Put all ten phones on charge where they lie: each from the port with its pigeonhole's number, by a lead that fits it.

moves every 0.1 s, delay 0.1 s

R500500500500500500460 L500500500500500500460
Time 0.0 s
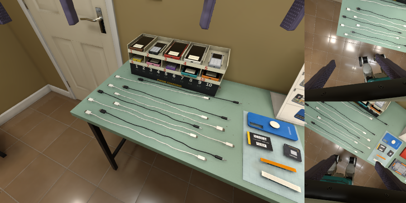C546 R540525312500600500600500496128e585476254 L445527324500600500600500496128e408481262 E502546

R504505500502502500460 L499505499502498500460
R511512499504505500460e520506495 L497512497504495500460e482507494
R520520498507508499500e534513495 L493519494507492500500e472513492
R527528498509511498460e542520493 L491526494509489500460e465518489
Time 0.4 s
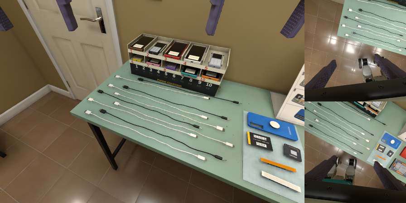C546 R544529312500600505600500491109e589477253 L444531323500600504600500501111e405482261 E502546

R530532497510513498460e544525493 L491530492511487501460e465521490
R530533497511514498460e541526492 L491531491511486501460e468523491
R530533498511514497471e535526491 L491531492511486502460e472524494
R530533497510513496500e529524491 L491532492511487503467e477524497
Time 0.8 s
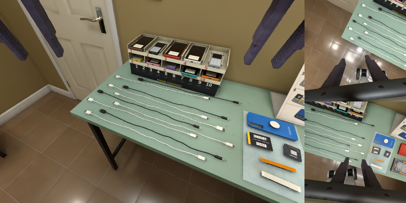C546 R558545311507597522595500468030e611490249 L439546319494597523597500524044e387494256 E502546

R530532497510513496500e526524492 L491532491510487503500e481523499
R530532497510513495500e522522492 L490531491510486503500e487516498
R526528497508512495500e516518495 L492526492508488503500
R519521498506509496500e512516499 L494520494506492503500
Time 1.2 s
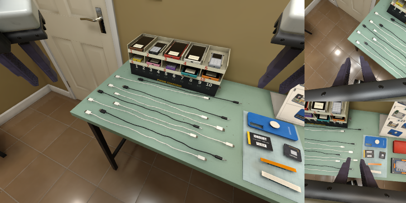C546 R571559310519592534587500451030e621499246 L435559316484592535591500542030e381501254 E502546

R512512499503505498500e507512501 L496512497503495502500
hold
hold
L500500500500500500500
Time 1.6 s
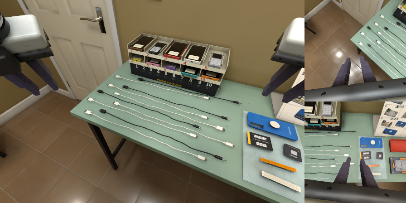C546 R574562309522591536585500447030e623503246 L434562315481591537589500546030e381501254 E502546

hold
L500499500
R500494500e500494501 L500494499e500494501
R500486500e500485500 L500486500e500486501
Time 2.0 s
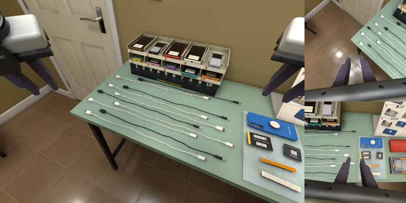C546 R574562309522591535585500447030e623503246 L434562315480591537589500546030e381501254 E502546

R500480499e500480500 L500480500e500480500
R500479499e500479500 L500479500e500479500
R500482500e500480501 L500482500e500481500
R500489500e500488501 L500489500e500488500
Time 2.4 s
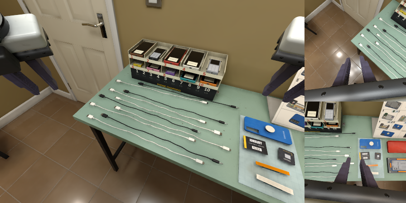C546 R574562309522591536585500447030e623503246 L434562315481591538589500546030e381501255 E502546

R500497500
hold
L500500500
hold
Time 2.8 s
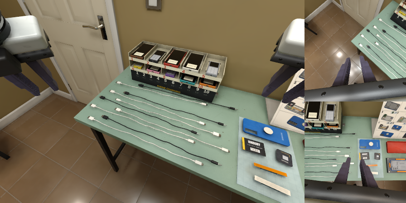C546 R574562309522591535585500447030e623503246 L434562315481591537589500546030e381501255 E502546

hold
B500500503
B500500511
B500500523
R499500501 L499500500 B500500535
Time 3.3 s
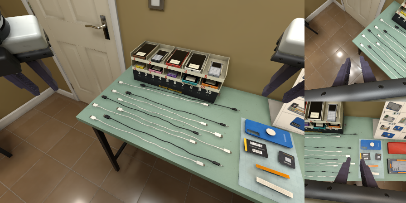C546 R574562309522591536585500447030e623503246 L434562315480591538589500546030e381501255 E502546

B500500545
L499500499 B500500555
L499500499 B500500563
R499499500 B500500568
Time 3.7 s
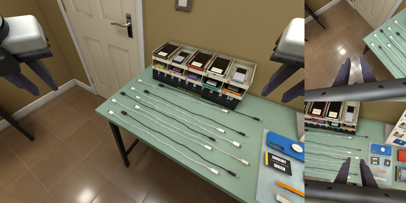C546 R574562309522591535585500447030e623503246 L434562315481591538589500546030e380501254 E502546

B500500572
B500500575
B500500575
B500500573
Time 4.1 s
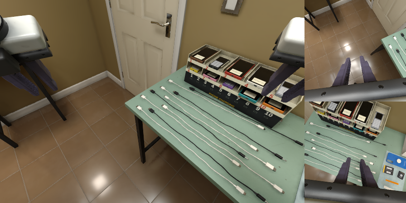C546 R574562309522591535585500447030e624502243 L434562315481591538589500546030e382501258 E502546

B500500570
B500500564
B500500556
B500500547
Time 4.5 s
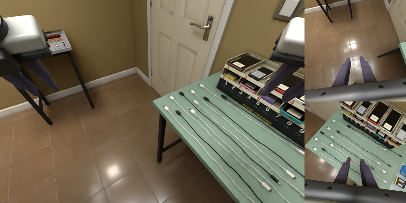C546 R574562309522591535585500447030e623502246 L434562315481591538589500546030e380501254 E502546

B500500538
B500500527
R501500499 L501500500 B500500514
L502500501 B503500504
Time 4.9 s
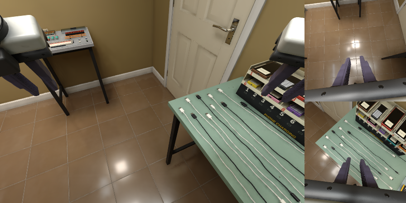C546 R574562309522591535585500447030e623503246 L434562315481591538589500546030e381501254 E502546

B511500500
R501501501 B524500499
B538500500
B549500500
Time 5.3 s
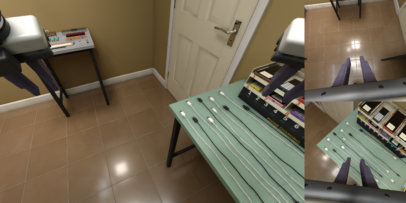C545 R574562309522591536585500447030e623503246 L434562315481590538589500546030e381501255 E502546

B556500501
B559500501
B559500500
B556500500
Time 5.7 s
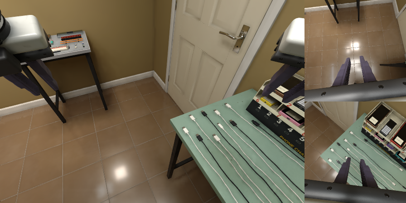C546 R574562309522591535585500447030e623503246 L434562315481591538589500546030e381501254 E502546

B550500500
B541500500
B530500500
B516500501
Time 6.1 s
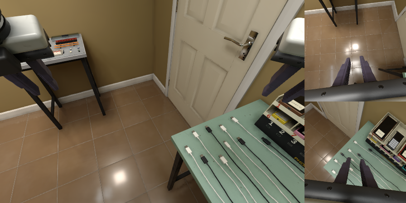C546 R574562309522591535585500447030e623503245 L434562315481591537589500546030e381501254 E502546

B504500499
B499500492
B499500483
B500500474
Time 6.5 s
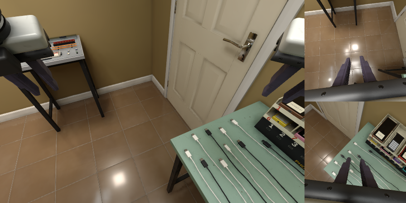C545 R574562309522591536585500447030e623503246 L434562315481591538589500546030e381501255 E502546

B500500465
B500500457
R501500499 B501500449
R501500499500501500500 L501500501 B501500442
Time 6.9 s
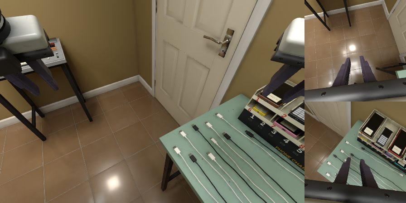C546 R574562309522591536585500447030e623503246 L434562315481591538589500546030e381501255 E502546

B500500436
B500500431
B500500427
B500500424
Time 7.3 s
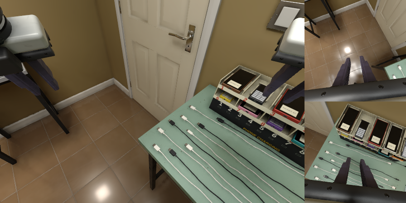C546 R574562309522591535584500446030e622503249 L434562315480591537589500546030e380501252 E502546

B500500422
B500500421
B500500421
L501500500 B500500422
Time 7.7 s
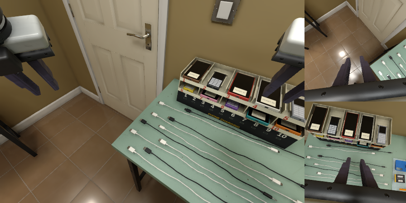C546 R574562309522591535584500446030e623503246 L434562315480591537589500546030e381501255 E502546

B500500424
B500500427
B500500432
L499500500 B500500437
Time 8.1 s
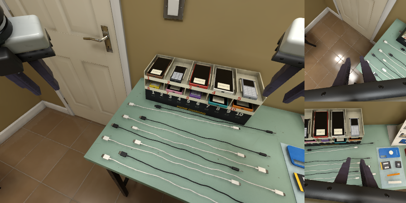C546 R574562309522591535584500446030e622503249 L435562315480591537589500547030e380501252 E502546

B500500444
B500500451
B500500458
L499500499 B500500466
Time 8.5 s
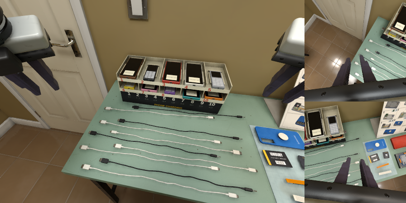C546 R574562309522591535584500446030e623503246 L434562315480591537589500546030e381501255 E502546

R499500501 B500500475
B500500485
L499500500 B500500494
hold
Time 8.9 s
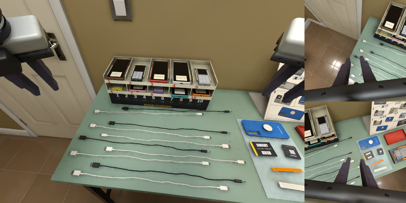C546 R574562309522591535584500446030e623503246 L434562315480591537589500546030e381501255 E502546

hold
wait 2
E498502
E493509
E489514
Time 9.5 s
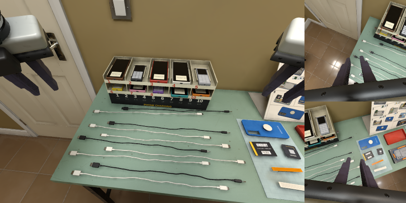C546 R574562310522591535585500447030e623503247 L434562315480591537588500547030e381501254 E502546

E491512
hold
hold
hold
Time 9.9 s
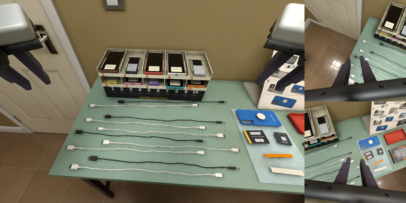C549 R571561312521591536586500450030e622502251 L431561313479591537587500550030e380500250 E500549

hold
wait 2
R496510501499503500489 L504510500501497501494
R490521502499506501500 L510521501501493501500
R485533503498510502500 L515532503502490502500
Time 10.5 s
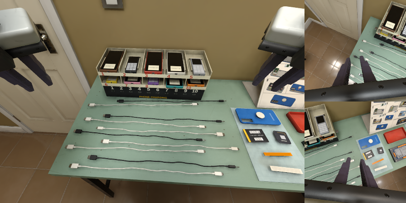C549 R569565313522591534584500446030e620501255 L433565313476590536584500554026e382499254 E500549

R483540503497513502500 L518539503503488502500
R481543503497513503500e477498531 L520543503503487502500e536492537
R481542503498512503500 L519542503503487502500e539495538
R485534502498510502500 L516532502502490501500e533501531
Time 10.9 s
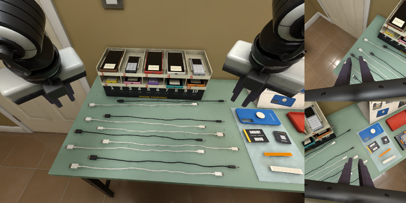C549 R562581314525593526573499432019e613500265 L440581314467588535573501568024e393496266 E500549

R489523502499507502500 L511522501501493500500
R494511501 L505512500501496500500
hold
R500500499500500501500
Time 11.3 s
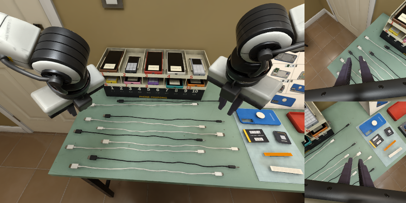C549 R558590315526594523567500426019e606502273 L444590314462586533567500575024e405497276 E500549

L500499500
hold
hold
B500500505
B500500517
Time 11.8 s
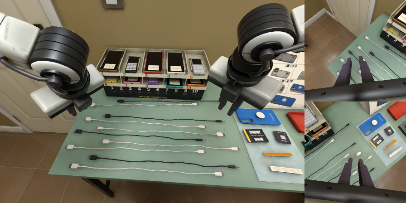C549 R558590315525594523567500426019e606502273 L444590314463587533567500574024e404496276 E500549

B500500529
B500500530
R499500500 B500500518
R501500500
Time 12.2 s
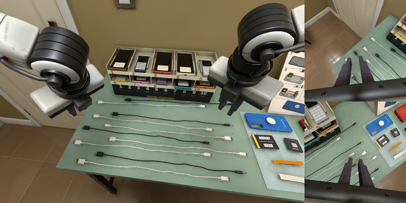C549 R558590315525594523567500426019e607502273 L444590314463587533567500574024e404497276 E500549

hold
hold
hold
R511501503499503501500 L505503508500502500500
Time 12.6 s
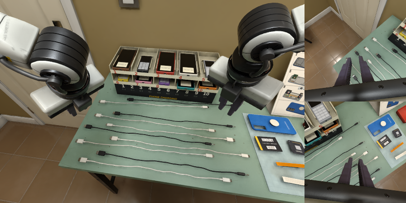C549 R558590315525594523567500426019e607502273 L444590314463587533567500574024e404496276 E500549

R524503507498507502500 L512505518500503500500
R537506512498510503500e525519487 L518507528500505500500
R545507514498512503500e528525485 L521510534500506500500
R548508516497514504500 L523511535500506500500
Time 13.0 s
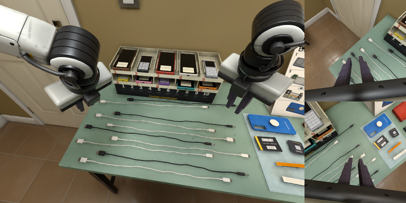C549 R570592318524595517558500418019e617510267 L449592324465587535571501570024e411500282 E500549

R546510517497515504500e520523488 L522510535501507500500
R542514521498515504500e514524494 L520509532501507499500
R538519525498516505500e506519501 L517508528500505499500
R531524529498516506500 L514506522500504499500
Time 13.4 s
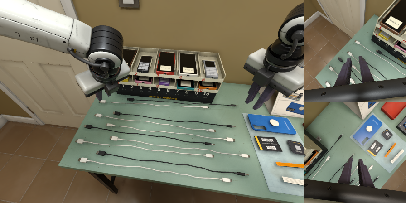C549 R590597327520598508538500407019e623519265 L459597338468587538577500564024e419505288 E500549

R523529532499516506500 L510504516501503500500
R515532534499516506500 L506502509501502500500
R509534535500515507500 L503502504
R504536536501514507500
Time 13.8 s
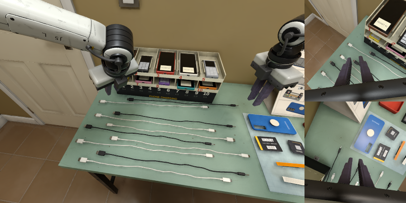C549 R599610341511599500513499401019e618527274 L463598344469587539580500561024e422507290 E500549

R502535535501514507500
R501529529501511505500
R500521521501508504500
R498510511
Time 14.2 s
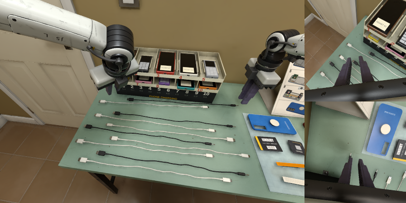C549 R601624354501600499494499400019e609537284 L463598344470587540580500561024e422507290 E500549

R498503504
hold
R500500501501500500500
R500500501
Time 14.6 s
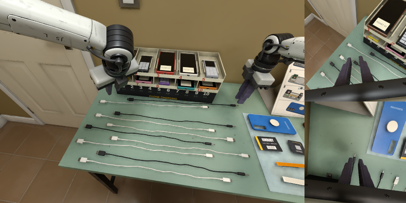C549 R601626356500600499492499400019e608537285 L463598344470587540580500561024e422507290 E500549

R500506501
R500513501
R500518500
R500519500
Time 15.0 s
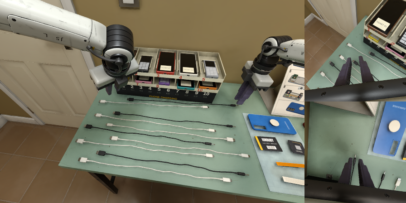C549 R601630356500600500492500400019e607540285 L463598344470587540580500561024e422507290 E500549

R500518501
R500514501
R499508500
hold
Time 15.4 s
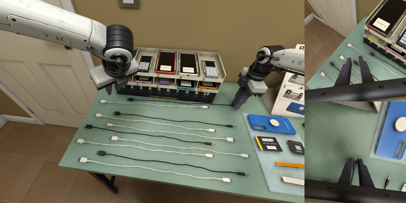C549 R601637356500600500492500400019e606543286 L463598344470587540580500561024e422507290 E500549

R500501500
hold
R500501500500500500481
hold
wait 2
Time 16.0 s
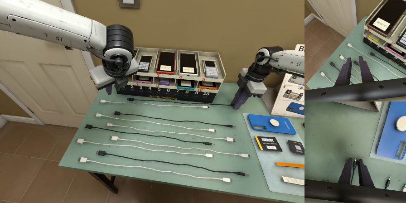C549 R601637357500600500492500400008e606543286 L463598344470587540580500561024e422507290 E500549

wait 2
R501500500
R500497499500497500500
R500493497500493500500
R499493494500488500500
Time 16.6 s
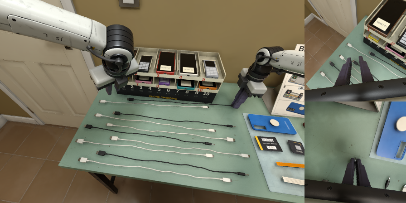C549 R601636356500600500496500400008e607542285 L463598344470587540580500561024e422507290 E500549

R499497492500484500500e507493496
R499500491500483500500
R499500491500482500500
R498500491499482500500
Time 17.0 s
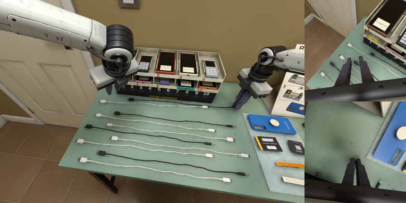C549 R600635352500600500520500402008e611540282 L463598344470587540580500561024e422507290 E500549

R498501492499483500500
R499504494500487500500
R499507496500492500500
R499506497
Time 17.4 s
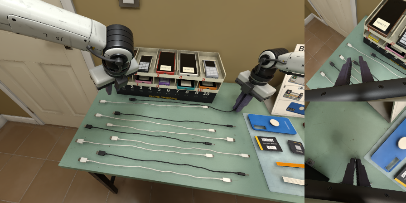C549 R600636349500600500541500409008e612540281 L463598344470587540580500561024e422507290 E500549

R499502499500499500500
hold
hold
R500500500500500500511
hold
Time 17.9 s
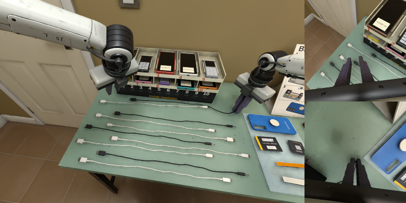C549 R600637349500600500543500410008e613540281 L463598344470587540580500561024e422507290 E500549

hold
hold
R500494500
R500483500
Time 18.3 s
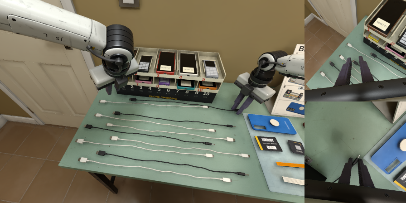C549 R600636349500600500543500410019e613540281 L463598344470587540580500561024e422507290 E500549

R500478500502501496500
R500481501505502489500
R500488501507503485500
R499492501507503484500
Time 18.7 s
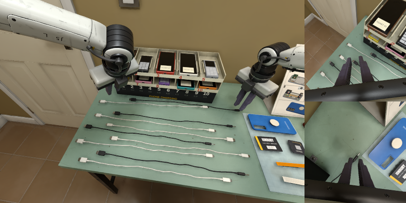C549 R600628349511599505541500409019e614535279 L463598344470587540579500561024e422507290 E500549

R499493501507503483500e493495506
R499493501507503483500
R499495501506502486500
R500496501504502489500
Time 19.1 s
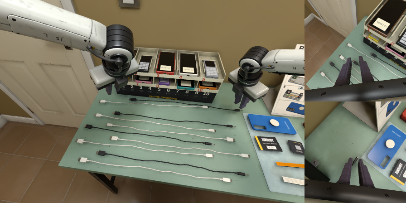C549 R599625350538591516537500407019e610531282 L463598344470587540579500561024e422507290 E500549

R500497500502502493500e494502505
hold
hold
R500500500500500500500
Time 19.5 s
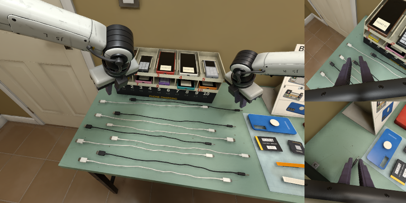C549 R599624350544588517536500407019e609531283 L463598344470587540580500561024e422507290 E500549

hold
hold
R500500500500500500504
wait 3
R501504501500499500500
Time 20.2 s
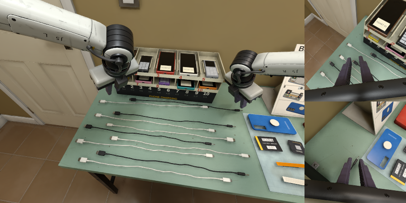C549 R599624350544588517536500407023e609531284 L463598344470587540580500561024e422507290 E500549

R504511502500498500500
R505517502500498500500
R505520501500498500500
R503520501
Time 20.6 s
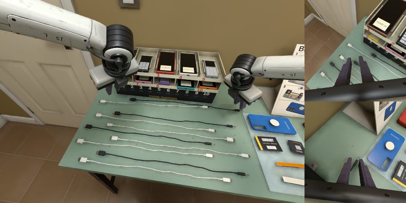C549 R601630350544588518538500407023e608535284 L463598344470587540580500561024e422507290 E500549

R501518501
R500512500e500510501
hold
R501505501
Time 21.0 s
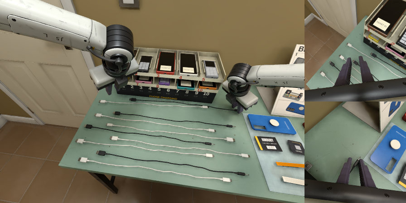C549 R601636351544588518539500408023e608539285 L463599344470587540579500561024e422507291 E500549

hold
hold
R501503501500499501477
hold
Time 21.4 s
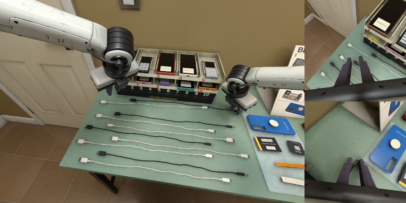C549 R601636350544588518539499408023e608539285 L463599344470587540579500561024e422507291 E500549

hold
hold
hold
hold
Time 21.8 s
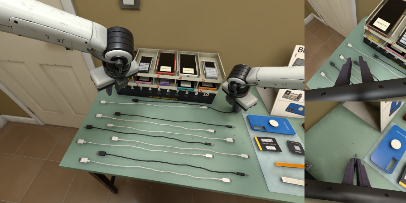C549 R601636351543588518539500408008e608539285 L463599344470587540580500561024e422507291 E500549

R499497499
R497485497
R493471490501502500500
R487462480500505500500
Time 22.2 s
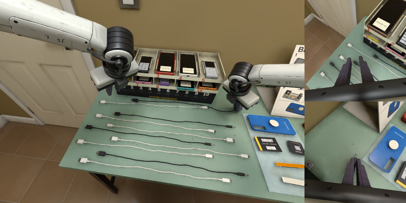C549 R599630348543588518538501408008e610536283 L463599344470587540580500561024e422507290 E500549

R484459473499507500500
R483461468499509500500
R482463465499510499500
R481463464499510499500
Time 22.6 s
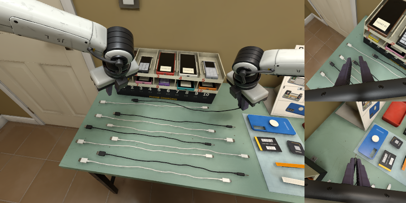C549 R592613335545588513527501404008e614527279 L463599344470587540579500561024e422507291 E500549

R481464464499510500500e500481494 L502500500
R481467461499510500500e499481494 L504500500
R480471458499510500500 L508499499
R479475456499510500500 L512499498
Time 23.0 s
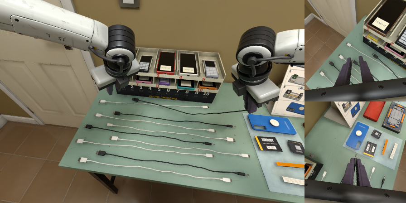C549 R584599321547588508515501401008e614521276 L464598344470587540579500561024e422507291 E500549

R479480454499510500500 L516500497
R478485452499510500500e494487500 L519500497
R478488450499509500500e489478500 L521500497
R479489450499509500500e488477500 L521500496
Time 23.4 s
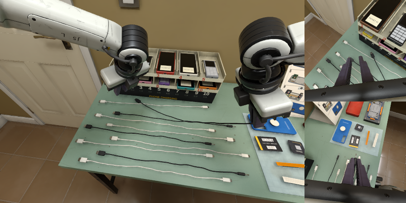C549 R574590297547588501499501400008e612512275 L473598343470587540579500561024e430507292 E500549

R479490450498509500500e486483503 L522500496
R478490450498509500500e486485504 L523500496
R481491456499508501500e486487503 L520499497
R485493466499507501500e488489503 L514500498
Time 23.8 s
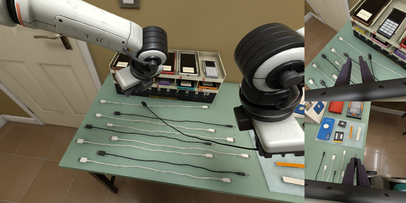C549 R566586279547588495488501401008e607506276 L481598341469587540579500561024e436508293 E500549

R491496478499505500500 L509500499
R496499490
L501500500
R499500500
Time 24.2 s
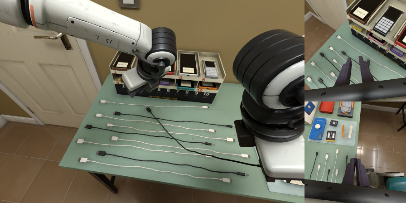C549 R563585271547588492483501401008e603503277 L484598341469587540579500561024e440508294 E500549

hold
hold
hold
hold
L508506503500501500500
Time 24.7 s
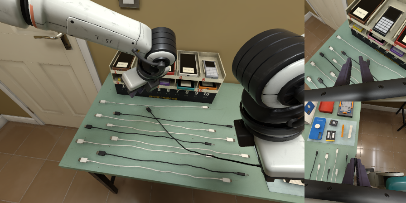C549 R563585271547588492483500402008e603503277 L484598341470587540580500561024e440508294 E500549

L517514506501502500500
L523525509501503501500
L524534512501503501500
L519540513501503500500
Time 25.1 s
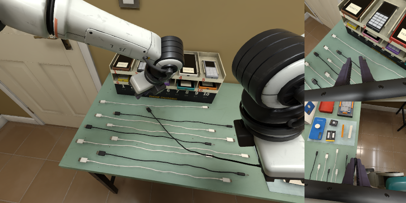C549 R563585271547588492483500401008e603503277 L491604343470586541581500559024e446513296 E500549

L512541513501503500500
L505534511
L502524507500502499500
L501513503
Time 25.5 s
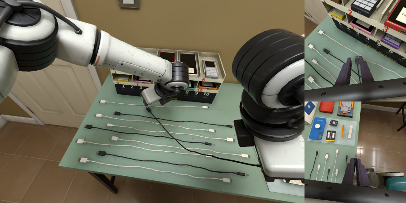C549 R563585271547588492483500401008e603503277 L497621349471586543583501556024e455526298 E500549

L500504501
hold
hold
L499506500
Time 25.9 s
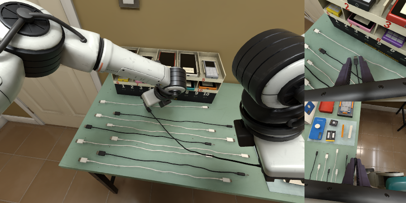C549 R563585271547588492483500401008e603503277 L497625350472586543584500555024e455529298 E500549

L500514500e498515502
L500519500e497523503
L499520500e500520502
L499518500e502515501
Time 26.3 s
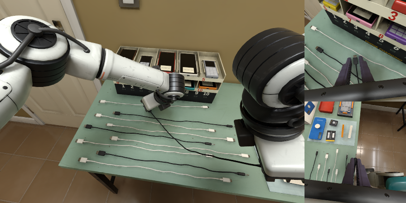C549 R563584271547588492483500401008e603503277 L497632350472586543584500555024e454536299 E500549

L500514500
L500508500
L500503500
hold
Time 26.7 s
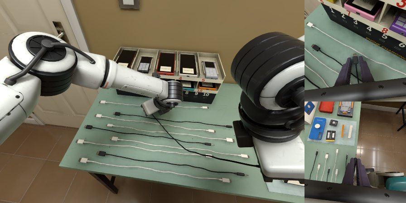C549 R563585271547588492483500401008e603504277 L496636350472586543584500555024e455540299 E500549

L500501500500500500500
L500501500500500500476
hold
hold
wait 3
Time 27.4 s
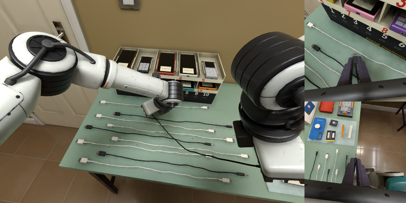C549 R563585271547588492483500401008e603504277 L496636350472586543584500555015e455540299 E500549

R500500501 L501500500
R498501505500496500500 L501494499
R496503511500491500500 L501485498
R494504516500487500500 L501475497
R492505520500484500500 L501471495
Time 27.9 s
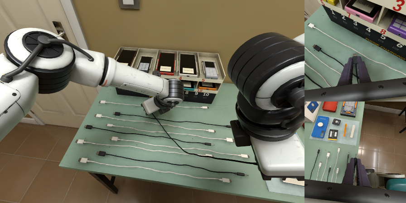C549 R561586274547588496492500400008e601504279 L497632349472586543584500555015e454535299 E500549

R494505522500482500500 L501475494500501500500
R497505522500481500500 L500482493500502500500
R499504521500482501500 L500489493500503501500
R501503521500482501500 L500494492500504501500
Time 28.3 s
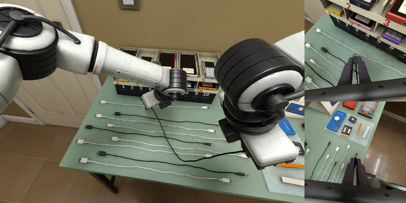C549 R559588284547588509519500402008e600507281 L497622346473586544585499553015e451529299 E500549

R502503521500482500500 L500496492500504500500
R501503521501482500500 L500496493500504500500
R501502521501482500500 L500496493499504500500
R502502520500482500500e511504491 L501495492499504500500
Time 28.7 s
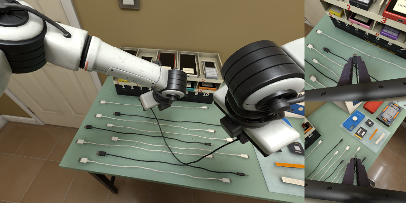C549 R560590293542588521545500411008e605510280 L497620343476586546588500547015e449526299 E500549

R501503521500482500500e512504491 L500495492500504500500
R501503521501482500500 L500495491500504500500
R502503521500482500500 L501491490500505500500
R503503521500482500500 L502486487500506500500
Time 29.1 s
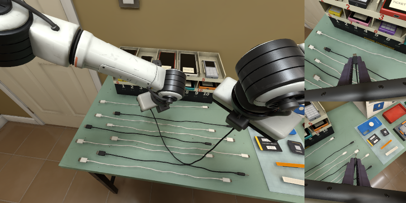C549 R561590302534588532568500427008e611512275 L497617339479586547591500541015e446522298 E500549

R505504521501483500500 L503476481500508500500
R506504520500484500500 L505467477500510500500
R507503520500485500500 L510462478499512501500
R507502522501486500500 L514462485499514501500e492474490
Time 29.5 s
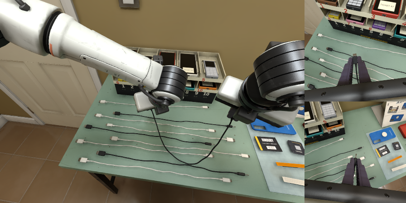C549 R563592312525588539585500447008e619517269 L499605331486586550596499528015e441512295 E500549

R505500524501488500500 L519471504500516500500
R503497526500490500500 L524484522500517500500
R500495526500491500500 L527496536500517500500
R499495525500492500500e499497500 L527505542500516500500
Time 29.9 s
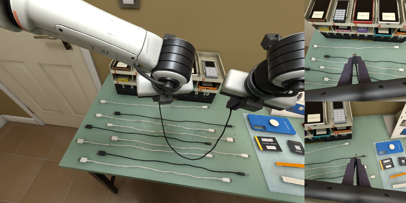C549 R565591323518588543593500462008e622519266 L509594335498586551600500503015e441510294 E500549

R499496521500492500500 L522517542500512499500
R499498518500493500500 L516527540501508499500
R500501514501494500500 L510536534
R500502510501494500500 L505542526501502500500
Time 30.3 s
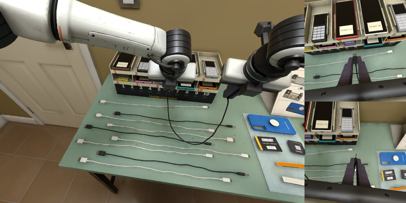C549 R564590332513589545596500473008e622519267 L517603352506586550599500488015e446522298 E500549

R500501505500496500500 L502544517
R500501502 L502542510
L501535505
L500526502
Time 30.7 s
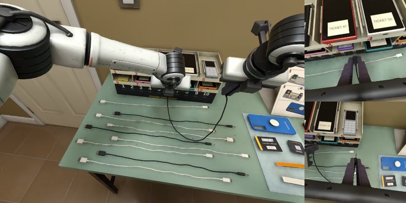C549 R564591334511588546597500478008e622519266 L519621359507586551599500486015e451534299 E500549

L500514501
hold
hold
hold
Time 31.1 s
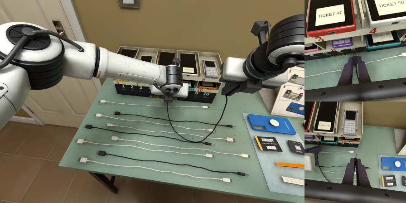C549 R564591334511588546597500478008e622519266 L519626360507586551599500486015e451536299 E500549

L499499504
L500499508
L501500509
L501500508
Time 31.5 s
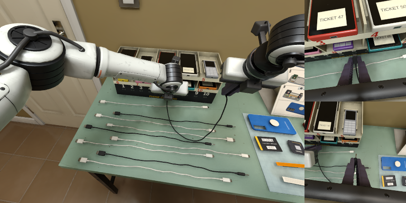C549 R564591334511588546597500478008e622519266 L519626362507586551599500486015e452537299 E500549

L501499508501500499500
L500499509502500499500
L500499512503500500500
L500498514504500500500
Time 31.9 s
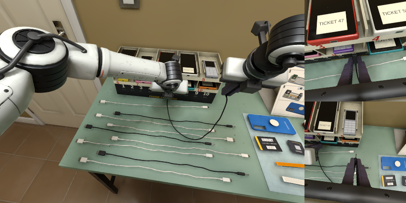C549 R564591334511588546597500478008e622519267 L519626364507586551599500486015e453538300 E500549

L500497517
L500497517504500499500
L499497516505500499500
hold
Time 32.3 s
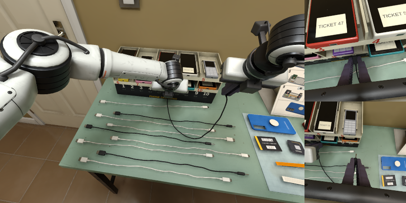C548 R564590334511588546597500478008e622519267 L519626365507586551599500486015e454539300 E500549

hold
L499498508502500500500
L499500500501500500500
L499500499501500500500
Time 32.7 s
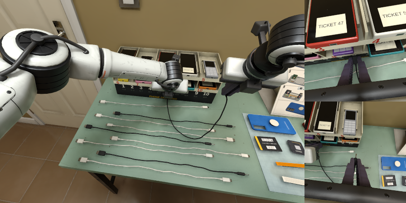C549 R564591334511588546597500478008e622519266 L519626365507586551599500486015e453538299 E500549

L500500499500500500500
hold
hold
L499500499500500500510
hold
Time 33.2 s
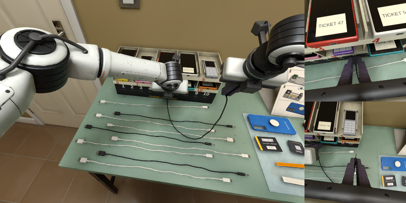C549 R564591334511588546597500478008e622519266 L519626365507585552599500486015e453538299 E500549

hold
hold
hold
hold
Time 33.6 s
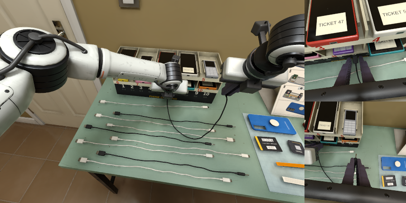C549 R564591334511588546597500478008e622519266 L519626364507585552599500486025e452538299 E500549

R500500500500499500500 L500499500
R500500500500496500500 L500494498
R499499500500494500500 L500488495
R499499500500494500500 L500480493
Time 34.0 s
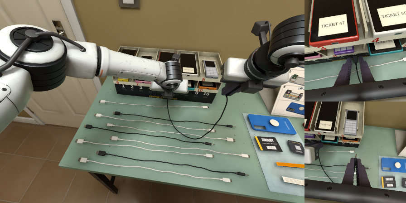C549 R564591334508588546598500483008e623520265 L519623363507585552599500486025e452536299 E500549

R499500500500496500500 L498472492499499500500
R498500499 L496463489
R496500498500501500500 L492457485500498500500
R493500497500504500500 L485459477500495500500e483465494
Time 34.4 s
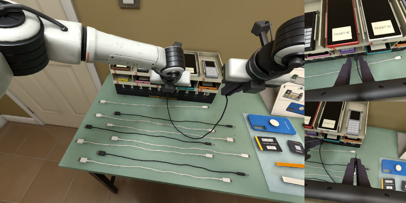C549 R564591334507588546599500486008e623520265 L518610359507586551599500487025e448528299 E500549

R490500495500506500500 L478465471500493500500
R487500495500506500500 L471471470499493500500
R485501496500506500500 L465475473499493500500
R484501497500505500500 L458481480500494501500
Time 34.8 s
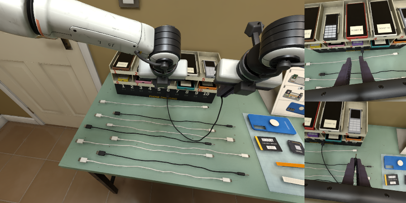C549 R558591332511588546597500476008e618518271 L505594346502585552600499498025e434511295 E500549

R483500498500504500500 L452488488500495501500
R482499499500503500500 L449495496499496500500
R482500500500502500500e483492513 L447499501499497500500e457496485
R483500500500502500500 L447500503500497501500
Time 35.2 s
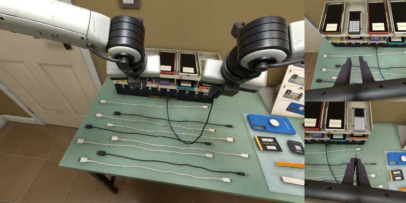C549 R550591331514588545596500472008e611515277 L483590343499585552600499504025e416507289 E500549

R483500500500502500500 L448499502501497501500
R483500500500502501500 L448499502
R483500501500502500500 L448500503500498500500
R483500501500502500500 L448500503500497500500
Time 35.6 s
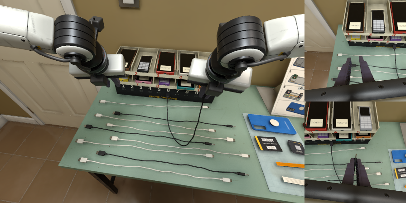C549 R543591331515588545595500468008e603513282 L460590344497585553600499507025e396510279 E500549

R482500500500502500500 L448499503500497501500e466507473
R483500499500502500500 L448499503500497501500e468507471
R483500500500502500500 L448499503501497500500
R483500500500502500500 L448500503501497501500e468523470
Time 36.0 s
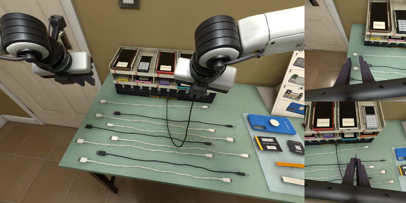C549 R536591331516588544594500466008e597513286 L439589345495584553599499510025e385513270 E500549

R483500500500502500500 L450500502e474522472
R486500500 L460500502500498501500
R491500500500501501500 L472499502
R496500500 L486499501
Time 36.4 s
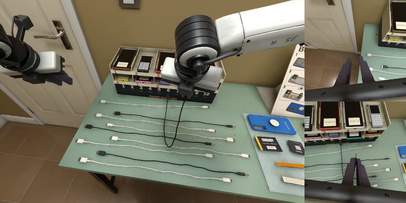C549 R529591331518588544593499463008e590512290 L420590346493584554599500513025e374521257 E500549

L496499500501499500500
hold
hold
B500500501
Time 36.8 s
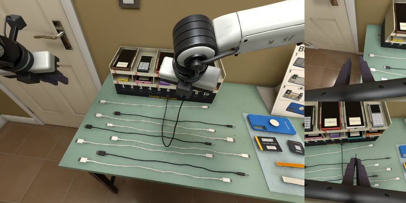C549 R528591331517588543593500463008e589512290 L418589346492584554599500514025e372522255 E500549

B500500511
B500500528
R499500500 L499501500 B500500544
R498500500 L498501499 B500500555
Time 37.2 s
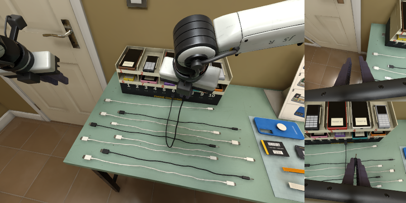C549 R528591331517588543593500463008e590512288 L418589346492584554599500514025e373522257 E500549

B500500558
B500500552
B500500538
B500500520
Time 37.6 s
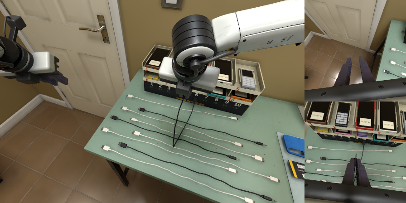C549 R528591331517588543593500463008e589512290 L417589346493584554599500514025e372522255 E500549

L501500501
R502500500 L502500501
hold
R500500500
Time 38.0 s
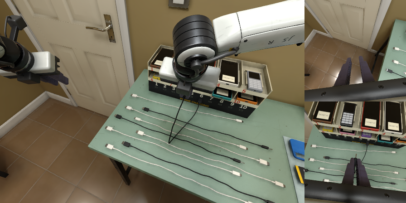C549 R529591331517588543593500463008e589512290 L418589346492584554599500514025e372522255 E500549

hold
hold
hold
R491500508 L507501508500498500500
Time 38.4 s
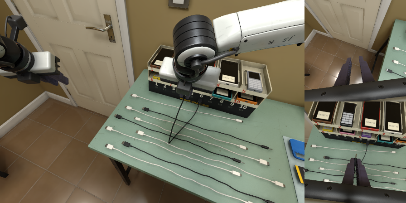C549 R529591331517588543593500463008e589512290 L418589346492584554599500514025e372522255 E500549

R480500518 L515502518499497500500
R470501528 L522504527499495500500
R464500534 L526505532499494500500
R461500536 L529505534499493500500
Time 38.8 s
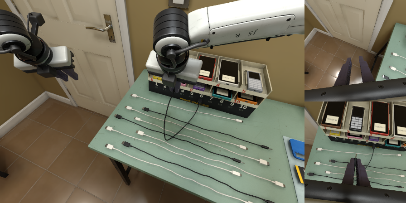C549 R517591342518589543593499462008e576515295 L427591357488585552598500521025e383518270 E500549

R461501536 L529504534499493499500
R467509537 L526504531499494499500
R474519538 L522503525499495500500
R488532534 L514502516
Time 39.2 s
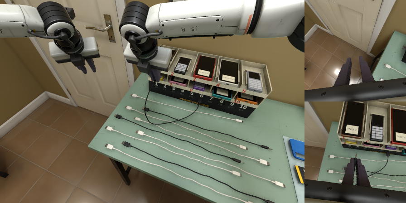C549 R502595358518589542593499462008e557522298 L438593370484586548595501531025e399518284 E500549

R500540527 L506500507
R505536520 L501500502501500499500
R505526513
R503514507
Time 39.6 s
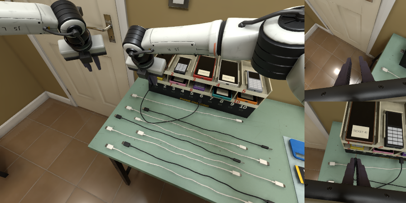C549 R503610368517588543593500463008e553532300 L440593372484586549595500532025e401519286 E500549

hold
R501500500
hold
hold
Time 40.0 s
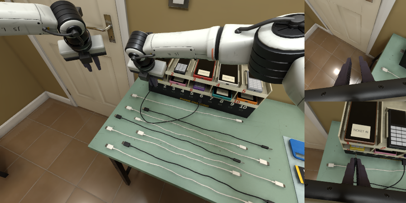C549 R503611368517588544593500463008e553533300 L440593372484586549595500531025e400519286 E500549

hold
R502499504
R503499508
R503501509
R503501508
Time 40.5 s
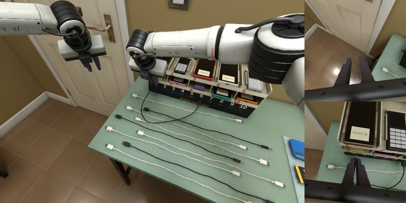C549 R504611370517588543593500463008e552534300 L440593372484586549595500531025e400519286 E500549

R503500507
R503500507
R504499508502500499500 L500500500
R504499509
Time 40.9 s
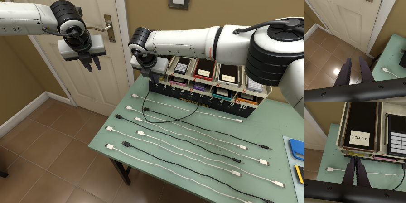C549 R505611373517589543593500463008e552534300 L440593372484586549595500531025e400519286 E500549

R505498510503500499500
R506498511
R506498511503500499500
hold
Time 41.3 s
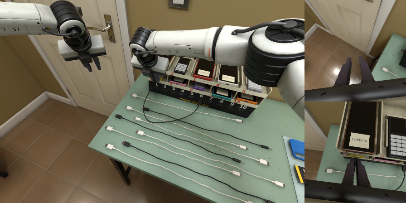C549 R506611374517588543593500463008e552535300 L440593372484586549595500531025e400519286 E500549

hold
R503499504502500500500
R500500501500500500500
R500500500
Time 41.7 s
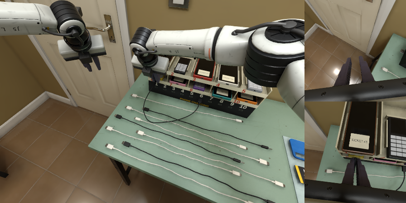C549 R506611374517588544593500463008e552535300 L440593372484586549595500531025e400519286 E500549

R500500500
hold
hold
R500500500500500500516
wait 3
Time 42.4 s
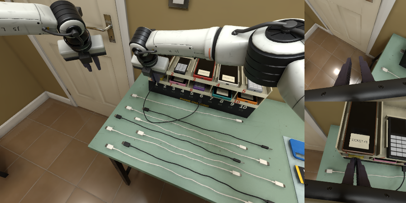C549 R506611374517588544593500463008e552535300 L440593372484586549595500531025e400519286 E500549

hold
hold
R499495497
R497485493
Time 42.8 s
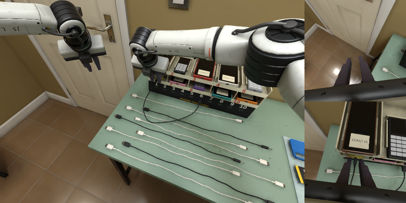C549 R506611374517588543593500463024e552534300 L440593372484586549595500531025e400519286 E500549

R498475486500501500500 L500499497500499500500e501495499
R501467477500502500500 L500499492499498500500
R510468470500504500500 L502499484498496500500
R522478466500506500500 L502499473497493499500
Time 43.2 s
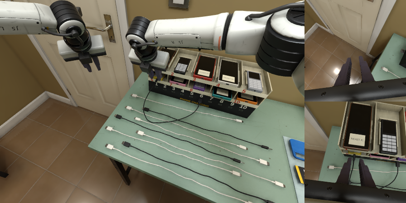C549 R505599366518588544592500461024e558524299 L440593370483586548594500534025e400517285 E500549

R532488465500508500500 L502498466497491499500
R536493464500509500500 L502497463497490499500
R538496464500509499500 L502498461497490498500
R538497465499510499500e531487490 L503498461496490498500
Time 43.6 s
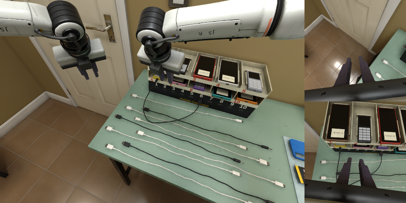C549 R519593351523588543587501451024e574517296 L441592354478588542589500546025e397514281 E500549

R538497465499510499500 L503498461496490498500
R538496464500509499500 L503498462496490498500e496492493
R538497464500509499500 L502499461496490498500e496492493
R538497464499510499500 L502498461496489498500e496494494
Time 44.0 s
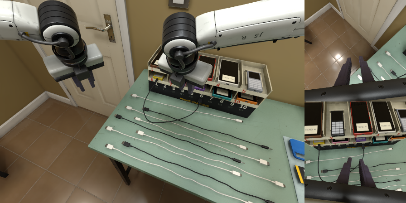C549 R536591335529587540580501440024e588512290 L442591337476591534581500559025e395511278 E500549

R538497465499510499500 L503498462496490498500e496495494
R538497465500510499500 L503498462497490497500e495495493
R533497469500508499500 L502498466497491498500
R525497476499506499500 L501499475498493498500
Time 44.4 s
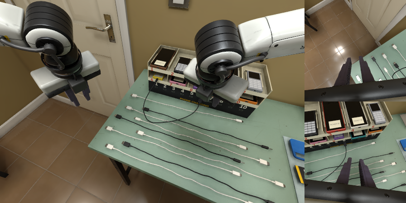C549 R550590321534587536572501430024e598511284 L443590322475593527572499570025e393509276 E500549

R516500485499505499500 L501500485498496499500
L501500494
R501500499
hold
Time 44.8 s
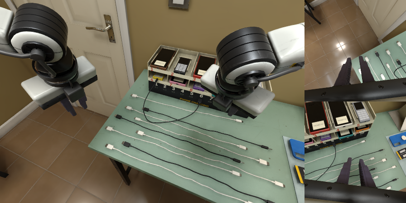C549 R558590314537586534567500426024e604511281 L444590315474594523567500574025e392509275 E500549

hold
B500500495
B500500483
B500500466
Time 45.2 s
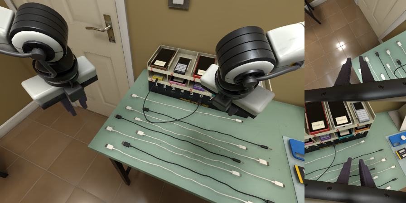C549 R558589314537586534567500426024e605511280 L444590315474594523567500574025e393509276 E500549

R502500500 L501500500 B500500451
B500500441
L501500500 B500500436
B500500438
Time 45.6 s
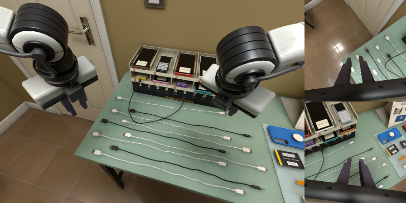C549 R558589314537586534567500426024e606511278 L444590315474594523567500574025e394509278 E500549

B500500447
B500500460
R499500500 B500500476
L499500500
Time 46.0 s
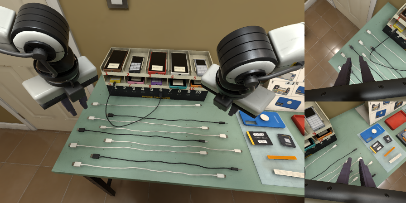C549 R558589314537587534567500426024e604511280 L444590315474594523567500574025e393509276 E500549

L498500500
R499500500
hold
hold
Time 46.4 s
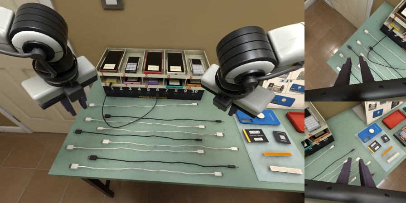C549 R558589314537586534567500426024e604511281 L443590315474594523567500574025e392509275 E500549

R501502506 L494502508499498499500
R501505512 L487503517499495498500
R501509519 L481505527498493497500
R501511524 L477507534497491496500
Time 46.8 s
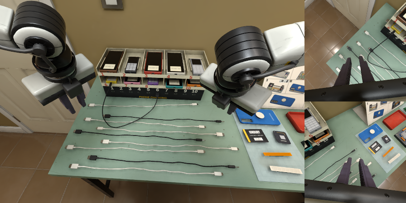C549 R558591317537586534567500426024e604512281 L441591318475595521564500577025e391510274 E500549

R502510525 L476511537497489495500
R501510524 L477514537497488495500
R501509521 L480518535497487495500
R501507517 L484522533498486494500
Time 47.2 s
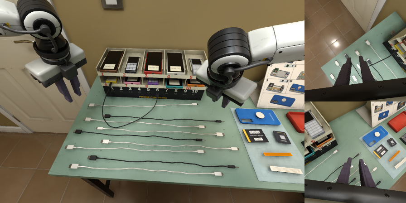C549 R559596329538587533567500425024e602516285 L429596336480597510549501587025e390518278 E500549

R501505514 L489526530498485494500e511514514
R501504510 L492529526498485494500
R501503506 L496531523499485494500
R500502504 L499533521500485493500
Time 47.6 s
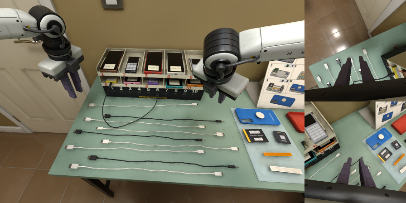C549 R559598334538587533567500426024e601517286 L424608348488599502528501596025e396526284 E500549

L501533519500486493500
L502533516500486494500
L502526513500489495500
L502518509501493496500
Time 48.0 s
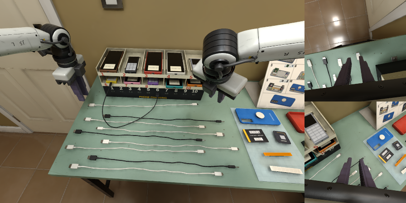C549 R559598335537586534567500426024e601518286 L425623356498600499506501600025e401536289 E500549

L501509504501496498500
hold
hold
L501506500
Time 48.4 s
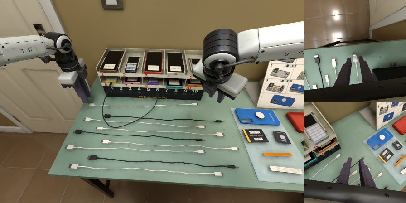C549 R559598335537586534567500426024e601518286 L425626358500600500501500600025e401537290 E500549

L501514500500499500500
L501518499
L500519499500499500500
L501518499
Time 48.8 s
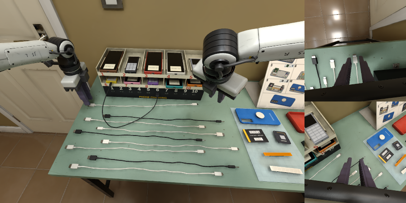C549 R559598335537586534567500426024e601518286 L425632357500600500500500600025e402541290 E500549

L501514499500499500500
L501508499
L500502500
hold
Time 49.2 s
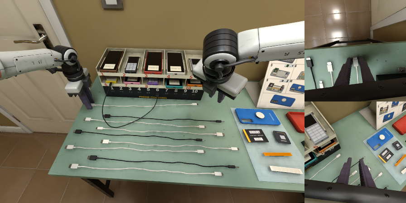C549 R559598335537586534567500426024e601518286 L426637357500600500499500600025e403543291 E500549

hold
L500500500500500500475
hold
hold
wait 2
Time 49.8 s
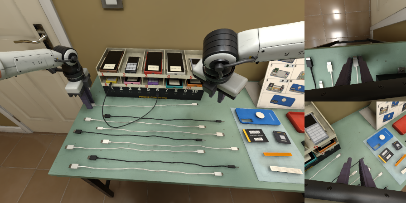C549 R559598335537586534567500426024e601518286 L426637357500600500499500600015e403543291 E500549

hold
L499498499500501500500
L499494496500504500500
L499493493500508500500
L498496490500512500500
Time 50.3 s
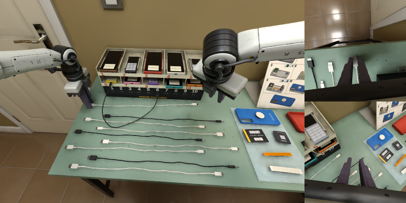C549 R559598335537586534567500426024e601518286 L426636356500600500501500600015e402542290 E500549

L498501489500511500500
L499506492500508500500
L500507496500505500500
hold
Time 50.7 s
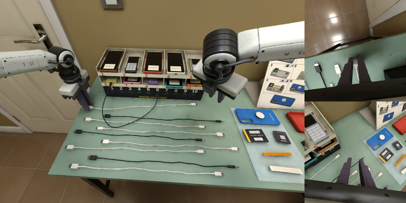C549 R559598335537586534567500426024e601518286 L425636352500600500518500598015e398541288 E500549

L500501500
hold
hold
L500500500500500500511
hold
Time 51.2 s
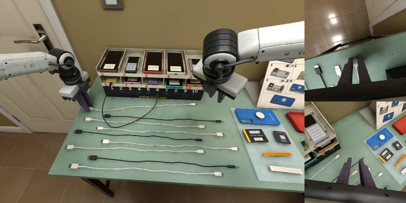C549 R559598335537586534567500426024e601518286 L425637352500600500518500598015e398542288 E500549

hold
hold
L500494500e500492501
L500482500500500501500e499486499
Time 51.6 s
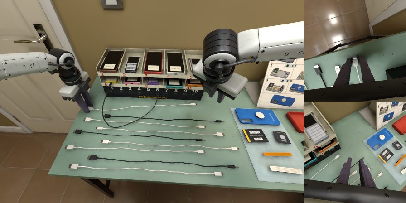C549 R559598335537586534567500426024e601518286 L425636352500600500518500598026e398540288 E500549

L501477500501501505500
L501483500502502512500
L500489501503503516500
L500492501504503518500
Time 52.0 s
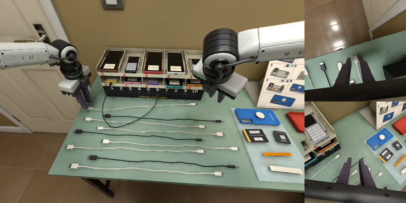C549 R559598335537586534567500426024e600518286 L425628352485599503521500598026e401534289 E500549

L500494501504503518500
L501495501504504517500
L501495501504504517500
L502495500504503517500e521501509
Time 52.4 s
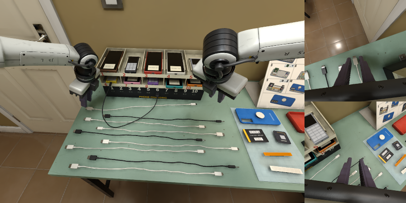C549 R559598335537586534567500426024e601517286 L425626352463592510526500597026e407531292 E500549

L501495500504502515500e516506507
L501497500504502512500
L501498500502502508500
hold
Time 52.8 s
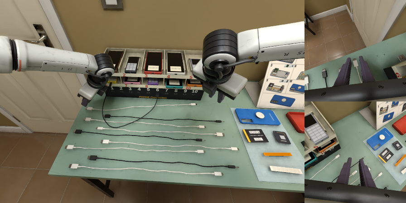C549 R559598335537586534567500426024e601518286 L426624352444581517530500595026e416532296 E500549

L500500500500500500500
hold
hold
L500507500e498508500
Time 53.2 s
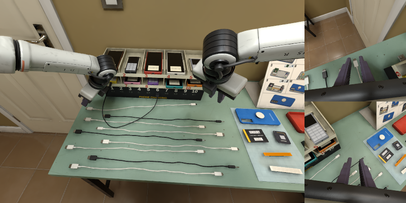C549 R559598335537586534567500426024e601518286 L426624352444581517530500595026e417532296 E500549

L500514500e497515500
L500519499500501500500e499518501
L501520500e502514501
L501518500
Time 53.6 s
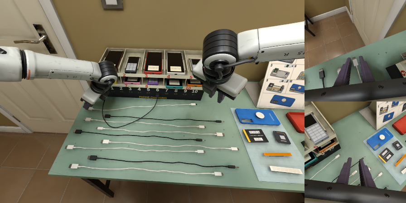C549 R559598335537586534567500426024e601518286 L426632352444581518531500595026e416538296 E500549

L501514499
L500509499
hold
hold
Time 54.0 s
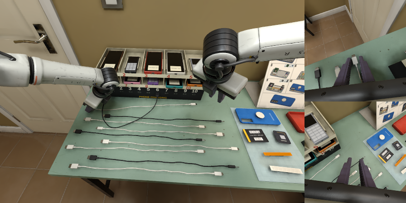C549 R559598335537586534567500426024e600518286 L426635352444581518531500595026e417541297 E500549

hold
L500502500500501500474
hold
hold
hold
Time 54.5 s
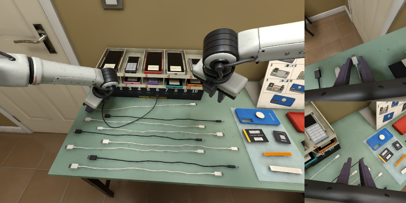C549 R559598335537586534567500426024e601518286 L426635352444581518531500595026e417541297 E500549

hold
hold
L500496499
L502485496
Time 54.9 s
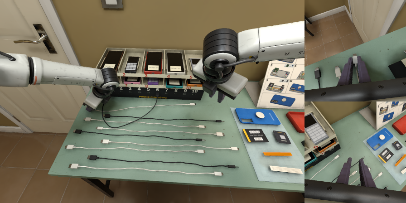C549 R559598335537586534567500426024e601518286 L426635352444581518531500595015e417540297 E500549

L507473488500498500500
L512468476500496500500
L516469466500494500500
L518472461499493500500
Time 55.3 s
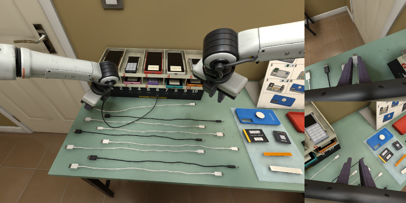C549 R559598335537586534567500426024e601517286 L430624345444581517528499596015e414532295 E500549

R499500500 L519475458499493501500
R497500500 L519478455499493501500
R495500500 L518482454499493500500
R494500500 L517485452499493500500
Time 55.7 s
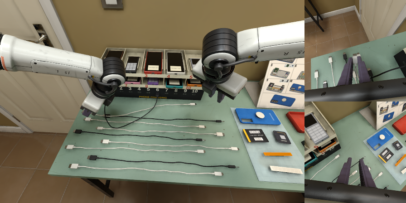C549 R558598335537586534567500426024e600517286 L438614328443581512520499598015e414527294 E500549

R493500501 L517488451499493500500e507492501
R491500501 L517491451499493500500e511491502
R490500500 L516492450499494500500e518486502
R491500500 L515493450499494500500e519486502
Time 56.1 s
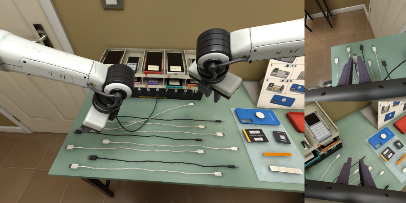C549 R555598335537586534567500426024e596517288 L446608304442581506509499600015e418521295 E500549

R492500500 L513494456499494500500
R493500500 L511496466499496500500
R496500501 L507497478499497500500
hold
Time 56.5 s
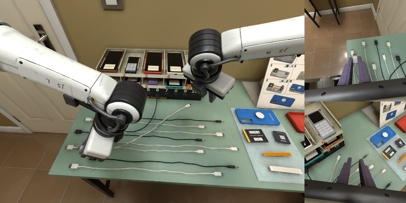C549 R551598335537586534567500426024e594518290 L451606287441581502503499600015e423519296 E500549

R500500500 L501500498
hold
hold
R493507508499501501496
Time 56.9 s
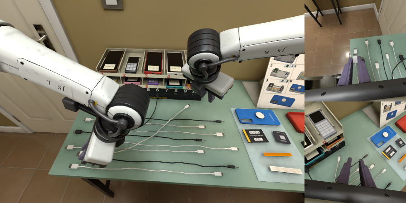C549 R551598335537586534567500426024e594518290 L451606286441581501502500600015e424520296 E500549

R486515516
R482525524499501501500
R482533529499501502500
R487539530
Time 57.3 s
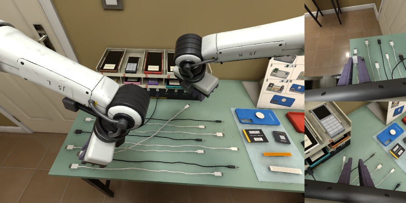C549 R544609345536588531565499424020e584525295 L452606286441581501502500600015e424520296 E500549

R493541528500500501500
R498535522
R500525515
R501513507
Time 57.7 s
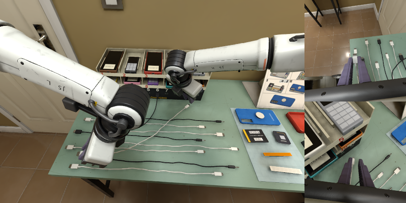C549 R543624355536588530565499424020e577535298 L452606286441581501502500600015e424519296 E500549

R500504502
hold
hold
R500507500
R500514500
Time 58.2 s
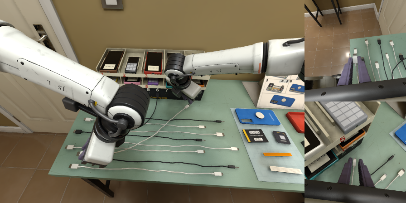C549 R542625355536588531565500424020e577536299 L451606286441581501502500600015e424520296 E500549

R500518500
R500520500
R500518500
R500515500500499500500
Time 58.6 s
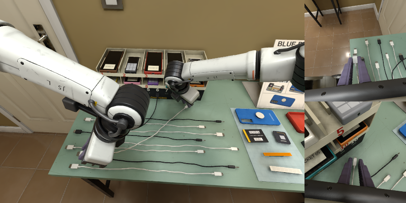C549 R543633355536588530565500424020e575541299 L451606286441581501502500600015e424520296 E500549

R499508500
hold
R500501500
hold
R500501500500500500480
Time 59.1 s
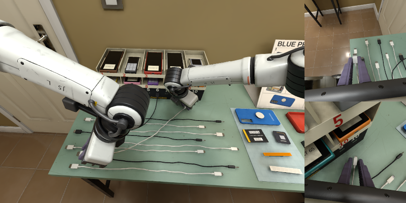C549 R543636356536588531565500424020e575542299 L451606286441581501502500600015e424520296 E500549

hold
hold
hold
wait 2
R500500499 L500500500500501500500
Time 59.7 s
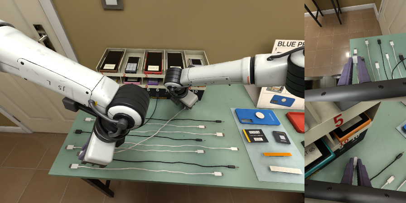C549 R542636356536588531566500424011e575542299 L451606286441581501502500600015e424520296 E500549

R500493498e501491500 L503502499500505500500
R499483498 L506503498500509500500
R498474496 L509504498500513500500
R498470493 L510505498500517500500
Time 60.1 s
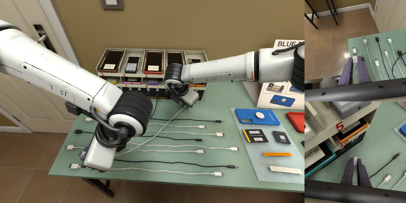C549 R542630354536588531566500425011e576537299 L454607286442581509515500599015e427520297 E500549

R497475485500498500500 L509505503500519500500
R497483476500496500500 L506505509500519500500
R497490469500495500500 L504504515500518500500
R497494466499495500500 L503503518500518500500
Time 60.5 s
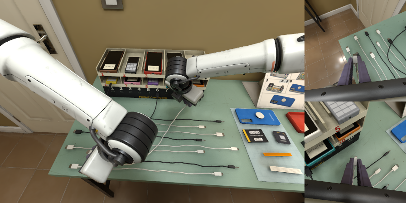C549 R540621344533588533570501428011e582530297 L457609289447581525542500591015e431520297 E500549

R497496464499494500500 L502503519500518500500
R497496463499494499500 L503503518500519499500
R497496463499494499500 L503502518500519499500
R497496463499494500500 L502502518500518500500
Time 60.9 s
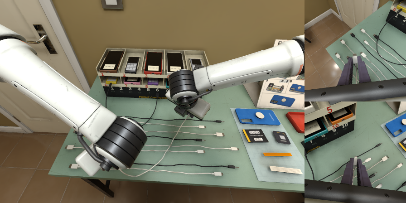C549 R539619328531588536576500435011e586527295 L458610297456581539567500575015e427518296 E500549

R498495464500494500500 L503502519501518500500
R498494466500494500500 L505501519501519500500e489492495
R501488472499493500500 L510496521500519500500e489488493
R506481480499491500500 L516489524500518500500
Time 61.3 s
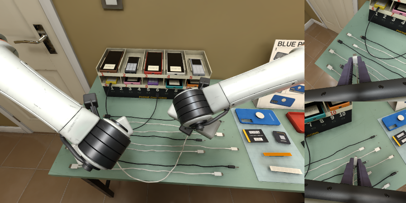C549 R539615313526588539583501444011e589524294 L461610306469581550585500553015e422515294 E500549

R513471495499490500500e525477482 L524480527500516500500
R519464508500489499500 L532473528500515500500
R521464516500489500500 L537472528500514500500
R523468521500490500500 L541475527500513499500
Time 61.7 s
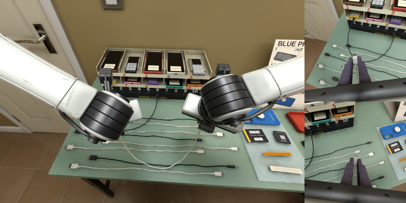C549 R546601315519588543591500458011e603515283 L474599318481581555595500531015e422508291 E500549

R523475523500492499500 L544481527501512499500
R522481522500493499500 L546488528501512500500
R521488521500494500500 L548495528500512500500
R521492521500494500500 L548499527500512499500
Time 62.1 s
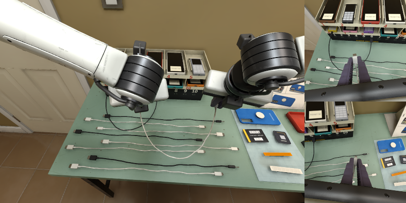C549 R556592325514589544595500469011e616515272 L494593331491581558599501514015e431508293 E500549

R521495521500494500500 L548503526501512499500e528509506
R519496520501495500500 L546507527501511499500
R516497518501494499500 L537518530501509500500
R511499517500493499500 L527529532500507500500
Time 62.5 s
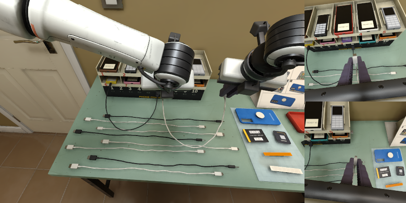C549 R564590333510588546597500478011e621518266 L513597343501581559600501498015e444514296 E500549

R505501513500494500500 L515538531500504499500
R501502509501495500500 L505543528
R500502505501497500500 L500543524
R500501502 L499540520
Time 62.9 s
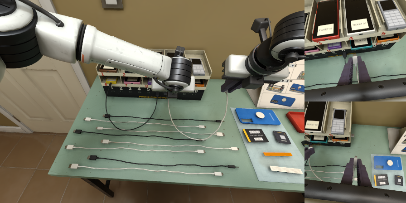C549 R565591338507588547599500485011e623519265 L518614356503581558600500495015e450528299 E500549

R500500501500499500500 L500534513
L499527507
L499515503
hold
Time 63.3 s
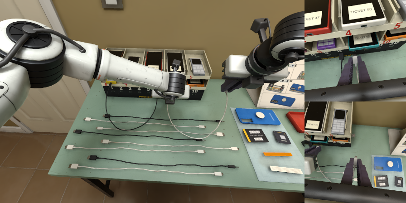C549 R565591338507588547599500486011e623519265 L518626360503581558600500494015e452536299 E500549

L500501500
hold
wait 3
L499500504
L499500508
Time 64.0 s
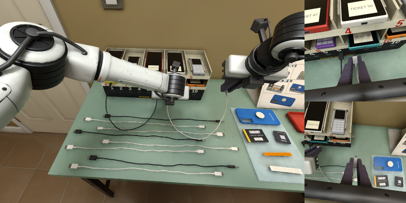C549 R565591338507588547599500486011e623519265 L518626360503581559600500495015e453536299 E500549

L500500509
L500500508
L500500507501500500500
L499499510502500500500
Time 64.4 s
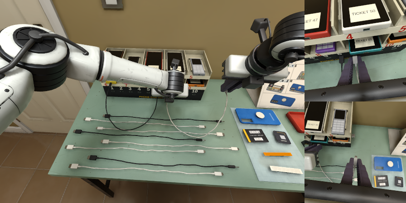C549 R565591338507588547599500486011e623519265 L518626363503581558600500495015e453537299 E500549

L499499512
L499498514503500500500
L499498516505500500500
L499497516
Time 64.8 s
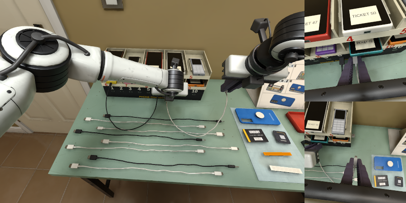C549 R565590338507588547599500486011e623519266 L518626365503581558600500494015e454538300 E500549

L498497516
hold
hold
L499498507503500500500
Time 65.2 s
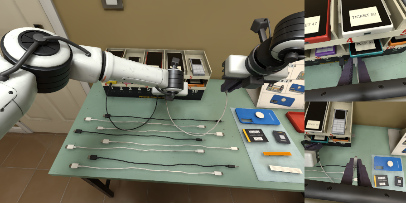C548 R565590338507588547599500486011e623520266 L518626366503581558600500494015e454538300 E500549

L500500500501500500500
L501500499500500500500
L501500499
hold
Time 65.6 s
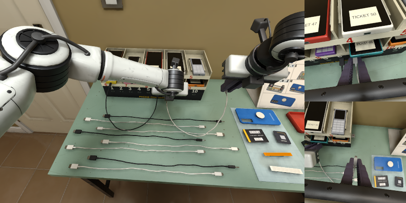C549 R565591338507588547599500486011e623519265 L518626365503581558600500494015e454538299 E500549

hold
hold
L501500499500500500510
hold
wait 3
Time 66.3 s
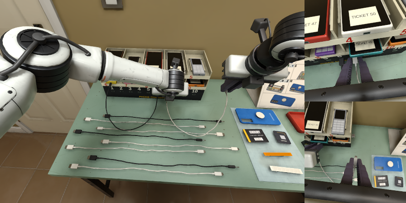C549 R565591338507588547599500486011e623519265 L518626365503581558600500494025e454538299 E500549

hold
L499499500
R499500500500497500500 L499494497
R499500500500494500500e504500495 L499487494
R500500500500494500500 L499478491
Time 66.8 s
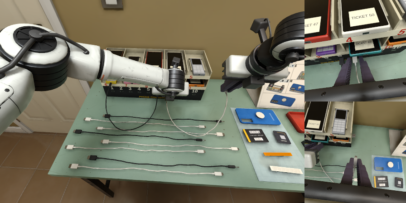C549 R565591338505588547600500490011e623520264 L518623363503581559600500494025e453535299 E500549

R500500500500496500500 L499470487
R497500500 L496463480499499500500
R495500501 L491458475499497500500
R490500502 L485458472500495500500
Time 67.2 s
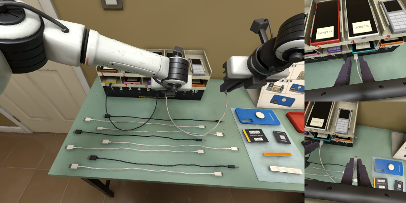C549 R564591338503588547600500494011e623520264 L516607355502581558600500496025e447523298 E500549

R485500503 L478462470500492500500
R476500504500499500500 L468468473499491500500e477470491
R467500505 L459474479499491500500
R459500506e469489528 L451484487499491500500
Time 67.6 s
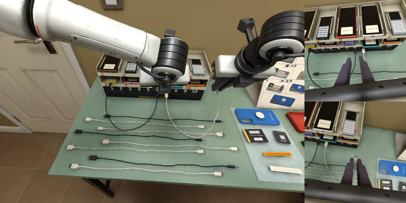C549 R554591340503588547600500495011e616517272 L502593343496581559600499508025e436510294 E500549

R454500506e464488529 L446493494498492500500
R451499507 L444498499498493501500
R451500506 L444500501499493501500
R451501506 L445500502499493500500
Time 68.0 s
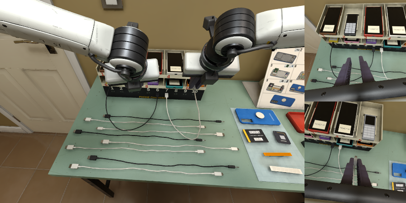C549 R533591343503588547600499495011e599513285 L478591342489582556598500519025e417508289 E500549

R450500506 L445500501499494500500
R450499506 L445501501499494500500e461501479
R451499506 L445501502499493500500
R451500506e454500511 L446500502499493501500
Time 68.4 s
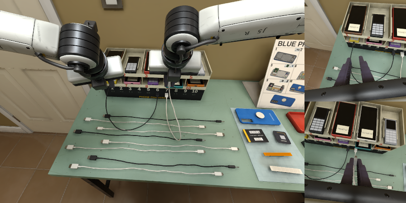C549 R511591345503588547600499494011e579513294 L454590342485583554596499528025e398509280 E500549

R451500506 L445500501499494501500
R451500506 L445500501499494500500
R451501507 L446500502499493500500
R454508510 L449501502499491500500e474518478
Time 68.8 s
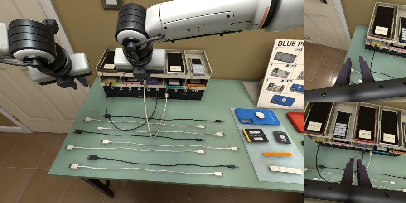C549 R489591348503588547600499494011e557516297 L430590343480584551593499537025e383513268 E500549

R460518515 L454502501499489500500
R475532521 L469504500498487500500
R491540524 L487505500498487500500
R500537521 L497505500498489500500
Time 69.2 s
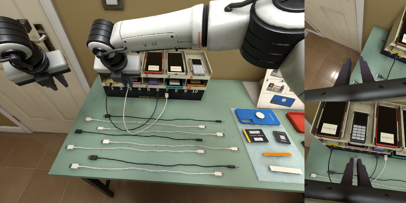C549 R477604356503589546600499494011e542527297 L416592343472585545585500553025e380518265 E500549

R502527515 L499503500499491500500
R501514508
hold
hold
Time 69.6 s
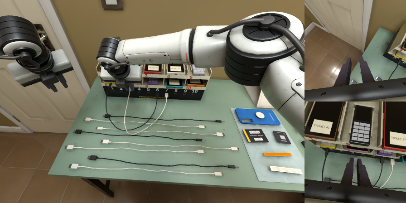C549 R477611360502588547600500495011e541532297 L415593343469586541580500560025e381517268 E500549

hold
R501500504
R501501508
R501501507
R500500506
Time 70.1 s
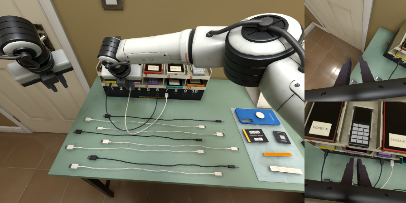C549 R477611362503588547600500495011e540533297 L416593343469586541580500560025e381517268 E500549

R500499506
R500500506
R501500506
R501499507501500500500
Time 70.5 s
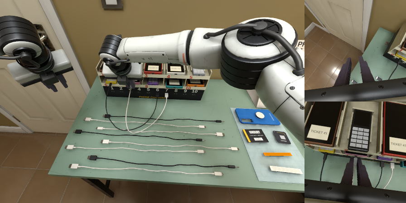C549 R477611365503588547600500495011e539534297 L416593343469585541580500560025e381517268 E500549

R502499509502500500500
R502499511503501500500
R503498513504501500500
R504498514 L500501501
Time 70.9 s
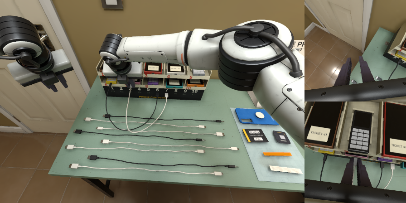C549 R477611366503588547600500494011e538535297 L416593343469585542580500560025e381517268 E500549

R504498513504500500500
hold
hold
R502499506502500500500
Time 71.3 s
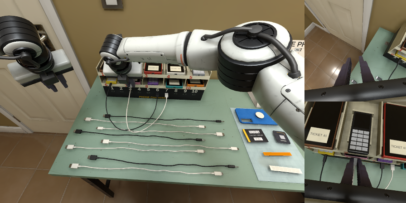C549 R477611366503588547600500495011e538535297 L416593343469585542580500560025e381517268 E500549

R501499501500500500500
R500500500
hold
hold
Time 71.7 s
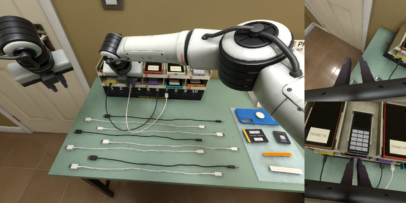C549 R477611366502588547600500495011e538534297 L416593343469586541580500560025e381517268 E500549

hold
R500500500500500500510
R500500500500500500505
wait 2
R500494497
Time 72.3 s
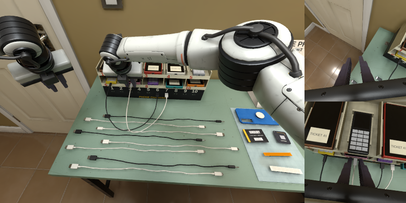C549 R477611366503588547600500495021e538534297 L416593343469586541580500560025e381517268 E500549

R500485492
R504475485500501500500 L501500500500499500500
R510467479500504500500 L504500499500498500500
R523469478500508500500 L508500499500497500500
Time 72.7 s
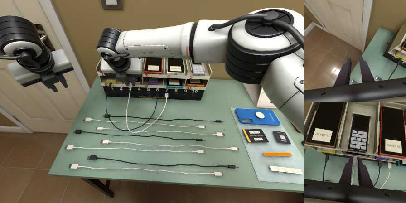C549 R478605362503588547600500494016e542529297 L416593343469586541580500560025e382517268 E500549

R538481480499513500500 L511501498501496500500
R549492484499516500500 L514501498501494501500
R552498486499517500500 L515501498501494501500
R553500486499518500500 L515500498501494501500
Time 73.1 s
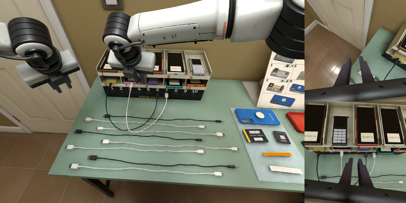C549 R495595353512588546597501474016e558518297 L421593342465585540575500566025e387516274 E500549

R552500486499518499500 L515500497501494501500
R552500486499517499500e530490495 L515501497501494501500
R553500486499517499500e531490493 L515501498501494501500
R552500486500518500500 L515500498501494500500
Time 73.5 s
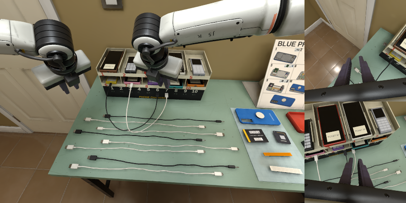C549 R516595348522588542588501453016e569515296 L427594341460584538569500572025e392515278 E500549

R552500486500518500500 L515501498501494500500
R551500486499517499500 L515501497500494501500
R551500486499517499500 L515500497500494501500e521496512
R551500486499517500500 L515501498501493501500
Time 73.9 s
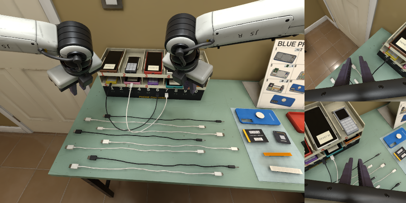C549 R541595341533588533570500429016e587512291 L435594340456583534561500579025e402514285 E500549

R550501486500518500500 L514502498501493501500
R546505488500518499500 L514506498501493501500
R539509490499518499500 L512510499501492501500
R533515492499518500500 L510516500500490501500
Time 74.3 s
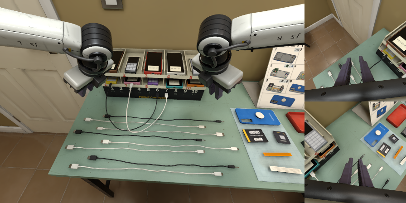C549 R560596336540588525552501414016e597513286 L440595339451582531553500585025e409514289 E500549

R526521494500517500500e506508499 L508521501500488500500
R520526496500517499500 L507526502500487500500
R512529499500518499500 L505531502500486500500
R507534501500518500500 L504535503500485500500
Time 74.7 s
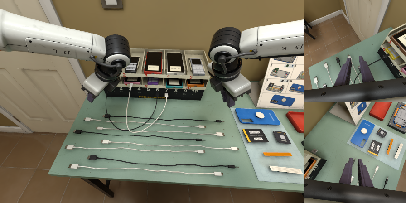C549 R573606333546588511523500403016e600519287 L444606340445581520534500594025e421523296 E500549

R503539503500517500500 L503538503501484500500
R500535503500515500500 L502535503501486500500
R499527502500511500500 L501527503500489500500
R499516501501506500500 L500516501500493500500
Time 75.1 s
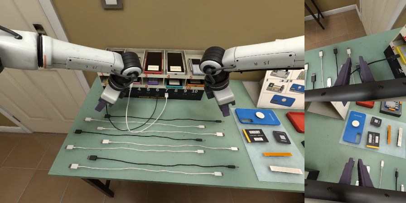C549 R574622333547588499498499400016e594529292 L445621341441581507512500599025e429535299 E500549

R499507501 L500507500
hold
R500499500500500501500
hold
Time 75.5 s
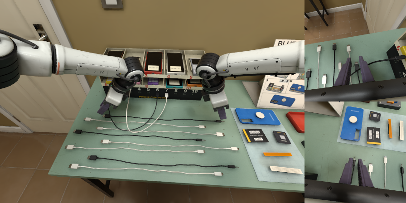C549 R574625334547588498495500400016e594530293 L446624341441581504508500600025e430536300 E500549

hold
R500505500 L500508500
R500511501 L501517500
R500517501 L506523500500499500500
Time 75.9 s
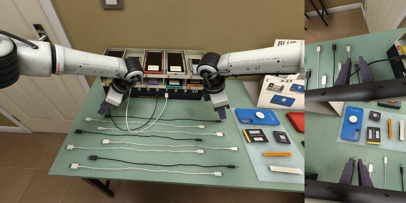C549 R574625334547588498495500400016e594531293 L445625341441581505508500600025e430537300 E500549

R501520501500499500500 L509522500
R501520501 L509517499
R500518500 L507510500
R499510500 L505504500
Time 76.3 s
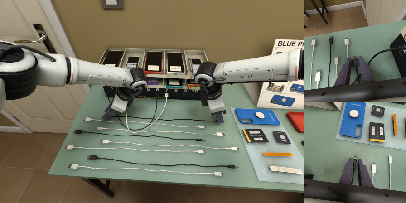C549 R574634334547588498495500400016e592537294 L449635341441581504507500600025e436544300 E500549

R500503500 L502502500
hold
hold
R501501500500500500484 L501502500500500499475
hold
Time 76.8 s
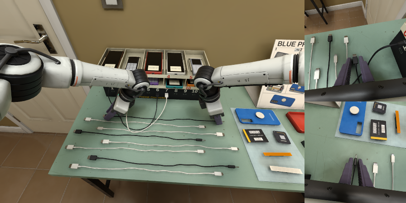C549 R574636334547588498496500400016e592537294 L450635341441580504507500600025e436545300 E500549

hold
hold
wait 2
R500495500 L500495500
R499484498 L501484498
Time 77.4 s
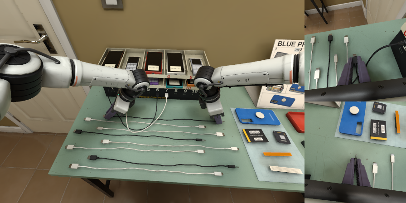C549 R574636334547588498496500400008e592537294 L450635341441581504507500600015e436544300 E500549

R497471491500499500500 L501472491500501500500
R496464482500497500500e511474492 L501464482500503500500
R496468471499495500500 L501467470500505500500
R496479459499492500500 L500479459499508500500e481475495
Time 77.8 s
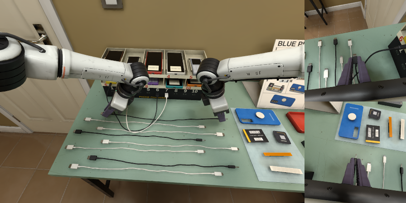C549 R573623328546589500499501400008e597527290 L450623335442581507511499599015e428533299 E500549

R496486455499488499500 L501486455499511501500
R497486457499486499500 L505485456499513501500
R499482468499484500500 L513482467499515501500
R501479483499483500500 L520479482499517501500
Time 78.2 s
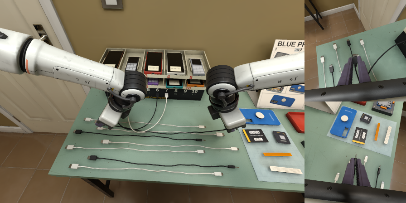C549 R571617312546588508516500401008e603522286 L452616318444581516527499596015e424527297 E500549

R502477498499483500500 L527477495499517500500
R503475509500483500500 L531475506499517500500
R504475513500483499500 L533475512500518500500
R504476515500482499500e512489483 L534476514500518500500
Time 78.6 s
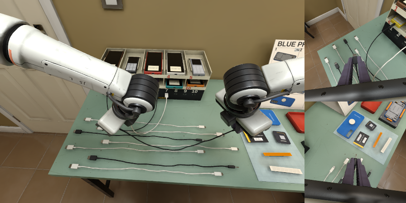C549 R573605310542588521544500410008e612515276 L464605316450581531554500584015e430518297 E500549

R504478516500483500500e512490482 L534479514500518500500
R503481515500484500500 L535482514500518500500
R503484514500484500500 L536486516501518500500
R503488515500484500500 L537490516500518500500
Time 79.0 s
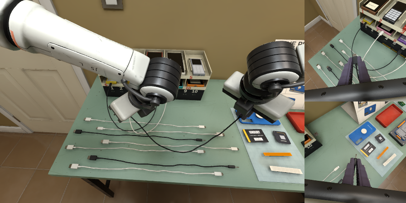C549 R574596316535588531566500425008e618513269 L480596322461581544575500566015e437514296 E500549

R503491515500485500500 L537494516500518499500
R502494514501486500500 L538498517500518499500
R501496514501486500500 L538500517500518500500
R502497514500486500500 L538501516501518500500
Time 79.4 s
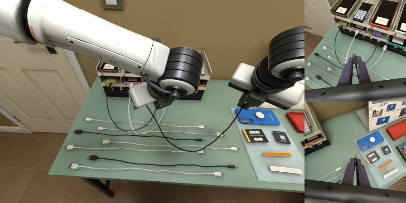C549 R575592323527588538581500442008e622515263 L497593329474581552590501543015e444514296 E500549

R502497513500486500500 L538501516501518499500
R501497513500486500500 L539501516500518499500
R501497514501486500500 L539502517500518499500
R502497515501486500500 L539505519500518499500
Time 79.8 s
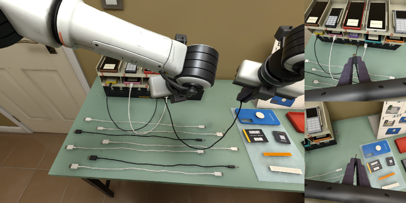C549 R576591329518588543592500461008e626517259 L514594337490581558598501517015e450517296 E500549

R502498514500486500500 L534513522500516500500
R501500514500487500500e503502495 L526525526501512500500
R500502512500490500500 L516535528501508499500
R500502509500493500500 L507540528
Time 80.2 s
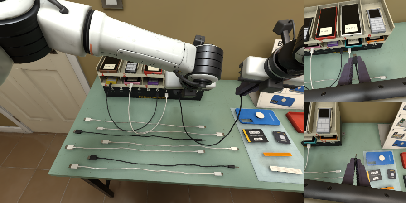C549 R576590335509588546598500480008e627519257 L527602347502581559600501496015e456526297 E500549

R500502506500496500500 L501541525
R500501503500498500500 L500540521
L500535516
L500529510
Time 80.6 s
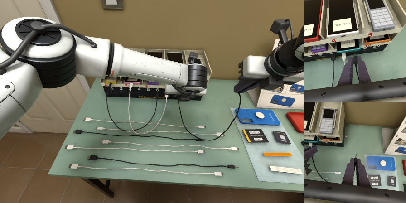C549 R576591337507588547599500486008e628519257 L529617357503581559600500494015e459535298 E500549

L499519505
R500500500 L499508501
hold
hold
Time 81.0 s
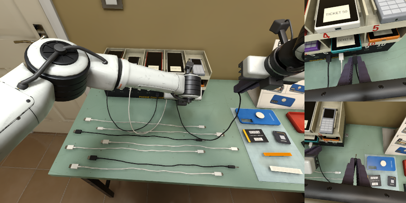C549 R576591337506588547599500486008e628519257 L529626360503581559600500494015e461541297 E500549

hold
hold
L500500504
L500500508
L500501509
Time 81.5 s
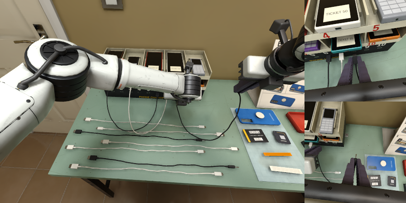C549 R576591337507588547599500486008e628519257 L529626361503581559600500495015e462542297 E500549

L500500508
L500500508
L500499510501500500500
L499499513503500500500
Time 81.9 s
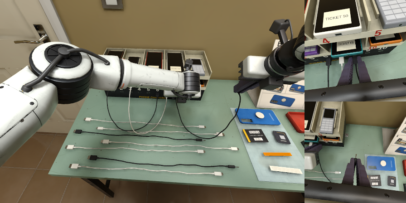C549 R576591338507588547599500486008e628519257 L529626363503581558600500495015e463543297 E500549

L499498516504500499500
L499497518505500499500
L498497520
L498497518
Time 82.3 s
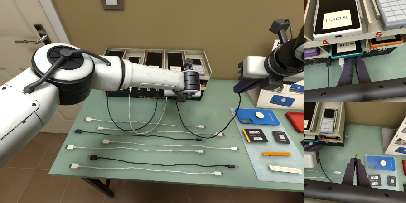C548 R576591338507588547599500486008e628519257 L529626365503581559600500495015e463544297 E500549

hold
hold
L499498508503500500500
L500499500501500500500
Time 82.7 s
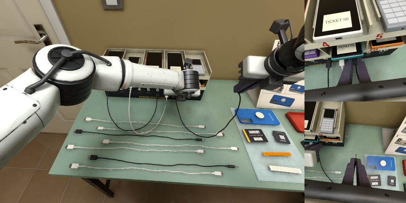C548 R576591338507588547599500486008e628519258 L529626365503581558600500494015e463543297 E500549

L501500499500500500500
L501500499
hold
hold
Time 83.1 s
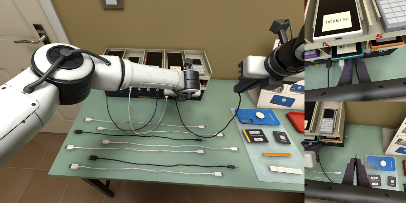C549 R576591337507588547599500486008e628519257 L529626364503581558600500494015e463543297 E500549

hold
L500500499500500500510
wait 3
L500498499
R500500500500497500500 L500494498
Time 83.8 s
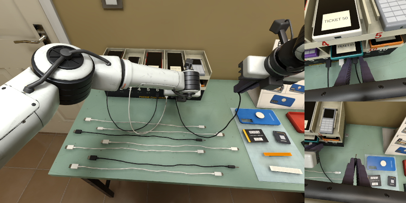C549 R576591337506588547599500486008e628519257 L529626364503581558600500494025e463543297 E500549

R499500500500494500500 L499489495
R499500500500494500500 L498481489
R499500500500495500500 L498475483
R499500500 L498466481500499500500
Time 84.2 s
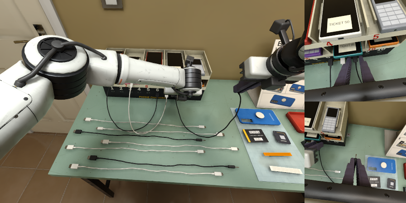C549 R576591337503588547600500492008e629520256 L528621361503581558600500494025e461539298 E500549

R498500501 L495459480499498500500
R492500502 L488458476499496500500
R486500503 L480462473500493500500
R480499504 L471467474500491500500
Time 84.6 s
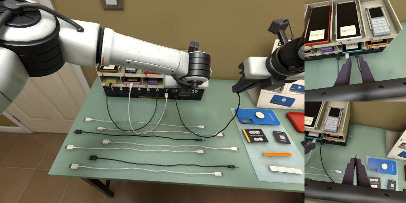C549 R574591338502588547600500495008e628520257 L526604352502581558600500497025e455526298 E500549

R474499504 L464472476499491500500
R467500504e479486524 L456480484499491500500
R461500505 L450489491498492501500
R458500505 L447496497498492501500
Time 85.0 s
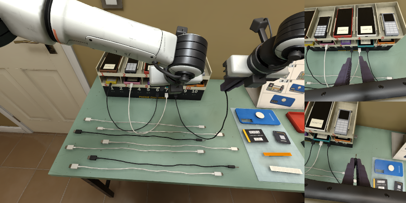C549 R563591340503588547600500494008e621515265 L510592342495581558600499510025e442515296 E500549

R457501504 L446499500499493500500
R457500505 L446500502499493500500e459495491
R456499505 L446501502499493500500e460495488
R457499505 L447501501498493500500
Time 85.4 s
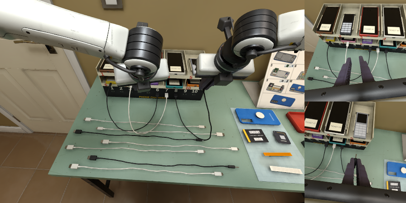C549 R542591342503588547600500494008e603510281 L484590341488582556598499522025e419512292 E500549

R457500504e462494520 L447500501498493500500
R457500504 L447500501499494501500
R457499505 L448500502499494501500
R457500505 L447500502499493500500
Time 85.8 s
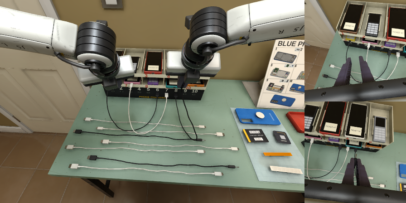C549 R522591344503588547600500494008e586508289 L460590342483583553595500531025e401513284 E500549

R457502506 L448501501499492500500
R460510510 L451502501499491500500
R466521514 L457502501498489500500e482503485
R480533520 L473504501498487500500e496499496
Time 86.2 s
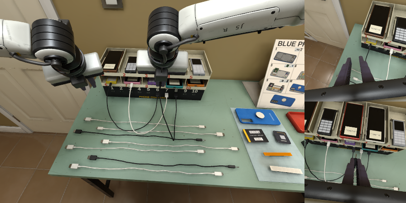C549 R504594348503589546600500494008e569513295 L438591342477584549590499543025e388516275 E500549

R493540523 L489505500498486500500
R501536520 L498505500499489500500
R502525514 L500503500499493500500
R501512507 L500501499499496499500
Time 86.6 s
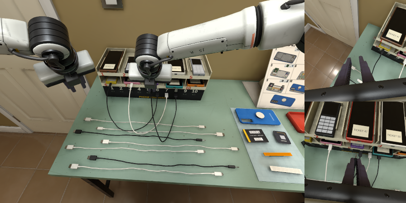C549 R500608355502589546600500494008e564521298 L433593342470585543582500557025e390516277 E500549

R501504502
R501500500
hold
hold
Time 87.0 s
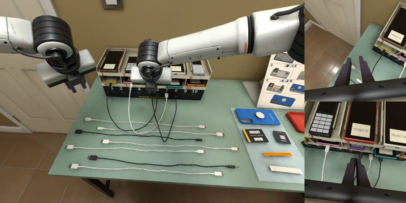C549 R501611357502588547600500495008e564524299 L433593342469586541580500560025e391516278 E500549

R501500504
R501500508
R500500507
R500500506
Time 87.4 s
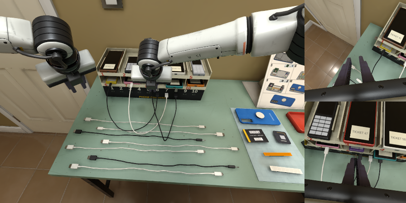C549 R501611359502588547600500494008e563524299 L433593342470586541580500560025e391516278 E500549

R500500506
R500500507
R500500508
R501500508
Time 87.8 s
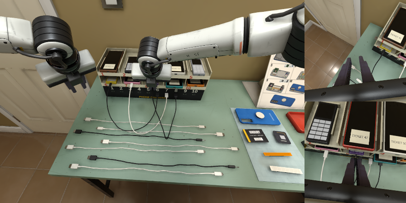C549 R501611362502589546600500494008e562526299 L433593342470586541580500560025e391516278 E500549

R501499509502500500500
R502498512
R502498512503500500500
R502498514504500500500
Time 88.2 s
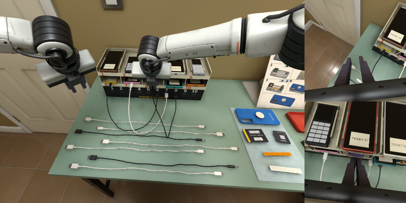C549 R501611364502589546600500495008e562526300 L433593342470586541580500560025e391516278 E500549

hold
hold
hold
R502497510
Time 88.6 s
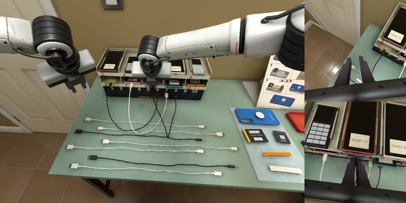C549 R501611365502588547600500495008e562527300 L433593342470586541580500560025e391516278 E500549

R502498509
R501499505502500500500
R501500501500500500500
R500500500
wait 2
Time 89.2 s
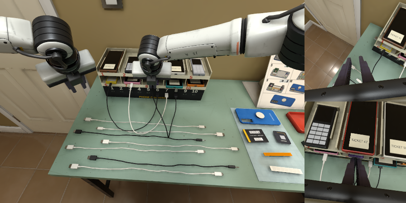C549 R501611364502588547600500495008e562526299 L433593342470586541580500560025e391516278 E500549

R500500500500500500512
hold
hold
hold
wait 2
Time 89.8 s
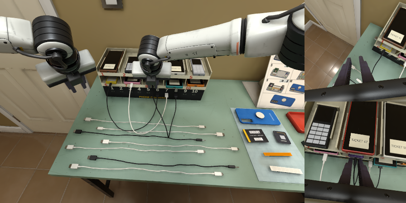C549 R501611364502588547600500495020e562526299 L433593342470586541580500560025e391516278 E500549

R500494497
R500483491
R503473482500502500500e508475494 L499500498
R508467472500505500500e511470492 L499500494501498501500
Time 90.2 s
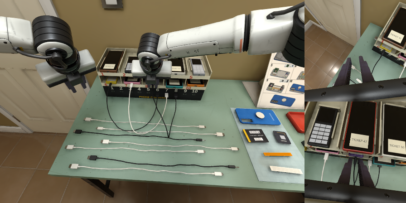C549 R501608363502588547600500495020e563524299 L433593342470586541580500560025e391516277 E500549

R516470466500510500500 L499500488501496501500
R526482462499515500500 L500500482501495501500
R532493461499518500500 L499500478501493501500
R534498461499519499500 L499501477501493501500
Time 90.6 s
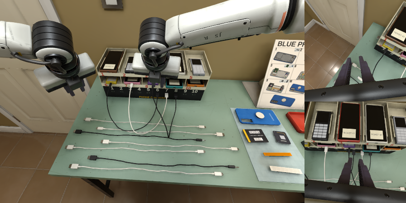C549 R510596346510588546597501477020e572511294 L433593336466585540576500565025e391515277 E500549

R534500462499519499500 L499501477501493501500
R534500462499519500500 L499501476501493501500
R534500462499519500500 L499500476500493501500
R534500462500520499500e512490492 L499500477500493501500
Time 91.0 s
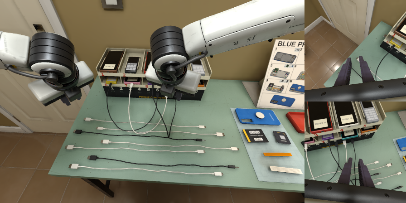C549 R525595329522588541587501451020e579506290 L432594325460584538569500573025e391515277 E500549

R534500461499520499500e512490491 L499501477501493501500
R534500461499519500500e515493491 L499501476501493501500
R534500462499519500500e516495491 L500501477500492501500
R532501462499520499500 L500502477500492501500
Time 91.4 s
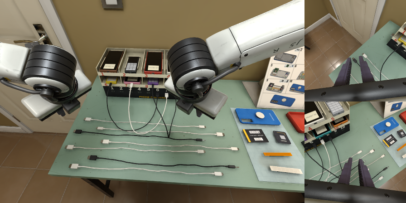C549 R540595312533588533570501428020e586503286 L432594315455582535561499580025e393514278 E500549

R530504464499520499500 L499506477500492501500
R527509466499519500500 L498510477500491501500e511501508
R522514469500519500500 L499514477500490501500
R518519471500519499500 L500519477500488501500
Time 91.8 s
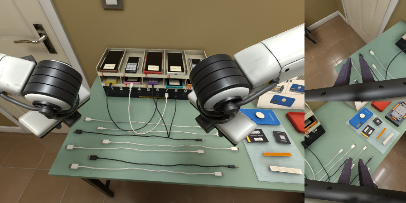C549 R552598297541589522546501411020e591503285 L431597305450581529549499587025e396515281 E500549

R513524475499519499500 L500525477500486501500
R509529478499519500500 L500530478500485500500
R505535481500518500500e491521514 L500535478499484500500
R501539483500518500500e487524515 L500540478499483500500
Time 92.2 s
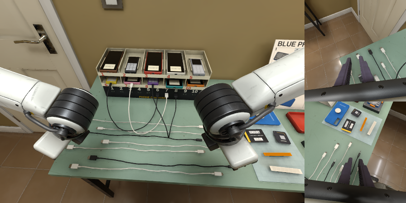C549 R558609286546588509518500402020e588511289 L431609295444581518530500596025e402524288 E500549

R498537486500517500500 L500537481500484500500
R498529490500513501500 L501529486500488499500
R499518494500508501500 L501518491500493499500
L500507495500497500500
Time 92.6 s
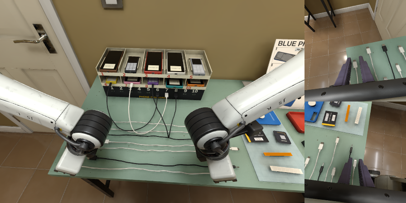C549 R557623280547588498495500400020e585520294 L432623287441581505509500600025e406533292 E500549

hold
R500500500 L500500500
hold
R500504500 L500504500
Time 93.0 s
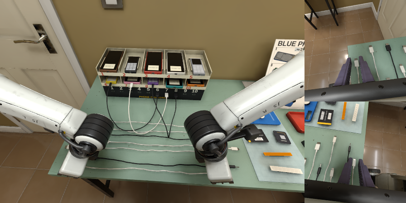C549 R557624280547588497494500400020e585521294 L432624286441581504507500600025e406534292 E500549

R499510500 L500510500
R499516500 L501516501500499500500
R499519500 L501519501
R499519500e501522504 L501519500e506509503
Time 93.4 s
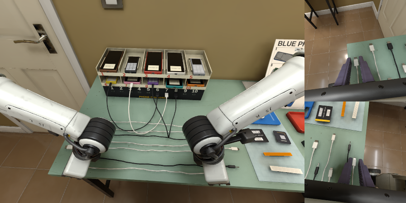C549 R557631280547588497494500400020e583525296 L432630287441581503506500600025e407538293 E500549

R499517500e504522503 L501517500
R500512500e503515501 L501512501
R500505500e501507500 L500506500500499499500
Re499500500
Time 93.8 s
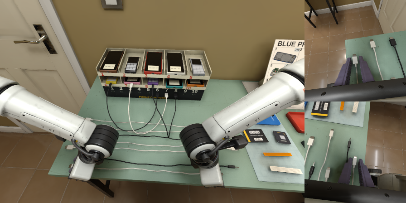C549 R557636280547588497494500400020e584532297 L432635287441581503506500600025e409541294 E500549

hold
L500502500500500500500
hold
hold
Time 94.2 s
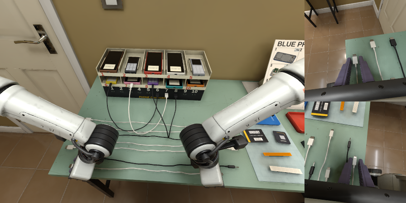C549 R557636280547588498494500400020e584532297 L432636287441581503505500600025e409541294 E500549

R500501500500500500480 L500502500500500499475
hold
hold
hold
hold
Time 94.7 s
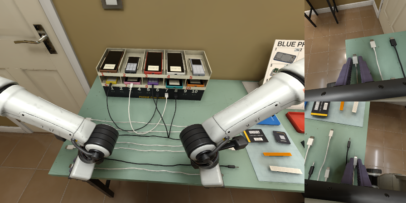C549 R557636280547588497494500400011e584532297 L432636287441581503505500600015e409541294 E500549

hold
R500495500 L500496499
R499485499 L500485497
R497472497500498500500 L501472497500502500500
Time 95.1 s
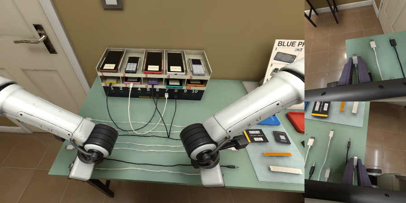C549 R556633279547588498494500400011e585530296 L432633286442581503506500600015e408539293 E500549

R497462497500495500500 L503462497500505501500
R497463501500491500500 L504463500500509501500
R498474506499486499500 L504473505500514501500
R498480513499483499500 L505480511500516501500
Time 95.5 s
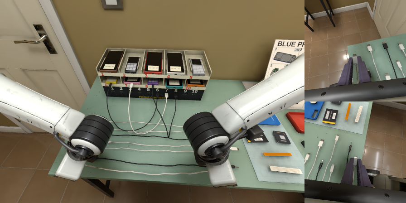C549 R555620280546589503505501400011e586522294 L434619286442581510516499599015e407531292 E500549

R499479520500483500500 L508480516500516500500
R499477526500483500500 L511476521499515500500
R499474531500483500500 L513474525500514500500
R499472535501483500500 L514473528500513500500
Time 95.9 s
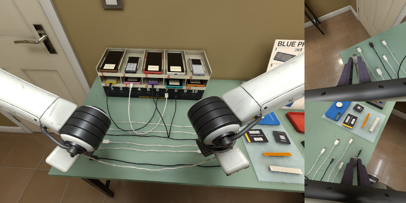C549 R554608291544589516535500406011e591512289 L438608295447581525542500591015e407521290 E500549

R500472536501483500500e514481484 L514471529500513500500
R499471536500483499500e513484485 L515471530500514500500
R499471536500483499500e514489486 L515471529501514500500e500481493
R500475532500485500500e513492488 L513475526501512500500e500484493
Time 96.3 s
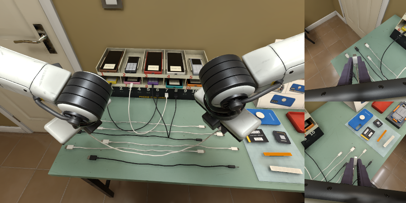C549 R554595307538588527557500418011e597506282 L445595308453581535560500580015e407513287 E500549

R499481524501488500500 L510481520500509500500
R499489514501492500500 L506489512500505500500
R500495506 L502496505
L500499501501501500500
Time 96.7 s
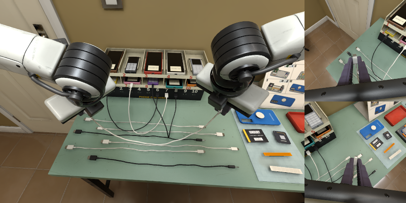C549 R554589314534588532567500426011e600504280 L448589314456581539567500575015e406510286 E500549

hold
hold
R500501500
hold
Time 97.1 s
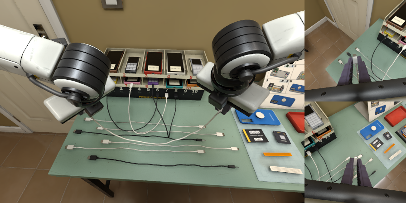C549 R554589314535588532567500426011e600504280 L448589314457581540567500574015e406510286 E500549

R500501500
R499501500
hold
hold
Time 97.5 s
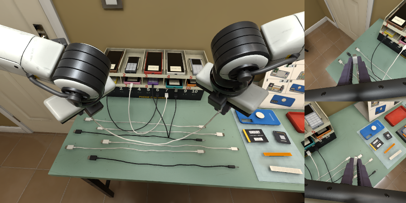C549 R554590314535588532567500426011e600504280 L448589314457581540567500574015e406510286 E500549

hold
B500500496
B500500483
B500500465
R502500500 L502500500 B500500450
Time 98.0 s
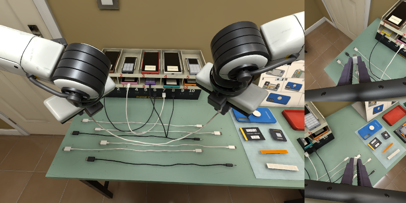C549 R554590314535588532567500426011e600504280 L448589314457581540567499574015e406510285 E500549

B500500441
R501500499 B500500439
B500500443
R500500500 B500500454
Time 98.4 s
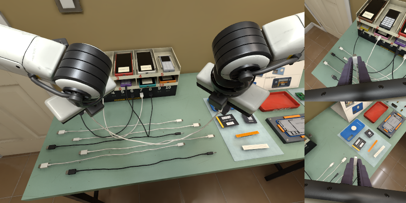C549 R554590314534588532567501426011e599505282 L448589314457581539567500574015e405510284 E500549

B500500470
R499500500 B500500487
R498500501 L498500500
hold
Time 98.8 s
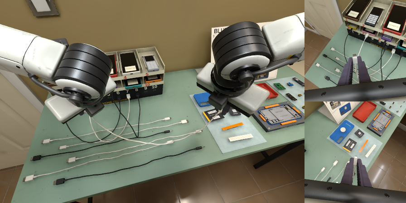C549 R554590314534588532567501426011e600505280 L448589314457581540567500574015e406510286 E500549

hold
hold
R500500506500496500500 L508501505500503500500
R498500512500492500500 L516502511500506500500
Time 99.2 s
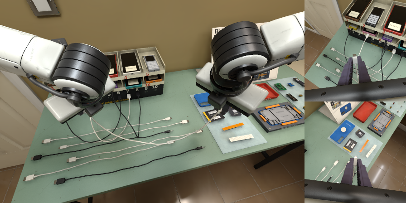C549 R554590316534588533569500427011e600505280 L449589315457581540568500573015e407510286 E500549

R498500519500488500500 L525502516500508500500
R497500524500484500500 L532503520500510500500
R497500526500483500500 L534504521500512500500
R497500525500483500500 L534503522500512500500
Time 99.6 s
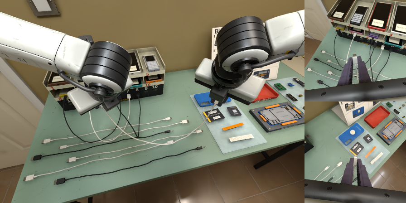C549 R553590324527588538581500442011e603506279 L460591322462581545577500564015e413511289 E500549

R496499525501483500500 L534503522500512500500
R496499525501483500500 L535503522500512499500
R496500525500482500500 L535503522501512499500
R496500525500482500500e507505497 L534503521501511500500
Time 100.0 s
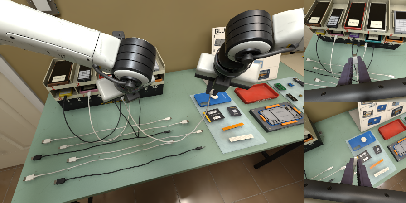C549 R551590336515588544595500468011e607510278 L477592333472581551588500547015e425514294 E500549

R496500525501483501500e506504497 L534503522501512500500
R496499525501483501500 L534504522500512499500
R496499525500483500500 L532508523500511499500
R496500524500483500500 L529512525501510499500
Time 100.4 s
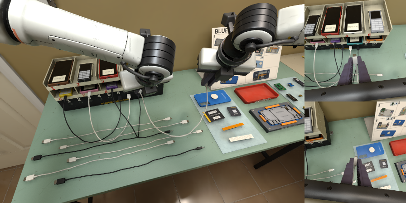C549 R549590346504588547600500491011e609512277 L490594342480581555594500534015e432516296 E500549

R496502521500485500500 L520523528501508500500
R497502517501488500500 L510533529500506500500
R497503511501492500500 L500539527
R498502507500495500500 L495540524
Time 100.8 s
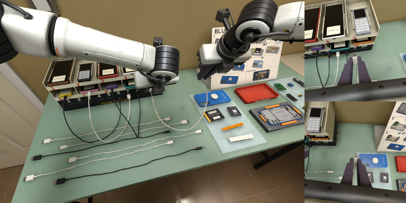C549 R548591355494588547599500511011e610515278 L498605354486581557597501523015e438524298 E500549

R498501503 L494538521
R499500501500499500500 L495535517
L496530511
L498523506
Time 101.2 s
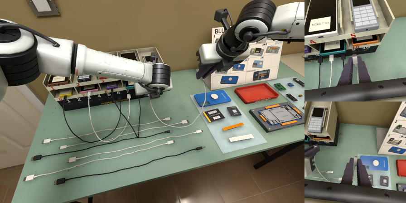C549 R547591356493588546599500515011e610516279 L496622362486581557597501523015e441535300 E500549

L499512503
hold
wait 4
R500499500
hold
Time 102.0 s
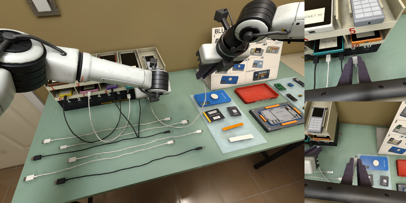C549 R547591356493588546599500515011e610516279 L495626364486581557597500523015e442539300 E500549

hold
hold
L498500504
L497500507
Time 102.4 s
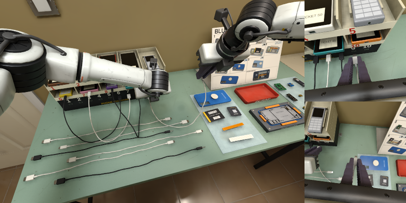C549 R547591356493588546599500515011e610516279 L495626364486581557597500523015e442539300 E500549

L498501508
L499500508
L498499507501500500500
L497499509502500500500
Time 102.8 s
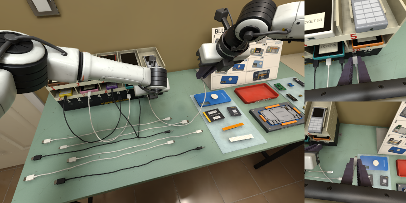C549 R547591356493588546599500515011e610516279 L494626367486581557597500523015e442539300 E500549

L496499511
L495498513503500501500
L494497515504500501500
L493497518505500501500
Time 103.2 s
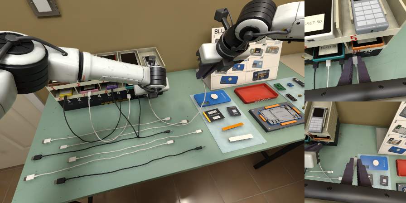C548 R547591356493588547599500515011e610516279 L494626368486581557597500523015e442540301 E500549

hold
L493497515
hold
hold
L497498506502499501500
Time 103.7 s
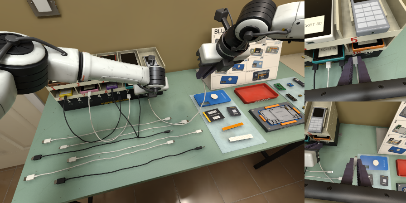C548 R547591356493588547599500515011e609516279 L494626369487581557597500523015e442540301 E500549

L500500500501500500500
L500500499500500500500
L500500499
hold
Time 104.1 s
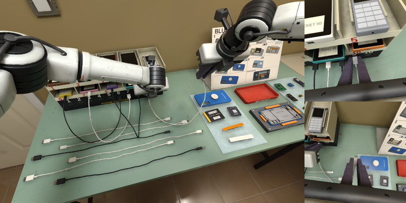C549 R547591356493588546599500515011e610516279 L494626368487581557597500523015e442540300 E500549

hold
L500500499500500500510
hold
hold
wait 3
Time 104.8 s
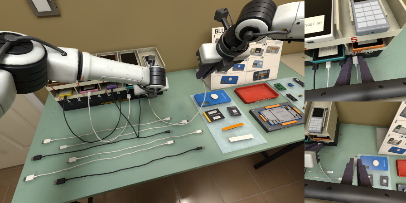C549 R547591356493588546599500515011e610516279 L494626368487581557597500523025e442540300 E500549

R500500500500498500500 L501497499
R500500500500495500500 L501491496
R500500500500494500500 L502484491500499500500
R499500500500495500500 L503477486
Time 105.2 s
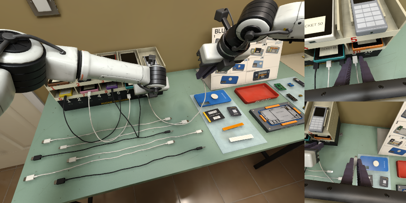C549 R547591356491588546598500520011e611517278 L494624367486581557597500523025e441537300 E500549

R498500500500497500500 L502469482500499500500
R498500500 L502460479500499500500
R494500499 L498457475500497500500
R488500499 L492459469500494500500e491467493
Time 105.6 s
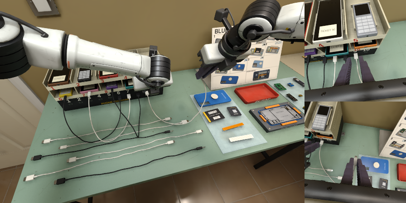C549 R546591356489588546597500523011e610517278 L495608358486581557597500524025e437526299 E500549

R483500498 L483464466499492500500e488470492
R479499497 L474469466499491500500
R475500496 L464478469499491501500
R472500495e481493511 L455487475499492501500
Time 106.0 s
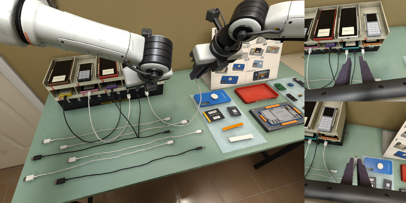C549 R538591355489588546597500523011e605516282 L486593344480581555594499535025e428514295 E500549

R471500495 L450494481498493500500
R470500494 L447499484498493500500
R470500494 L447501486499494500500
R471500494 L447500486499494500500
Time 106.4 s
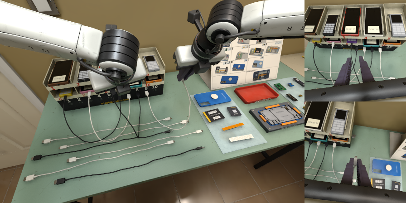C549 R527591353489588546597500523011e598514286 L467591336475581552590500544025e414512290 E500549

R471500494 L447500486499494500500
R470500494 L448500486499494500500
R470500494 L448501486498494500500
R471500493 L448500487499494500500e461507464
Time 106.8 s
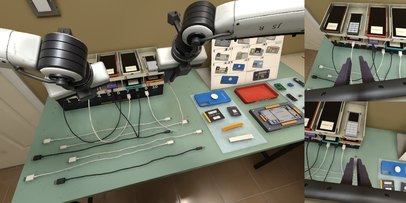C549 R512591350489588546597500523011e585513291 L441591329471582549585499552025e389515275 E500549

R471499494e475495506 L448500486499494500500e463509460
R471499494 L448500486499494500500
R471500494 L447500486499494500500
R471501494 L447500486499494501500
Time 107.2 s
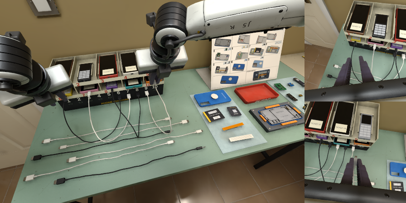C549 R499590347489588545597500523011e574511294 L418591323468583545581499559025e372522256 E500549

R471504497 L449501486499493500500
R470513501 L451502487499491500500
R475525508 L461503490499488500500
R484538517 L479505494498486499500
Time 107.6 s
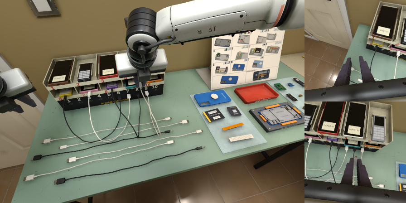C549 R486595347489588545597500523011e562516297 L396591317463584540573500568025e365532239 E500549

R492540520 L493505498498487499500
R496532517 L498503500499490500500
R498519511 L499502499500494500500
R500507504
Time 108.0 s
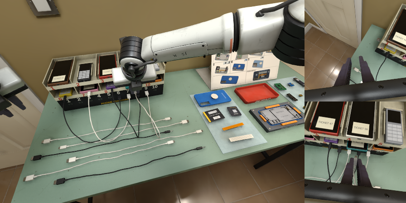C549 R482610354489588545597500523011e556526299 L392593316458585531560500580025e366530243 E500549

hold
hold
hold
R499501504
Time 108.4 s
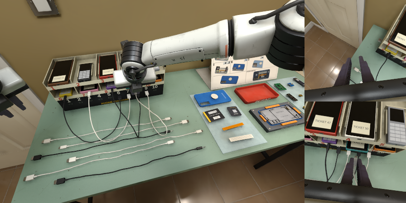C549 R482611354489588546597500523011e556526299 L392593316458585531560500580025e366530243 E500549

R498501508
R498501509
R498501508
R498500508
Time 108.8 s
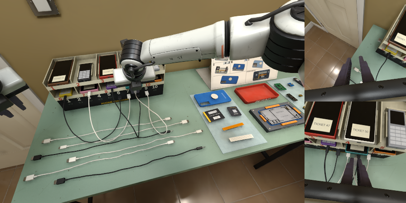C549 R482611358489588545597500523011e555528299 L392593316458585531560500580025e366530243 E500549

R498500508
R498500508
R498500506
R499500506
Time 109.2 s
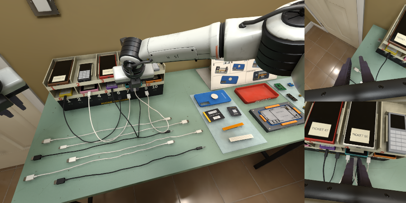C549 R481611361489588545597500523011e553529299 L392593316458585531560500580025e366530243 E500549

R499500506
R499499506501500500500
R499499506502500500500
R499499509
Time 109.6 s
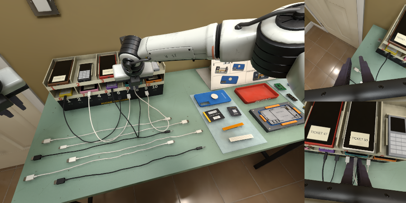C549 R480611363489588545597500523011e552530299 L392593316458585531560500580025e366530243 E500549

R498498511503500501500
R498498513
R498497514504500501500
hold
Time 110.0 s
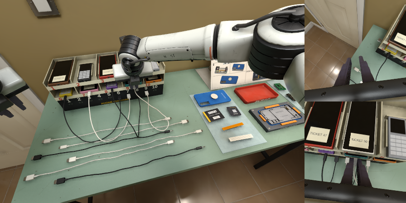C549 R480611364489588546597500523011e551531300 L392593316458585531560500580025e366530243 E500549

hold
R499498505502500501500
R500498500501500500500
R500499499500500500500
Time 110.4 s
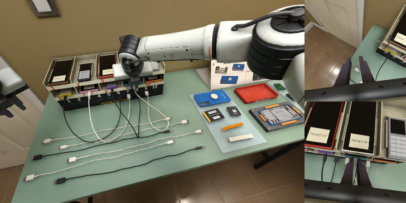C549 R480611364489588546597500523011e551530299 L392593316458585531560500580025e366530243 E500549

hold
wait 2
R500499500500500500510
R500499500500500500508
hold
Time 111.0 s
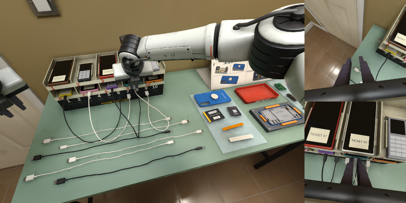C549 R480611364489588546597500523011e551530299 L392593316458585531560500580025e366530243 E500549

hold
hold
hold
R501495497
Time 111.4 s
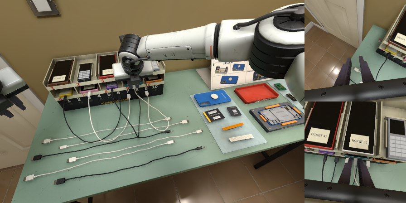C549 R480611364489588546597500523019e551530299 L392593316458585531560500580025e366530243 E500549

R503484491
R506472484500502500500 L501500499500499500500e501494501
R512464478500506500500 L501500498500497500500e503494505
R517470478500511500500 L501500498501496501500
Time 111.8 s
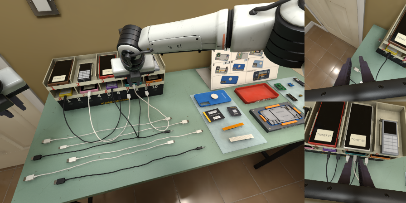C549 R483600357491588547598500520019e557521298 L393593315458585530558500581025e367528244 E500549

R520484483499516500500e506479494 L501500496502494502500
R521495486499519500500 L501501495502493503500
R521498488500519500500 L501501496501494503500
R522500489500519500500 L501500495501494503500
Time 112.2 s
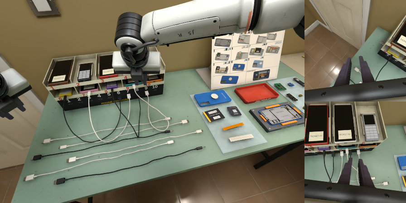C549 R492595350503588547600501493019e559514296 L393593314452583528550500586025e368527247 E500549

R522500489499519500500 L501500495501493503500
R521500489499519499500 L501501495501493503500
R521500488499519499500 L502501496501493503500
R521499488500518500500 L502500495501493503500
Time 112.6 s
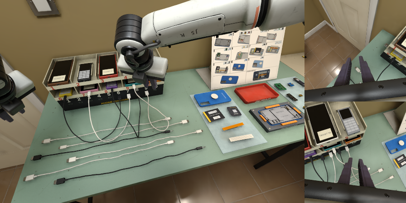C549 R502595345517588544593500464019e559512295 L394593311445580524541500591025e370525253 E500549

R522499488500518500500 L502500495502494502500
R521500488500519500500 L502501495501494502500
R520501489500519500500 L501502496501493503500
R519505490499519499500 L501505497501492503500
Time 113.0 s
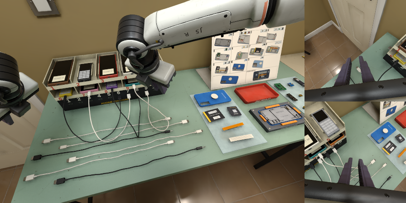C549 R511595340528588538580501439019e560510295 L394594309440577520531500595025e373524258 E500549

R516509491499519500500 L501510497500491502500
R513514493500518500500 L501515498500489502500
R511519495500518500500 L501519499500488502500e513501521
R508524497500519500500 L501524501500487501500e515503522
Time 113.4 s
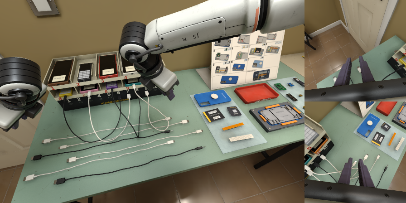C549 R517601337537588528559500419019e559514296 L395600308434575510515500599025e378524266 E500549

R504529498500519500500 L501530502500486501500
R502535500500518500500 L500535503500485500500
R500539502500518500500 L501539503501484500500
R498536502500516500500 L501536503501485500500
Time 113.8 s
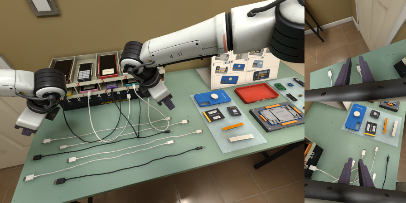C549 R519613337544588517537500407019e554522298 L395613309433574496495500600025e383528274 E500549

R498529502500512500500 L501529503500488499500
R499518501500507500500 L500518502500493499500
R499507500 L500508501
R500501500 L501501500501500500500
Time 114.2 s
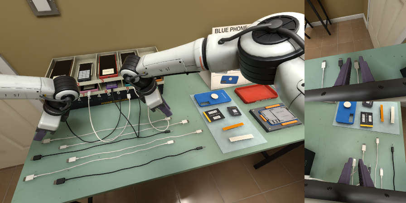C549 R518624337546588509521499402019e548533299 L395624310434574486479501598025e388535280 E500549

hold
L500499500500500500500
hold
R499501500 L500501500
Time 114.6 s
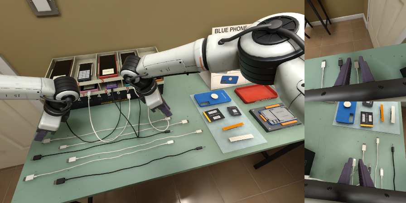C549 R518624337546588510521500402019e548533299 L395624310434574486479500598025e389535280 E500549

R499507500 L500507500
R499514500 L500514500
R500518501 L500518500500499500500
R500520500 L500520500
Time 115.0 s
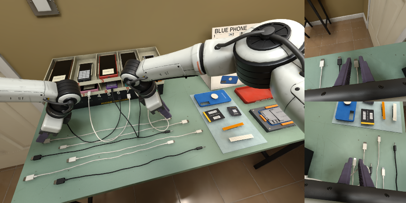C549 R518628337546588510521500402019e547535299 L395628310434574486479500598025e389537281 E500549

R499518500 L500518500
R499515500e500514500 L501515500e503505501
R500508500e502509500 L501509499
Re503503500 L500503500
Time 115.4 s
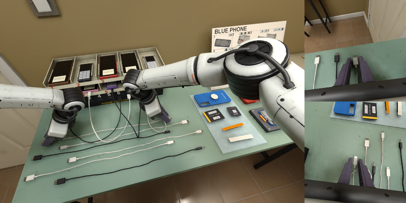C549 R518636337546588510521500402019e545542299 L395636310434574485478500598025e391542283 E500549

hold
hold
R500500501500500500481 L500501500500500499475
hold
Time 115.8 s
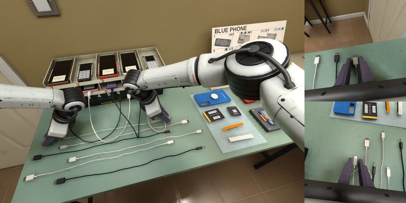C549 R518636338546588510522500402019e546542299 L395635310434574485478500598025e391542283 E500549

hold
hold
hold
hold
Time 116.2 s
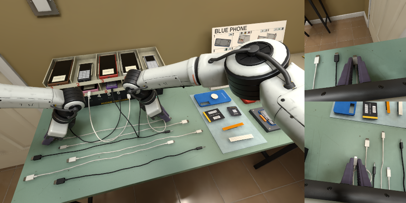C549 R518636338546588510522500402011e546542299 L395635310435574485478500598015e391542283 E500549

R499498499 L500499499
R499488498 L501489498
R500476495500499500500 L503476496
R501466486500497500500 L506466487500502500500
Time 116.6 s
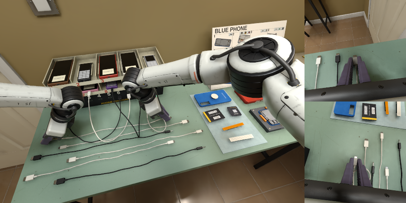C549 R518630336545588511522500403011e548538299 L396630309435575486478500598015e390539281 E500549

R502464476500494500500 L509463476500506500500e489478488
R505471467500489500500 L511471465500510501500
R507481462499485499500 L513481460499513501500
R504483469499483499500 L515483469499515501500
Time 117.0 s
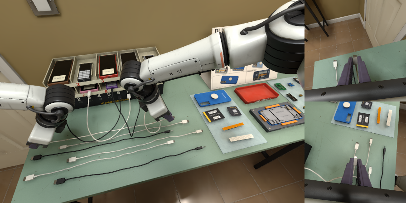C549 R519618323543588519538501408011e557525299 L401617296433574496494499600015e384532275 E500549

R500480480499483499500 L516480484499516500500
R496477493499482499500 L517477500499517500500
R493475503500482500500 L517475513499518500500
R491475510500482500500 L517475522500518501500
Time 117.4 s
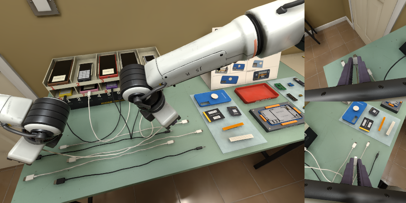C549 R518609318538588528560500420011e560518297 L408609293434574511517500599015e384528275 E500549

R489475513499482500500 L518475525500518500500
R489476514500483500500 L518477526500519500500
R488478513500483500500 L518480526500519500500
R488482513500483500500 L519484526500518500500
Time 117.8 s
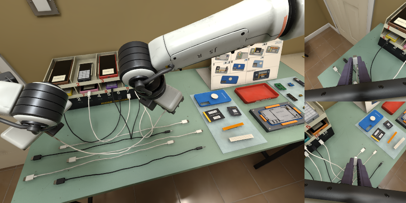C549 R513597324527588538581500441011e565511295 L416597306441574531547500588015e387520275 E500549

R488485514501484500500 L520487527500518500500
R487490512500485500500 L521492526500519500500e504491500
R486493511500485500500 L521496525501519500500
R486495512501485500500 L521499525501519500500
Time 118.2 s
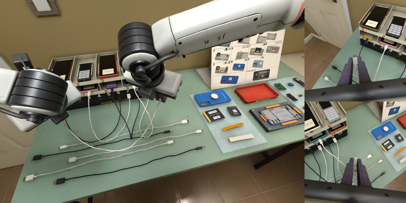C549 R507592330518588543593500462011e566509294 L426593317452574547570501571015e388517276 E500549

R487497512501485500500 L522501525500519499500
R487497511500485500500 L522501524500518499500
R486497511500485500500e503499500 L522501524500518500500
R486497511500486501500 L523502524500519500500
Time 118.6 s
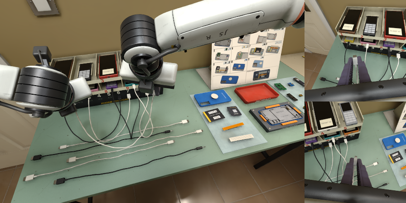C549 R501590335507588547599500485011e568510294 L435593328467574558587501549015e389517276 E500549

R487497512500486501500 L522505526500519499500
R488499513500485500500 L518515530500516499500
R488500513500485500500 L512525533501513500500
R491501511500489500500 L504536531501508500500
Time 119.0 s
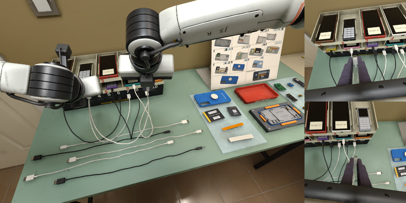C549 R495590340496588547600500508011e569512295 L443600341482574564597501526015e389521278 E500549

R496502509500493500500 L497542526e507520512
R498502506500496500500 L496544518500501499500e509521512
L497542512
L497536507
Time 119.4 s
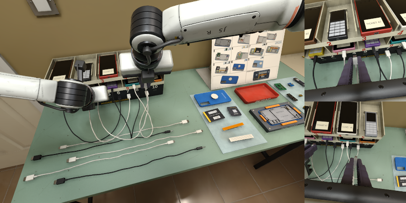C549 R494590343493588546599500515011e570513295 L442618350484575565597500523015e392530283 E500549

L498526503
L498514501
hold
R500500500
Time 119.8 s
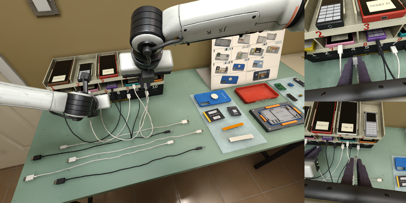C549 R494590343493588546599500514011e570513295 L441626351485574565597500523015e393535284 E500549

hold
L500500500
L499500504
L498500508
L498500508
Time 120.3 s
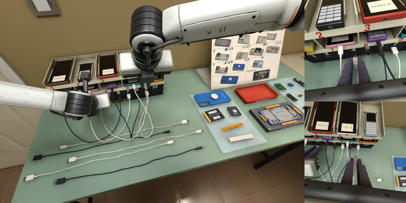C549 R494590343493588546599500514011e570513295 L441626353484575565597500523015e394534284 E500549

L498499508
L498499508501500500500
L498499508
L497498510502500501500
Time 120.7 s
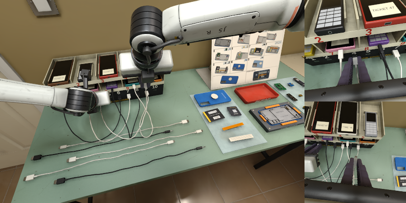C549 R494590343493588547599500514011e570513296 L440626355485575565597500523015e394534285 E500549

L496497513503500501500
L495497515504500501500
L494496517505500501500
hold
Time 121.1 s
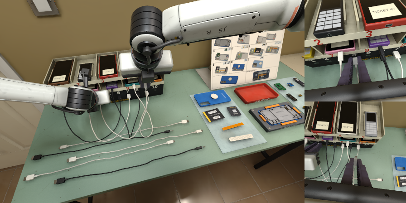C549 R494590343493588547599500514011e570513296 L440626357485574565597500523015e394535285 E500549

hold
hold
L498498506502500501500
L500499500501500500500
L500500499500500500500
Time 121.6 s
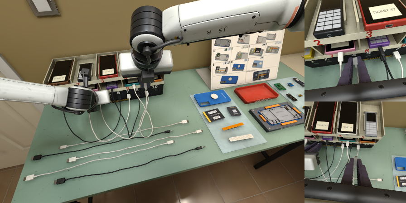C549 R494590343493588546599500514011e570513295 L440626356485574565597500523015e394535285 E500549

L501500499
hold
hold
L500500499500500500510
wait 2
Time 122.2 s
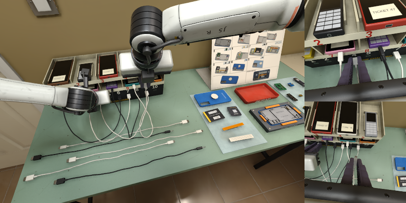C549 R494590343493588546599500514011e570513295 L440626356485574565597500523015e394535285 E500549

hold
hold
hold
R500500500500498500500 L500497498
R500500500500495500500 L501492496
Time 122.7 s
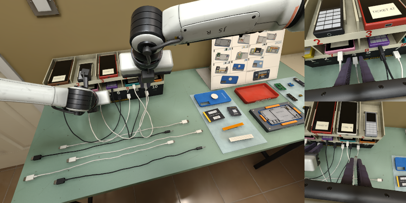C549 R494590343493588546599500514011e570513295 L440626356485574565597500523025e394535285 E500549

R500500500500494500500 L504486495
R499500500500495500500 L509480495e504487501
R499499500500496500500 L509472493500499500500
R499499500 L505463487
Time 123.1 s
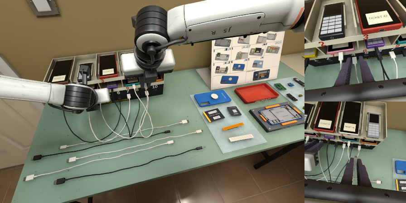C549 R494590343489588546597500523011e572514295 L443618354484574565597500523025e394529284 E500549

R496497499 L499459480500497500500
R491494498 L495462471500495500500
R488492500 L491466466500493500500
R486491502 L486470463499491500500
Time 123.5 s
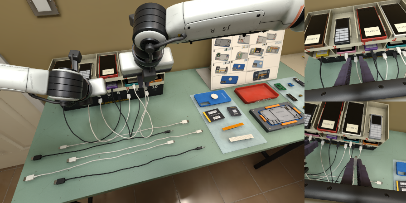C549 R491589343489588546597500524011e569513295 L442601343481574564596500528025e388521277 E500549

R486491505 L481475465497489500500e489484483
R488493509 L475481469496486499500
R490497514 L471489476495483498500
R492500516 L470496483494483497500
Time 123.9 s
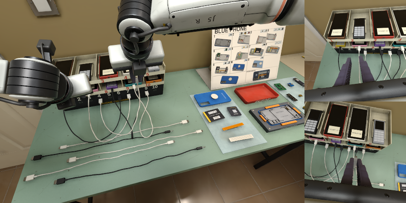C549 R486586345489588545597500523011e565513296 L435592330473576559591500542025e384516271 E500549

R494502517 L472500488494483496500
R495506517 L475502491494483496500
R495512516 L481504494495484497500
R496517516 L488505496497484498500
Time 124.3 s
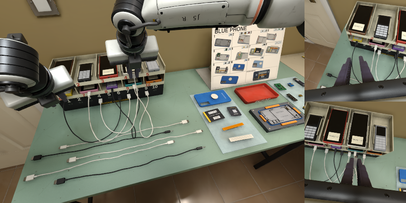C549 R483587353489588545597500523011e559517297 L421591323464583542575500566025e379518265 E500549

R497519514 L493505497498485498500
R497516510 L497504498498489499500
R498510505 L499503499499493499500
R500504502
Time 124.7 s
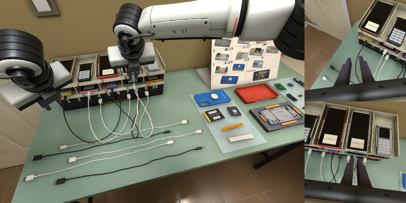C549 R481595359489588545597500524011e556522298 L419593322459586531561501579025e382518268 E500549

hold
hold
R499501503
R498502507
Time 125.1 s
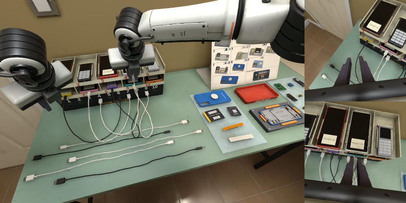C549 R481595359489588546597500524011e557522298 L419593322459586531559500580025e382518268 E500549

R498501508
R498500507
R499499506
R499500506501500500500
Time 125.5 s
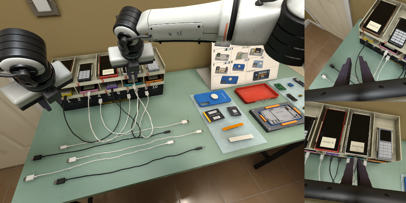C549 R481596362489588545597500524011e555524298 L419593322459586531560500580025e382518268 E500549

R499499508502500501500
R499499510503500501500
R499498512
R498498513504500501500
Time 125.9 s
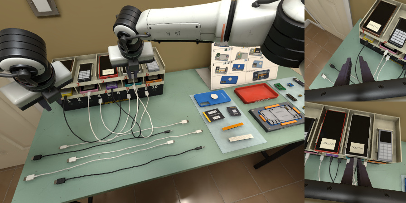C549 R480596363489588546597500524011e554524299 L419593322459586531560500580025e381518269 E500549

R499498512
hold
hold
R500498505502500501500
R501498500501500500500
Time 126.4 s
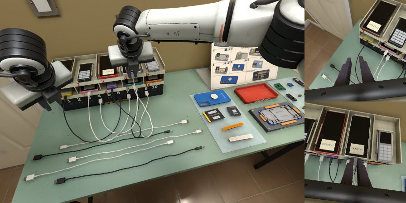C549 R480596364489588546597500524011e554525299 L419593322459586531560500580025e381518269 E500549

R501499499
hold
R500499500500500500500
hold
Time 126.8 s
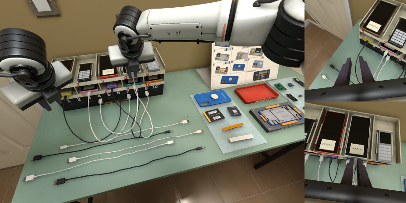C549 R480595364489588546597500524011e554524298 L419593322459586531560500580025e382518268 E500549

hold
R500499500500500500510
R500499500500500500508
hold
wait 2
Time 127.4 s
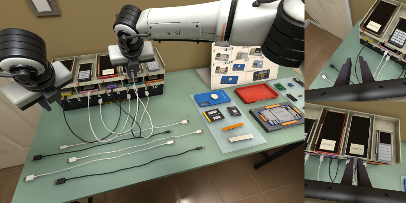C549 R480595364489588546597500524017e554524298 L419593322459586531560500580025e382518268 E500549

hold
R500499499
R501490494
R504478487500501500500 L500500499
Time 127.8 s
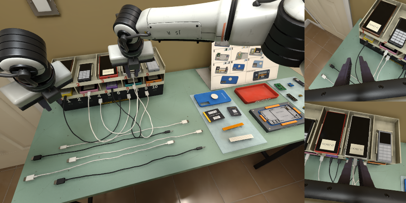C549 R480595364489588546597500524019e554524298 L419593322459586531560500580025e382518268 E500549

R512469480500504500500 L501500496500498500500
R521468474500507500500 L502500493500497500500e504496502
R531480474499512500500e523475491 L503500489500495500500
R537493476499517500500 L504500485500494500500
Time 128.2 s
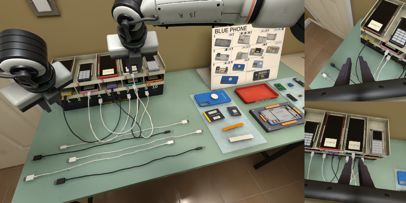C549 R487582354492588547599500516019e564512295 L419593320458586529557500582025e382517269 E500549

R540501478499519500500 L505501483500493500500
R541504479499519500500 L505501483500493500500
R541506479499519499500 L505501482500493500500
R540506479499519499500 L504501482500493500500
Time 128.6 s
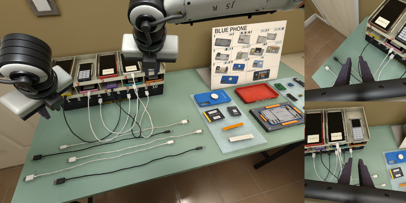C549 R505582344505588547599501488019e573507292 L421593312455586525548500588025e384516270 E500549

R540505479499519500500 L504501483499493500500
R540505479499519500500 L505501483499493500500
R540505479499519499500 L505501483500493500500
R540504479500519499500 L504501483500493500500
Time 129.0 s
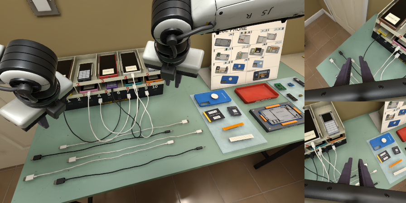C549 R522584335518588543592501460019e582505289 L424594305452586520538500592025e386516272 E500549

R539505479500519500500e517495492 L504502483500493500500e507495505
R537508480499519500500 L505503484500492500500
R533512482499519500500 L504506486499491500500
R529517484499518499500 L503512487499490500500
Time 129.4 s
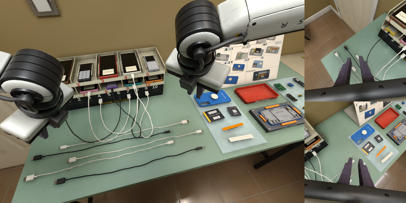C549 R539587326529588537577501436019e590505286 L425595297450586514527499596025e389515275 E500549

R524523488499518499500 L503517489500489500500
R519528491500519500500 L503522491500487500500
R513536494500519500500 L503528494500486500500
R508542497500518500500 L503533496500485500500
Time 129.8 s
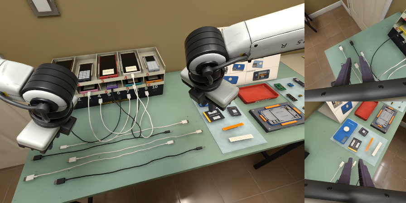C549 R549598321539588526555501416019e590512289 L427604293448585505509500600025e393520281 E500549

R503547501500518500500e483526516 L502538499500484499500
R499548502500517500500e479528516 L501540500500483499500
R497540502500514500500 L501533500500486500500
R498529502500510500500 L501523501500490500500
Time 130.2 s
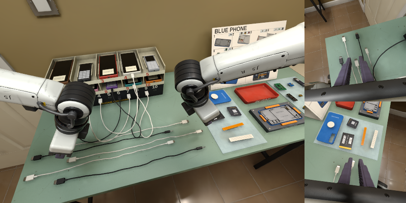C549 R550616321544588516533500406019e584520294 L428618292449586493487500599025e396528285 E500549

R499515501 L501512500
hold
R500500500
R500500500500500501500
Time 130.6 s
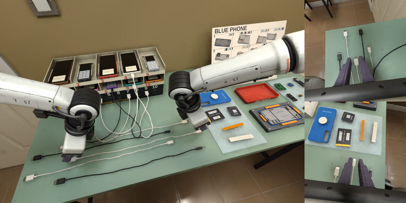C549 R550624321546588511524500403019e581526297 L428625292449585488478500597025e397532287 E500549

hold
R500501500 L500501500
R500506500 L500507500
R500513500 L500514500
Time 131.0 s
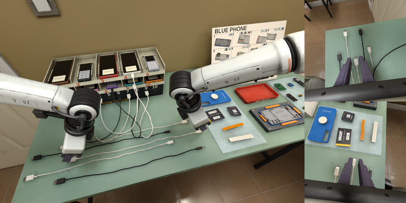C549 R550625321545588511524500403019e581526296 L428625292450586488478500598025e397532286 E500549

R499518500500501500500 L500518501e505507504
R499520501 L500519501
R499518501 L500517500
R499515500500501500500 L500515500
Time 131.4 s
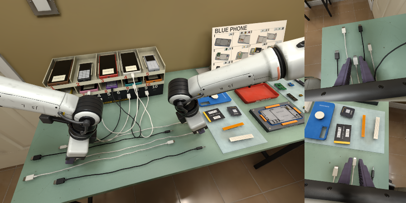C549 R550632321545588511523500403019e579532298 L428633292449585488478500598025e399536288 E500549

R499508500 L500509500
hold
R500500500 L500501500500501499500
hold
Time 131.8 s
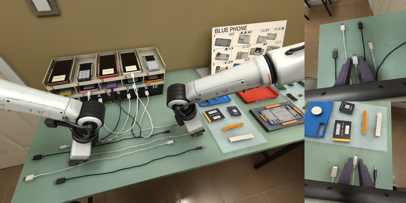C549 R549636321546588510523500403019e578534298 L428635293449585488478500598025e400537289 E500549

hold
R500500500500500500481 L501501500500500500475
hold
hold
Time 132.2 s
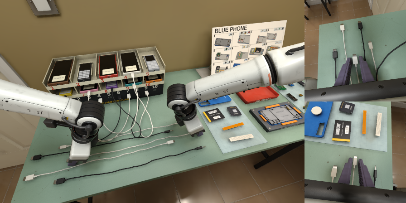C549 R549636321546588510523500403018e579533298 L428635293449585489479500598025e400537289 E500549

hold
hold
hold
hold
hold
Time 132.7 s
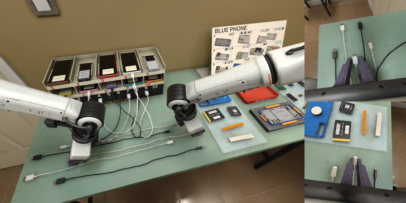C549 R549636321546588510523500403011e579533298 L428635293449585489479500598023e400537289 E500549

hold
hold
R500498500 L500499499
R499488499 L501489498
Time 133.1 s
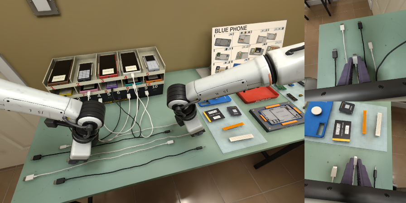C549 R549636321546588510523500403011e579533298 L428635293449585489479500598015e400537289 E500549

R499476497500499500500 L502477497
R498465496500495500500 L504465497500504500500
R498461496500491500500 L505461499500508500500
R498469500500487499500e507475493 L505468502500512500500
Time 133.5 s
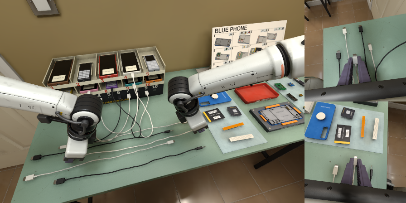C549 R549624320544589513528500404011e582524296 L429624292450586492483500599015e397530286 E500549

R499479505500484499500 L507478506500515501500
R500481510500483500500 L515481513500517501500
R503478513500482500500 L523478518499518500500
R505476515499482500500 L529476520499518500500e521481508
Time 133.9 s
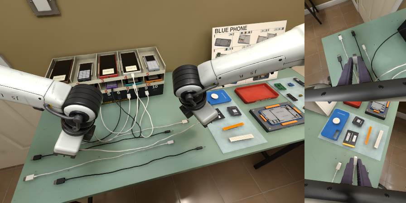C549 R548614322541588523548501412011e585518293 L433614295448586502503500600015e400525287 E500549

R505475517500482500500 L532475523500518500500
R506475517500483500500 L534475525501518500500
R507475517500483500500 L535476525500518500500
R507477518500483499500 L536478526500518500500
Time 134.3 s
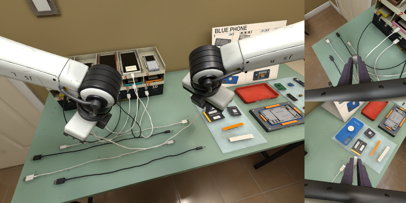C549 R551603329533589533570500429011e594512288 L447603304451586516531500595015e410518291 E500549

R506480517501483499500 L537482527500518500500
R506484517501484500500 L537486528501518500500
R506488517500484500500 L538490529501519499500
R506492516500485500500 L538494531500519499500
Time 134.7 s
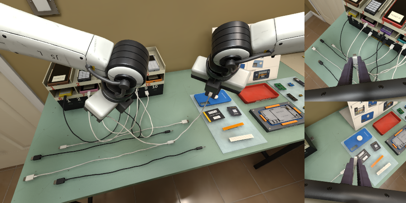C549 R553594337524588541586500449011e602510281 L463595316457585528556501583015e421514293 E500549

R505494516500485500500e513500490 L538498532500518500500
R505496516500485500500 L539500532501518500500
R505497516500486500500 L540501531501519499500
R505497515500486500500 L540502531500519499500
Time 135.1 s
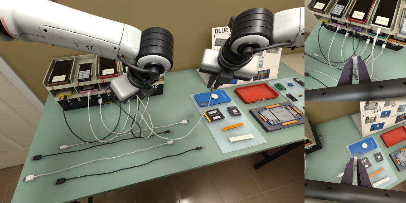C549 R556591344514588545596500471011e608511277 L480593330466586539577501564015e432515296 E500549

R504497515500485500500 L539502532500519499500
R505497516501485500500 L539503533501518499500
R505497516501486500500 L538506534501518499500
R503499515500486500500 L531516535501516500500
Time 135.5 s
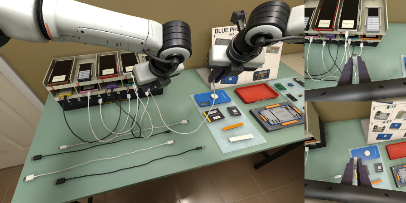C549 R558590352502588547600500495011e614514274 L500595346480586547593501537015e443520298 E500549

R501500514500487500500 L520527536501512500500
R499501512500491500500 L508537532501506499500
R498502509500494500500 L498542527500502499500
R498502505500496500500 L495544519
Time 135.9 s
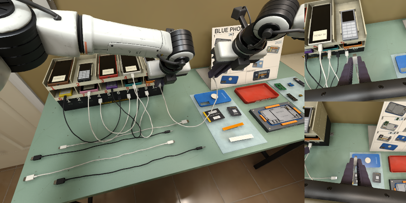C549 R558590358494588547599500512011e614516274 L507607361487586550597501524015e449531299 E500549

R499501503 L496542512
L498536507
L498527504
L499514501
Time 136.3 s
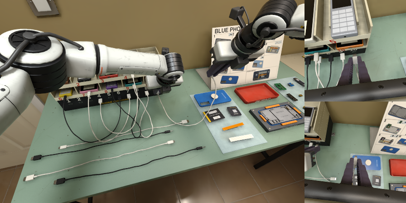C549 R558591359493588547599500514011e614517274 L506624366488586550597501523015e452541299 E500549

hold
R500500499500499500500
L499500500
R500500500500500500500
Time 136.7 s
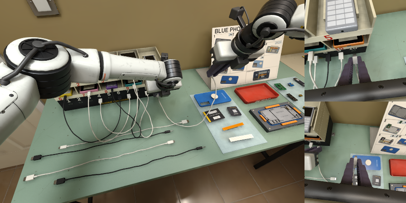C549 R558591359493588547599500515011e615517274 L506626366488586550597500523015e452542299 E500549

L500500500
hold
L500500502
L498500506
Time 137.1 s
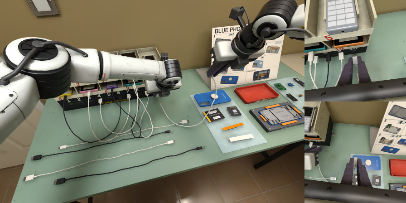C549 R558591359493588547599500515011e614517274 L506626367488586550597500523015e452542299 E500549

L498500508
L498500508
L498500508501500500500
L498500508
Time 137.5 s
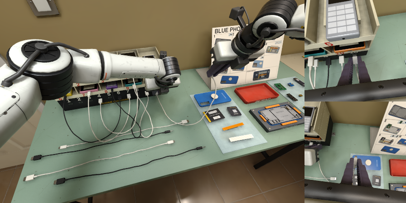C549 R558590359493588547599500515011e614517274 L505626370488586550597500524015e453543299 E500549

L497499510502500500500
L496499512503500500500
L495498514504500501500
L494498516505500501500
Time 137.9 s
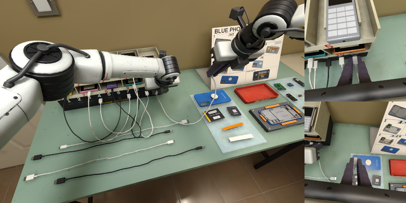C549 R558590359493588547599500515011e615517275 L505626371488586550597500524015e454543299 E500549

L494497515
hold
hold
L497499506502500500500
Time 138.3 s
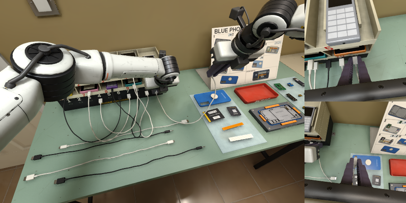C548 R558590359493588547599500515011e614517275 L504626372488586550597500523015e454543300 E500549

L500500500500500500500
L500500499
L500500499
L500500499
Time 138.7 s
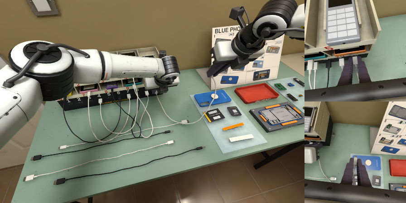C549 R558591359493588547599500515011e614517274 L505626371488586550597500523015e453543299 E500549

hold
L500500499500500500510
hold
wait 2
L500499499
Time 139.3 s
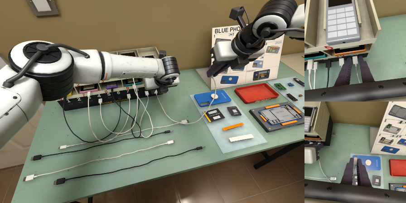C549 R558591359493588547599500515011e614517274 L505626371488585550597500523025e453543299 E500549

R500500500500497500500 L501495498
R499500500500494500500 L501488496
R500500500500494500500 L502480493
R499500500500496500500 L502473491
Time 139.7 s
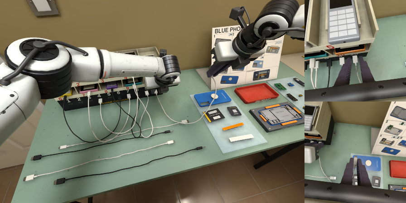C549 R558591359491588546598500519011e615517274 L505624370488586550597500523025e452541299 E500549

R498500500500498500500 L500464488499499500500
R496500500 L499458482499498500500
R492500499 L496460474500496500500
R488500499 L491465466500493500500
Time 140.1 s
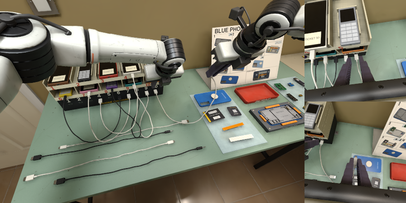C549 R557591358489588546597500523011e615518274 L505606362487586550597500525025e446528299 E500549

R484500499e491494506 L484470463500492500500e484471495
R482500498e490493507 L478474464499492500500
R479499498 L468480469499492501500
R477500498 L459487474500492501500
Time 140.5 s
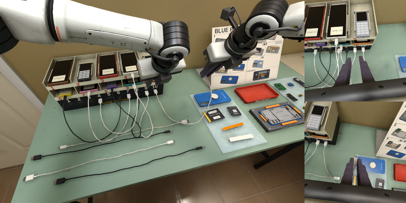C549 R549591358489588546597500523011e610515278 L497593347482585549593499536025e437516297 E500549

R476500497 L453495479500493500500
R475500497 L450499484499493500500
R475500497 L449501486499493501500
R476500498 L450501487500494501500
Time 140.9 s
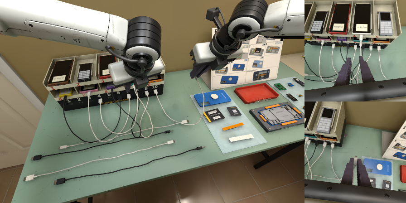C549 R539591357489588546597500523011e604514282 L477590338477585547589499545025e419513292 E500549

R477500497 L450501487500494501500
R476500497e483495508 L449500487500494501500
R476500497e482494508 L450500486500494501500
R476499497 L450500486500494501500
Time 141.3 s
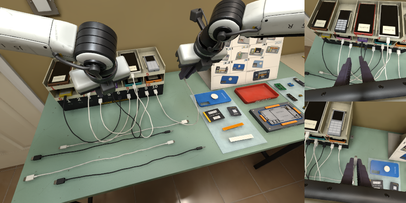C549 R529591356489588546597500523011e598513285 L457590333473585546586499552025e405513286 E500549

R476500498 L451500487500494501500
R476500498 L451501486500494501500
R476500497 L450500487500494501500e465506466
R476502498 L450500487500493501500
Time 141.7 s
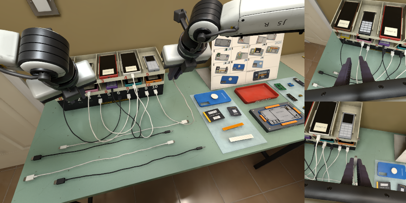C549 R517591354489588546597500523011e588512290 L432591326468584543580500560025e383516270 E500549

R476511503 L454501487500491500500
R478521509 L459503488499489500500
R484533516 L474504493499487500500
R490539520 L489504497499486500500
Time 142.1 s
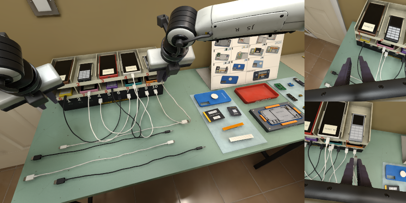C549 R507597357489588545597500523011e578517295 L413591321463585538571499571025e375521259 E500549

R496535518 L498504500498489499500
R498524513 L500503500499493499500
R498511506 L500502499500496500500
R500503502
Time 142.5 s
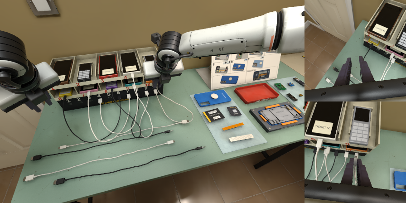C549 R505610363489588545597500523011e573525298 L412593320459586531560500580025e376521262 E500549

hold
hold
hold
hold
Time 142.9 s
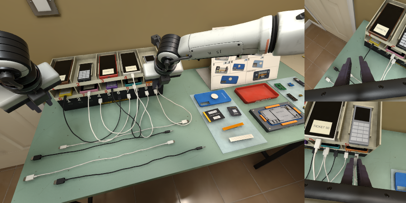C549 R505611364489588546597500523011e574525298 L412593320458586530559500581025e376521262 E500549

hold
hold
hold
hold
R499501503
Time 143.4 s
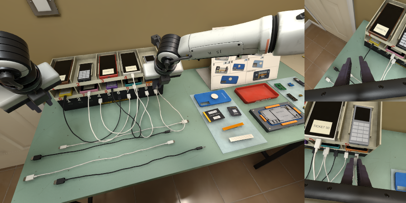C549 R505611364489588546597500523011e574525298 L412593320458586531559500581025e376521262 E500549

R498501507
R498501508
R498500507
R498500506
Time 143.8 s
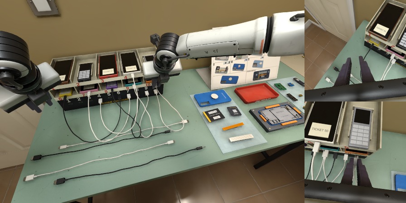C549 R504611367489588546597500523011e572526298 L412593320458586531559500581025e376521262 E500549

R498500506
R499499506
R499499507502500500500
R498499509
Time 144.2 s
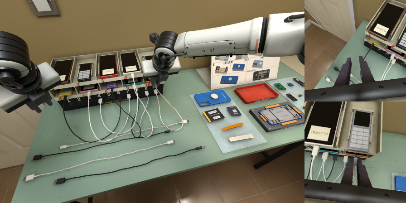C549 R504611368489589545597500523011e571527299 L412593320458586531559500581025e376521262 E500549

R498498511503500501500 L500500501
R498498514e497499500
R498498515504500502500
R498498515
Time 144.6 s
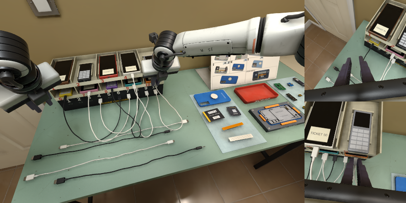C548 R503611370489589545597500523011e569527299 L412593321458585531559500581025e376521263 E500549

R498497512504500501500
hold
hold
R499498506502500501500
R500498501501500500500
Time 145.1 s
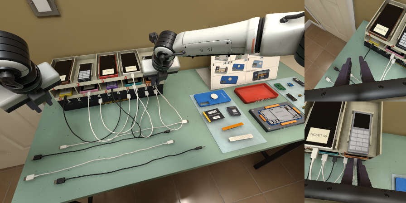C548 R503611370489589545597500523011e569527299 L412593321458585531559500581025e376521263 E500549

R500499499501500500500
hold
hold
R501499500500500500510
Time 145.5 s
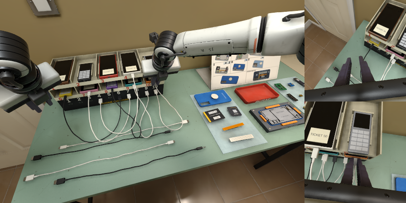C549 R504611369489588546597500523011e570526299 L412593320458586531559500581025e377521262 E500549

R501499500500500500505
hold
hold
hold
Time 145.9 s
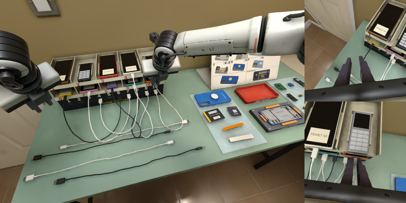C549 R504611369489588545597500523015e570526299 L412593320458586531559500581025e377521262 E500549

hold
R500499499
R501489494
R503478488 L500500499
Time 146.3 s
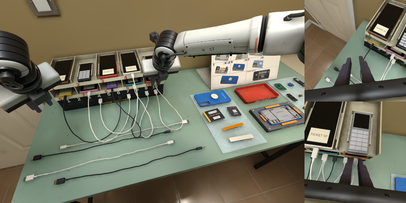C549 R504610369489588546597500523016e570526299 L412593320458586531559500581025e377521262 E500549

R508469478500503500500 L501500497500499500500
R514467470499507500500 L501500494501498501500
R519476465499512500500 L502500490501495502500
R523488463500517500500 L503500486501493502500
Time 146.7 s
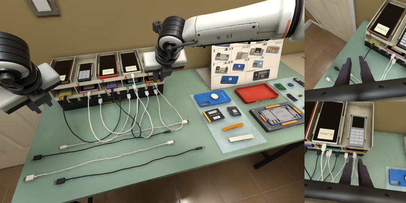C549 R508597358492588546599500516016e579514294 L412593318457585530557500582025e377520263 E500549

R525497464500519500500 L505501485502493503500e506494508
R526500465499519499500 L504501485502493503500e508493509
R525500466499519499500 L504500485501493503500
R525500466499519500500e504487492 L504501484501493503500
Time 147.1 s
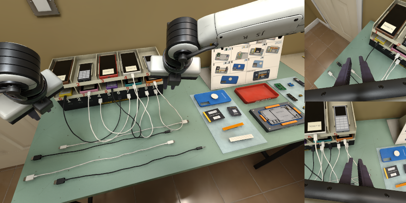C549 R519595342505588547599500488016e583508290 L414593312450582527548500588025e381518267 E500549

R525501465499519500500 L504501484501493503500
R525500465499519499500 L504500485501493503500
R525500465499519499500 L504500485501493502500
R524500465500519500500 L504501484501493502500
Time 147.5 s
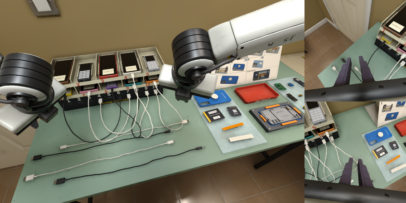C549 R530595327518588543592500460016e585503287 L416593305444579523538500592025e385517272 E500549

R523500465500519500500 L504502484501493503500
R523502467499519500500 L505503484501493503500e516492513
R521507471499519500500 L505506483500491503500e519489514
R518511474499519499500 L505511482500490502500e518496514
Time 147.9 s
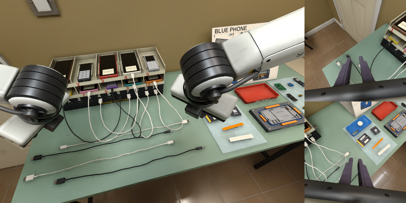C549 R540595312529588536577501436016e587502285 L418595298438576518528500596025e391515278 E500549

R514516479499519499500 L505517481500489502500
R511521484500519500500 L505522479500487501500
R507527489500519500500e487513512 L507527477500486501500
R504532493500518500500e484517514 L508532475500485501500
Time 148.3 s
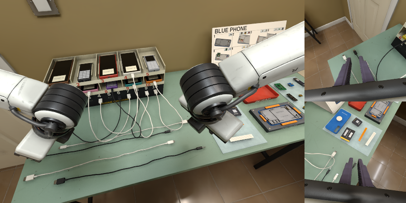C549 R546603303539588526555501416016e583506289 L420603289434575506509500600025e399520285 E500549

R501538497500518500500e484524516 L507538474500483500500
R499540501500518500500 L507540474500483499500
R498533502500514500500 L507534479500486499500
R498524502500510501500 L505524485500490499500
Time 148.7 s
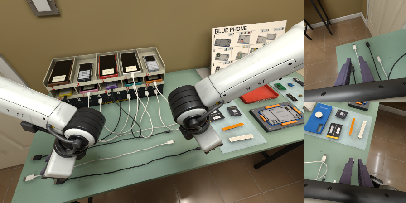C549 R547618302545588515532500405016e577515294 L423617279433574492487500599025e403530290 E500549

R499513501500505501500 L503512492500494499500
hold
L500500500
L500500500
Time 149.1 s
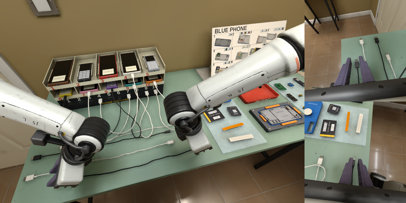C549 R546625303546588511523500403016e576520296 L424624274435574485477500597025e404535291 E500549

R500500500 L500501500
R500507500 L500507501
R500514501500501500500 L500514501
R500518501 L500518501
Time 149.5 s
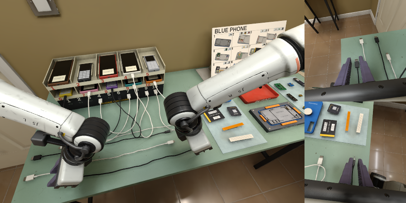C549 R546626303545588511524500403016e575521297 L424625275435575485477500597025e404536291 E500549

R499519501 L500519501
R499518501 L500518500500499500500
R500515501500501500500 L500515500
R500509500e502509501 L500508500
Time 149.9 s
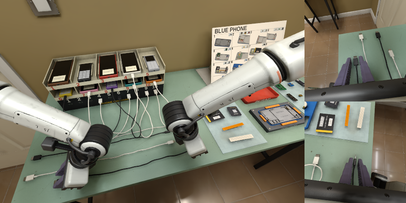C549 R546634303546588511523500403016e573526298 L424633275435574484477500597025e406541292 E500549

Re504505500 L500503500e503499500
Le502497501
hold
R500500500500500500484 L500501500500500499475
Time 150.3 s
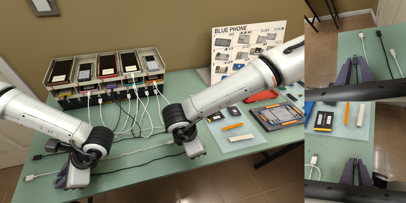C549 R546636303546588510522500402016e574529299 L424635275434574484477500597025e407542293 E500549

hold
hold
hold
L499501500500500500500
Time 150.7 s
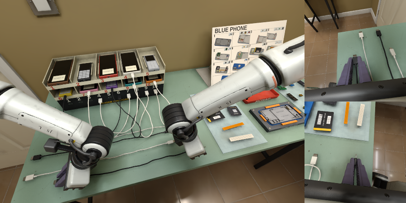C549 R546636303546588510522500402008e574529299 L424635275435574484477500597015e407541293 E500549

hold
R500498500 L500499500
R500487499 L501489498
R499475497500499500500 L502475497500501500500
R498465496500495500500 L503465498500504500500
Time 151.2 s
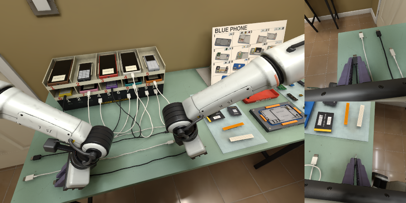C549 R546633303546588510522500402008e575527298 L425633274435574484477500597015e407540292 E500549

R497462498500490500500 L503461500500509500500
R495469503500486500500 L503469505500513501500
R493478509500483499500 L503478511499516501500
R489480517500482499500 L504480519499518501500
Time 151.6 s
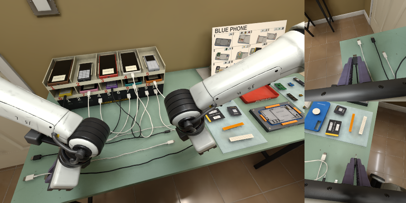C549 R544617303543589518538501408008e578515295 L426617276433574495493500600015e407529292 E500549

R485478522500482500500 L506478526500519500500
R483475526500482500500 L508475532500518500500
R481474529500481500500 L509474535500518500500e505469494
R480474531500481500500 L509474537501519500500e507462491
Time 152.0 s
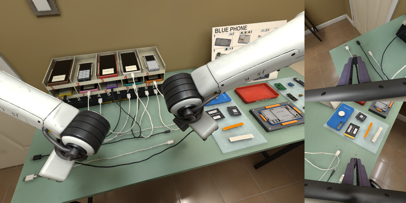C549 R538607313536588529563500422008e578509292 L429607288435575513521501598015e408519290 E500549

R479475530500482500500 L510475536501519500500
R479477527500482500500 L512478534500519500500
R479481524501482500500 L513482532500519500500
R480485521501483500500 L513487530500519500500
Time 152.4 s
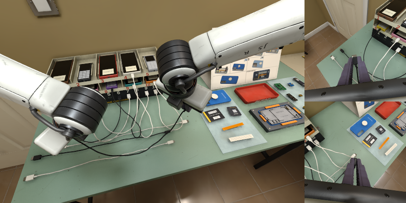C549 R529597325528589537580500440008e578507291 L433597302440575530545500589015e408510287 E500549

R480488518500484500500e497495498 L515491527501519500500
R480492515500485500500 L516495524501519500500
R481495512501485500500 L517499522500519500500
R482497510501485501500 L517501521500518500500e493505499
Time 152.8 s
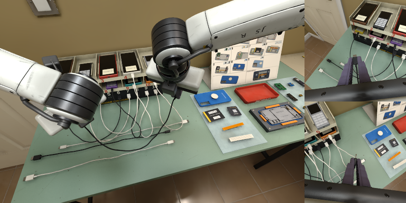C549 R520592333518588543592500461008e577505290 L440593314451574546569500573015e406507284 E500549

R481497510500485501500 L517501520500518500500e491504498
R481497510500485500500 L517501520500519500500
R481497510500486500500 L518502521500519500500
R480497510500485500500 L517505522500519499500
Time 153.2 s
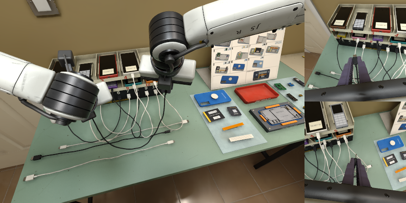C549 R511590338506588547599500487008e576506291 L448593324468574559588501547015e403509283 E500549

R481498511500485500500 L515510524500518499500
R485500511500486500500 L509523528501513500500
R490501511500488501500 L503536531501508500500
R495502510500492501500 L498541531
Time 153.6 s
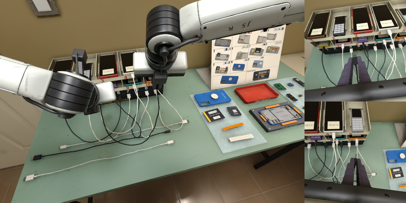C549 R504590343496588547600500508008e576509293 L454601336482574565597501526015e401516285 E500549

R497502507500496500500 L494540529500502499500
R498501503501498500500 L493537528
L494533526
R501500500500500500500 L500528519500499500500
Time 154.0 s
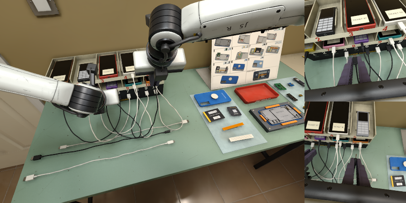C549 R502590345493588547599500515008e577510293 L451618349485574565597500523015e402527289 E500549

L505521511
L504511505
L502504501
hold
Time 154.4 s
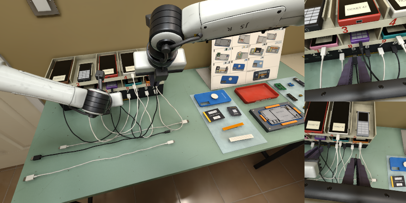C549 R502590345493588547599500515008e576510293 L452626354484574565597500523015e405531291 E500549

hold
hold
hold
L499499504
L498499508
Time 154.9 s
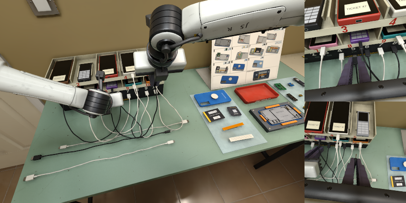C549 R502590345493588547599500515008e576510293 L452626354484574565597500524015e406531291 E500549

L498499509e497504499
L497499508e494508498
L496500508501500500500e495507498
L497499509e497505499
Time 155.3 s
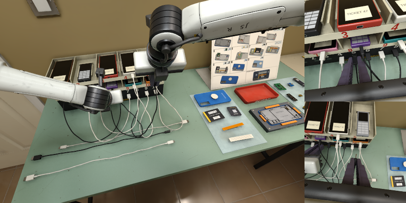C549 R502590345493588547599500515008e576510293 L451625357485574565597500523015e404533291 E500549

L496499511502500501500e499504500
L495498514503499501500e499504500
L495497515504499501500e502503501
L494497517
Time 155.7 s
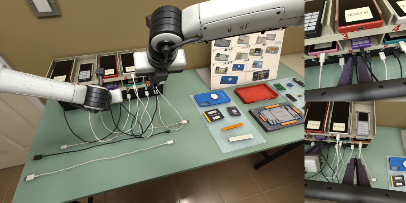C548 R502590345493588547599500515008e576510293 L451625359484574566597500523015e403534291 E500549

L495496514
hold
hold
L497498506502500501500
L500499500501500500500
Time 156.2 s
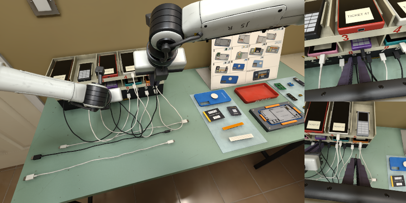C548 R502590345493588547599500515008e576510293 L451625359485574565597500523015e403534291 E500549

L500500499500500500500
L501500499
hold
hold
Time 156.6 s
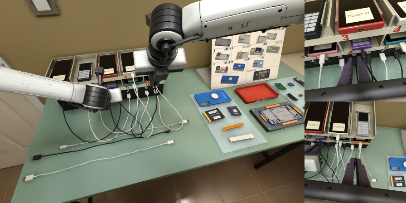C549 R502590345493588547599500515008e577510293 L451625358485574566597500523015e403534291 E500549

hold
hold
L500500499499500500510
hold
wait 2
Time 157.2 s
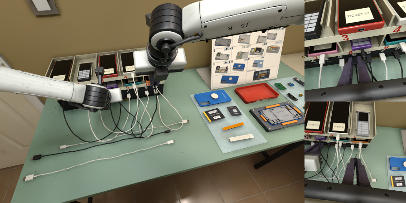C549 R502590345493588547599500515008e577510293 L451625358485574565597500523024e403534290 E500549

L502499499500500500500
hold
R500500500500498500500 L503497499
R500500500500495500500 L503492496
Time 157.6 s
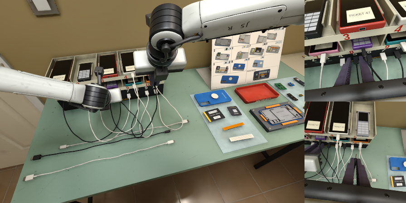C549 R502590345492588547599500516008e577510293 L451625358484574565597500523024e403534290 E500549

R500500500500494500500 L500487493500500500500
R500499500500495500500 L494483490
R499500499500497500500 L492478484
L496471476
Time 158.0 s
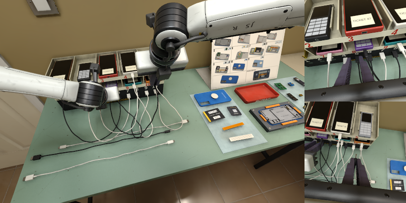C549 R502590345489588546597500523008e579511293 L449618353485574565597500523025e398529287 E500549

R498498500 L500465470500498500500
R495496500 L498462468500496500500
R490493499 L492462468500494500500
R486490500 L484463469499492501500e489478484
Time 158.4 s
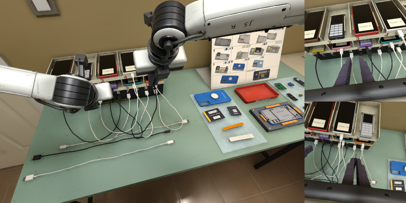C549 R500588345489588546597500523008e577510293 L447601339482574565596499528025e393521281 E500549

R489490502 L474468472499490500500e484481479
R495493505 L464476475498489499500
R501496508 L456486478497489499500
R506498511 L452493482496490499500
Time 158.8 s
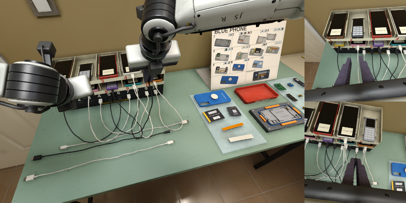C549 R497586346489588546597500523008e574510293 L435592329475575560592499540025e386516272 E500549

R509499512 L450498485496490499500
R510500512 L450500486496490499500
R510500512 L450500486496491499500e475525457
R511500512 L450500486496491498500
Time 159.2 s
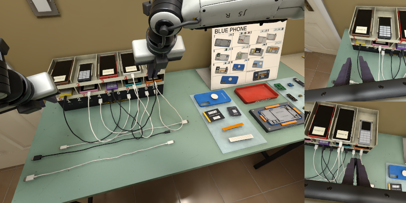C549 R501586352489588546597500523008e576511293 L413591322468580552585500553025e372522254 E500549

R510502512 L450501486497489498500
R509505513 L451501487497488498500
R507511515 L460503489497486498500
R504518516 L474505492497484498500
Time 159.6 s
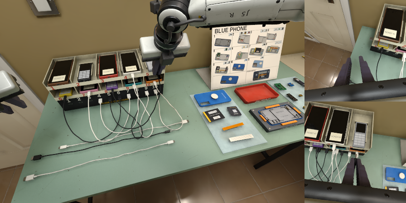C549 R505588358489588546597500523008e578514294 L390591316463584540573499568025e364535234 E500549

R501521514 L487505496498485499500
R499517511 L495504499499488499500
R498510506 L499503499499493499500
R499504502 L500501500499497500500
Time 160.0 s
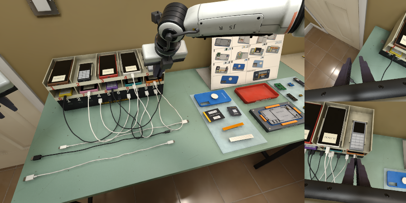C549 R505595363489588546597500523008e576519296 L387593314459586531560500580025e364533237 E500549

R500501500
hold
hold
R499500504
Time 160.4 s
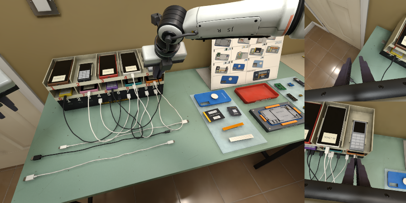C549 R505595363489588546597500523008e576519296 L387593314458586530559501581025e365533238 E500549

R498501508
R497501509 L500500500
R497500508
R498500507
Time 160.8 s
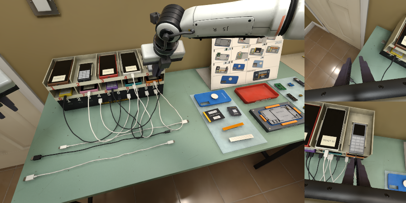C549 R504596367489588546597500523008e574520297 L387593314458586530559501580025e365533238 E500549

R498499508e495498500
R498499509502500501500
R498499510
R498498511503499501500
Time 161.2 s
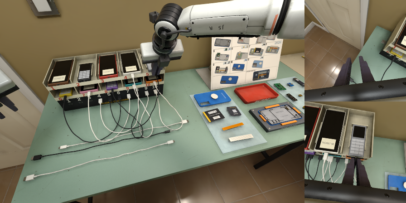C549 R504596369489588545597500523008e572520297 L387593314458586530559500580025e365533238 E500549

R498497513504499501500
R498497513504500501500
hold
hold
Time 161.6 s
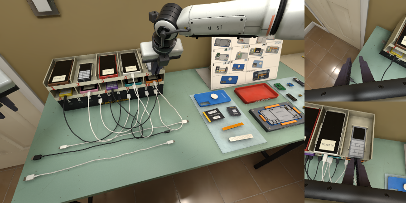C549 R503596370489588546597500523008e571521298 L387593314458586530559500580025e365533238 E500549

hold
R499498504502500501500
R500498500501500500500
R500498499500500500500
hold
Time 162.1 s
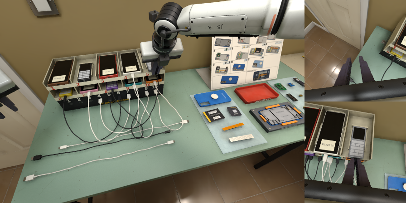C549 R504595369489588546597500523008e572520297 L387593314458586530559501580025e365533238 E500549

R501500500
hold
hold
hold
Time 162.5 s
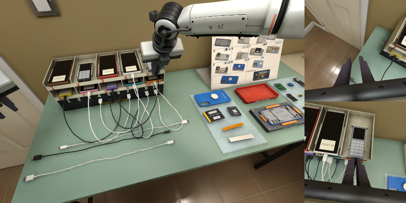C549 R504596369489588545597500523008e572520297 L387593314458586530559500580025e365533238 E500549

R500499500500500500512
hold
hold
hold
hold
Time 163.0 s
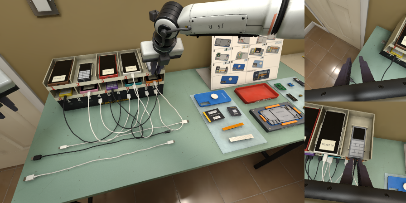C549 R504595369489588545597500523020e572520297 L387593314458586530559500580025e365533238 E500549

hold
R501495497
R502485492
R506475484500501500500 L503500500
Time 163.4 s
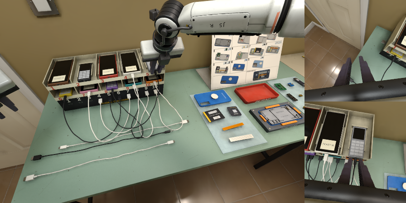C549 R504594368489588545597500523020e572520297 L387593314458586530559501580025e365533238 E500549

R511468476500504500500 L508499499501500500500
R519473472500509500500 L517499499502501501500
R526486470500514500500 L526498500502502503500
R530498471499517500500 L531498501502502503500e511483528
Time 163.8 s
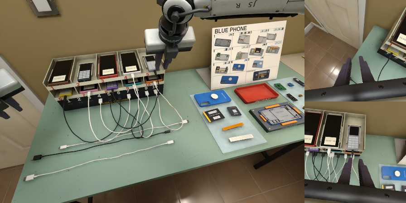C549 R512582356495588547599500511020e582509291 L394593314457584533561500580025e366530243 E500549

R531504473499518500500 L533498500502501503500e514479531
R530505473499518500500 L533497500502501503500e515483532
R531506473499518499500 L533497499502502502500e518485531
R531506473499518499500 L533498500502502502500
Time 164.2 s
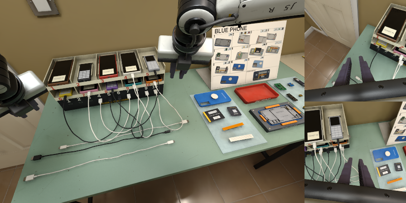C549 R525583344507588547599500483020e589505287 L408591314454581537562500578025e373522257 E500549

R530506473500518500500 L533498500502502503500
R530506473500518500500 L533498500502501503500
R530505473499518500500e510494491 L533498500502501502500
R530505473499518500500e510494491 L533498500502502502500
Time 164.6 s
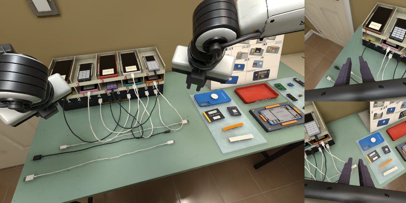C549 R539586332520588543590501457020e594503282 L423590314451577540564500577025e386517273 E500549

R530506473499518500500e510498492 L533498500502502502500
R530506473499518499500e511499492 L533498500502502503500e538487525
R529506473499517499500e511499492 L533498500502502503500e543481522
R525504476500515500500 L528497500502501502500e539481515
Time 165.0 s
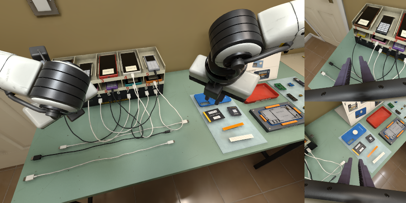C549 R552588320531588536576500434020e600502278 L438589314449574544566501575025e403511284 E500549

R519503482500512500500 L521498500502501501500e531483508
R512502489499507500500 L513500500e520489504
R505501496499503500500 L505500500
hold
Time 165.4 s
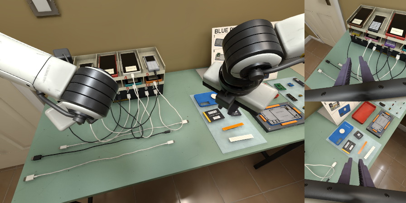C549 R558589315534589532567501426020e603502277 L444589314448572546567500575025e412506287 E500549

hold
R499500500
hold
B500500501
B500500507
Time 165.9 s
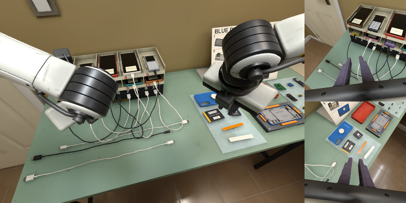C549 R558589314534589531567500426020e602502277 L444589314448572546567500575025e412506287 E500549

B500500519
B500500532
L499500499 B500500544
R499500500 L499500499 B500500554
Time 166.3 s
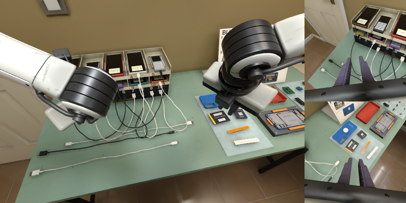C549 R558590314534589531567500426020e602502277 L444589314448572546567500575025e412506287 E500549

B500500563
R499500501 L499500500 B500500569
B500500572
B500500573
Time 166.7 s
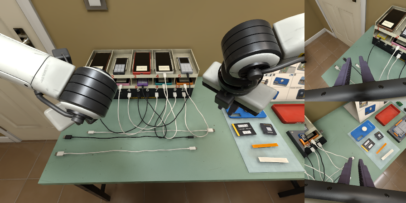C549 R558590315534589531567500426020e600502280 L444589314449572546567500575025e410506284 E500549

B500500572
B500500569
B500500562
B500500553
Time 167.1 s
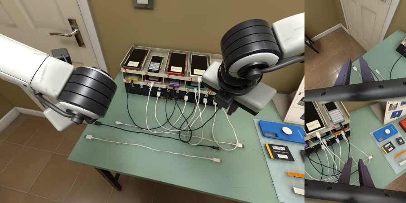C549 R558590315535589531567500426020e601502279 L444589314449572546567500574025e410506284 E500549

B500500543
R501500499 L501500500 B500500532
B500500519
L501500500
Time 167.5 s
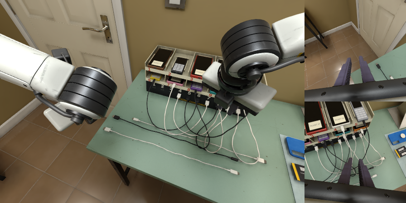C549 R558590314535588531567500426020e602502277 L444589314449572546567500574025e412506286 E500549

R501500500 L501500501
hold
L500500500
hold
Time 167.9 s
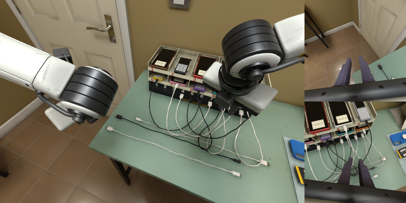C549 R558590315534589531567500426020e603502277 L444589314449572546567500575025e412506287 E500549

hold
R504501494500504500500 L502501502
R509502488500509500500 L504502504500501500500
R513504482500513500500 L506504506500502500500
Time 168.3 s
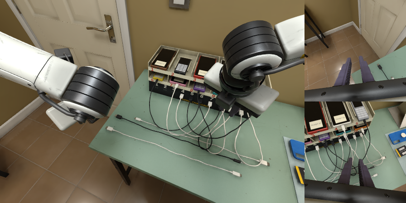C549 R560590312536589529562500422020e603502276 L445590315449572546567500574025e413506287 E500549

R516505477500516500500 L507504507500503500500
R517505474500517500500 L508505508500503500500
R517505474500518500500 L509505508500502500500
R517506475499518499500 L508506508
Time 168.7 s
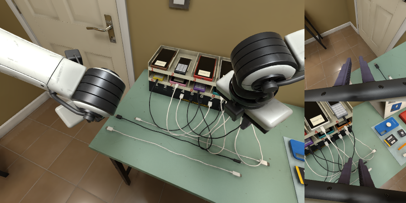C549 R566592302542589521543501410020e605503275 L448591318450572548570500572025e415507288 E500549

R516508476499518499500e504501497 L508508507500501500500
R513513477500517500500 L507512507500499500500
R510516479500517500500 L506516506501497500500
R507521481499518500500 L506521506501494500500
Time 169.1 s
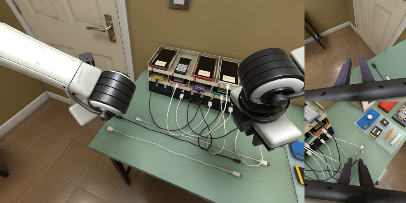C549 R573597291546588507514500401020e608505274 L452597321449572548568500573025e420512292 E500549

R505525483500518500500 L505524506500492500500
R503529486500517500500e501524512 L504529505500490500500
R500533487500517500500e501529514 L504533504500487500500
R498537489500518500500e500530514 L504536504500485500500
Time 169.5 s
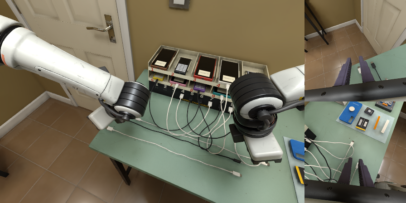C549 R574608285547588495490500400020e608512278 L453608324443572540558500581025e427518296 E500549

R496538491500517500500e500535513 L503538503500485499500
R496531493500513501500e500530508 L503532502500487499500
R497522495500509501500 L502522501500491499500
R498511497 L501511501501496500500
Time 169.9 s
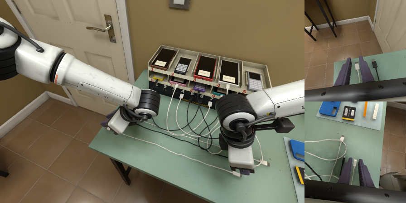C549 R573624281544588484466500406020e608527283 L455623325436572526538501593025e436533300 E500549

hold
R500500500500500500500
hold
R500501500 L500501500
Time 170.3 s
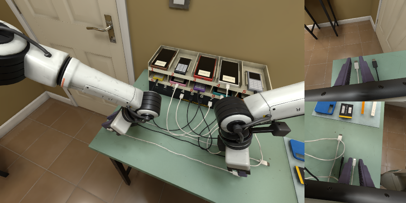C549 R573625281544588483465500406020e607528284 L455624325435572526537500593025e437534300 E500549

R500507500e503510500 L500507500
R500514500e502520501 L500513499499499500500
R500518501 L501518499
R500519501 L501520500
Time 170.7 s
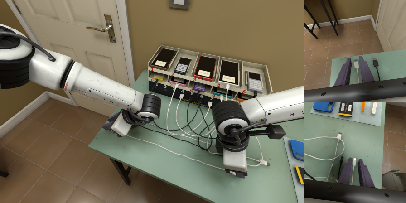C549 R573630281544588483465500406020e608534284 L455629325435572525536501593025e438538300 E500549

R500518500 L501518500
R500515500 L500514500501499499500
R500508500 L500509499
L500503500500500500500
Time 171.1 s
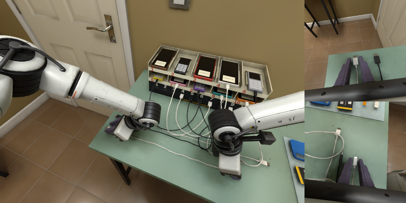C549 R573636281544588483465500406020e607537286 L455635325435572525536500593025e439542300 E500549

R500501501
hold
R500501500500500500480 L501502500500500499475
hold
hold
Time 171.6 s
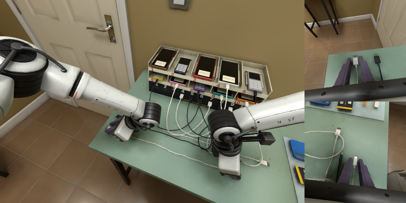C549 R573636281544588484465500406020e606537286 L455635325435572525536500593025e439542300 E500549

hold
hold
hold
R500499500 L500500501
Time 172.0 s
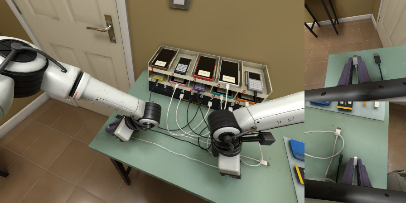C549 R573636281544588484465500406011e606537286 L455635325435572525536500593015e440542300 E500549

R499489499 L501489499
R497475498500499500500 L501476497500501500500
R496465498500496500500 L501465496500505500500
R497461500500492500500 L502461497500509500500
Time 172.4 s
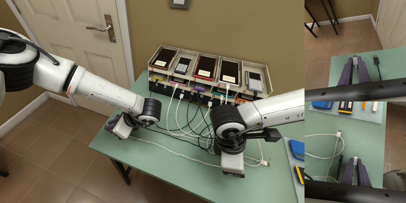C549 R571627280544588485468500405011e608532284 L455626324436572527539500592015e436535300 E500549

R498469505500488500500 L505468501500513501500
R499478509500485499500 L508478505500517501500
R499481513499484499500 L513481510500519501500
R498478517500483500500 L518478512500518500500
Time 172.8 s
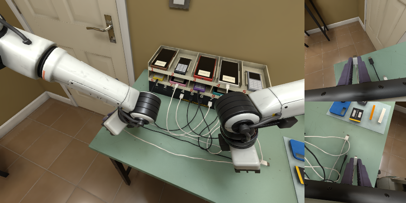C549 R571616283546588494486500401011e608527283 L458615325443572540558500582015e434527299 E500549

R497476520500482500500e498481496 L522475513499518500500
R497474522500481500500 L524474514500518500500
R496474524500481500500 L525475515500518500500
R496475523500482500500 L526475515500518500500
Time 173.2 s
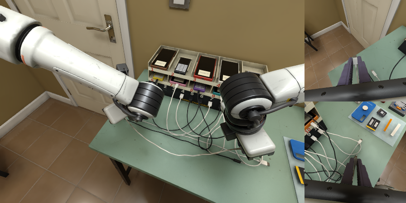C549 R569603293546589508518500402011e608517280 L470603332458572555580500560015e433516296 E500549

R496477523500482499500 L527478515500518500500
R495480523500482499500 L527482515500518500500
R493485522501483500500 L528486515501519500500
R493489521501485500500 L529490514500519499500
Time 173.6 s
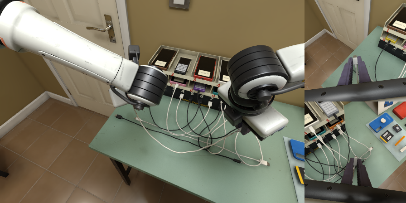C549 R567595303542588520544500410011e609514278 L482595338475572565594501535015e432511294 E500549

R492492520500485500500 L529495513500519499500
R491495519500485500500 L528499513500518500500
R491496519500486500500 L528501513500518500500
R492497519500486500500e500497499 L529501512500519500500e498501500
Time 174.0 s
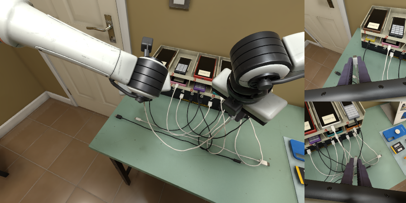C549 R563592312537588529563500422011e609513277 L495593344494572569600501508015e431511294 E500549

R491497519500486500500 L529501512500519499500e498501500
R491497518501486500500 L529501512500519499500
R491497518501486501500 L529503514500519500500
R491498519500486501500 L529507516500518500500
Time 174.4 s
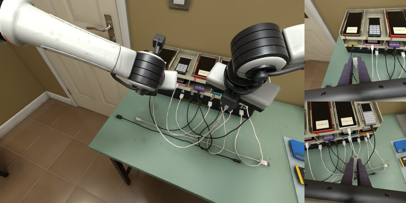C549 R560591319531588536576500436011e609512277 L506594349512572568598500482015e431512294 E500549

R494499518500487500500 L527520520500514499500
R497501516500488500500 L523533525501510499500
R500502513500491500500 L517541525501506499500
R502502508500494500500 L511544521
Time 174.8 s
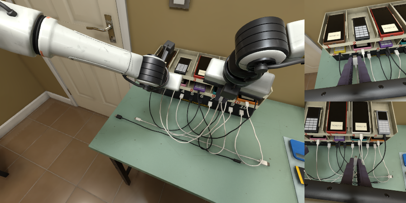C549 R557590328522588541588500452011e612514276 L518607360526572564593500463015e436524298 E500549

R502501503 L508543514500500500500
R500501501 L507540507
L510530501
R500500500 L512519498
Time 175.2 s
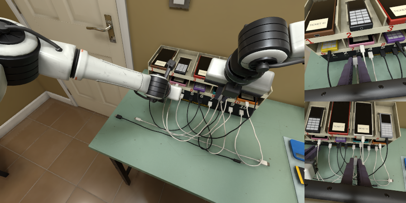C549 R558591329521588542589500455011e612515275 L522623364526572565593500462015e443537300 E500549

L509509497
hold
hold
hold
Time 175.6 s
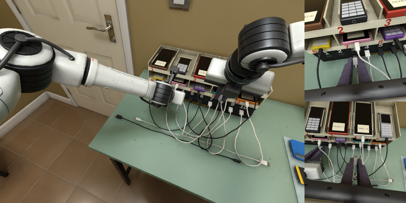C549 R558591329521588542589500455011e612515275 L524626364526572565593500463015e445539300 E500549

hold
hold
L501500504
L502500508
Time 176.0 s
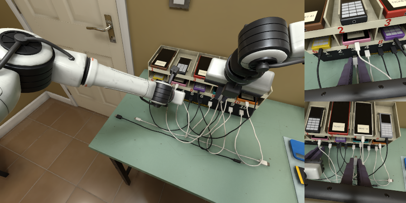C549 R558591329521588542589500454011e612515275 L524626364526572564593500462015e445539300 E500549

L502500509
L502500509
L502499509
L502499509501500499500
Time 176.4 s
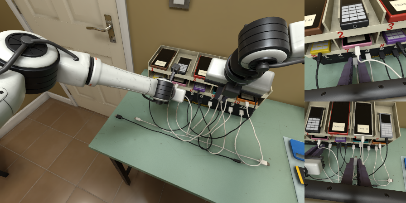C549 R558591329522588542589500454011e612515276 L525626367526572564593500462015e447539300 E500549

L503498511502500499500
L504497513503499499500
L504497515
L505496517503500498500
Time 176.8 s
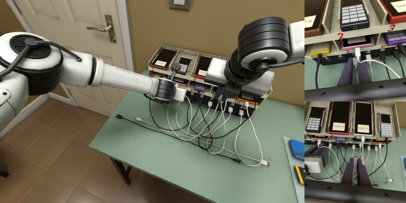C548 R558591329522588542589500454011e613515276 L526626369526571565593500463015e449540300 E500549

L504496515
hold
hold
L501498507502500499500
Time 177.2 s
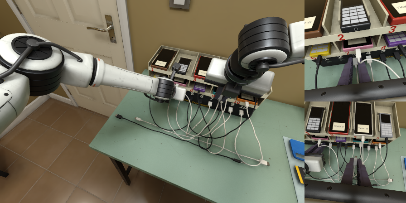C548 R558591329522588542589500454011e613515276 L526626369526571565593500463015e449541301 E500549

L500499500501500500500
L499500499500500500500
L500500499
hold
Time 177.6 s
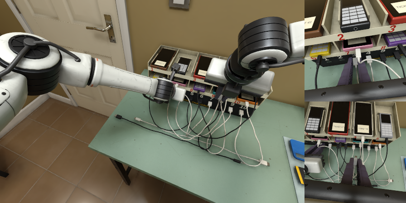C549 R558591329521588542589500454011e612515275 L526626369526571565593500462015e447540300 E500549

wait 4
L500500498
hold
hold
L499500498499500500510
hold
hold
hold
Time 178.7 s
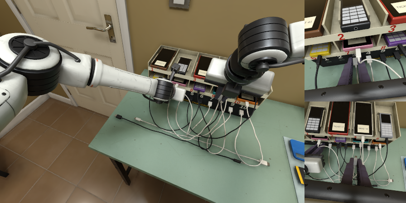C549 R558591328521588542589500454011e612515275 L526626368527571566593500462015e447540300 E500549

hold
L500499500
R500501500500498500500 L500497499
R499500500500494500500 L499491496
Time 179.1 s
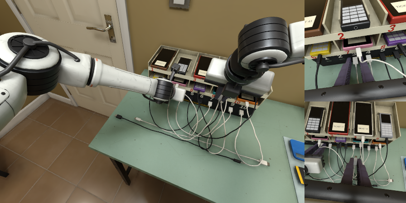C549 R558591328521588542590500456011e613515275 L526625368527571565593500462025e447540300 E500549

R499500500500493500500 L493487497
R500500500500495500500 L485487500e486484500
R500500500 L481480500500499500500
R499499501500499500500 L482466496
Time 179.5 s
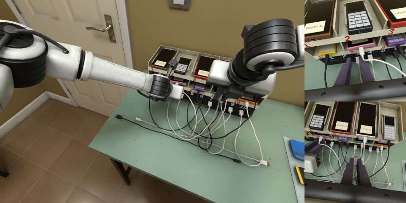C549 R558591329518588543593500462011e614516274 L520619367526571565593500463025e442533300 E500549

R497497502 L483459488500499500500
R494495503 L478460481499496500500
R490492506 L473463477499493500500
R488490509 L467466476499492501500
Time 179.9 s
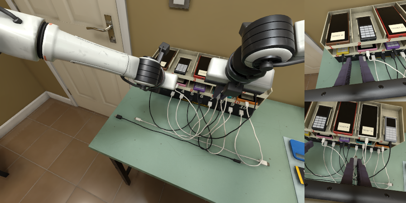C549 R555589330518588543593500463011e612515275 L511601360523571567595500468025e430519297 E500549

R487491512 L460472481497490501500
R488493515 L453479490495486501500
R489496519e486495509 L450487500493484501500
R490498521 L449495509491484502500e482490490
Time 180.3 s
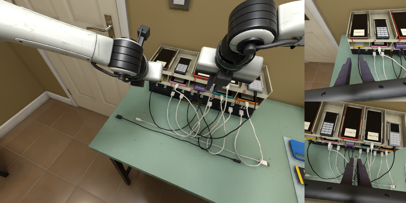C549 R550586337518588543593500463011e606512280 L491591355509575565599499487025e419510291 E500549

R492501521 L451500513491484501500
R495505520 L457502512492483500500
R497511519 L467503510493482500500
R500517517 L478505507494482500500
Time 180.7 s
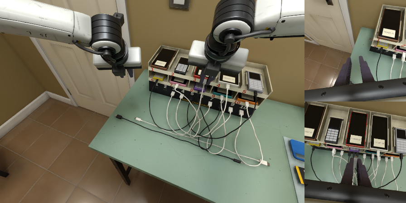C549 R547587345518588543593500463011e602513283 L474591359496582556600499509025e414510289 E500549

R503520514 L488506504496485500500
R503517511 L495505501497488500500
R502511506 L499503500499492500500
R501505502
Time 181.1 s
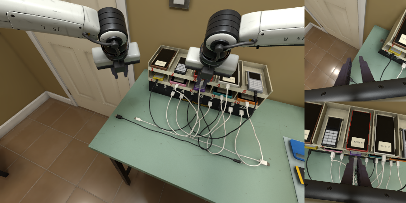C549 R548595351518588543593500463011e600518286 L469593360484586549595500531025e418511291 E500549

hold
hold
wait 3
L500500501
hold
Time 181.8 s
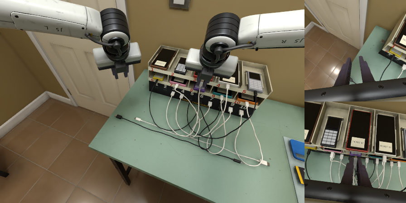C549 R548596351518588544593500463011e600518286 L469593361484585549595500531025e419511291 E500549

hold
hold
R501500504
R503501507
R503501507
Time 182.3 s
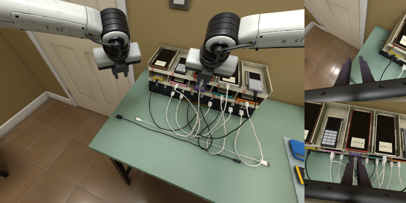C549 R549596352518588544593500463011e600518286 L469593361484586549595500531025e419511292 E500549

R502500506
R502500506
R502500506
R502500506501500500500
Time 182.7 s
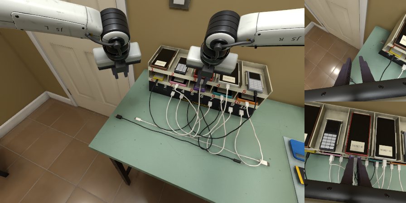C549 R550596355518588543593500463011e600519287 L469593361484586549595500531025e419511292 E500549

R503500506
R504499507502500500500
R505499510503500499500 L500500501
R506498511
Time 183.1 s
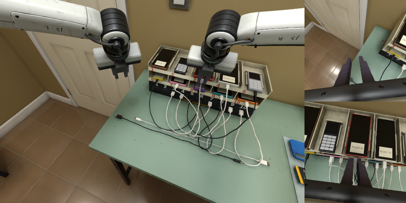C549 R550596356517588544593500463011e600519287 L469593361484585549595500531025e419511292 E500549

R506498511
R506498510503501499500
hold
hold
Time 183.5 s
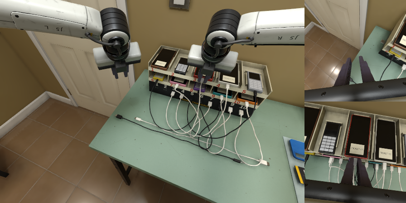C548 R551596357517588544593500463011e600519287 L469593361484585549595500531025e419511292 E500549

R503499505502500499500
R500500501501500500500
R500500500500500500500
hold
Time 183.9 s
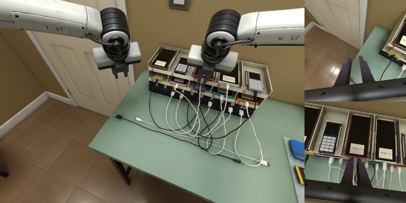C549 R550596356517588544593500463011e600519287 L469593361484586549595500531025e419511291 E500549

hold
R500500500500500500510
R500500500500500500505
hold
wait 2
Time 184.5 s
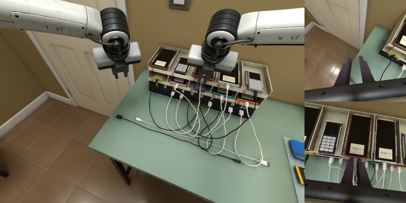C549 R551596356517588544593500463019e600519287 L469593361484586549595500531025e419511291 E500549

hold
R499498499
R498490495
R496480489
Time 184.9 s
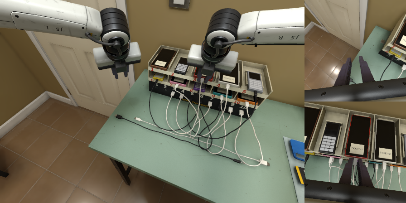C549 R550594355517588543593500463016e600518286 L469593361484586549595500531025e419511291 E500549

R497471480500503500500 L500500498500499500500
R499467472500507500500e503478489 L499500495500498500500
R506477468500512500500 L497500492501496500500
R513491466500516500500 L495500490501494500500
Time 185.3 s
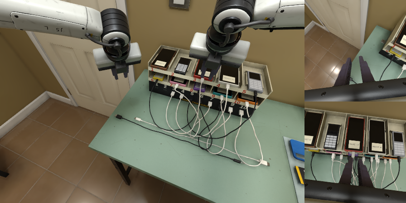C549 R550582344521588542589500454016e602511282 L468593359482585549594500534025e419511291 E500549

R516500467499517500500 L496501488501493501500
R516503468499518500500 L496501488501493501500
R516505468499518500500 L495501488501494501500
R516505469500517500500 L494500488501494501500
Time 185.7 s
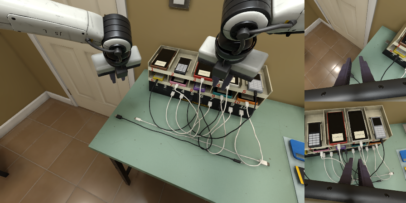C549 R557583329531588535573501432016e605509279 L466594354476584549590500544025e419509291 E500549

R516504469500518499500 L496500488501494500500
R517504468499518499500e504496495 L496501488501493501500e504494499
R516504468499518500500 L495501488501493501500
R516504468499518500500 L496500488501494501500
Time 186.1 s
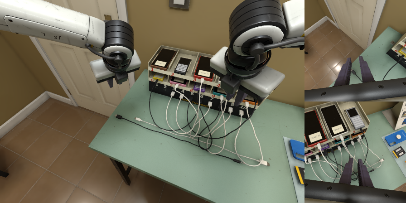C549 R565585315540588525552500415016e608509277 L464594348471583548585500552025e420508290 E500549

R515504469500517500500 L496501488501494501500
R515504469500517500500 L496502488501493501500
R515507470499518500500 L496503489501493500500
R514510472499518500500 L496505489500493500500
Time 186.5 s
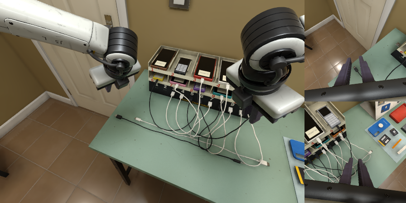C549 R571586303544588515531501405016e611510274 L463594344466582546580500560025e421507290 E500549

R512514476499518500500e506504496 L497509491500491501500
R510518479500517500500 L498514493500490501500
R509524484500517500500 L499519495500489501500
R507530488499518500500 L499522496501488500500
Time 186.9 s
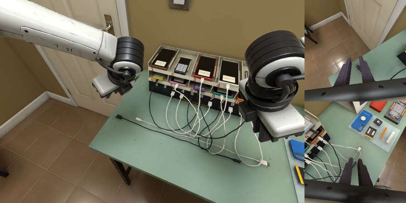C549 R576595292547588501501500400016e614513273 L461600340458581540569500572025e427510293 E500549

R504536493499518500500 L500528498501487500500
R502540497500517500500 L502533500500485500500
R501544501501517500500 L502536502500484500500
R501546503500516500500e494522513 L502537502500485500500
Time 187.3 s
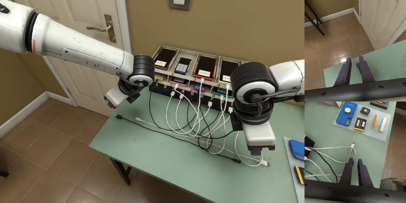C549 R578612290546588488474500404016e613523278 L462614340449581530551500586025e435521298 E500549

R500538502500513500500e493518511 L502531502500488500500
R499526502501509501500e496512506 L502521502500491500500
R499513501501504501500 L501510501
hold
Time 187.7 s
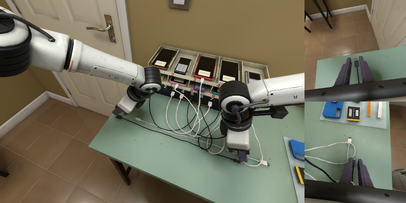C549 R578625291543588481460500408016e610529282 L463624340445581522539501592025e441530300 E500549

hold
L500500500
R500501500 L500501500
R500507500 L500507500
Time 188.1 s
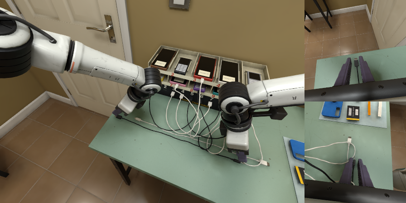C549 R577625291543588481460500408016e610529282 L463625340446581523539500592025e441530300 E500549

R500514500 L500514500
R500518501500499500500e499515503 L501518500
R501519501e501521501 L501519500
R501518500 L501518500
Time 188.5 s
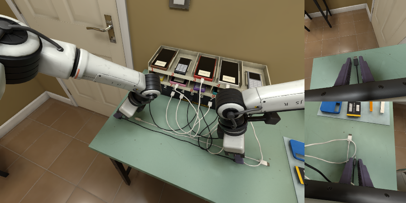C549 R578631291543588482461500408016e610533283 L463631340446581523539500592025e442533300 E500549

R500515500 L500515500e498517501
R500508501500499500500 L500508500
L499503500
hold
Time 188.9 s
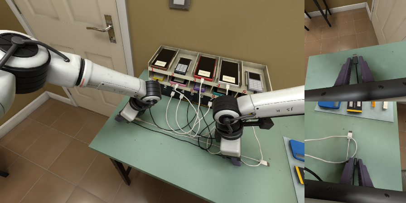C549 R578636292544588482461500408016e609538284 L463636340446581523539500592025e442540300 E500549

hold
R499501500500500500484 L500501500500500500475
hold
hold
hold
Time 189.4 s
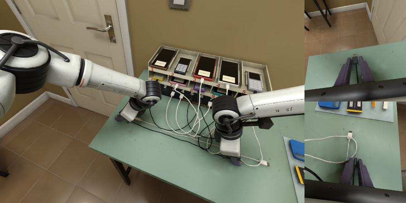C549 R578636291544588482461500408013e609538284 L463636340446581523539500592019e442539300 E500549

hold
hold
R499495500 L500495500
R498483499 L500483498
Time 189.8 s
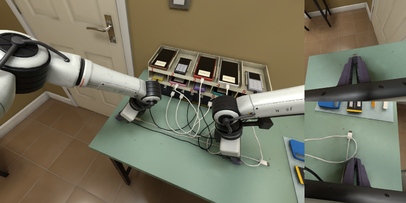C549 R578635291544588482461500408008e609537284 L463635340446581523539500592015e442539300 E500549

R496470496500498501500 L499470494500502500500
R494462492500494500500 L499462488500505500500
R493464490500489499500 L498464485500509500500
R492474491500485499500 L498474484500513500500
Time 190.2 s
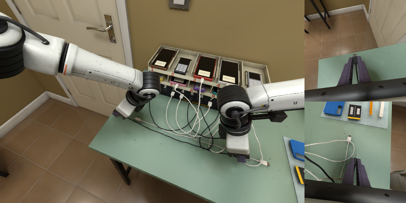C549 R575623289544589486468501405008e611532281 L463622336448581527545499590015e438531300 E500549

R492481496499483500500 L501481488499515500500
R492481504499482500500 L506481494499517501500
R493478510500482500500 L511478501500518501500
R492475515500482500500 L515475505500518500500
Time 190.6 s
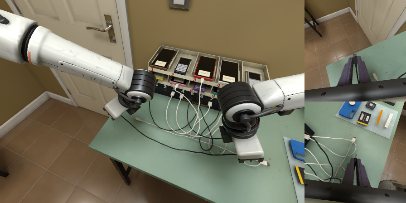C549 R572612290547589499498500400008e610524281 L465611332457581540568500573015e430518297 E500549

R492475518500482500500 L518474508500517500500
R492475520500483499500e496481498 L519475509500518500500
R491476521500483499500 L519477510500518500500
R490478521500483500500 L520479510500518500500
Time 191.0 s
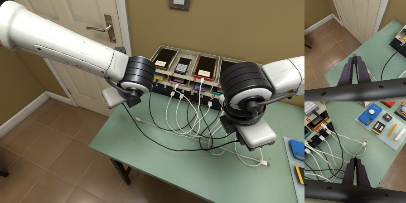C549 R568600298546588512525500403008e608517281 L473600336469581550585500552015e427511294 E500549

R490482520500484500500 L522483511500518500500
R490485520500484500500 L523487511500518500500
R489489521500484500500 L523492512500518500500
R489493521500485500500 L523496513500518500500
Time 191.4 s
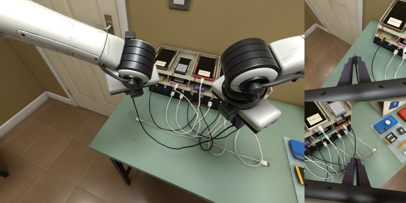C549 R564594306542588521545500411008e607514280 L482594340482581556596500530015e426509292 E500549

R488495520500486500500 L524499513500518499500
R488496520500486500500 L525500513500518499500
R488497520501485500500 L525501513500518500500
R488497520501485501500 L526501513500519500500
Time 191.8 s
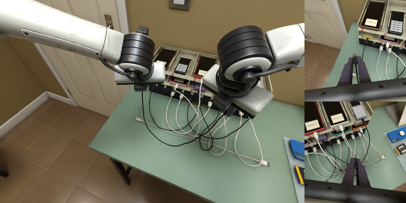C549 R558591316536588531566499425008e605514281 L494594347500581558600500499015e426511293 E500549

R487497520500485501500 L526502513501519500500
R487497520500486500500 L525502514501518499500
R489498520500486500500 L525509517500517499500e506510505
R492500519500485500500 L524522522500514500500
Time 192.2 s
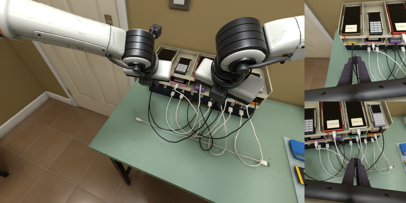C549 R552590325527588538581500442008e605514282 L505596354517581556596500471015e427515295 E500549

R496501517501487500500 L521533525500510500500
R500502512501492500500 L515540525
R501502507500495500500 L509542521
R501501504 L505543515
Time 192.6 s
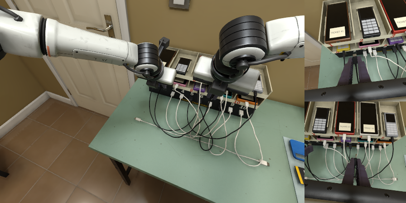C549 R551591331522588542589500454008e607516281 L512612364522581554593500463015e435528299 E500549

L503538509
L502531506501500500500
L501520503
hold
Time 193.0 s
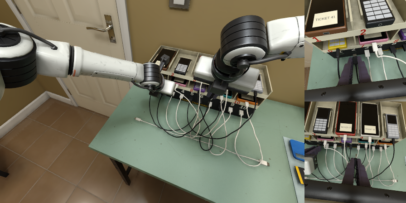C549 R552591331522588542589500455008e607516280 L514626367522581555593500462015e439537300 E500549

hold
hold
L500500500
L501501502
L502501506
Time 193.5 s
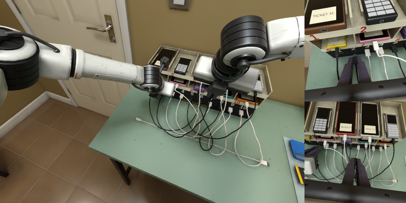C549 R552591331522588542589500454008e607516281 L514626368522581555593500463015e439538300 E500549

L503500508
L503499508
L503499507
L503499508501500499500
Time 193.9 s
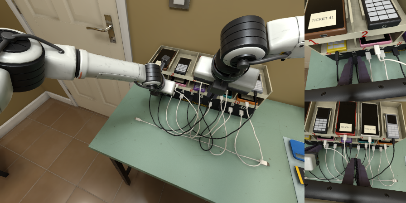C549 R552591331522588542589500454008e607516281 L515626370522581554593500463015e442539300 E500549

L504499510502500499500
L504498512503500499500
L505498514
L505497515504500498500
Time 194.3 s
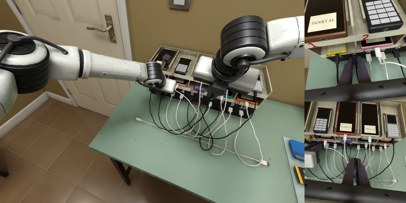C549 R552591331522588542589500454008e607516281 L515626372522581555593500463015e443540301 E500549

L505497515
R501502502
hold
hold
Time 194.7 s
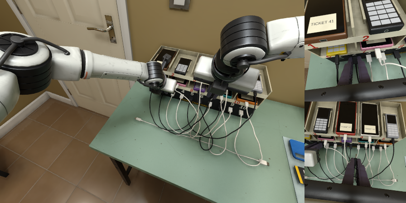C548 R552591331522588542589500454008e607516281 L516627373522581554593500463015e444540301 E500549

hold
L502498507503500499500
L500499501501500500500
L500500499500500500500
hold
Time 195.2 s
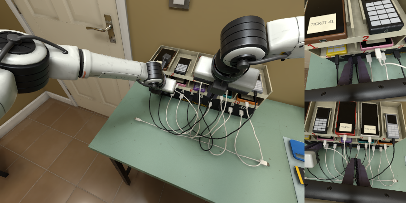C549 R552591331522588542589500454008e607516280 L515626372521581554593500463015e443539300 E500549

hold
hold
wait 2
L500500498
hold
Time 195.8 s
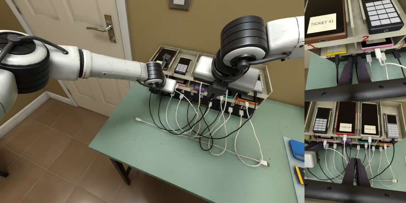C549 R552591331522588542589500454008e607516280 L515626372521581555593500463015e443539300 E500549

hold
L500500500500500500500
hold
hold
hold
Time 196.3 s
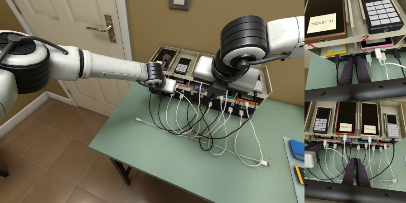C549 R552591331522588542589500454008e607516281 L515626372522581555593500463015e443539300 E500549

L500500500500500500510
hold
hold
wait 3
R500500500500498500500 L499498498
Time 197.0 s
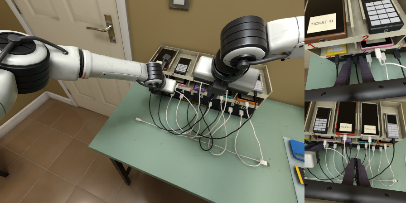C549 R552591331522588542589500454008e607516281 L515626372522581555593500463025e443539300 E500549

R500500500500495500500 L498493495
R500500500500494500500 L498486493
R500500500500495501500 L499478492499500500500
R499500500500497501500 L497471491
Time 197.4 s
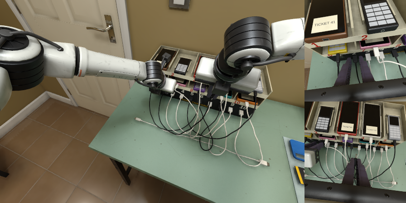C549 R552591331519588543592500461008e609517279 L515622370522581555593500463025e440535300 E500549

R498499501500498500500 L493462488500499500500
R496497503 L487458484500498500500
R492493505 L479461480500495500500
R488491507 L471467478499493500500
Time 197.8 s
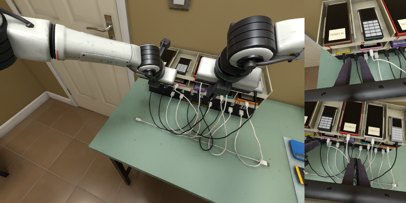C549 R550590332517588544593500463008e608516280 L510605363520581555594500465025e431522298 E500549

R484491510 L465470480499491500500
R481492515 L459475486499489500500
R476495520 L454483495498487501500
R472497525 L450490503498486501500e476489488
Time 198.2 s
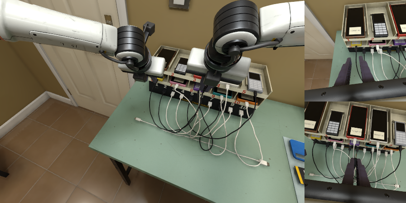C549 R544587336517588543593500463008e602514283 L497594356514581557597500477025e421515293 E500549

R470499528 L448496511498485501500e479494490
R470501528 L450500514497485500500e482499492
R474505528 L455502514497484500500
R480510526 L464503512497483500500
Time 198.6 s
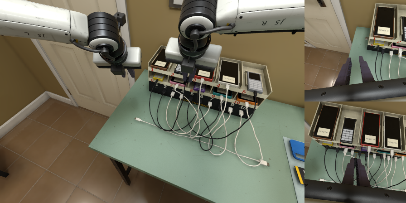C549 R530587349518589543593500463008e585516293 L472591360499583555600499502025e410512288 E500549

R489516522 L476504508497483500500
R497520517 L487505504498484500500
R501518511 L494505501499488501500
R502512507 L498504500499492500500
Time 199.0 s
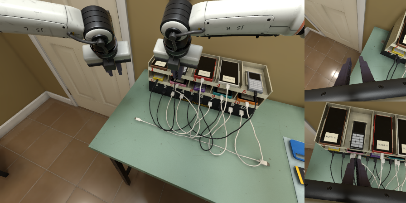C549 R526594358517588543593500463008e579521296 L463593363487585551597500526025e412513290 E500549

L500502499499496500500
hold
R500500500
hold
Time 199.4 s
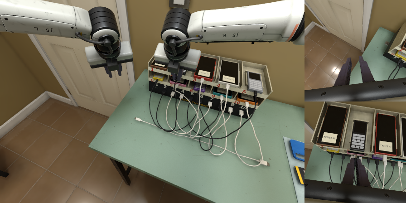C549 R526596360517588544593500463008e580522296 L463594363484586549595500531025e414513291 E500549

R500500500
hold
L500499501
L500499502
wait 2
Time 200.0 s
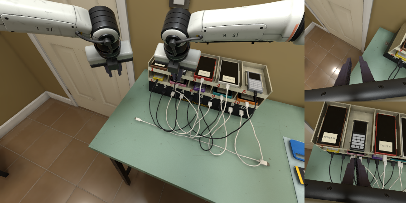C549 R526596359517588544593500463008e580522296 L463593364484586549595500531025e414513291 E500549

R502500504
R503500507
R503501508
R503501507
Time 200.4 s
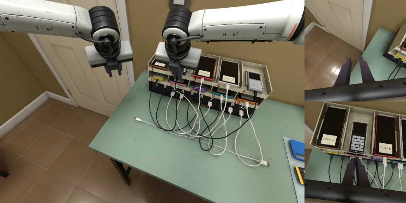C549 R527596362517588544593500463008e580522296 L463593364484586549595500531025e414513291 E500549

R503500507
R503500507
R504500509
R505499510503500499500
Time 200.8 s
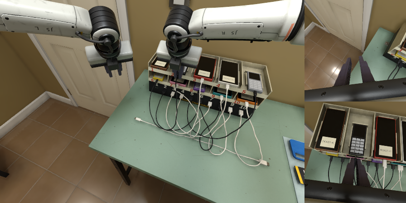C549 R528596364517589543593500463008e579523297 L463593364484586549595500531025e414513291 E500549

R506499510
R507498513504501499500
L500501501
hold
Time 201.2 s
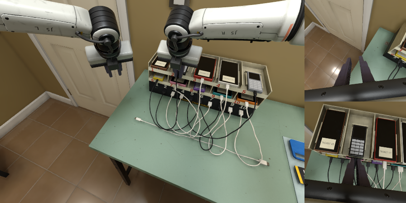C549 R528596366517588544593500463008e579523297 L463593364484586549595500531025e414513291 E500549

hold
hold
R503499504502500500500
R500500501500500500500
R500500500
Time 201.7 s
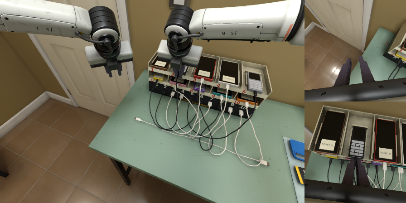C549 R529596366517588544593500463008e580523297 L463593364484586549595500531025e414513291 E500549

hold
hold
R500500500500500500516 L500500500500500500495
hold
hold
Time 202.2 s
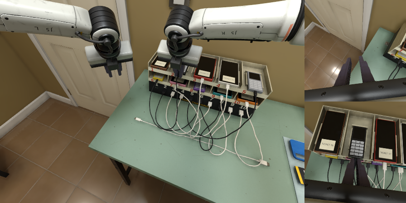C549 R528596365517588544593500463008e579523296 L462593364484586549595500531020e414513291 E500549

hold
hold
hold
R499494497
R497484492
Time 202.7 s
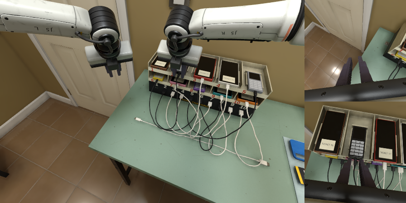C549 R528596365517588544593500463024e579523296 L462593364484586549595500531020e414513291 E500549

R499474484500502500500 L501500498
R505467476501504500500 L503500496500498500500
R519471472502508499500e516477488 L506500493500496500500
R535485472502513498500 L509500488499495500500
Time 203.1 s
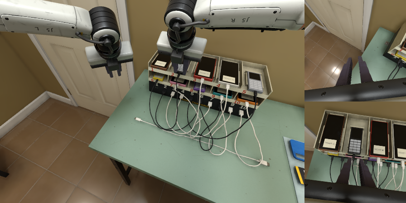C549 R529586359519588544592501461024e582517294 L463594363483586549595500532020e414513291 E500549

R545497473503516498500 L510501486499495500500
R548503473503517498500 L510501486499494500500
R549504474502518497500 L511501485499493499500
R549504474502518497500 L511501485499493499500
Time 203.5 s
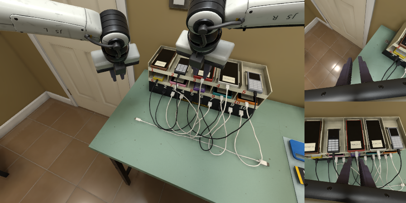C549 R546582346530585543581501442024e594512288 L467594357479586546592500540020e418512292 E500549

R549504474503517497500 L510501485499494500500
R549505474502517496500 L511501485499494500500
R548504473502518496500e521501484 L511501485499493500500
R548504474502518496500e520501483 L511501485500494499500
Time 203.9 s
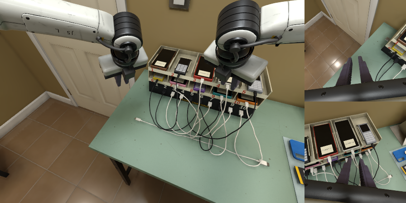C549 R571584333546581536560501420024e608513279 L473594350475587542586500550020e425511293 E500549

R548504474501518496500 L510500485500494499500
R548503473501517496500 L511501485499494500500
R547504473501517495500 L511502485499493500500
R546506473501518495500 L511503485499493499500
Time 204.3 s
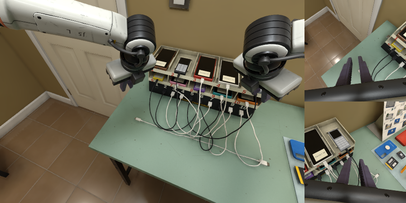C549 R589585323557578526540501408024e616515272 L477594344472587540582500557020e429511294 E500549

R542510473501518496500 L510506487499492499500
R535515472500518497500 L509511489499491500500
R526522472500518497500 L508516491499489500500
R517529472500518497500e503512501 L506522494500487500500
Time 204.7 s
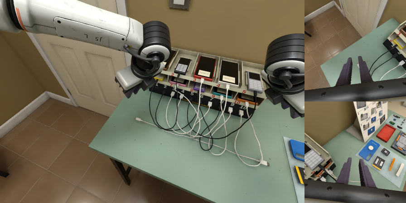C549 R608590311566574510514500401024e624520265 L481597338468588535574500567020e435512295 E500549

R508535472499517498500e497512508 L505529497500486500500
R499540473499517499500e496515512 L504534500500485499500
R493544474500517500500e492518516 L503536501500485499500
R489546475500516500500 L503536502500485500500
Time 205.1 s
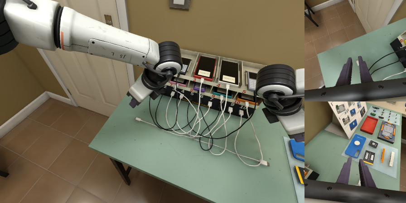C549 R612608297569572488483500401024e622529269 L484611336461588526555500583020e445524298 E500549

R489540478500513500500 L503532502500487500500
R492530483500510501500 L502525502500490500500
R495518490501507501500 L501515501501494499500
R497507496 L500506500
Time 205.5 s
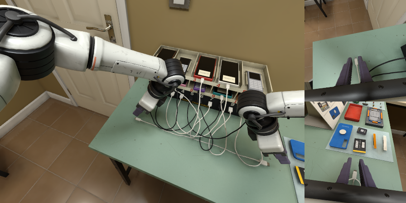C549 R608623288566571476465500406024e619536274 L485624337456588518539501592020e451533299 E500549

R499501500 L500501500500500500500
hold
hold
hold
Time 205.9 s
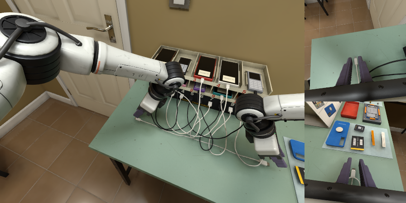C549 R607624288565572475464500407024e619536274 L485625337456588518538500592020e452533299 E500549

R500510500 L500505500
R498520500 L500512500
R492523503 L501518499500501500500
R486520505 L500519499
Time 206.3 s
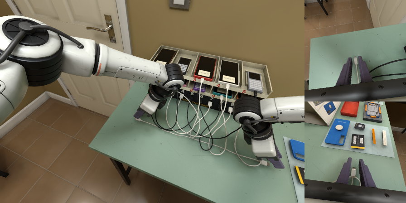C549 R607630288565572475464500407024e617539277 L485628337456588518539500592020e452536299 E500549

R485515505 L500519500
R488510504 L500517500
R494505502 L500510500
hold
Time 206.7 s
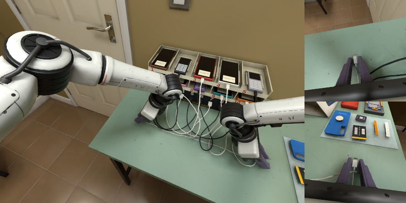C549 R601635290565572475464500407024e612542281 L485636337457588518539500592020e454540299 E500549

hold
R499501500500500501476 L500502500500500499480
hold
hold
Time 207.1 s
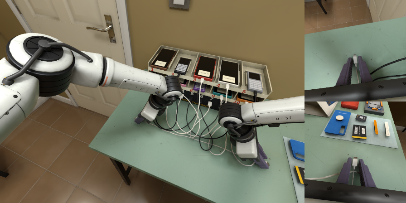C549 R601635290565572475464500407024e612543281 L485636337457588518539500592020e453540299 E500549

hold
hold
hold
R500500500 L500500499
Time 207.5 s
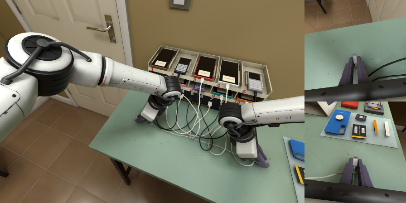C549 R601635290565572475464500407015e612543281 L485636337457588518539500592011e453540299 E500549

R497492494 L498493492500501500500
R492483485500498500500 L495483483500502500500e490479501
R487476474500494500500 L492475472500506500500
R482473467500489500500 L489473464499510500500
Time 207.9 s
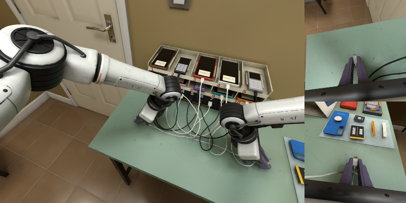C549 R598631285565572477467500406015e614540280 L484631331458588520542499591011e448532299 E500549

R477472471499485500500e491489508 L486472467499514501500e486482499
R473471481499483499500 L484472477499516501500e475471495
R468471500499483499500e467482524 L483472494499517500500e473468492
R464472517499484500500e455466526 L484471509499517500500
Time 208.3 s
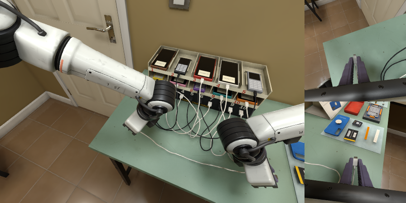C549 R589620275569572491487501401015e610536283 L479621320462588528559499581011e440522298 E500549

R463473527499485500500e453462521 L486472519500516500500
R464474532500485500500e458464512 L486474523500515500500
R464475532500485500500e463468507 L486475523500515501500
R464475533500485500500e464466502 L487474523500515501500
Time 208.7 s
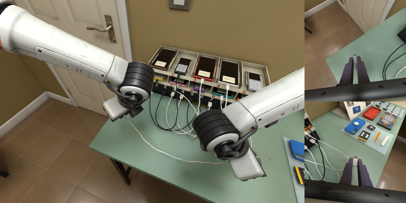C549 R571606287569572510514500401015e587518293 L471607327471589537579500562011e424510293 E500549

R463476534500485500500e466468499 L486475524501514500500
R463478534500485500500e472478498 L486478524501514500500
R462483535500485501500 L486482524500514500500
R461488537501485501500 L486486523500514500500
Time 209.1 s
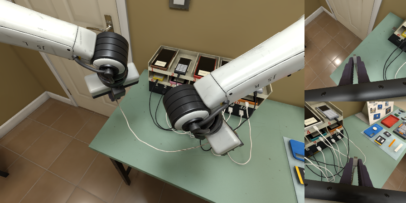C549 R555596302565572525536499407015e574508293 L465596338480588543591500542011e412507287 E500549

R460492539501484500500 L486490523500513500500
R460496539501484500500 L485493522501512501500
R460500539501484500500 L485496521501512501500
R460501539500484501500 L486498521500512500500
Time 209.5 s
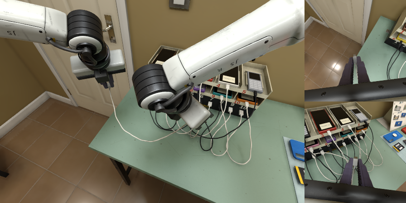C549 R539593317558572538554500416015e566508294 L459592347488588545597500526011e405508284 E500549

R459502539500484501500 L486498521500512500500
R460502540501484501500 L486498521500512500500
R460502540501484500500 L486498521500511500500
R460502539501484500500 L487498521501511500500
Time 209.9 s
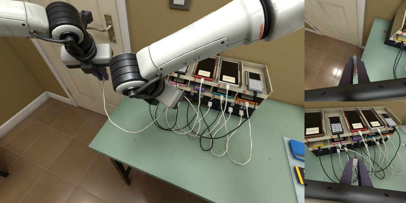C549 R519593336546572552575500433015e553512295 L452591357497588547600500506011e397513281 E500549

R460502539501485501500 L486498521501512500500
R460503539500485501500 L486497520500512500500
R464508541500485501500 L488498520500512500500
R470515541501486501500 L490499520500512500500
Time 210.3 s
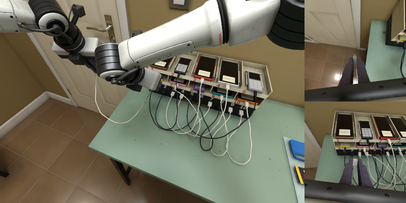C549 R503594351535572559586499450015e547516295 L447590365505588547599500490011e394516280 E500549

R484527538501491501500 L495501517501510500500
R498539533501495500500 L499502512501508500500
R505544526 L502502508500506501500
R508544519e503540504 L503501506500504501500
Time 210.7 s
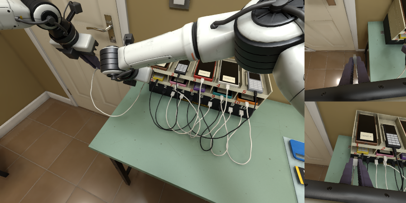C549 R495605368527572564593499462015e541527297 L444591373512588546597500475011e393520281 E500549

R510541510e506536504 L502501502500502500500
R514536504
R516524499
R516515496
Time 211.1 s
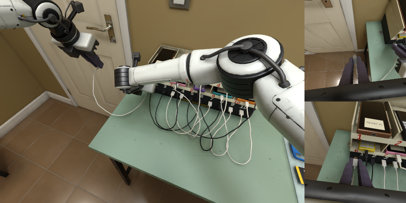C549 R500623373526571565593500463015e543542298 L445591374514588545596500471011e394520282 E500549

R511509496
hold
R502501499
hold
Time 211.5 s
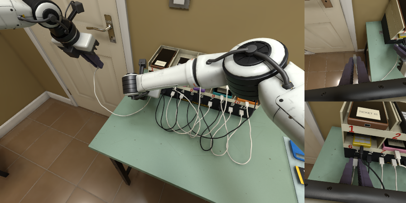C549 R503626372526572565593500463015e545542299 L445591374514588545596500471011e394520282 E500549

hold
hold
hold
R502500504
R503501507
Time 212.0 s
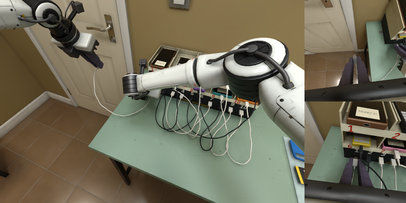C549 R504626372526572565593500463015e545542299 L445591374514588545596500471011e394520282 E500549

R504501508
R503500507
R504499507
R504499509501500500500
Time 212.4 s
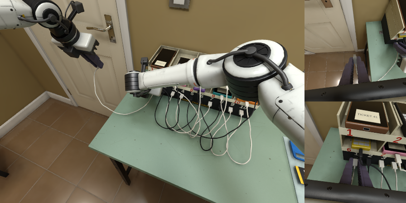C549 R505626375526572564593500463015e545543299 L445591374514588545596500471011e394520282 E500549

R506498511502500499500
R508497513503500499500
R509497515504500499500
R510496517
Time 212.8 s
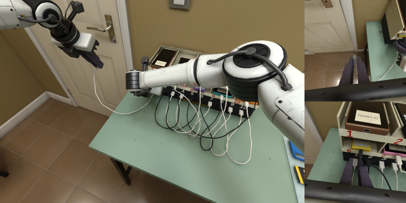C548 R505626376526572565593500463015e546543299 L445591374514588545596500471011e394521282 E500549

R510496517 L500501502
hold
R510496516505501498500
R510496516
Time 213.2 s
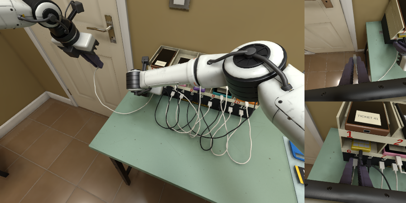C548 R505626376526572565593500463015e545543299 L445591374514588545596500471011e394521282 E500549

hold
R510496515504500499500
hold
R510495516
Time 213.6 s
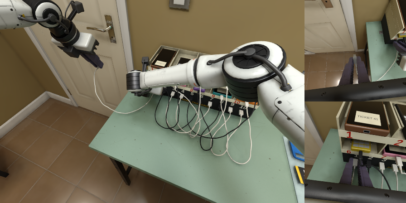C548 R505626377525571565593500464015e546543299 L445591374514588545596500471011e394521282 E500549

R511495516
R511495516
R511495516505501498500
hold
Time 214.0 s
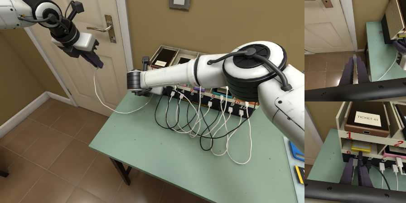C548 R506626377526571565593500464015e546543299 L445591374514588545596500471011e394521282 E500549

hold
R505497507502500499500
R500499500500500500500
R499500499
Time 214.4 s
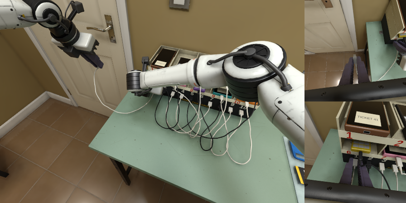C549 R505626376526571565593500463015e546543299 L445591374514588545596500471011e394520282 E500549

hold
R500500499
hold
hold
R499500499499500500510
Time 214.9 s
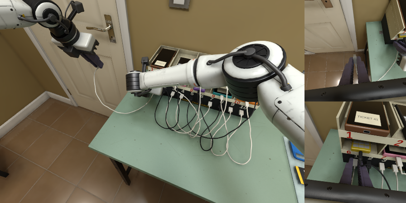C549 R505626376526571566593500463015e545543299 L445591374514588545596500471011e394520282 E500549

hold
hold
hold
hold
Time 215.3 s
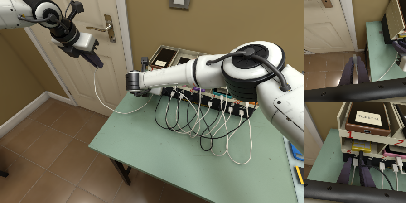C549 R505626376526571565593499463025e545543299 L445591374514588545596500471011e394520282 E500549

R501499500
hold
R499494498 L500500500500503500500
R497489496 L501500500500506500500e499499499
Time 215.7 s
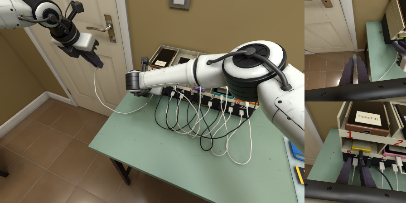C549 R505625376526571565593499464025e545542299 L445591374514588545595500469011e394521282 E500549

R491488498500501501500 L501500500500506500500
R484488501 L500499500500505500500
R479482502
R480474498 L500500499
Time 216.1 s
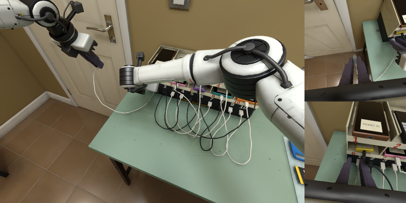C549 R499619376526572565593500463025e541540298 L445591374518588544593500463011e394521282 E500549

R488465488500501499500 L503498499
R496460478500503500500 L505496499
R501462470500505500500 L509493498
R506466464500507500500 L513491497
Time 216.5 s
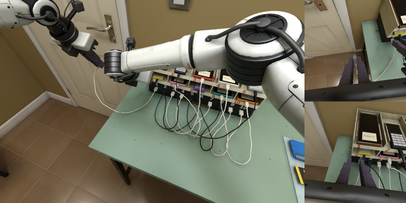C549 R496602367528571564591500459025e542529297 L447589374518588544593500463011e394520282 E500549

R513471461500508500500 L517491496
R522476461499508500500 L521492496
R533484466498508500500 L524494496
R541491471497508501500 L526497495
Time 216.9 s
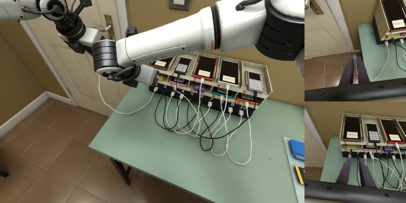C549 R505591351535572560586500449025e551518297 L456586372518588544593500463011e398517284 E500549

R546496475497507502500 L526499495
R548500478497506501500 L526500496
R549502479497506501500 L526500496
R549502480496506502500 L525501495e516493507
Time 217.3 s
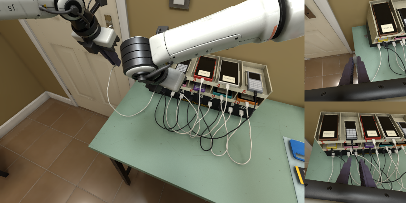C549 R525590340538575554582501442025e569513295 L468586370518588544593500463011e404516287 E500549

R550501480496506502500 L526500495
R549501479497506501500 L526499495
R548501479497506501500 L526500496
R548501479497506501500 L526500496
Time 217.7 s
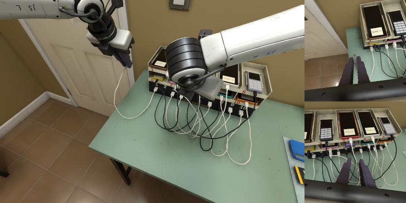C549 R546591331539578548577501436025e590512289 L479586368518588544593500463011e411514290 E500549

R548501479497506502500 L526500496
R547500480498506502500 L525500496
R547501480498506501500 L525500496
R547501480497506501500 L525500496
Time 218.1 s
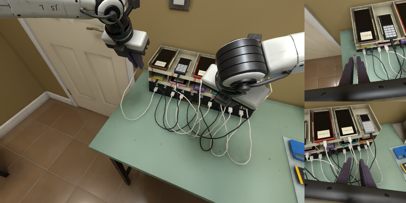C549 R567591322541581542571501429025e610514277 L491586366517588544593500463011e419513293 E500549

R547501480497507502500 L526503496
R545502480497509502500 L526506498
R534504485498513502500 L522514504
R521505491498515502500 L515521509
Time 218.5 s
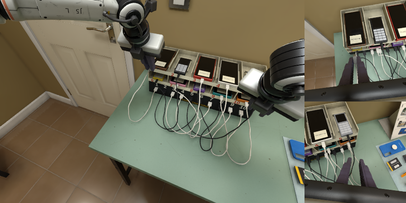C549 R586592314543584533560501420025e624519263 L501589366517588544593500463011e428515296 E500549

R510505496498513502500 L508521510
R503504499499510501500 L504515508e509507503
R500502499e495495505 L502507504
R500500500500502500500
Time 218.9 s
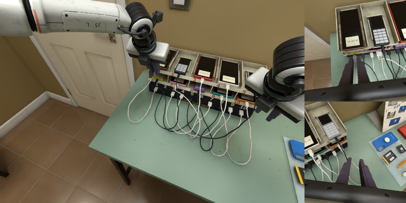C549 R589594313545586525548500412025e624519263 L504596369518588544593500463011e433519297 E500549

hold
hold
hold
L501500503
L502500507
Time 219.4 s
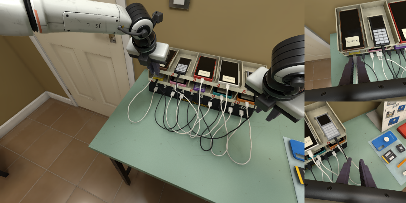C549 R589594313545586524547500412025e624519264 L504596369518588544593500463011e433519297 E500549

L503500507
L502500506
L502500505
L502500506
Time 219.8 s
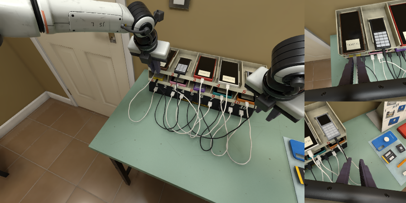C549 R589594313545586524547500412025e624519264 L505596372518588544593500463011e435521298 E500549

L502499506
L502499507501500500500
L503499509503500499500
L504498511
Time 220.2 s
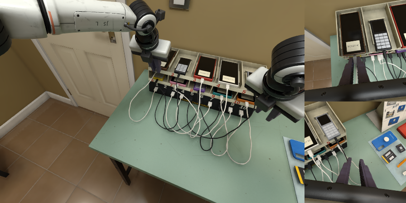C549 R589593313545586525547500412025e624519264 L506596373517589543593500463011e437522298 E500549

L504498512504500498500
L504498513
hold
L504497512
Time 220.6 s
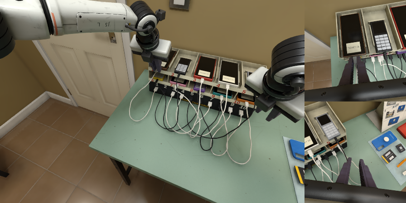C548 R589593313545586525547501412025e624519264 L506596375517589543593500462011e438522299 E500549

hold
hold
L502499506502500499500
L500500501501500500500
L500500500500500500500
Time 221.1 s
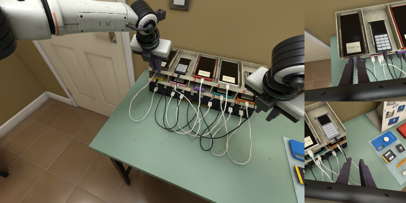C548 R589593313545586525547500412025e624519264 L506596375517589543593500463011e438522299 E500549

hold
hold
R500500500500500500505 L501500500500500500519
hold
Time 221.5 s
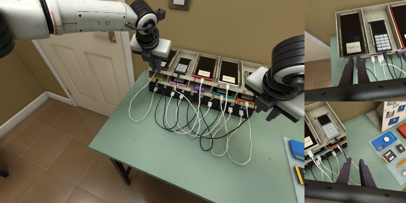C549 R589594313545586524547500412025e624519264 L506596374517589543593500463011e438522298 E500549

hold
hold
hold
hold
hold
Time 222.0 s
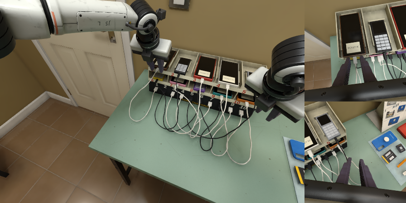C549 R589594313545586524547500412025e624519264 L506596374517589543593500463030e438522298 E500549

hold
L499498500
L497490496
R499500500 L495480489
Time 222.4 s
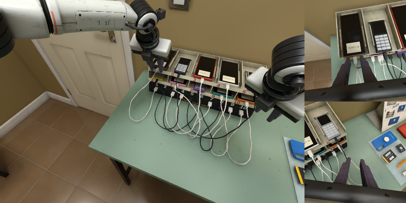C549 R589594313545586524547500412030e624519263 L505594373517589543593500463030e437521298 E500549

R497499500500498500500 L490470481500498500500
R494497500499495500500 L483467475500496500500
R488494501499491501500 L473475469499493500500
R483492502499487502500 L466486466499491500500e467475482
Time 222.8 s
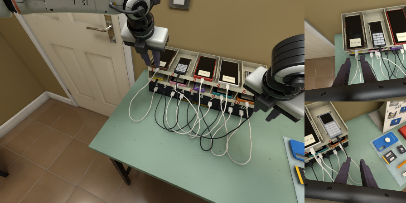C549 R586592313543586527554500416030e623518264 L498582363515589544595500468030e426510293 E500549

R480491502499485502500 L462494466499489500500
R479490502499485501500 L461498466498487500500
R478490502499484501500 L460500465498487501500
R479490502499484501500 L459500465498487501500
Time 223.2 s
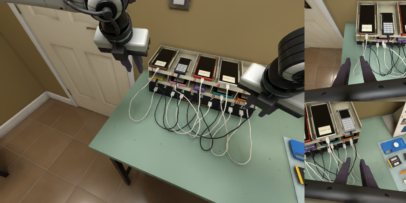C549 R577588314534588535572500431030e623516263 L481580347507589545599500486030e412502284 E500549

R479490502498484502500 L460500465498487500500
R478490502498484502500 L460500465498487500500e473491477
R478490502499485501500 L459500465498487501500
R478491501498485501500 L460500465498487501500
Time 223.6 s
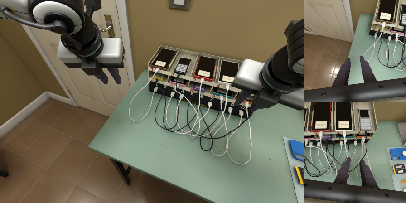C549 R568584315524589539585500448030e623515263 L466579334500590544600499503030e401500276 E500549

R478491502498484501500 L460500465498487500500
R479490502498485501500 L461500466498487500500
R483492501499488501500 L469500473498490501500
R488495501499491501500e498495499 L478500481499493501500e488501484
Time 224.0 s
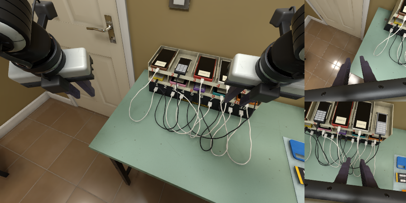C549 R558580315513590541595500470030e621513265 L448579318491590542598499522030e387501263 E500549

R495498500 L488500490499496501500
R499499500500499500500
L500501500
hold
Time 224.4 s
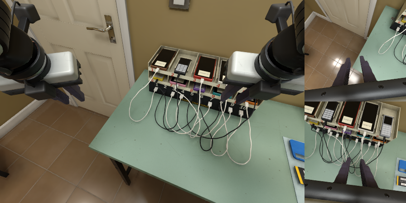C549 R556579315511591541597500474030e620512264 L445579315489591541597500525030e385501260 E500549

hold
hold
hold
hold
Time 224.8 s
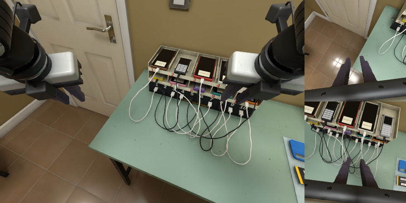C549 R557579315511591541597500474030e620512264 L445579315489591541597500525030e385501260 E500549

hold
hold
hold
hold
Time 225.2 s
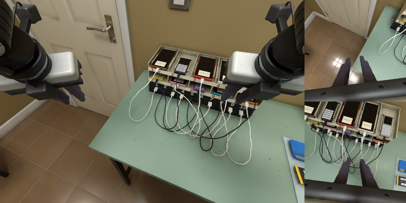C549 R557579315511591541597500474030e620512264 L445579315489591541597500525030e385501260 E500549

done
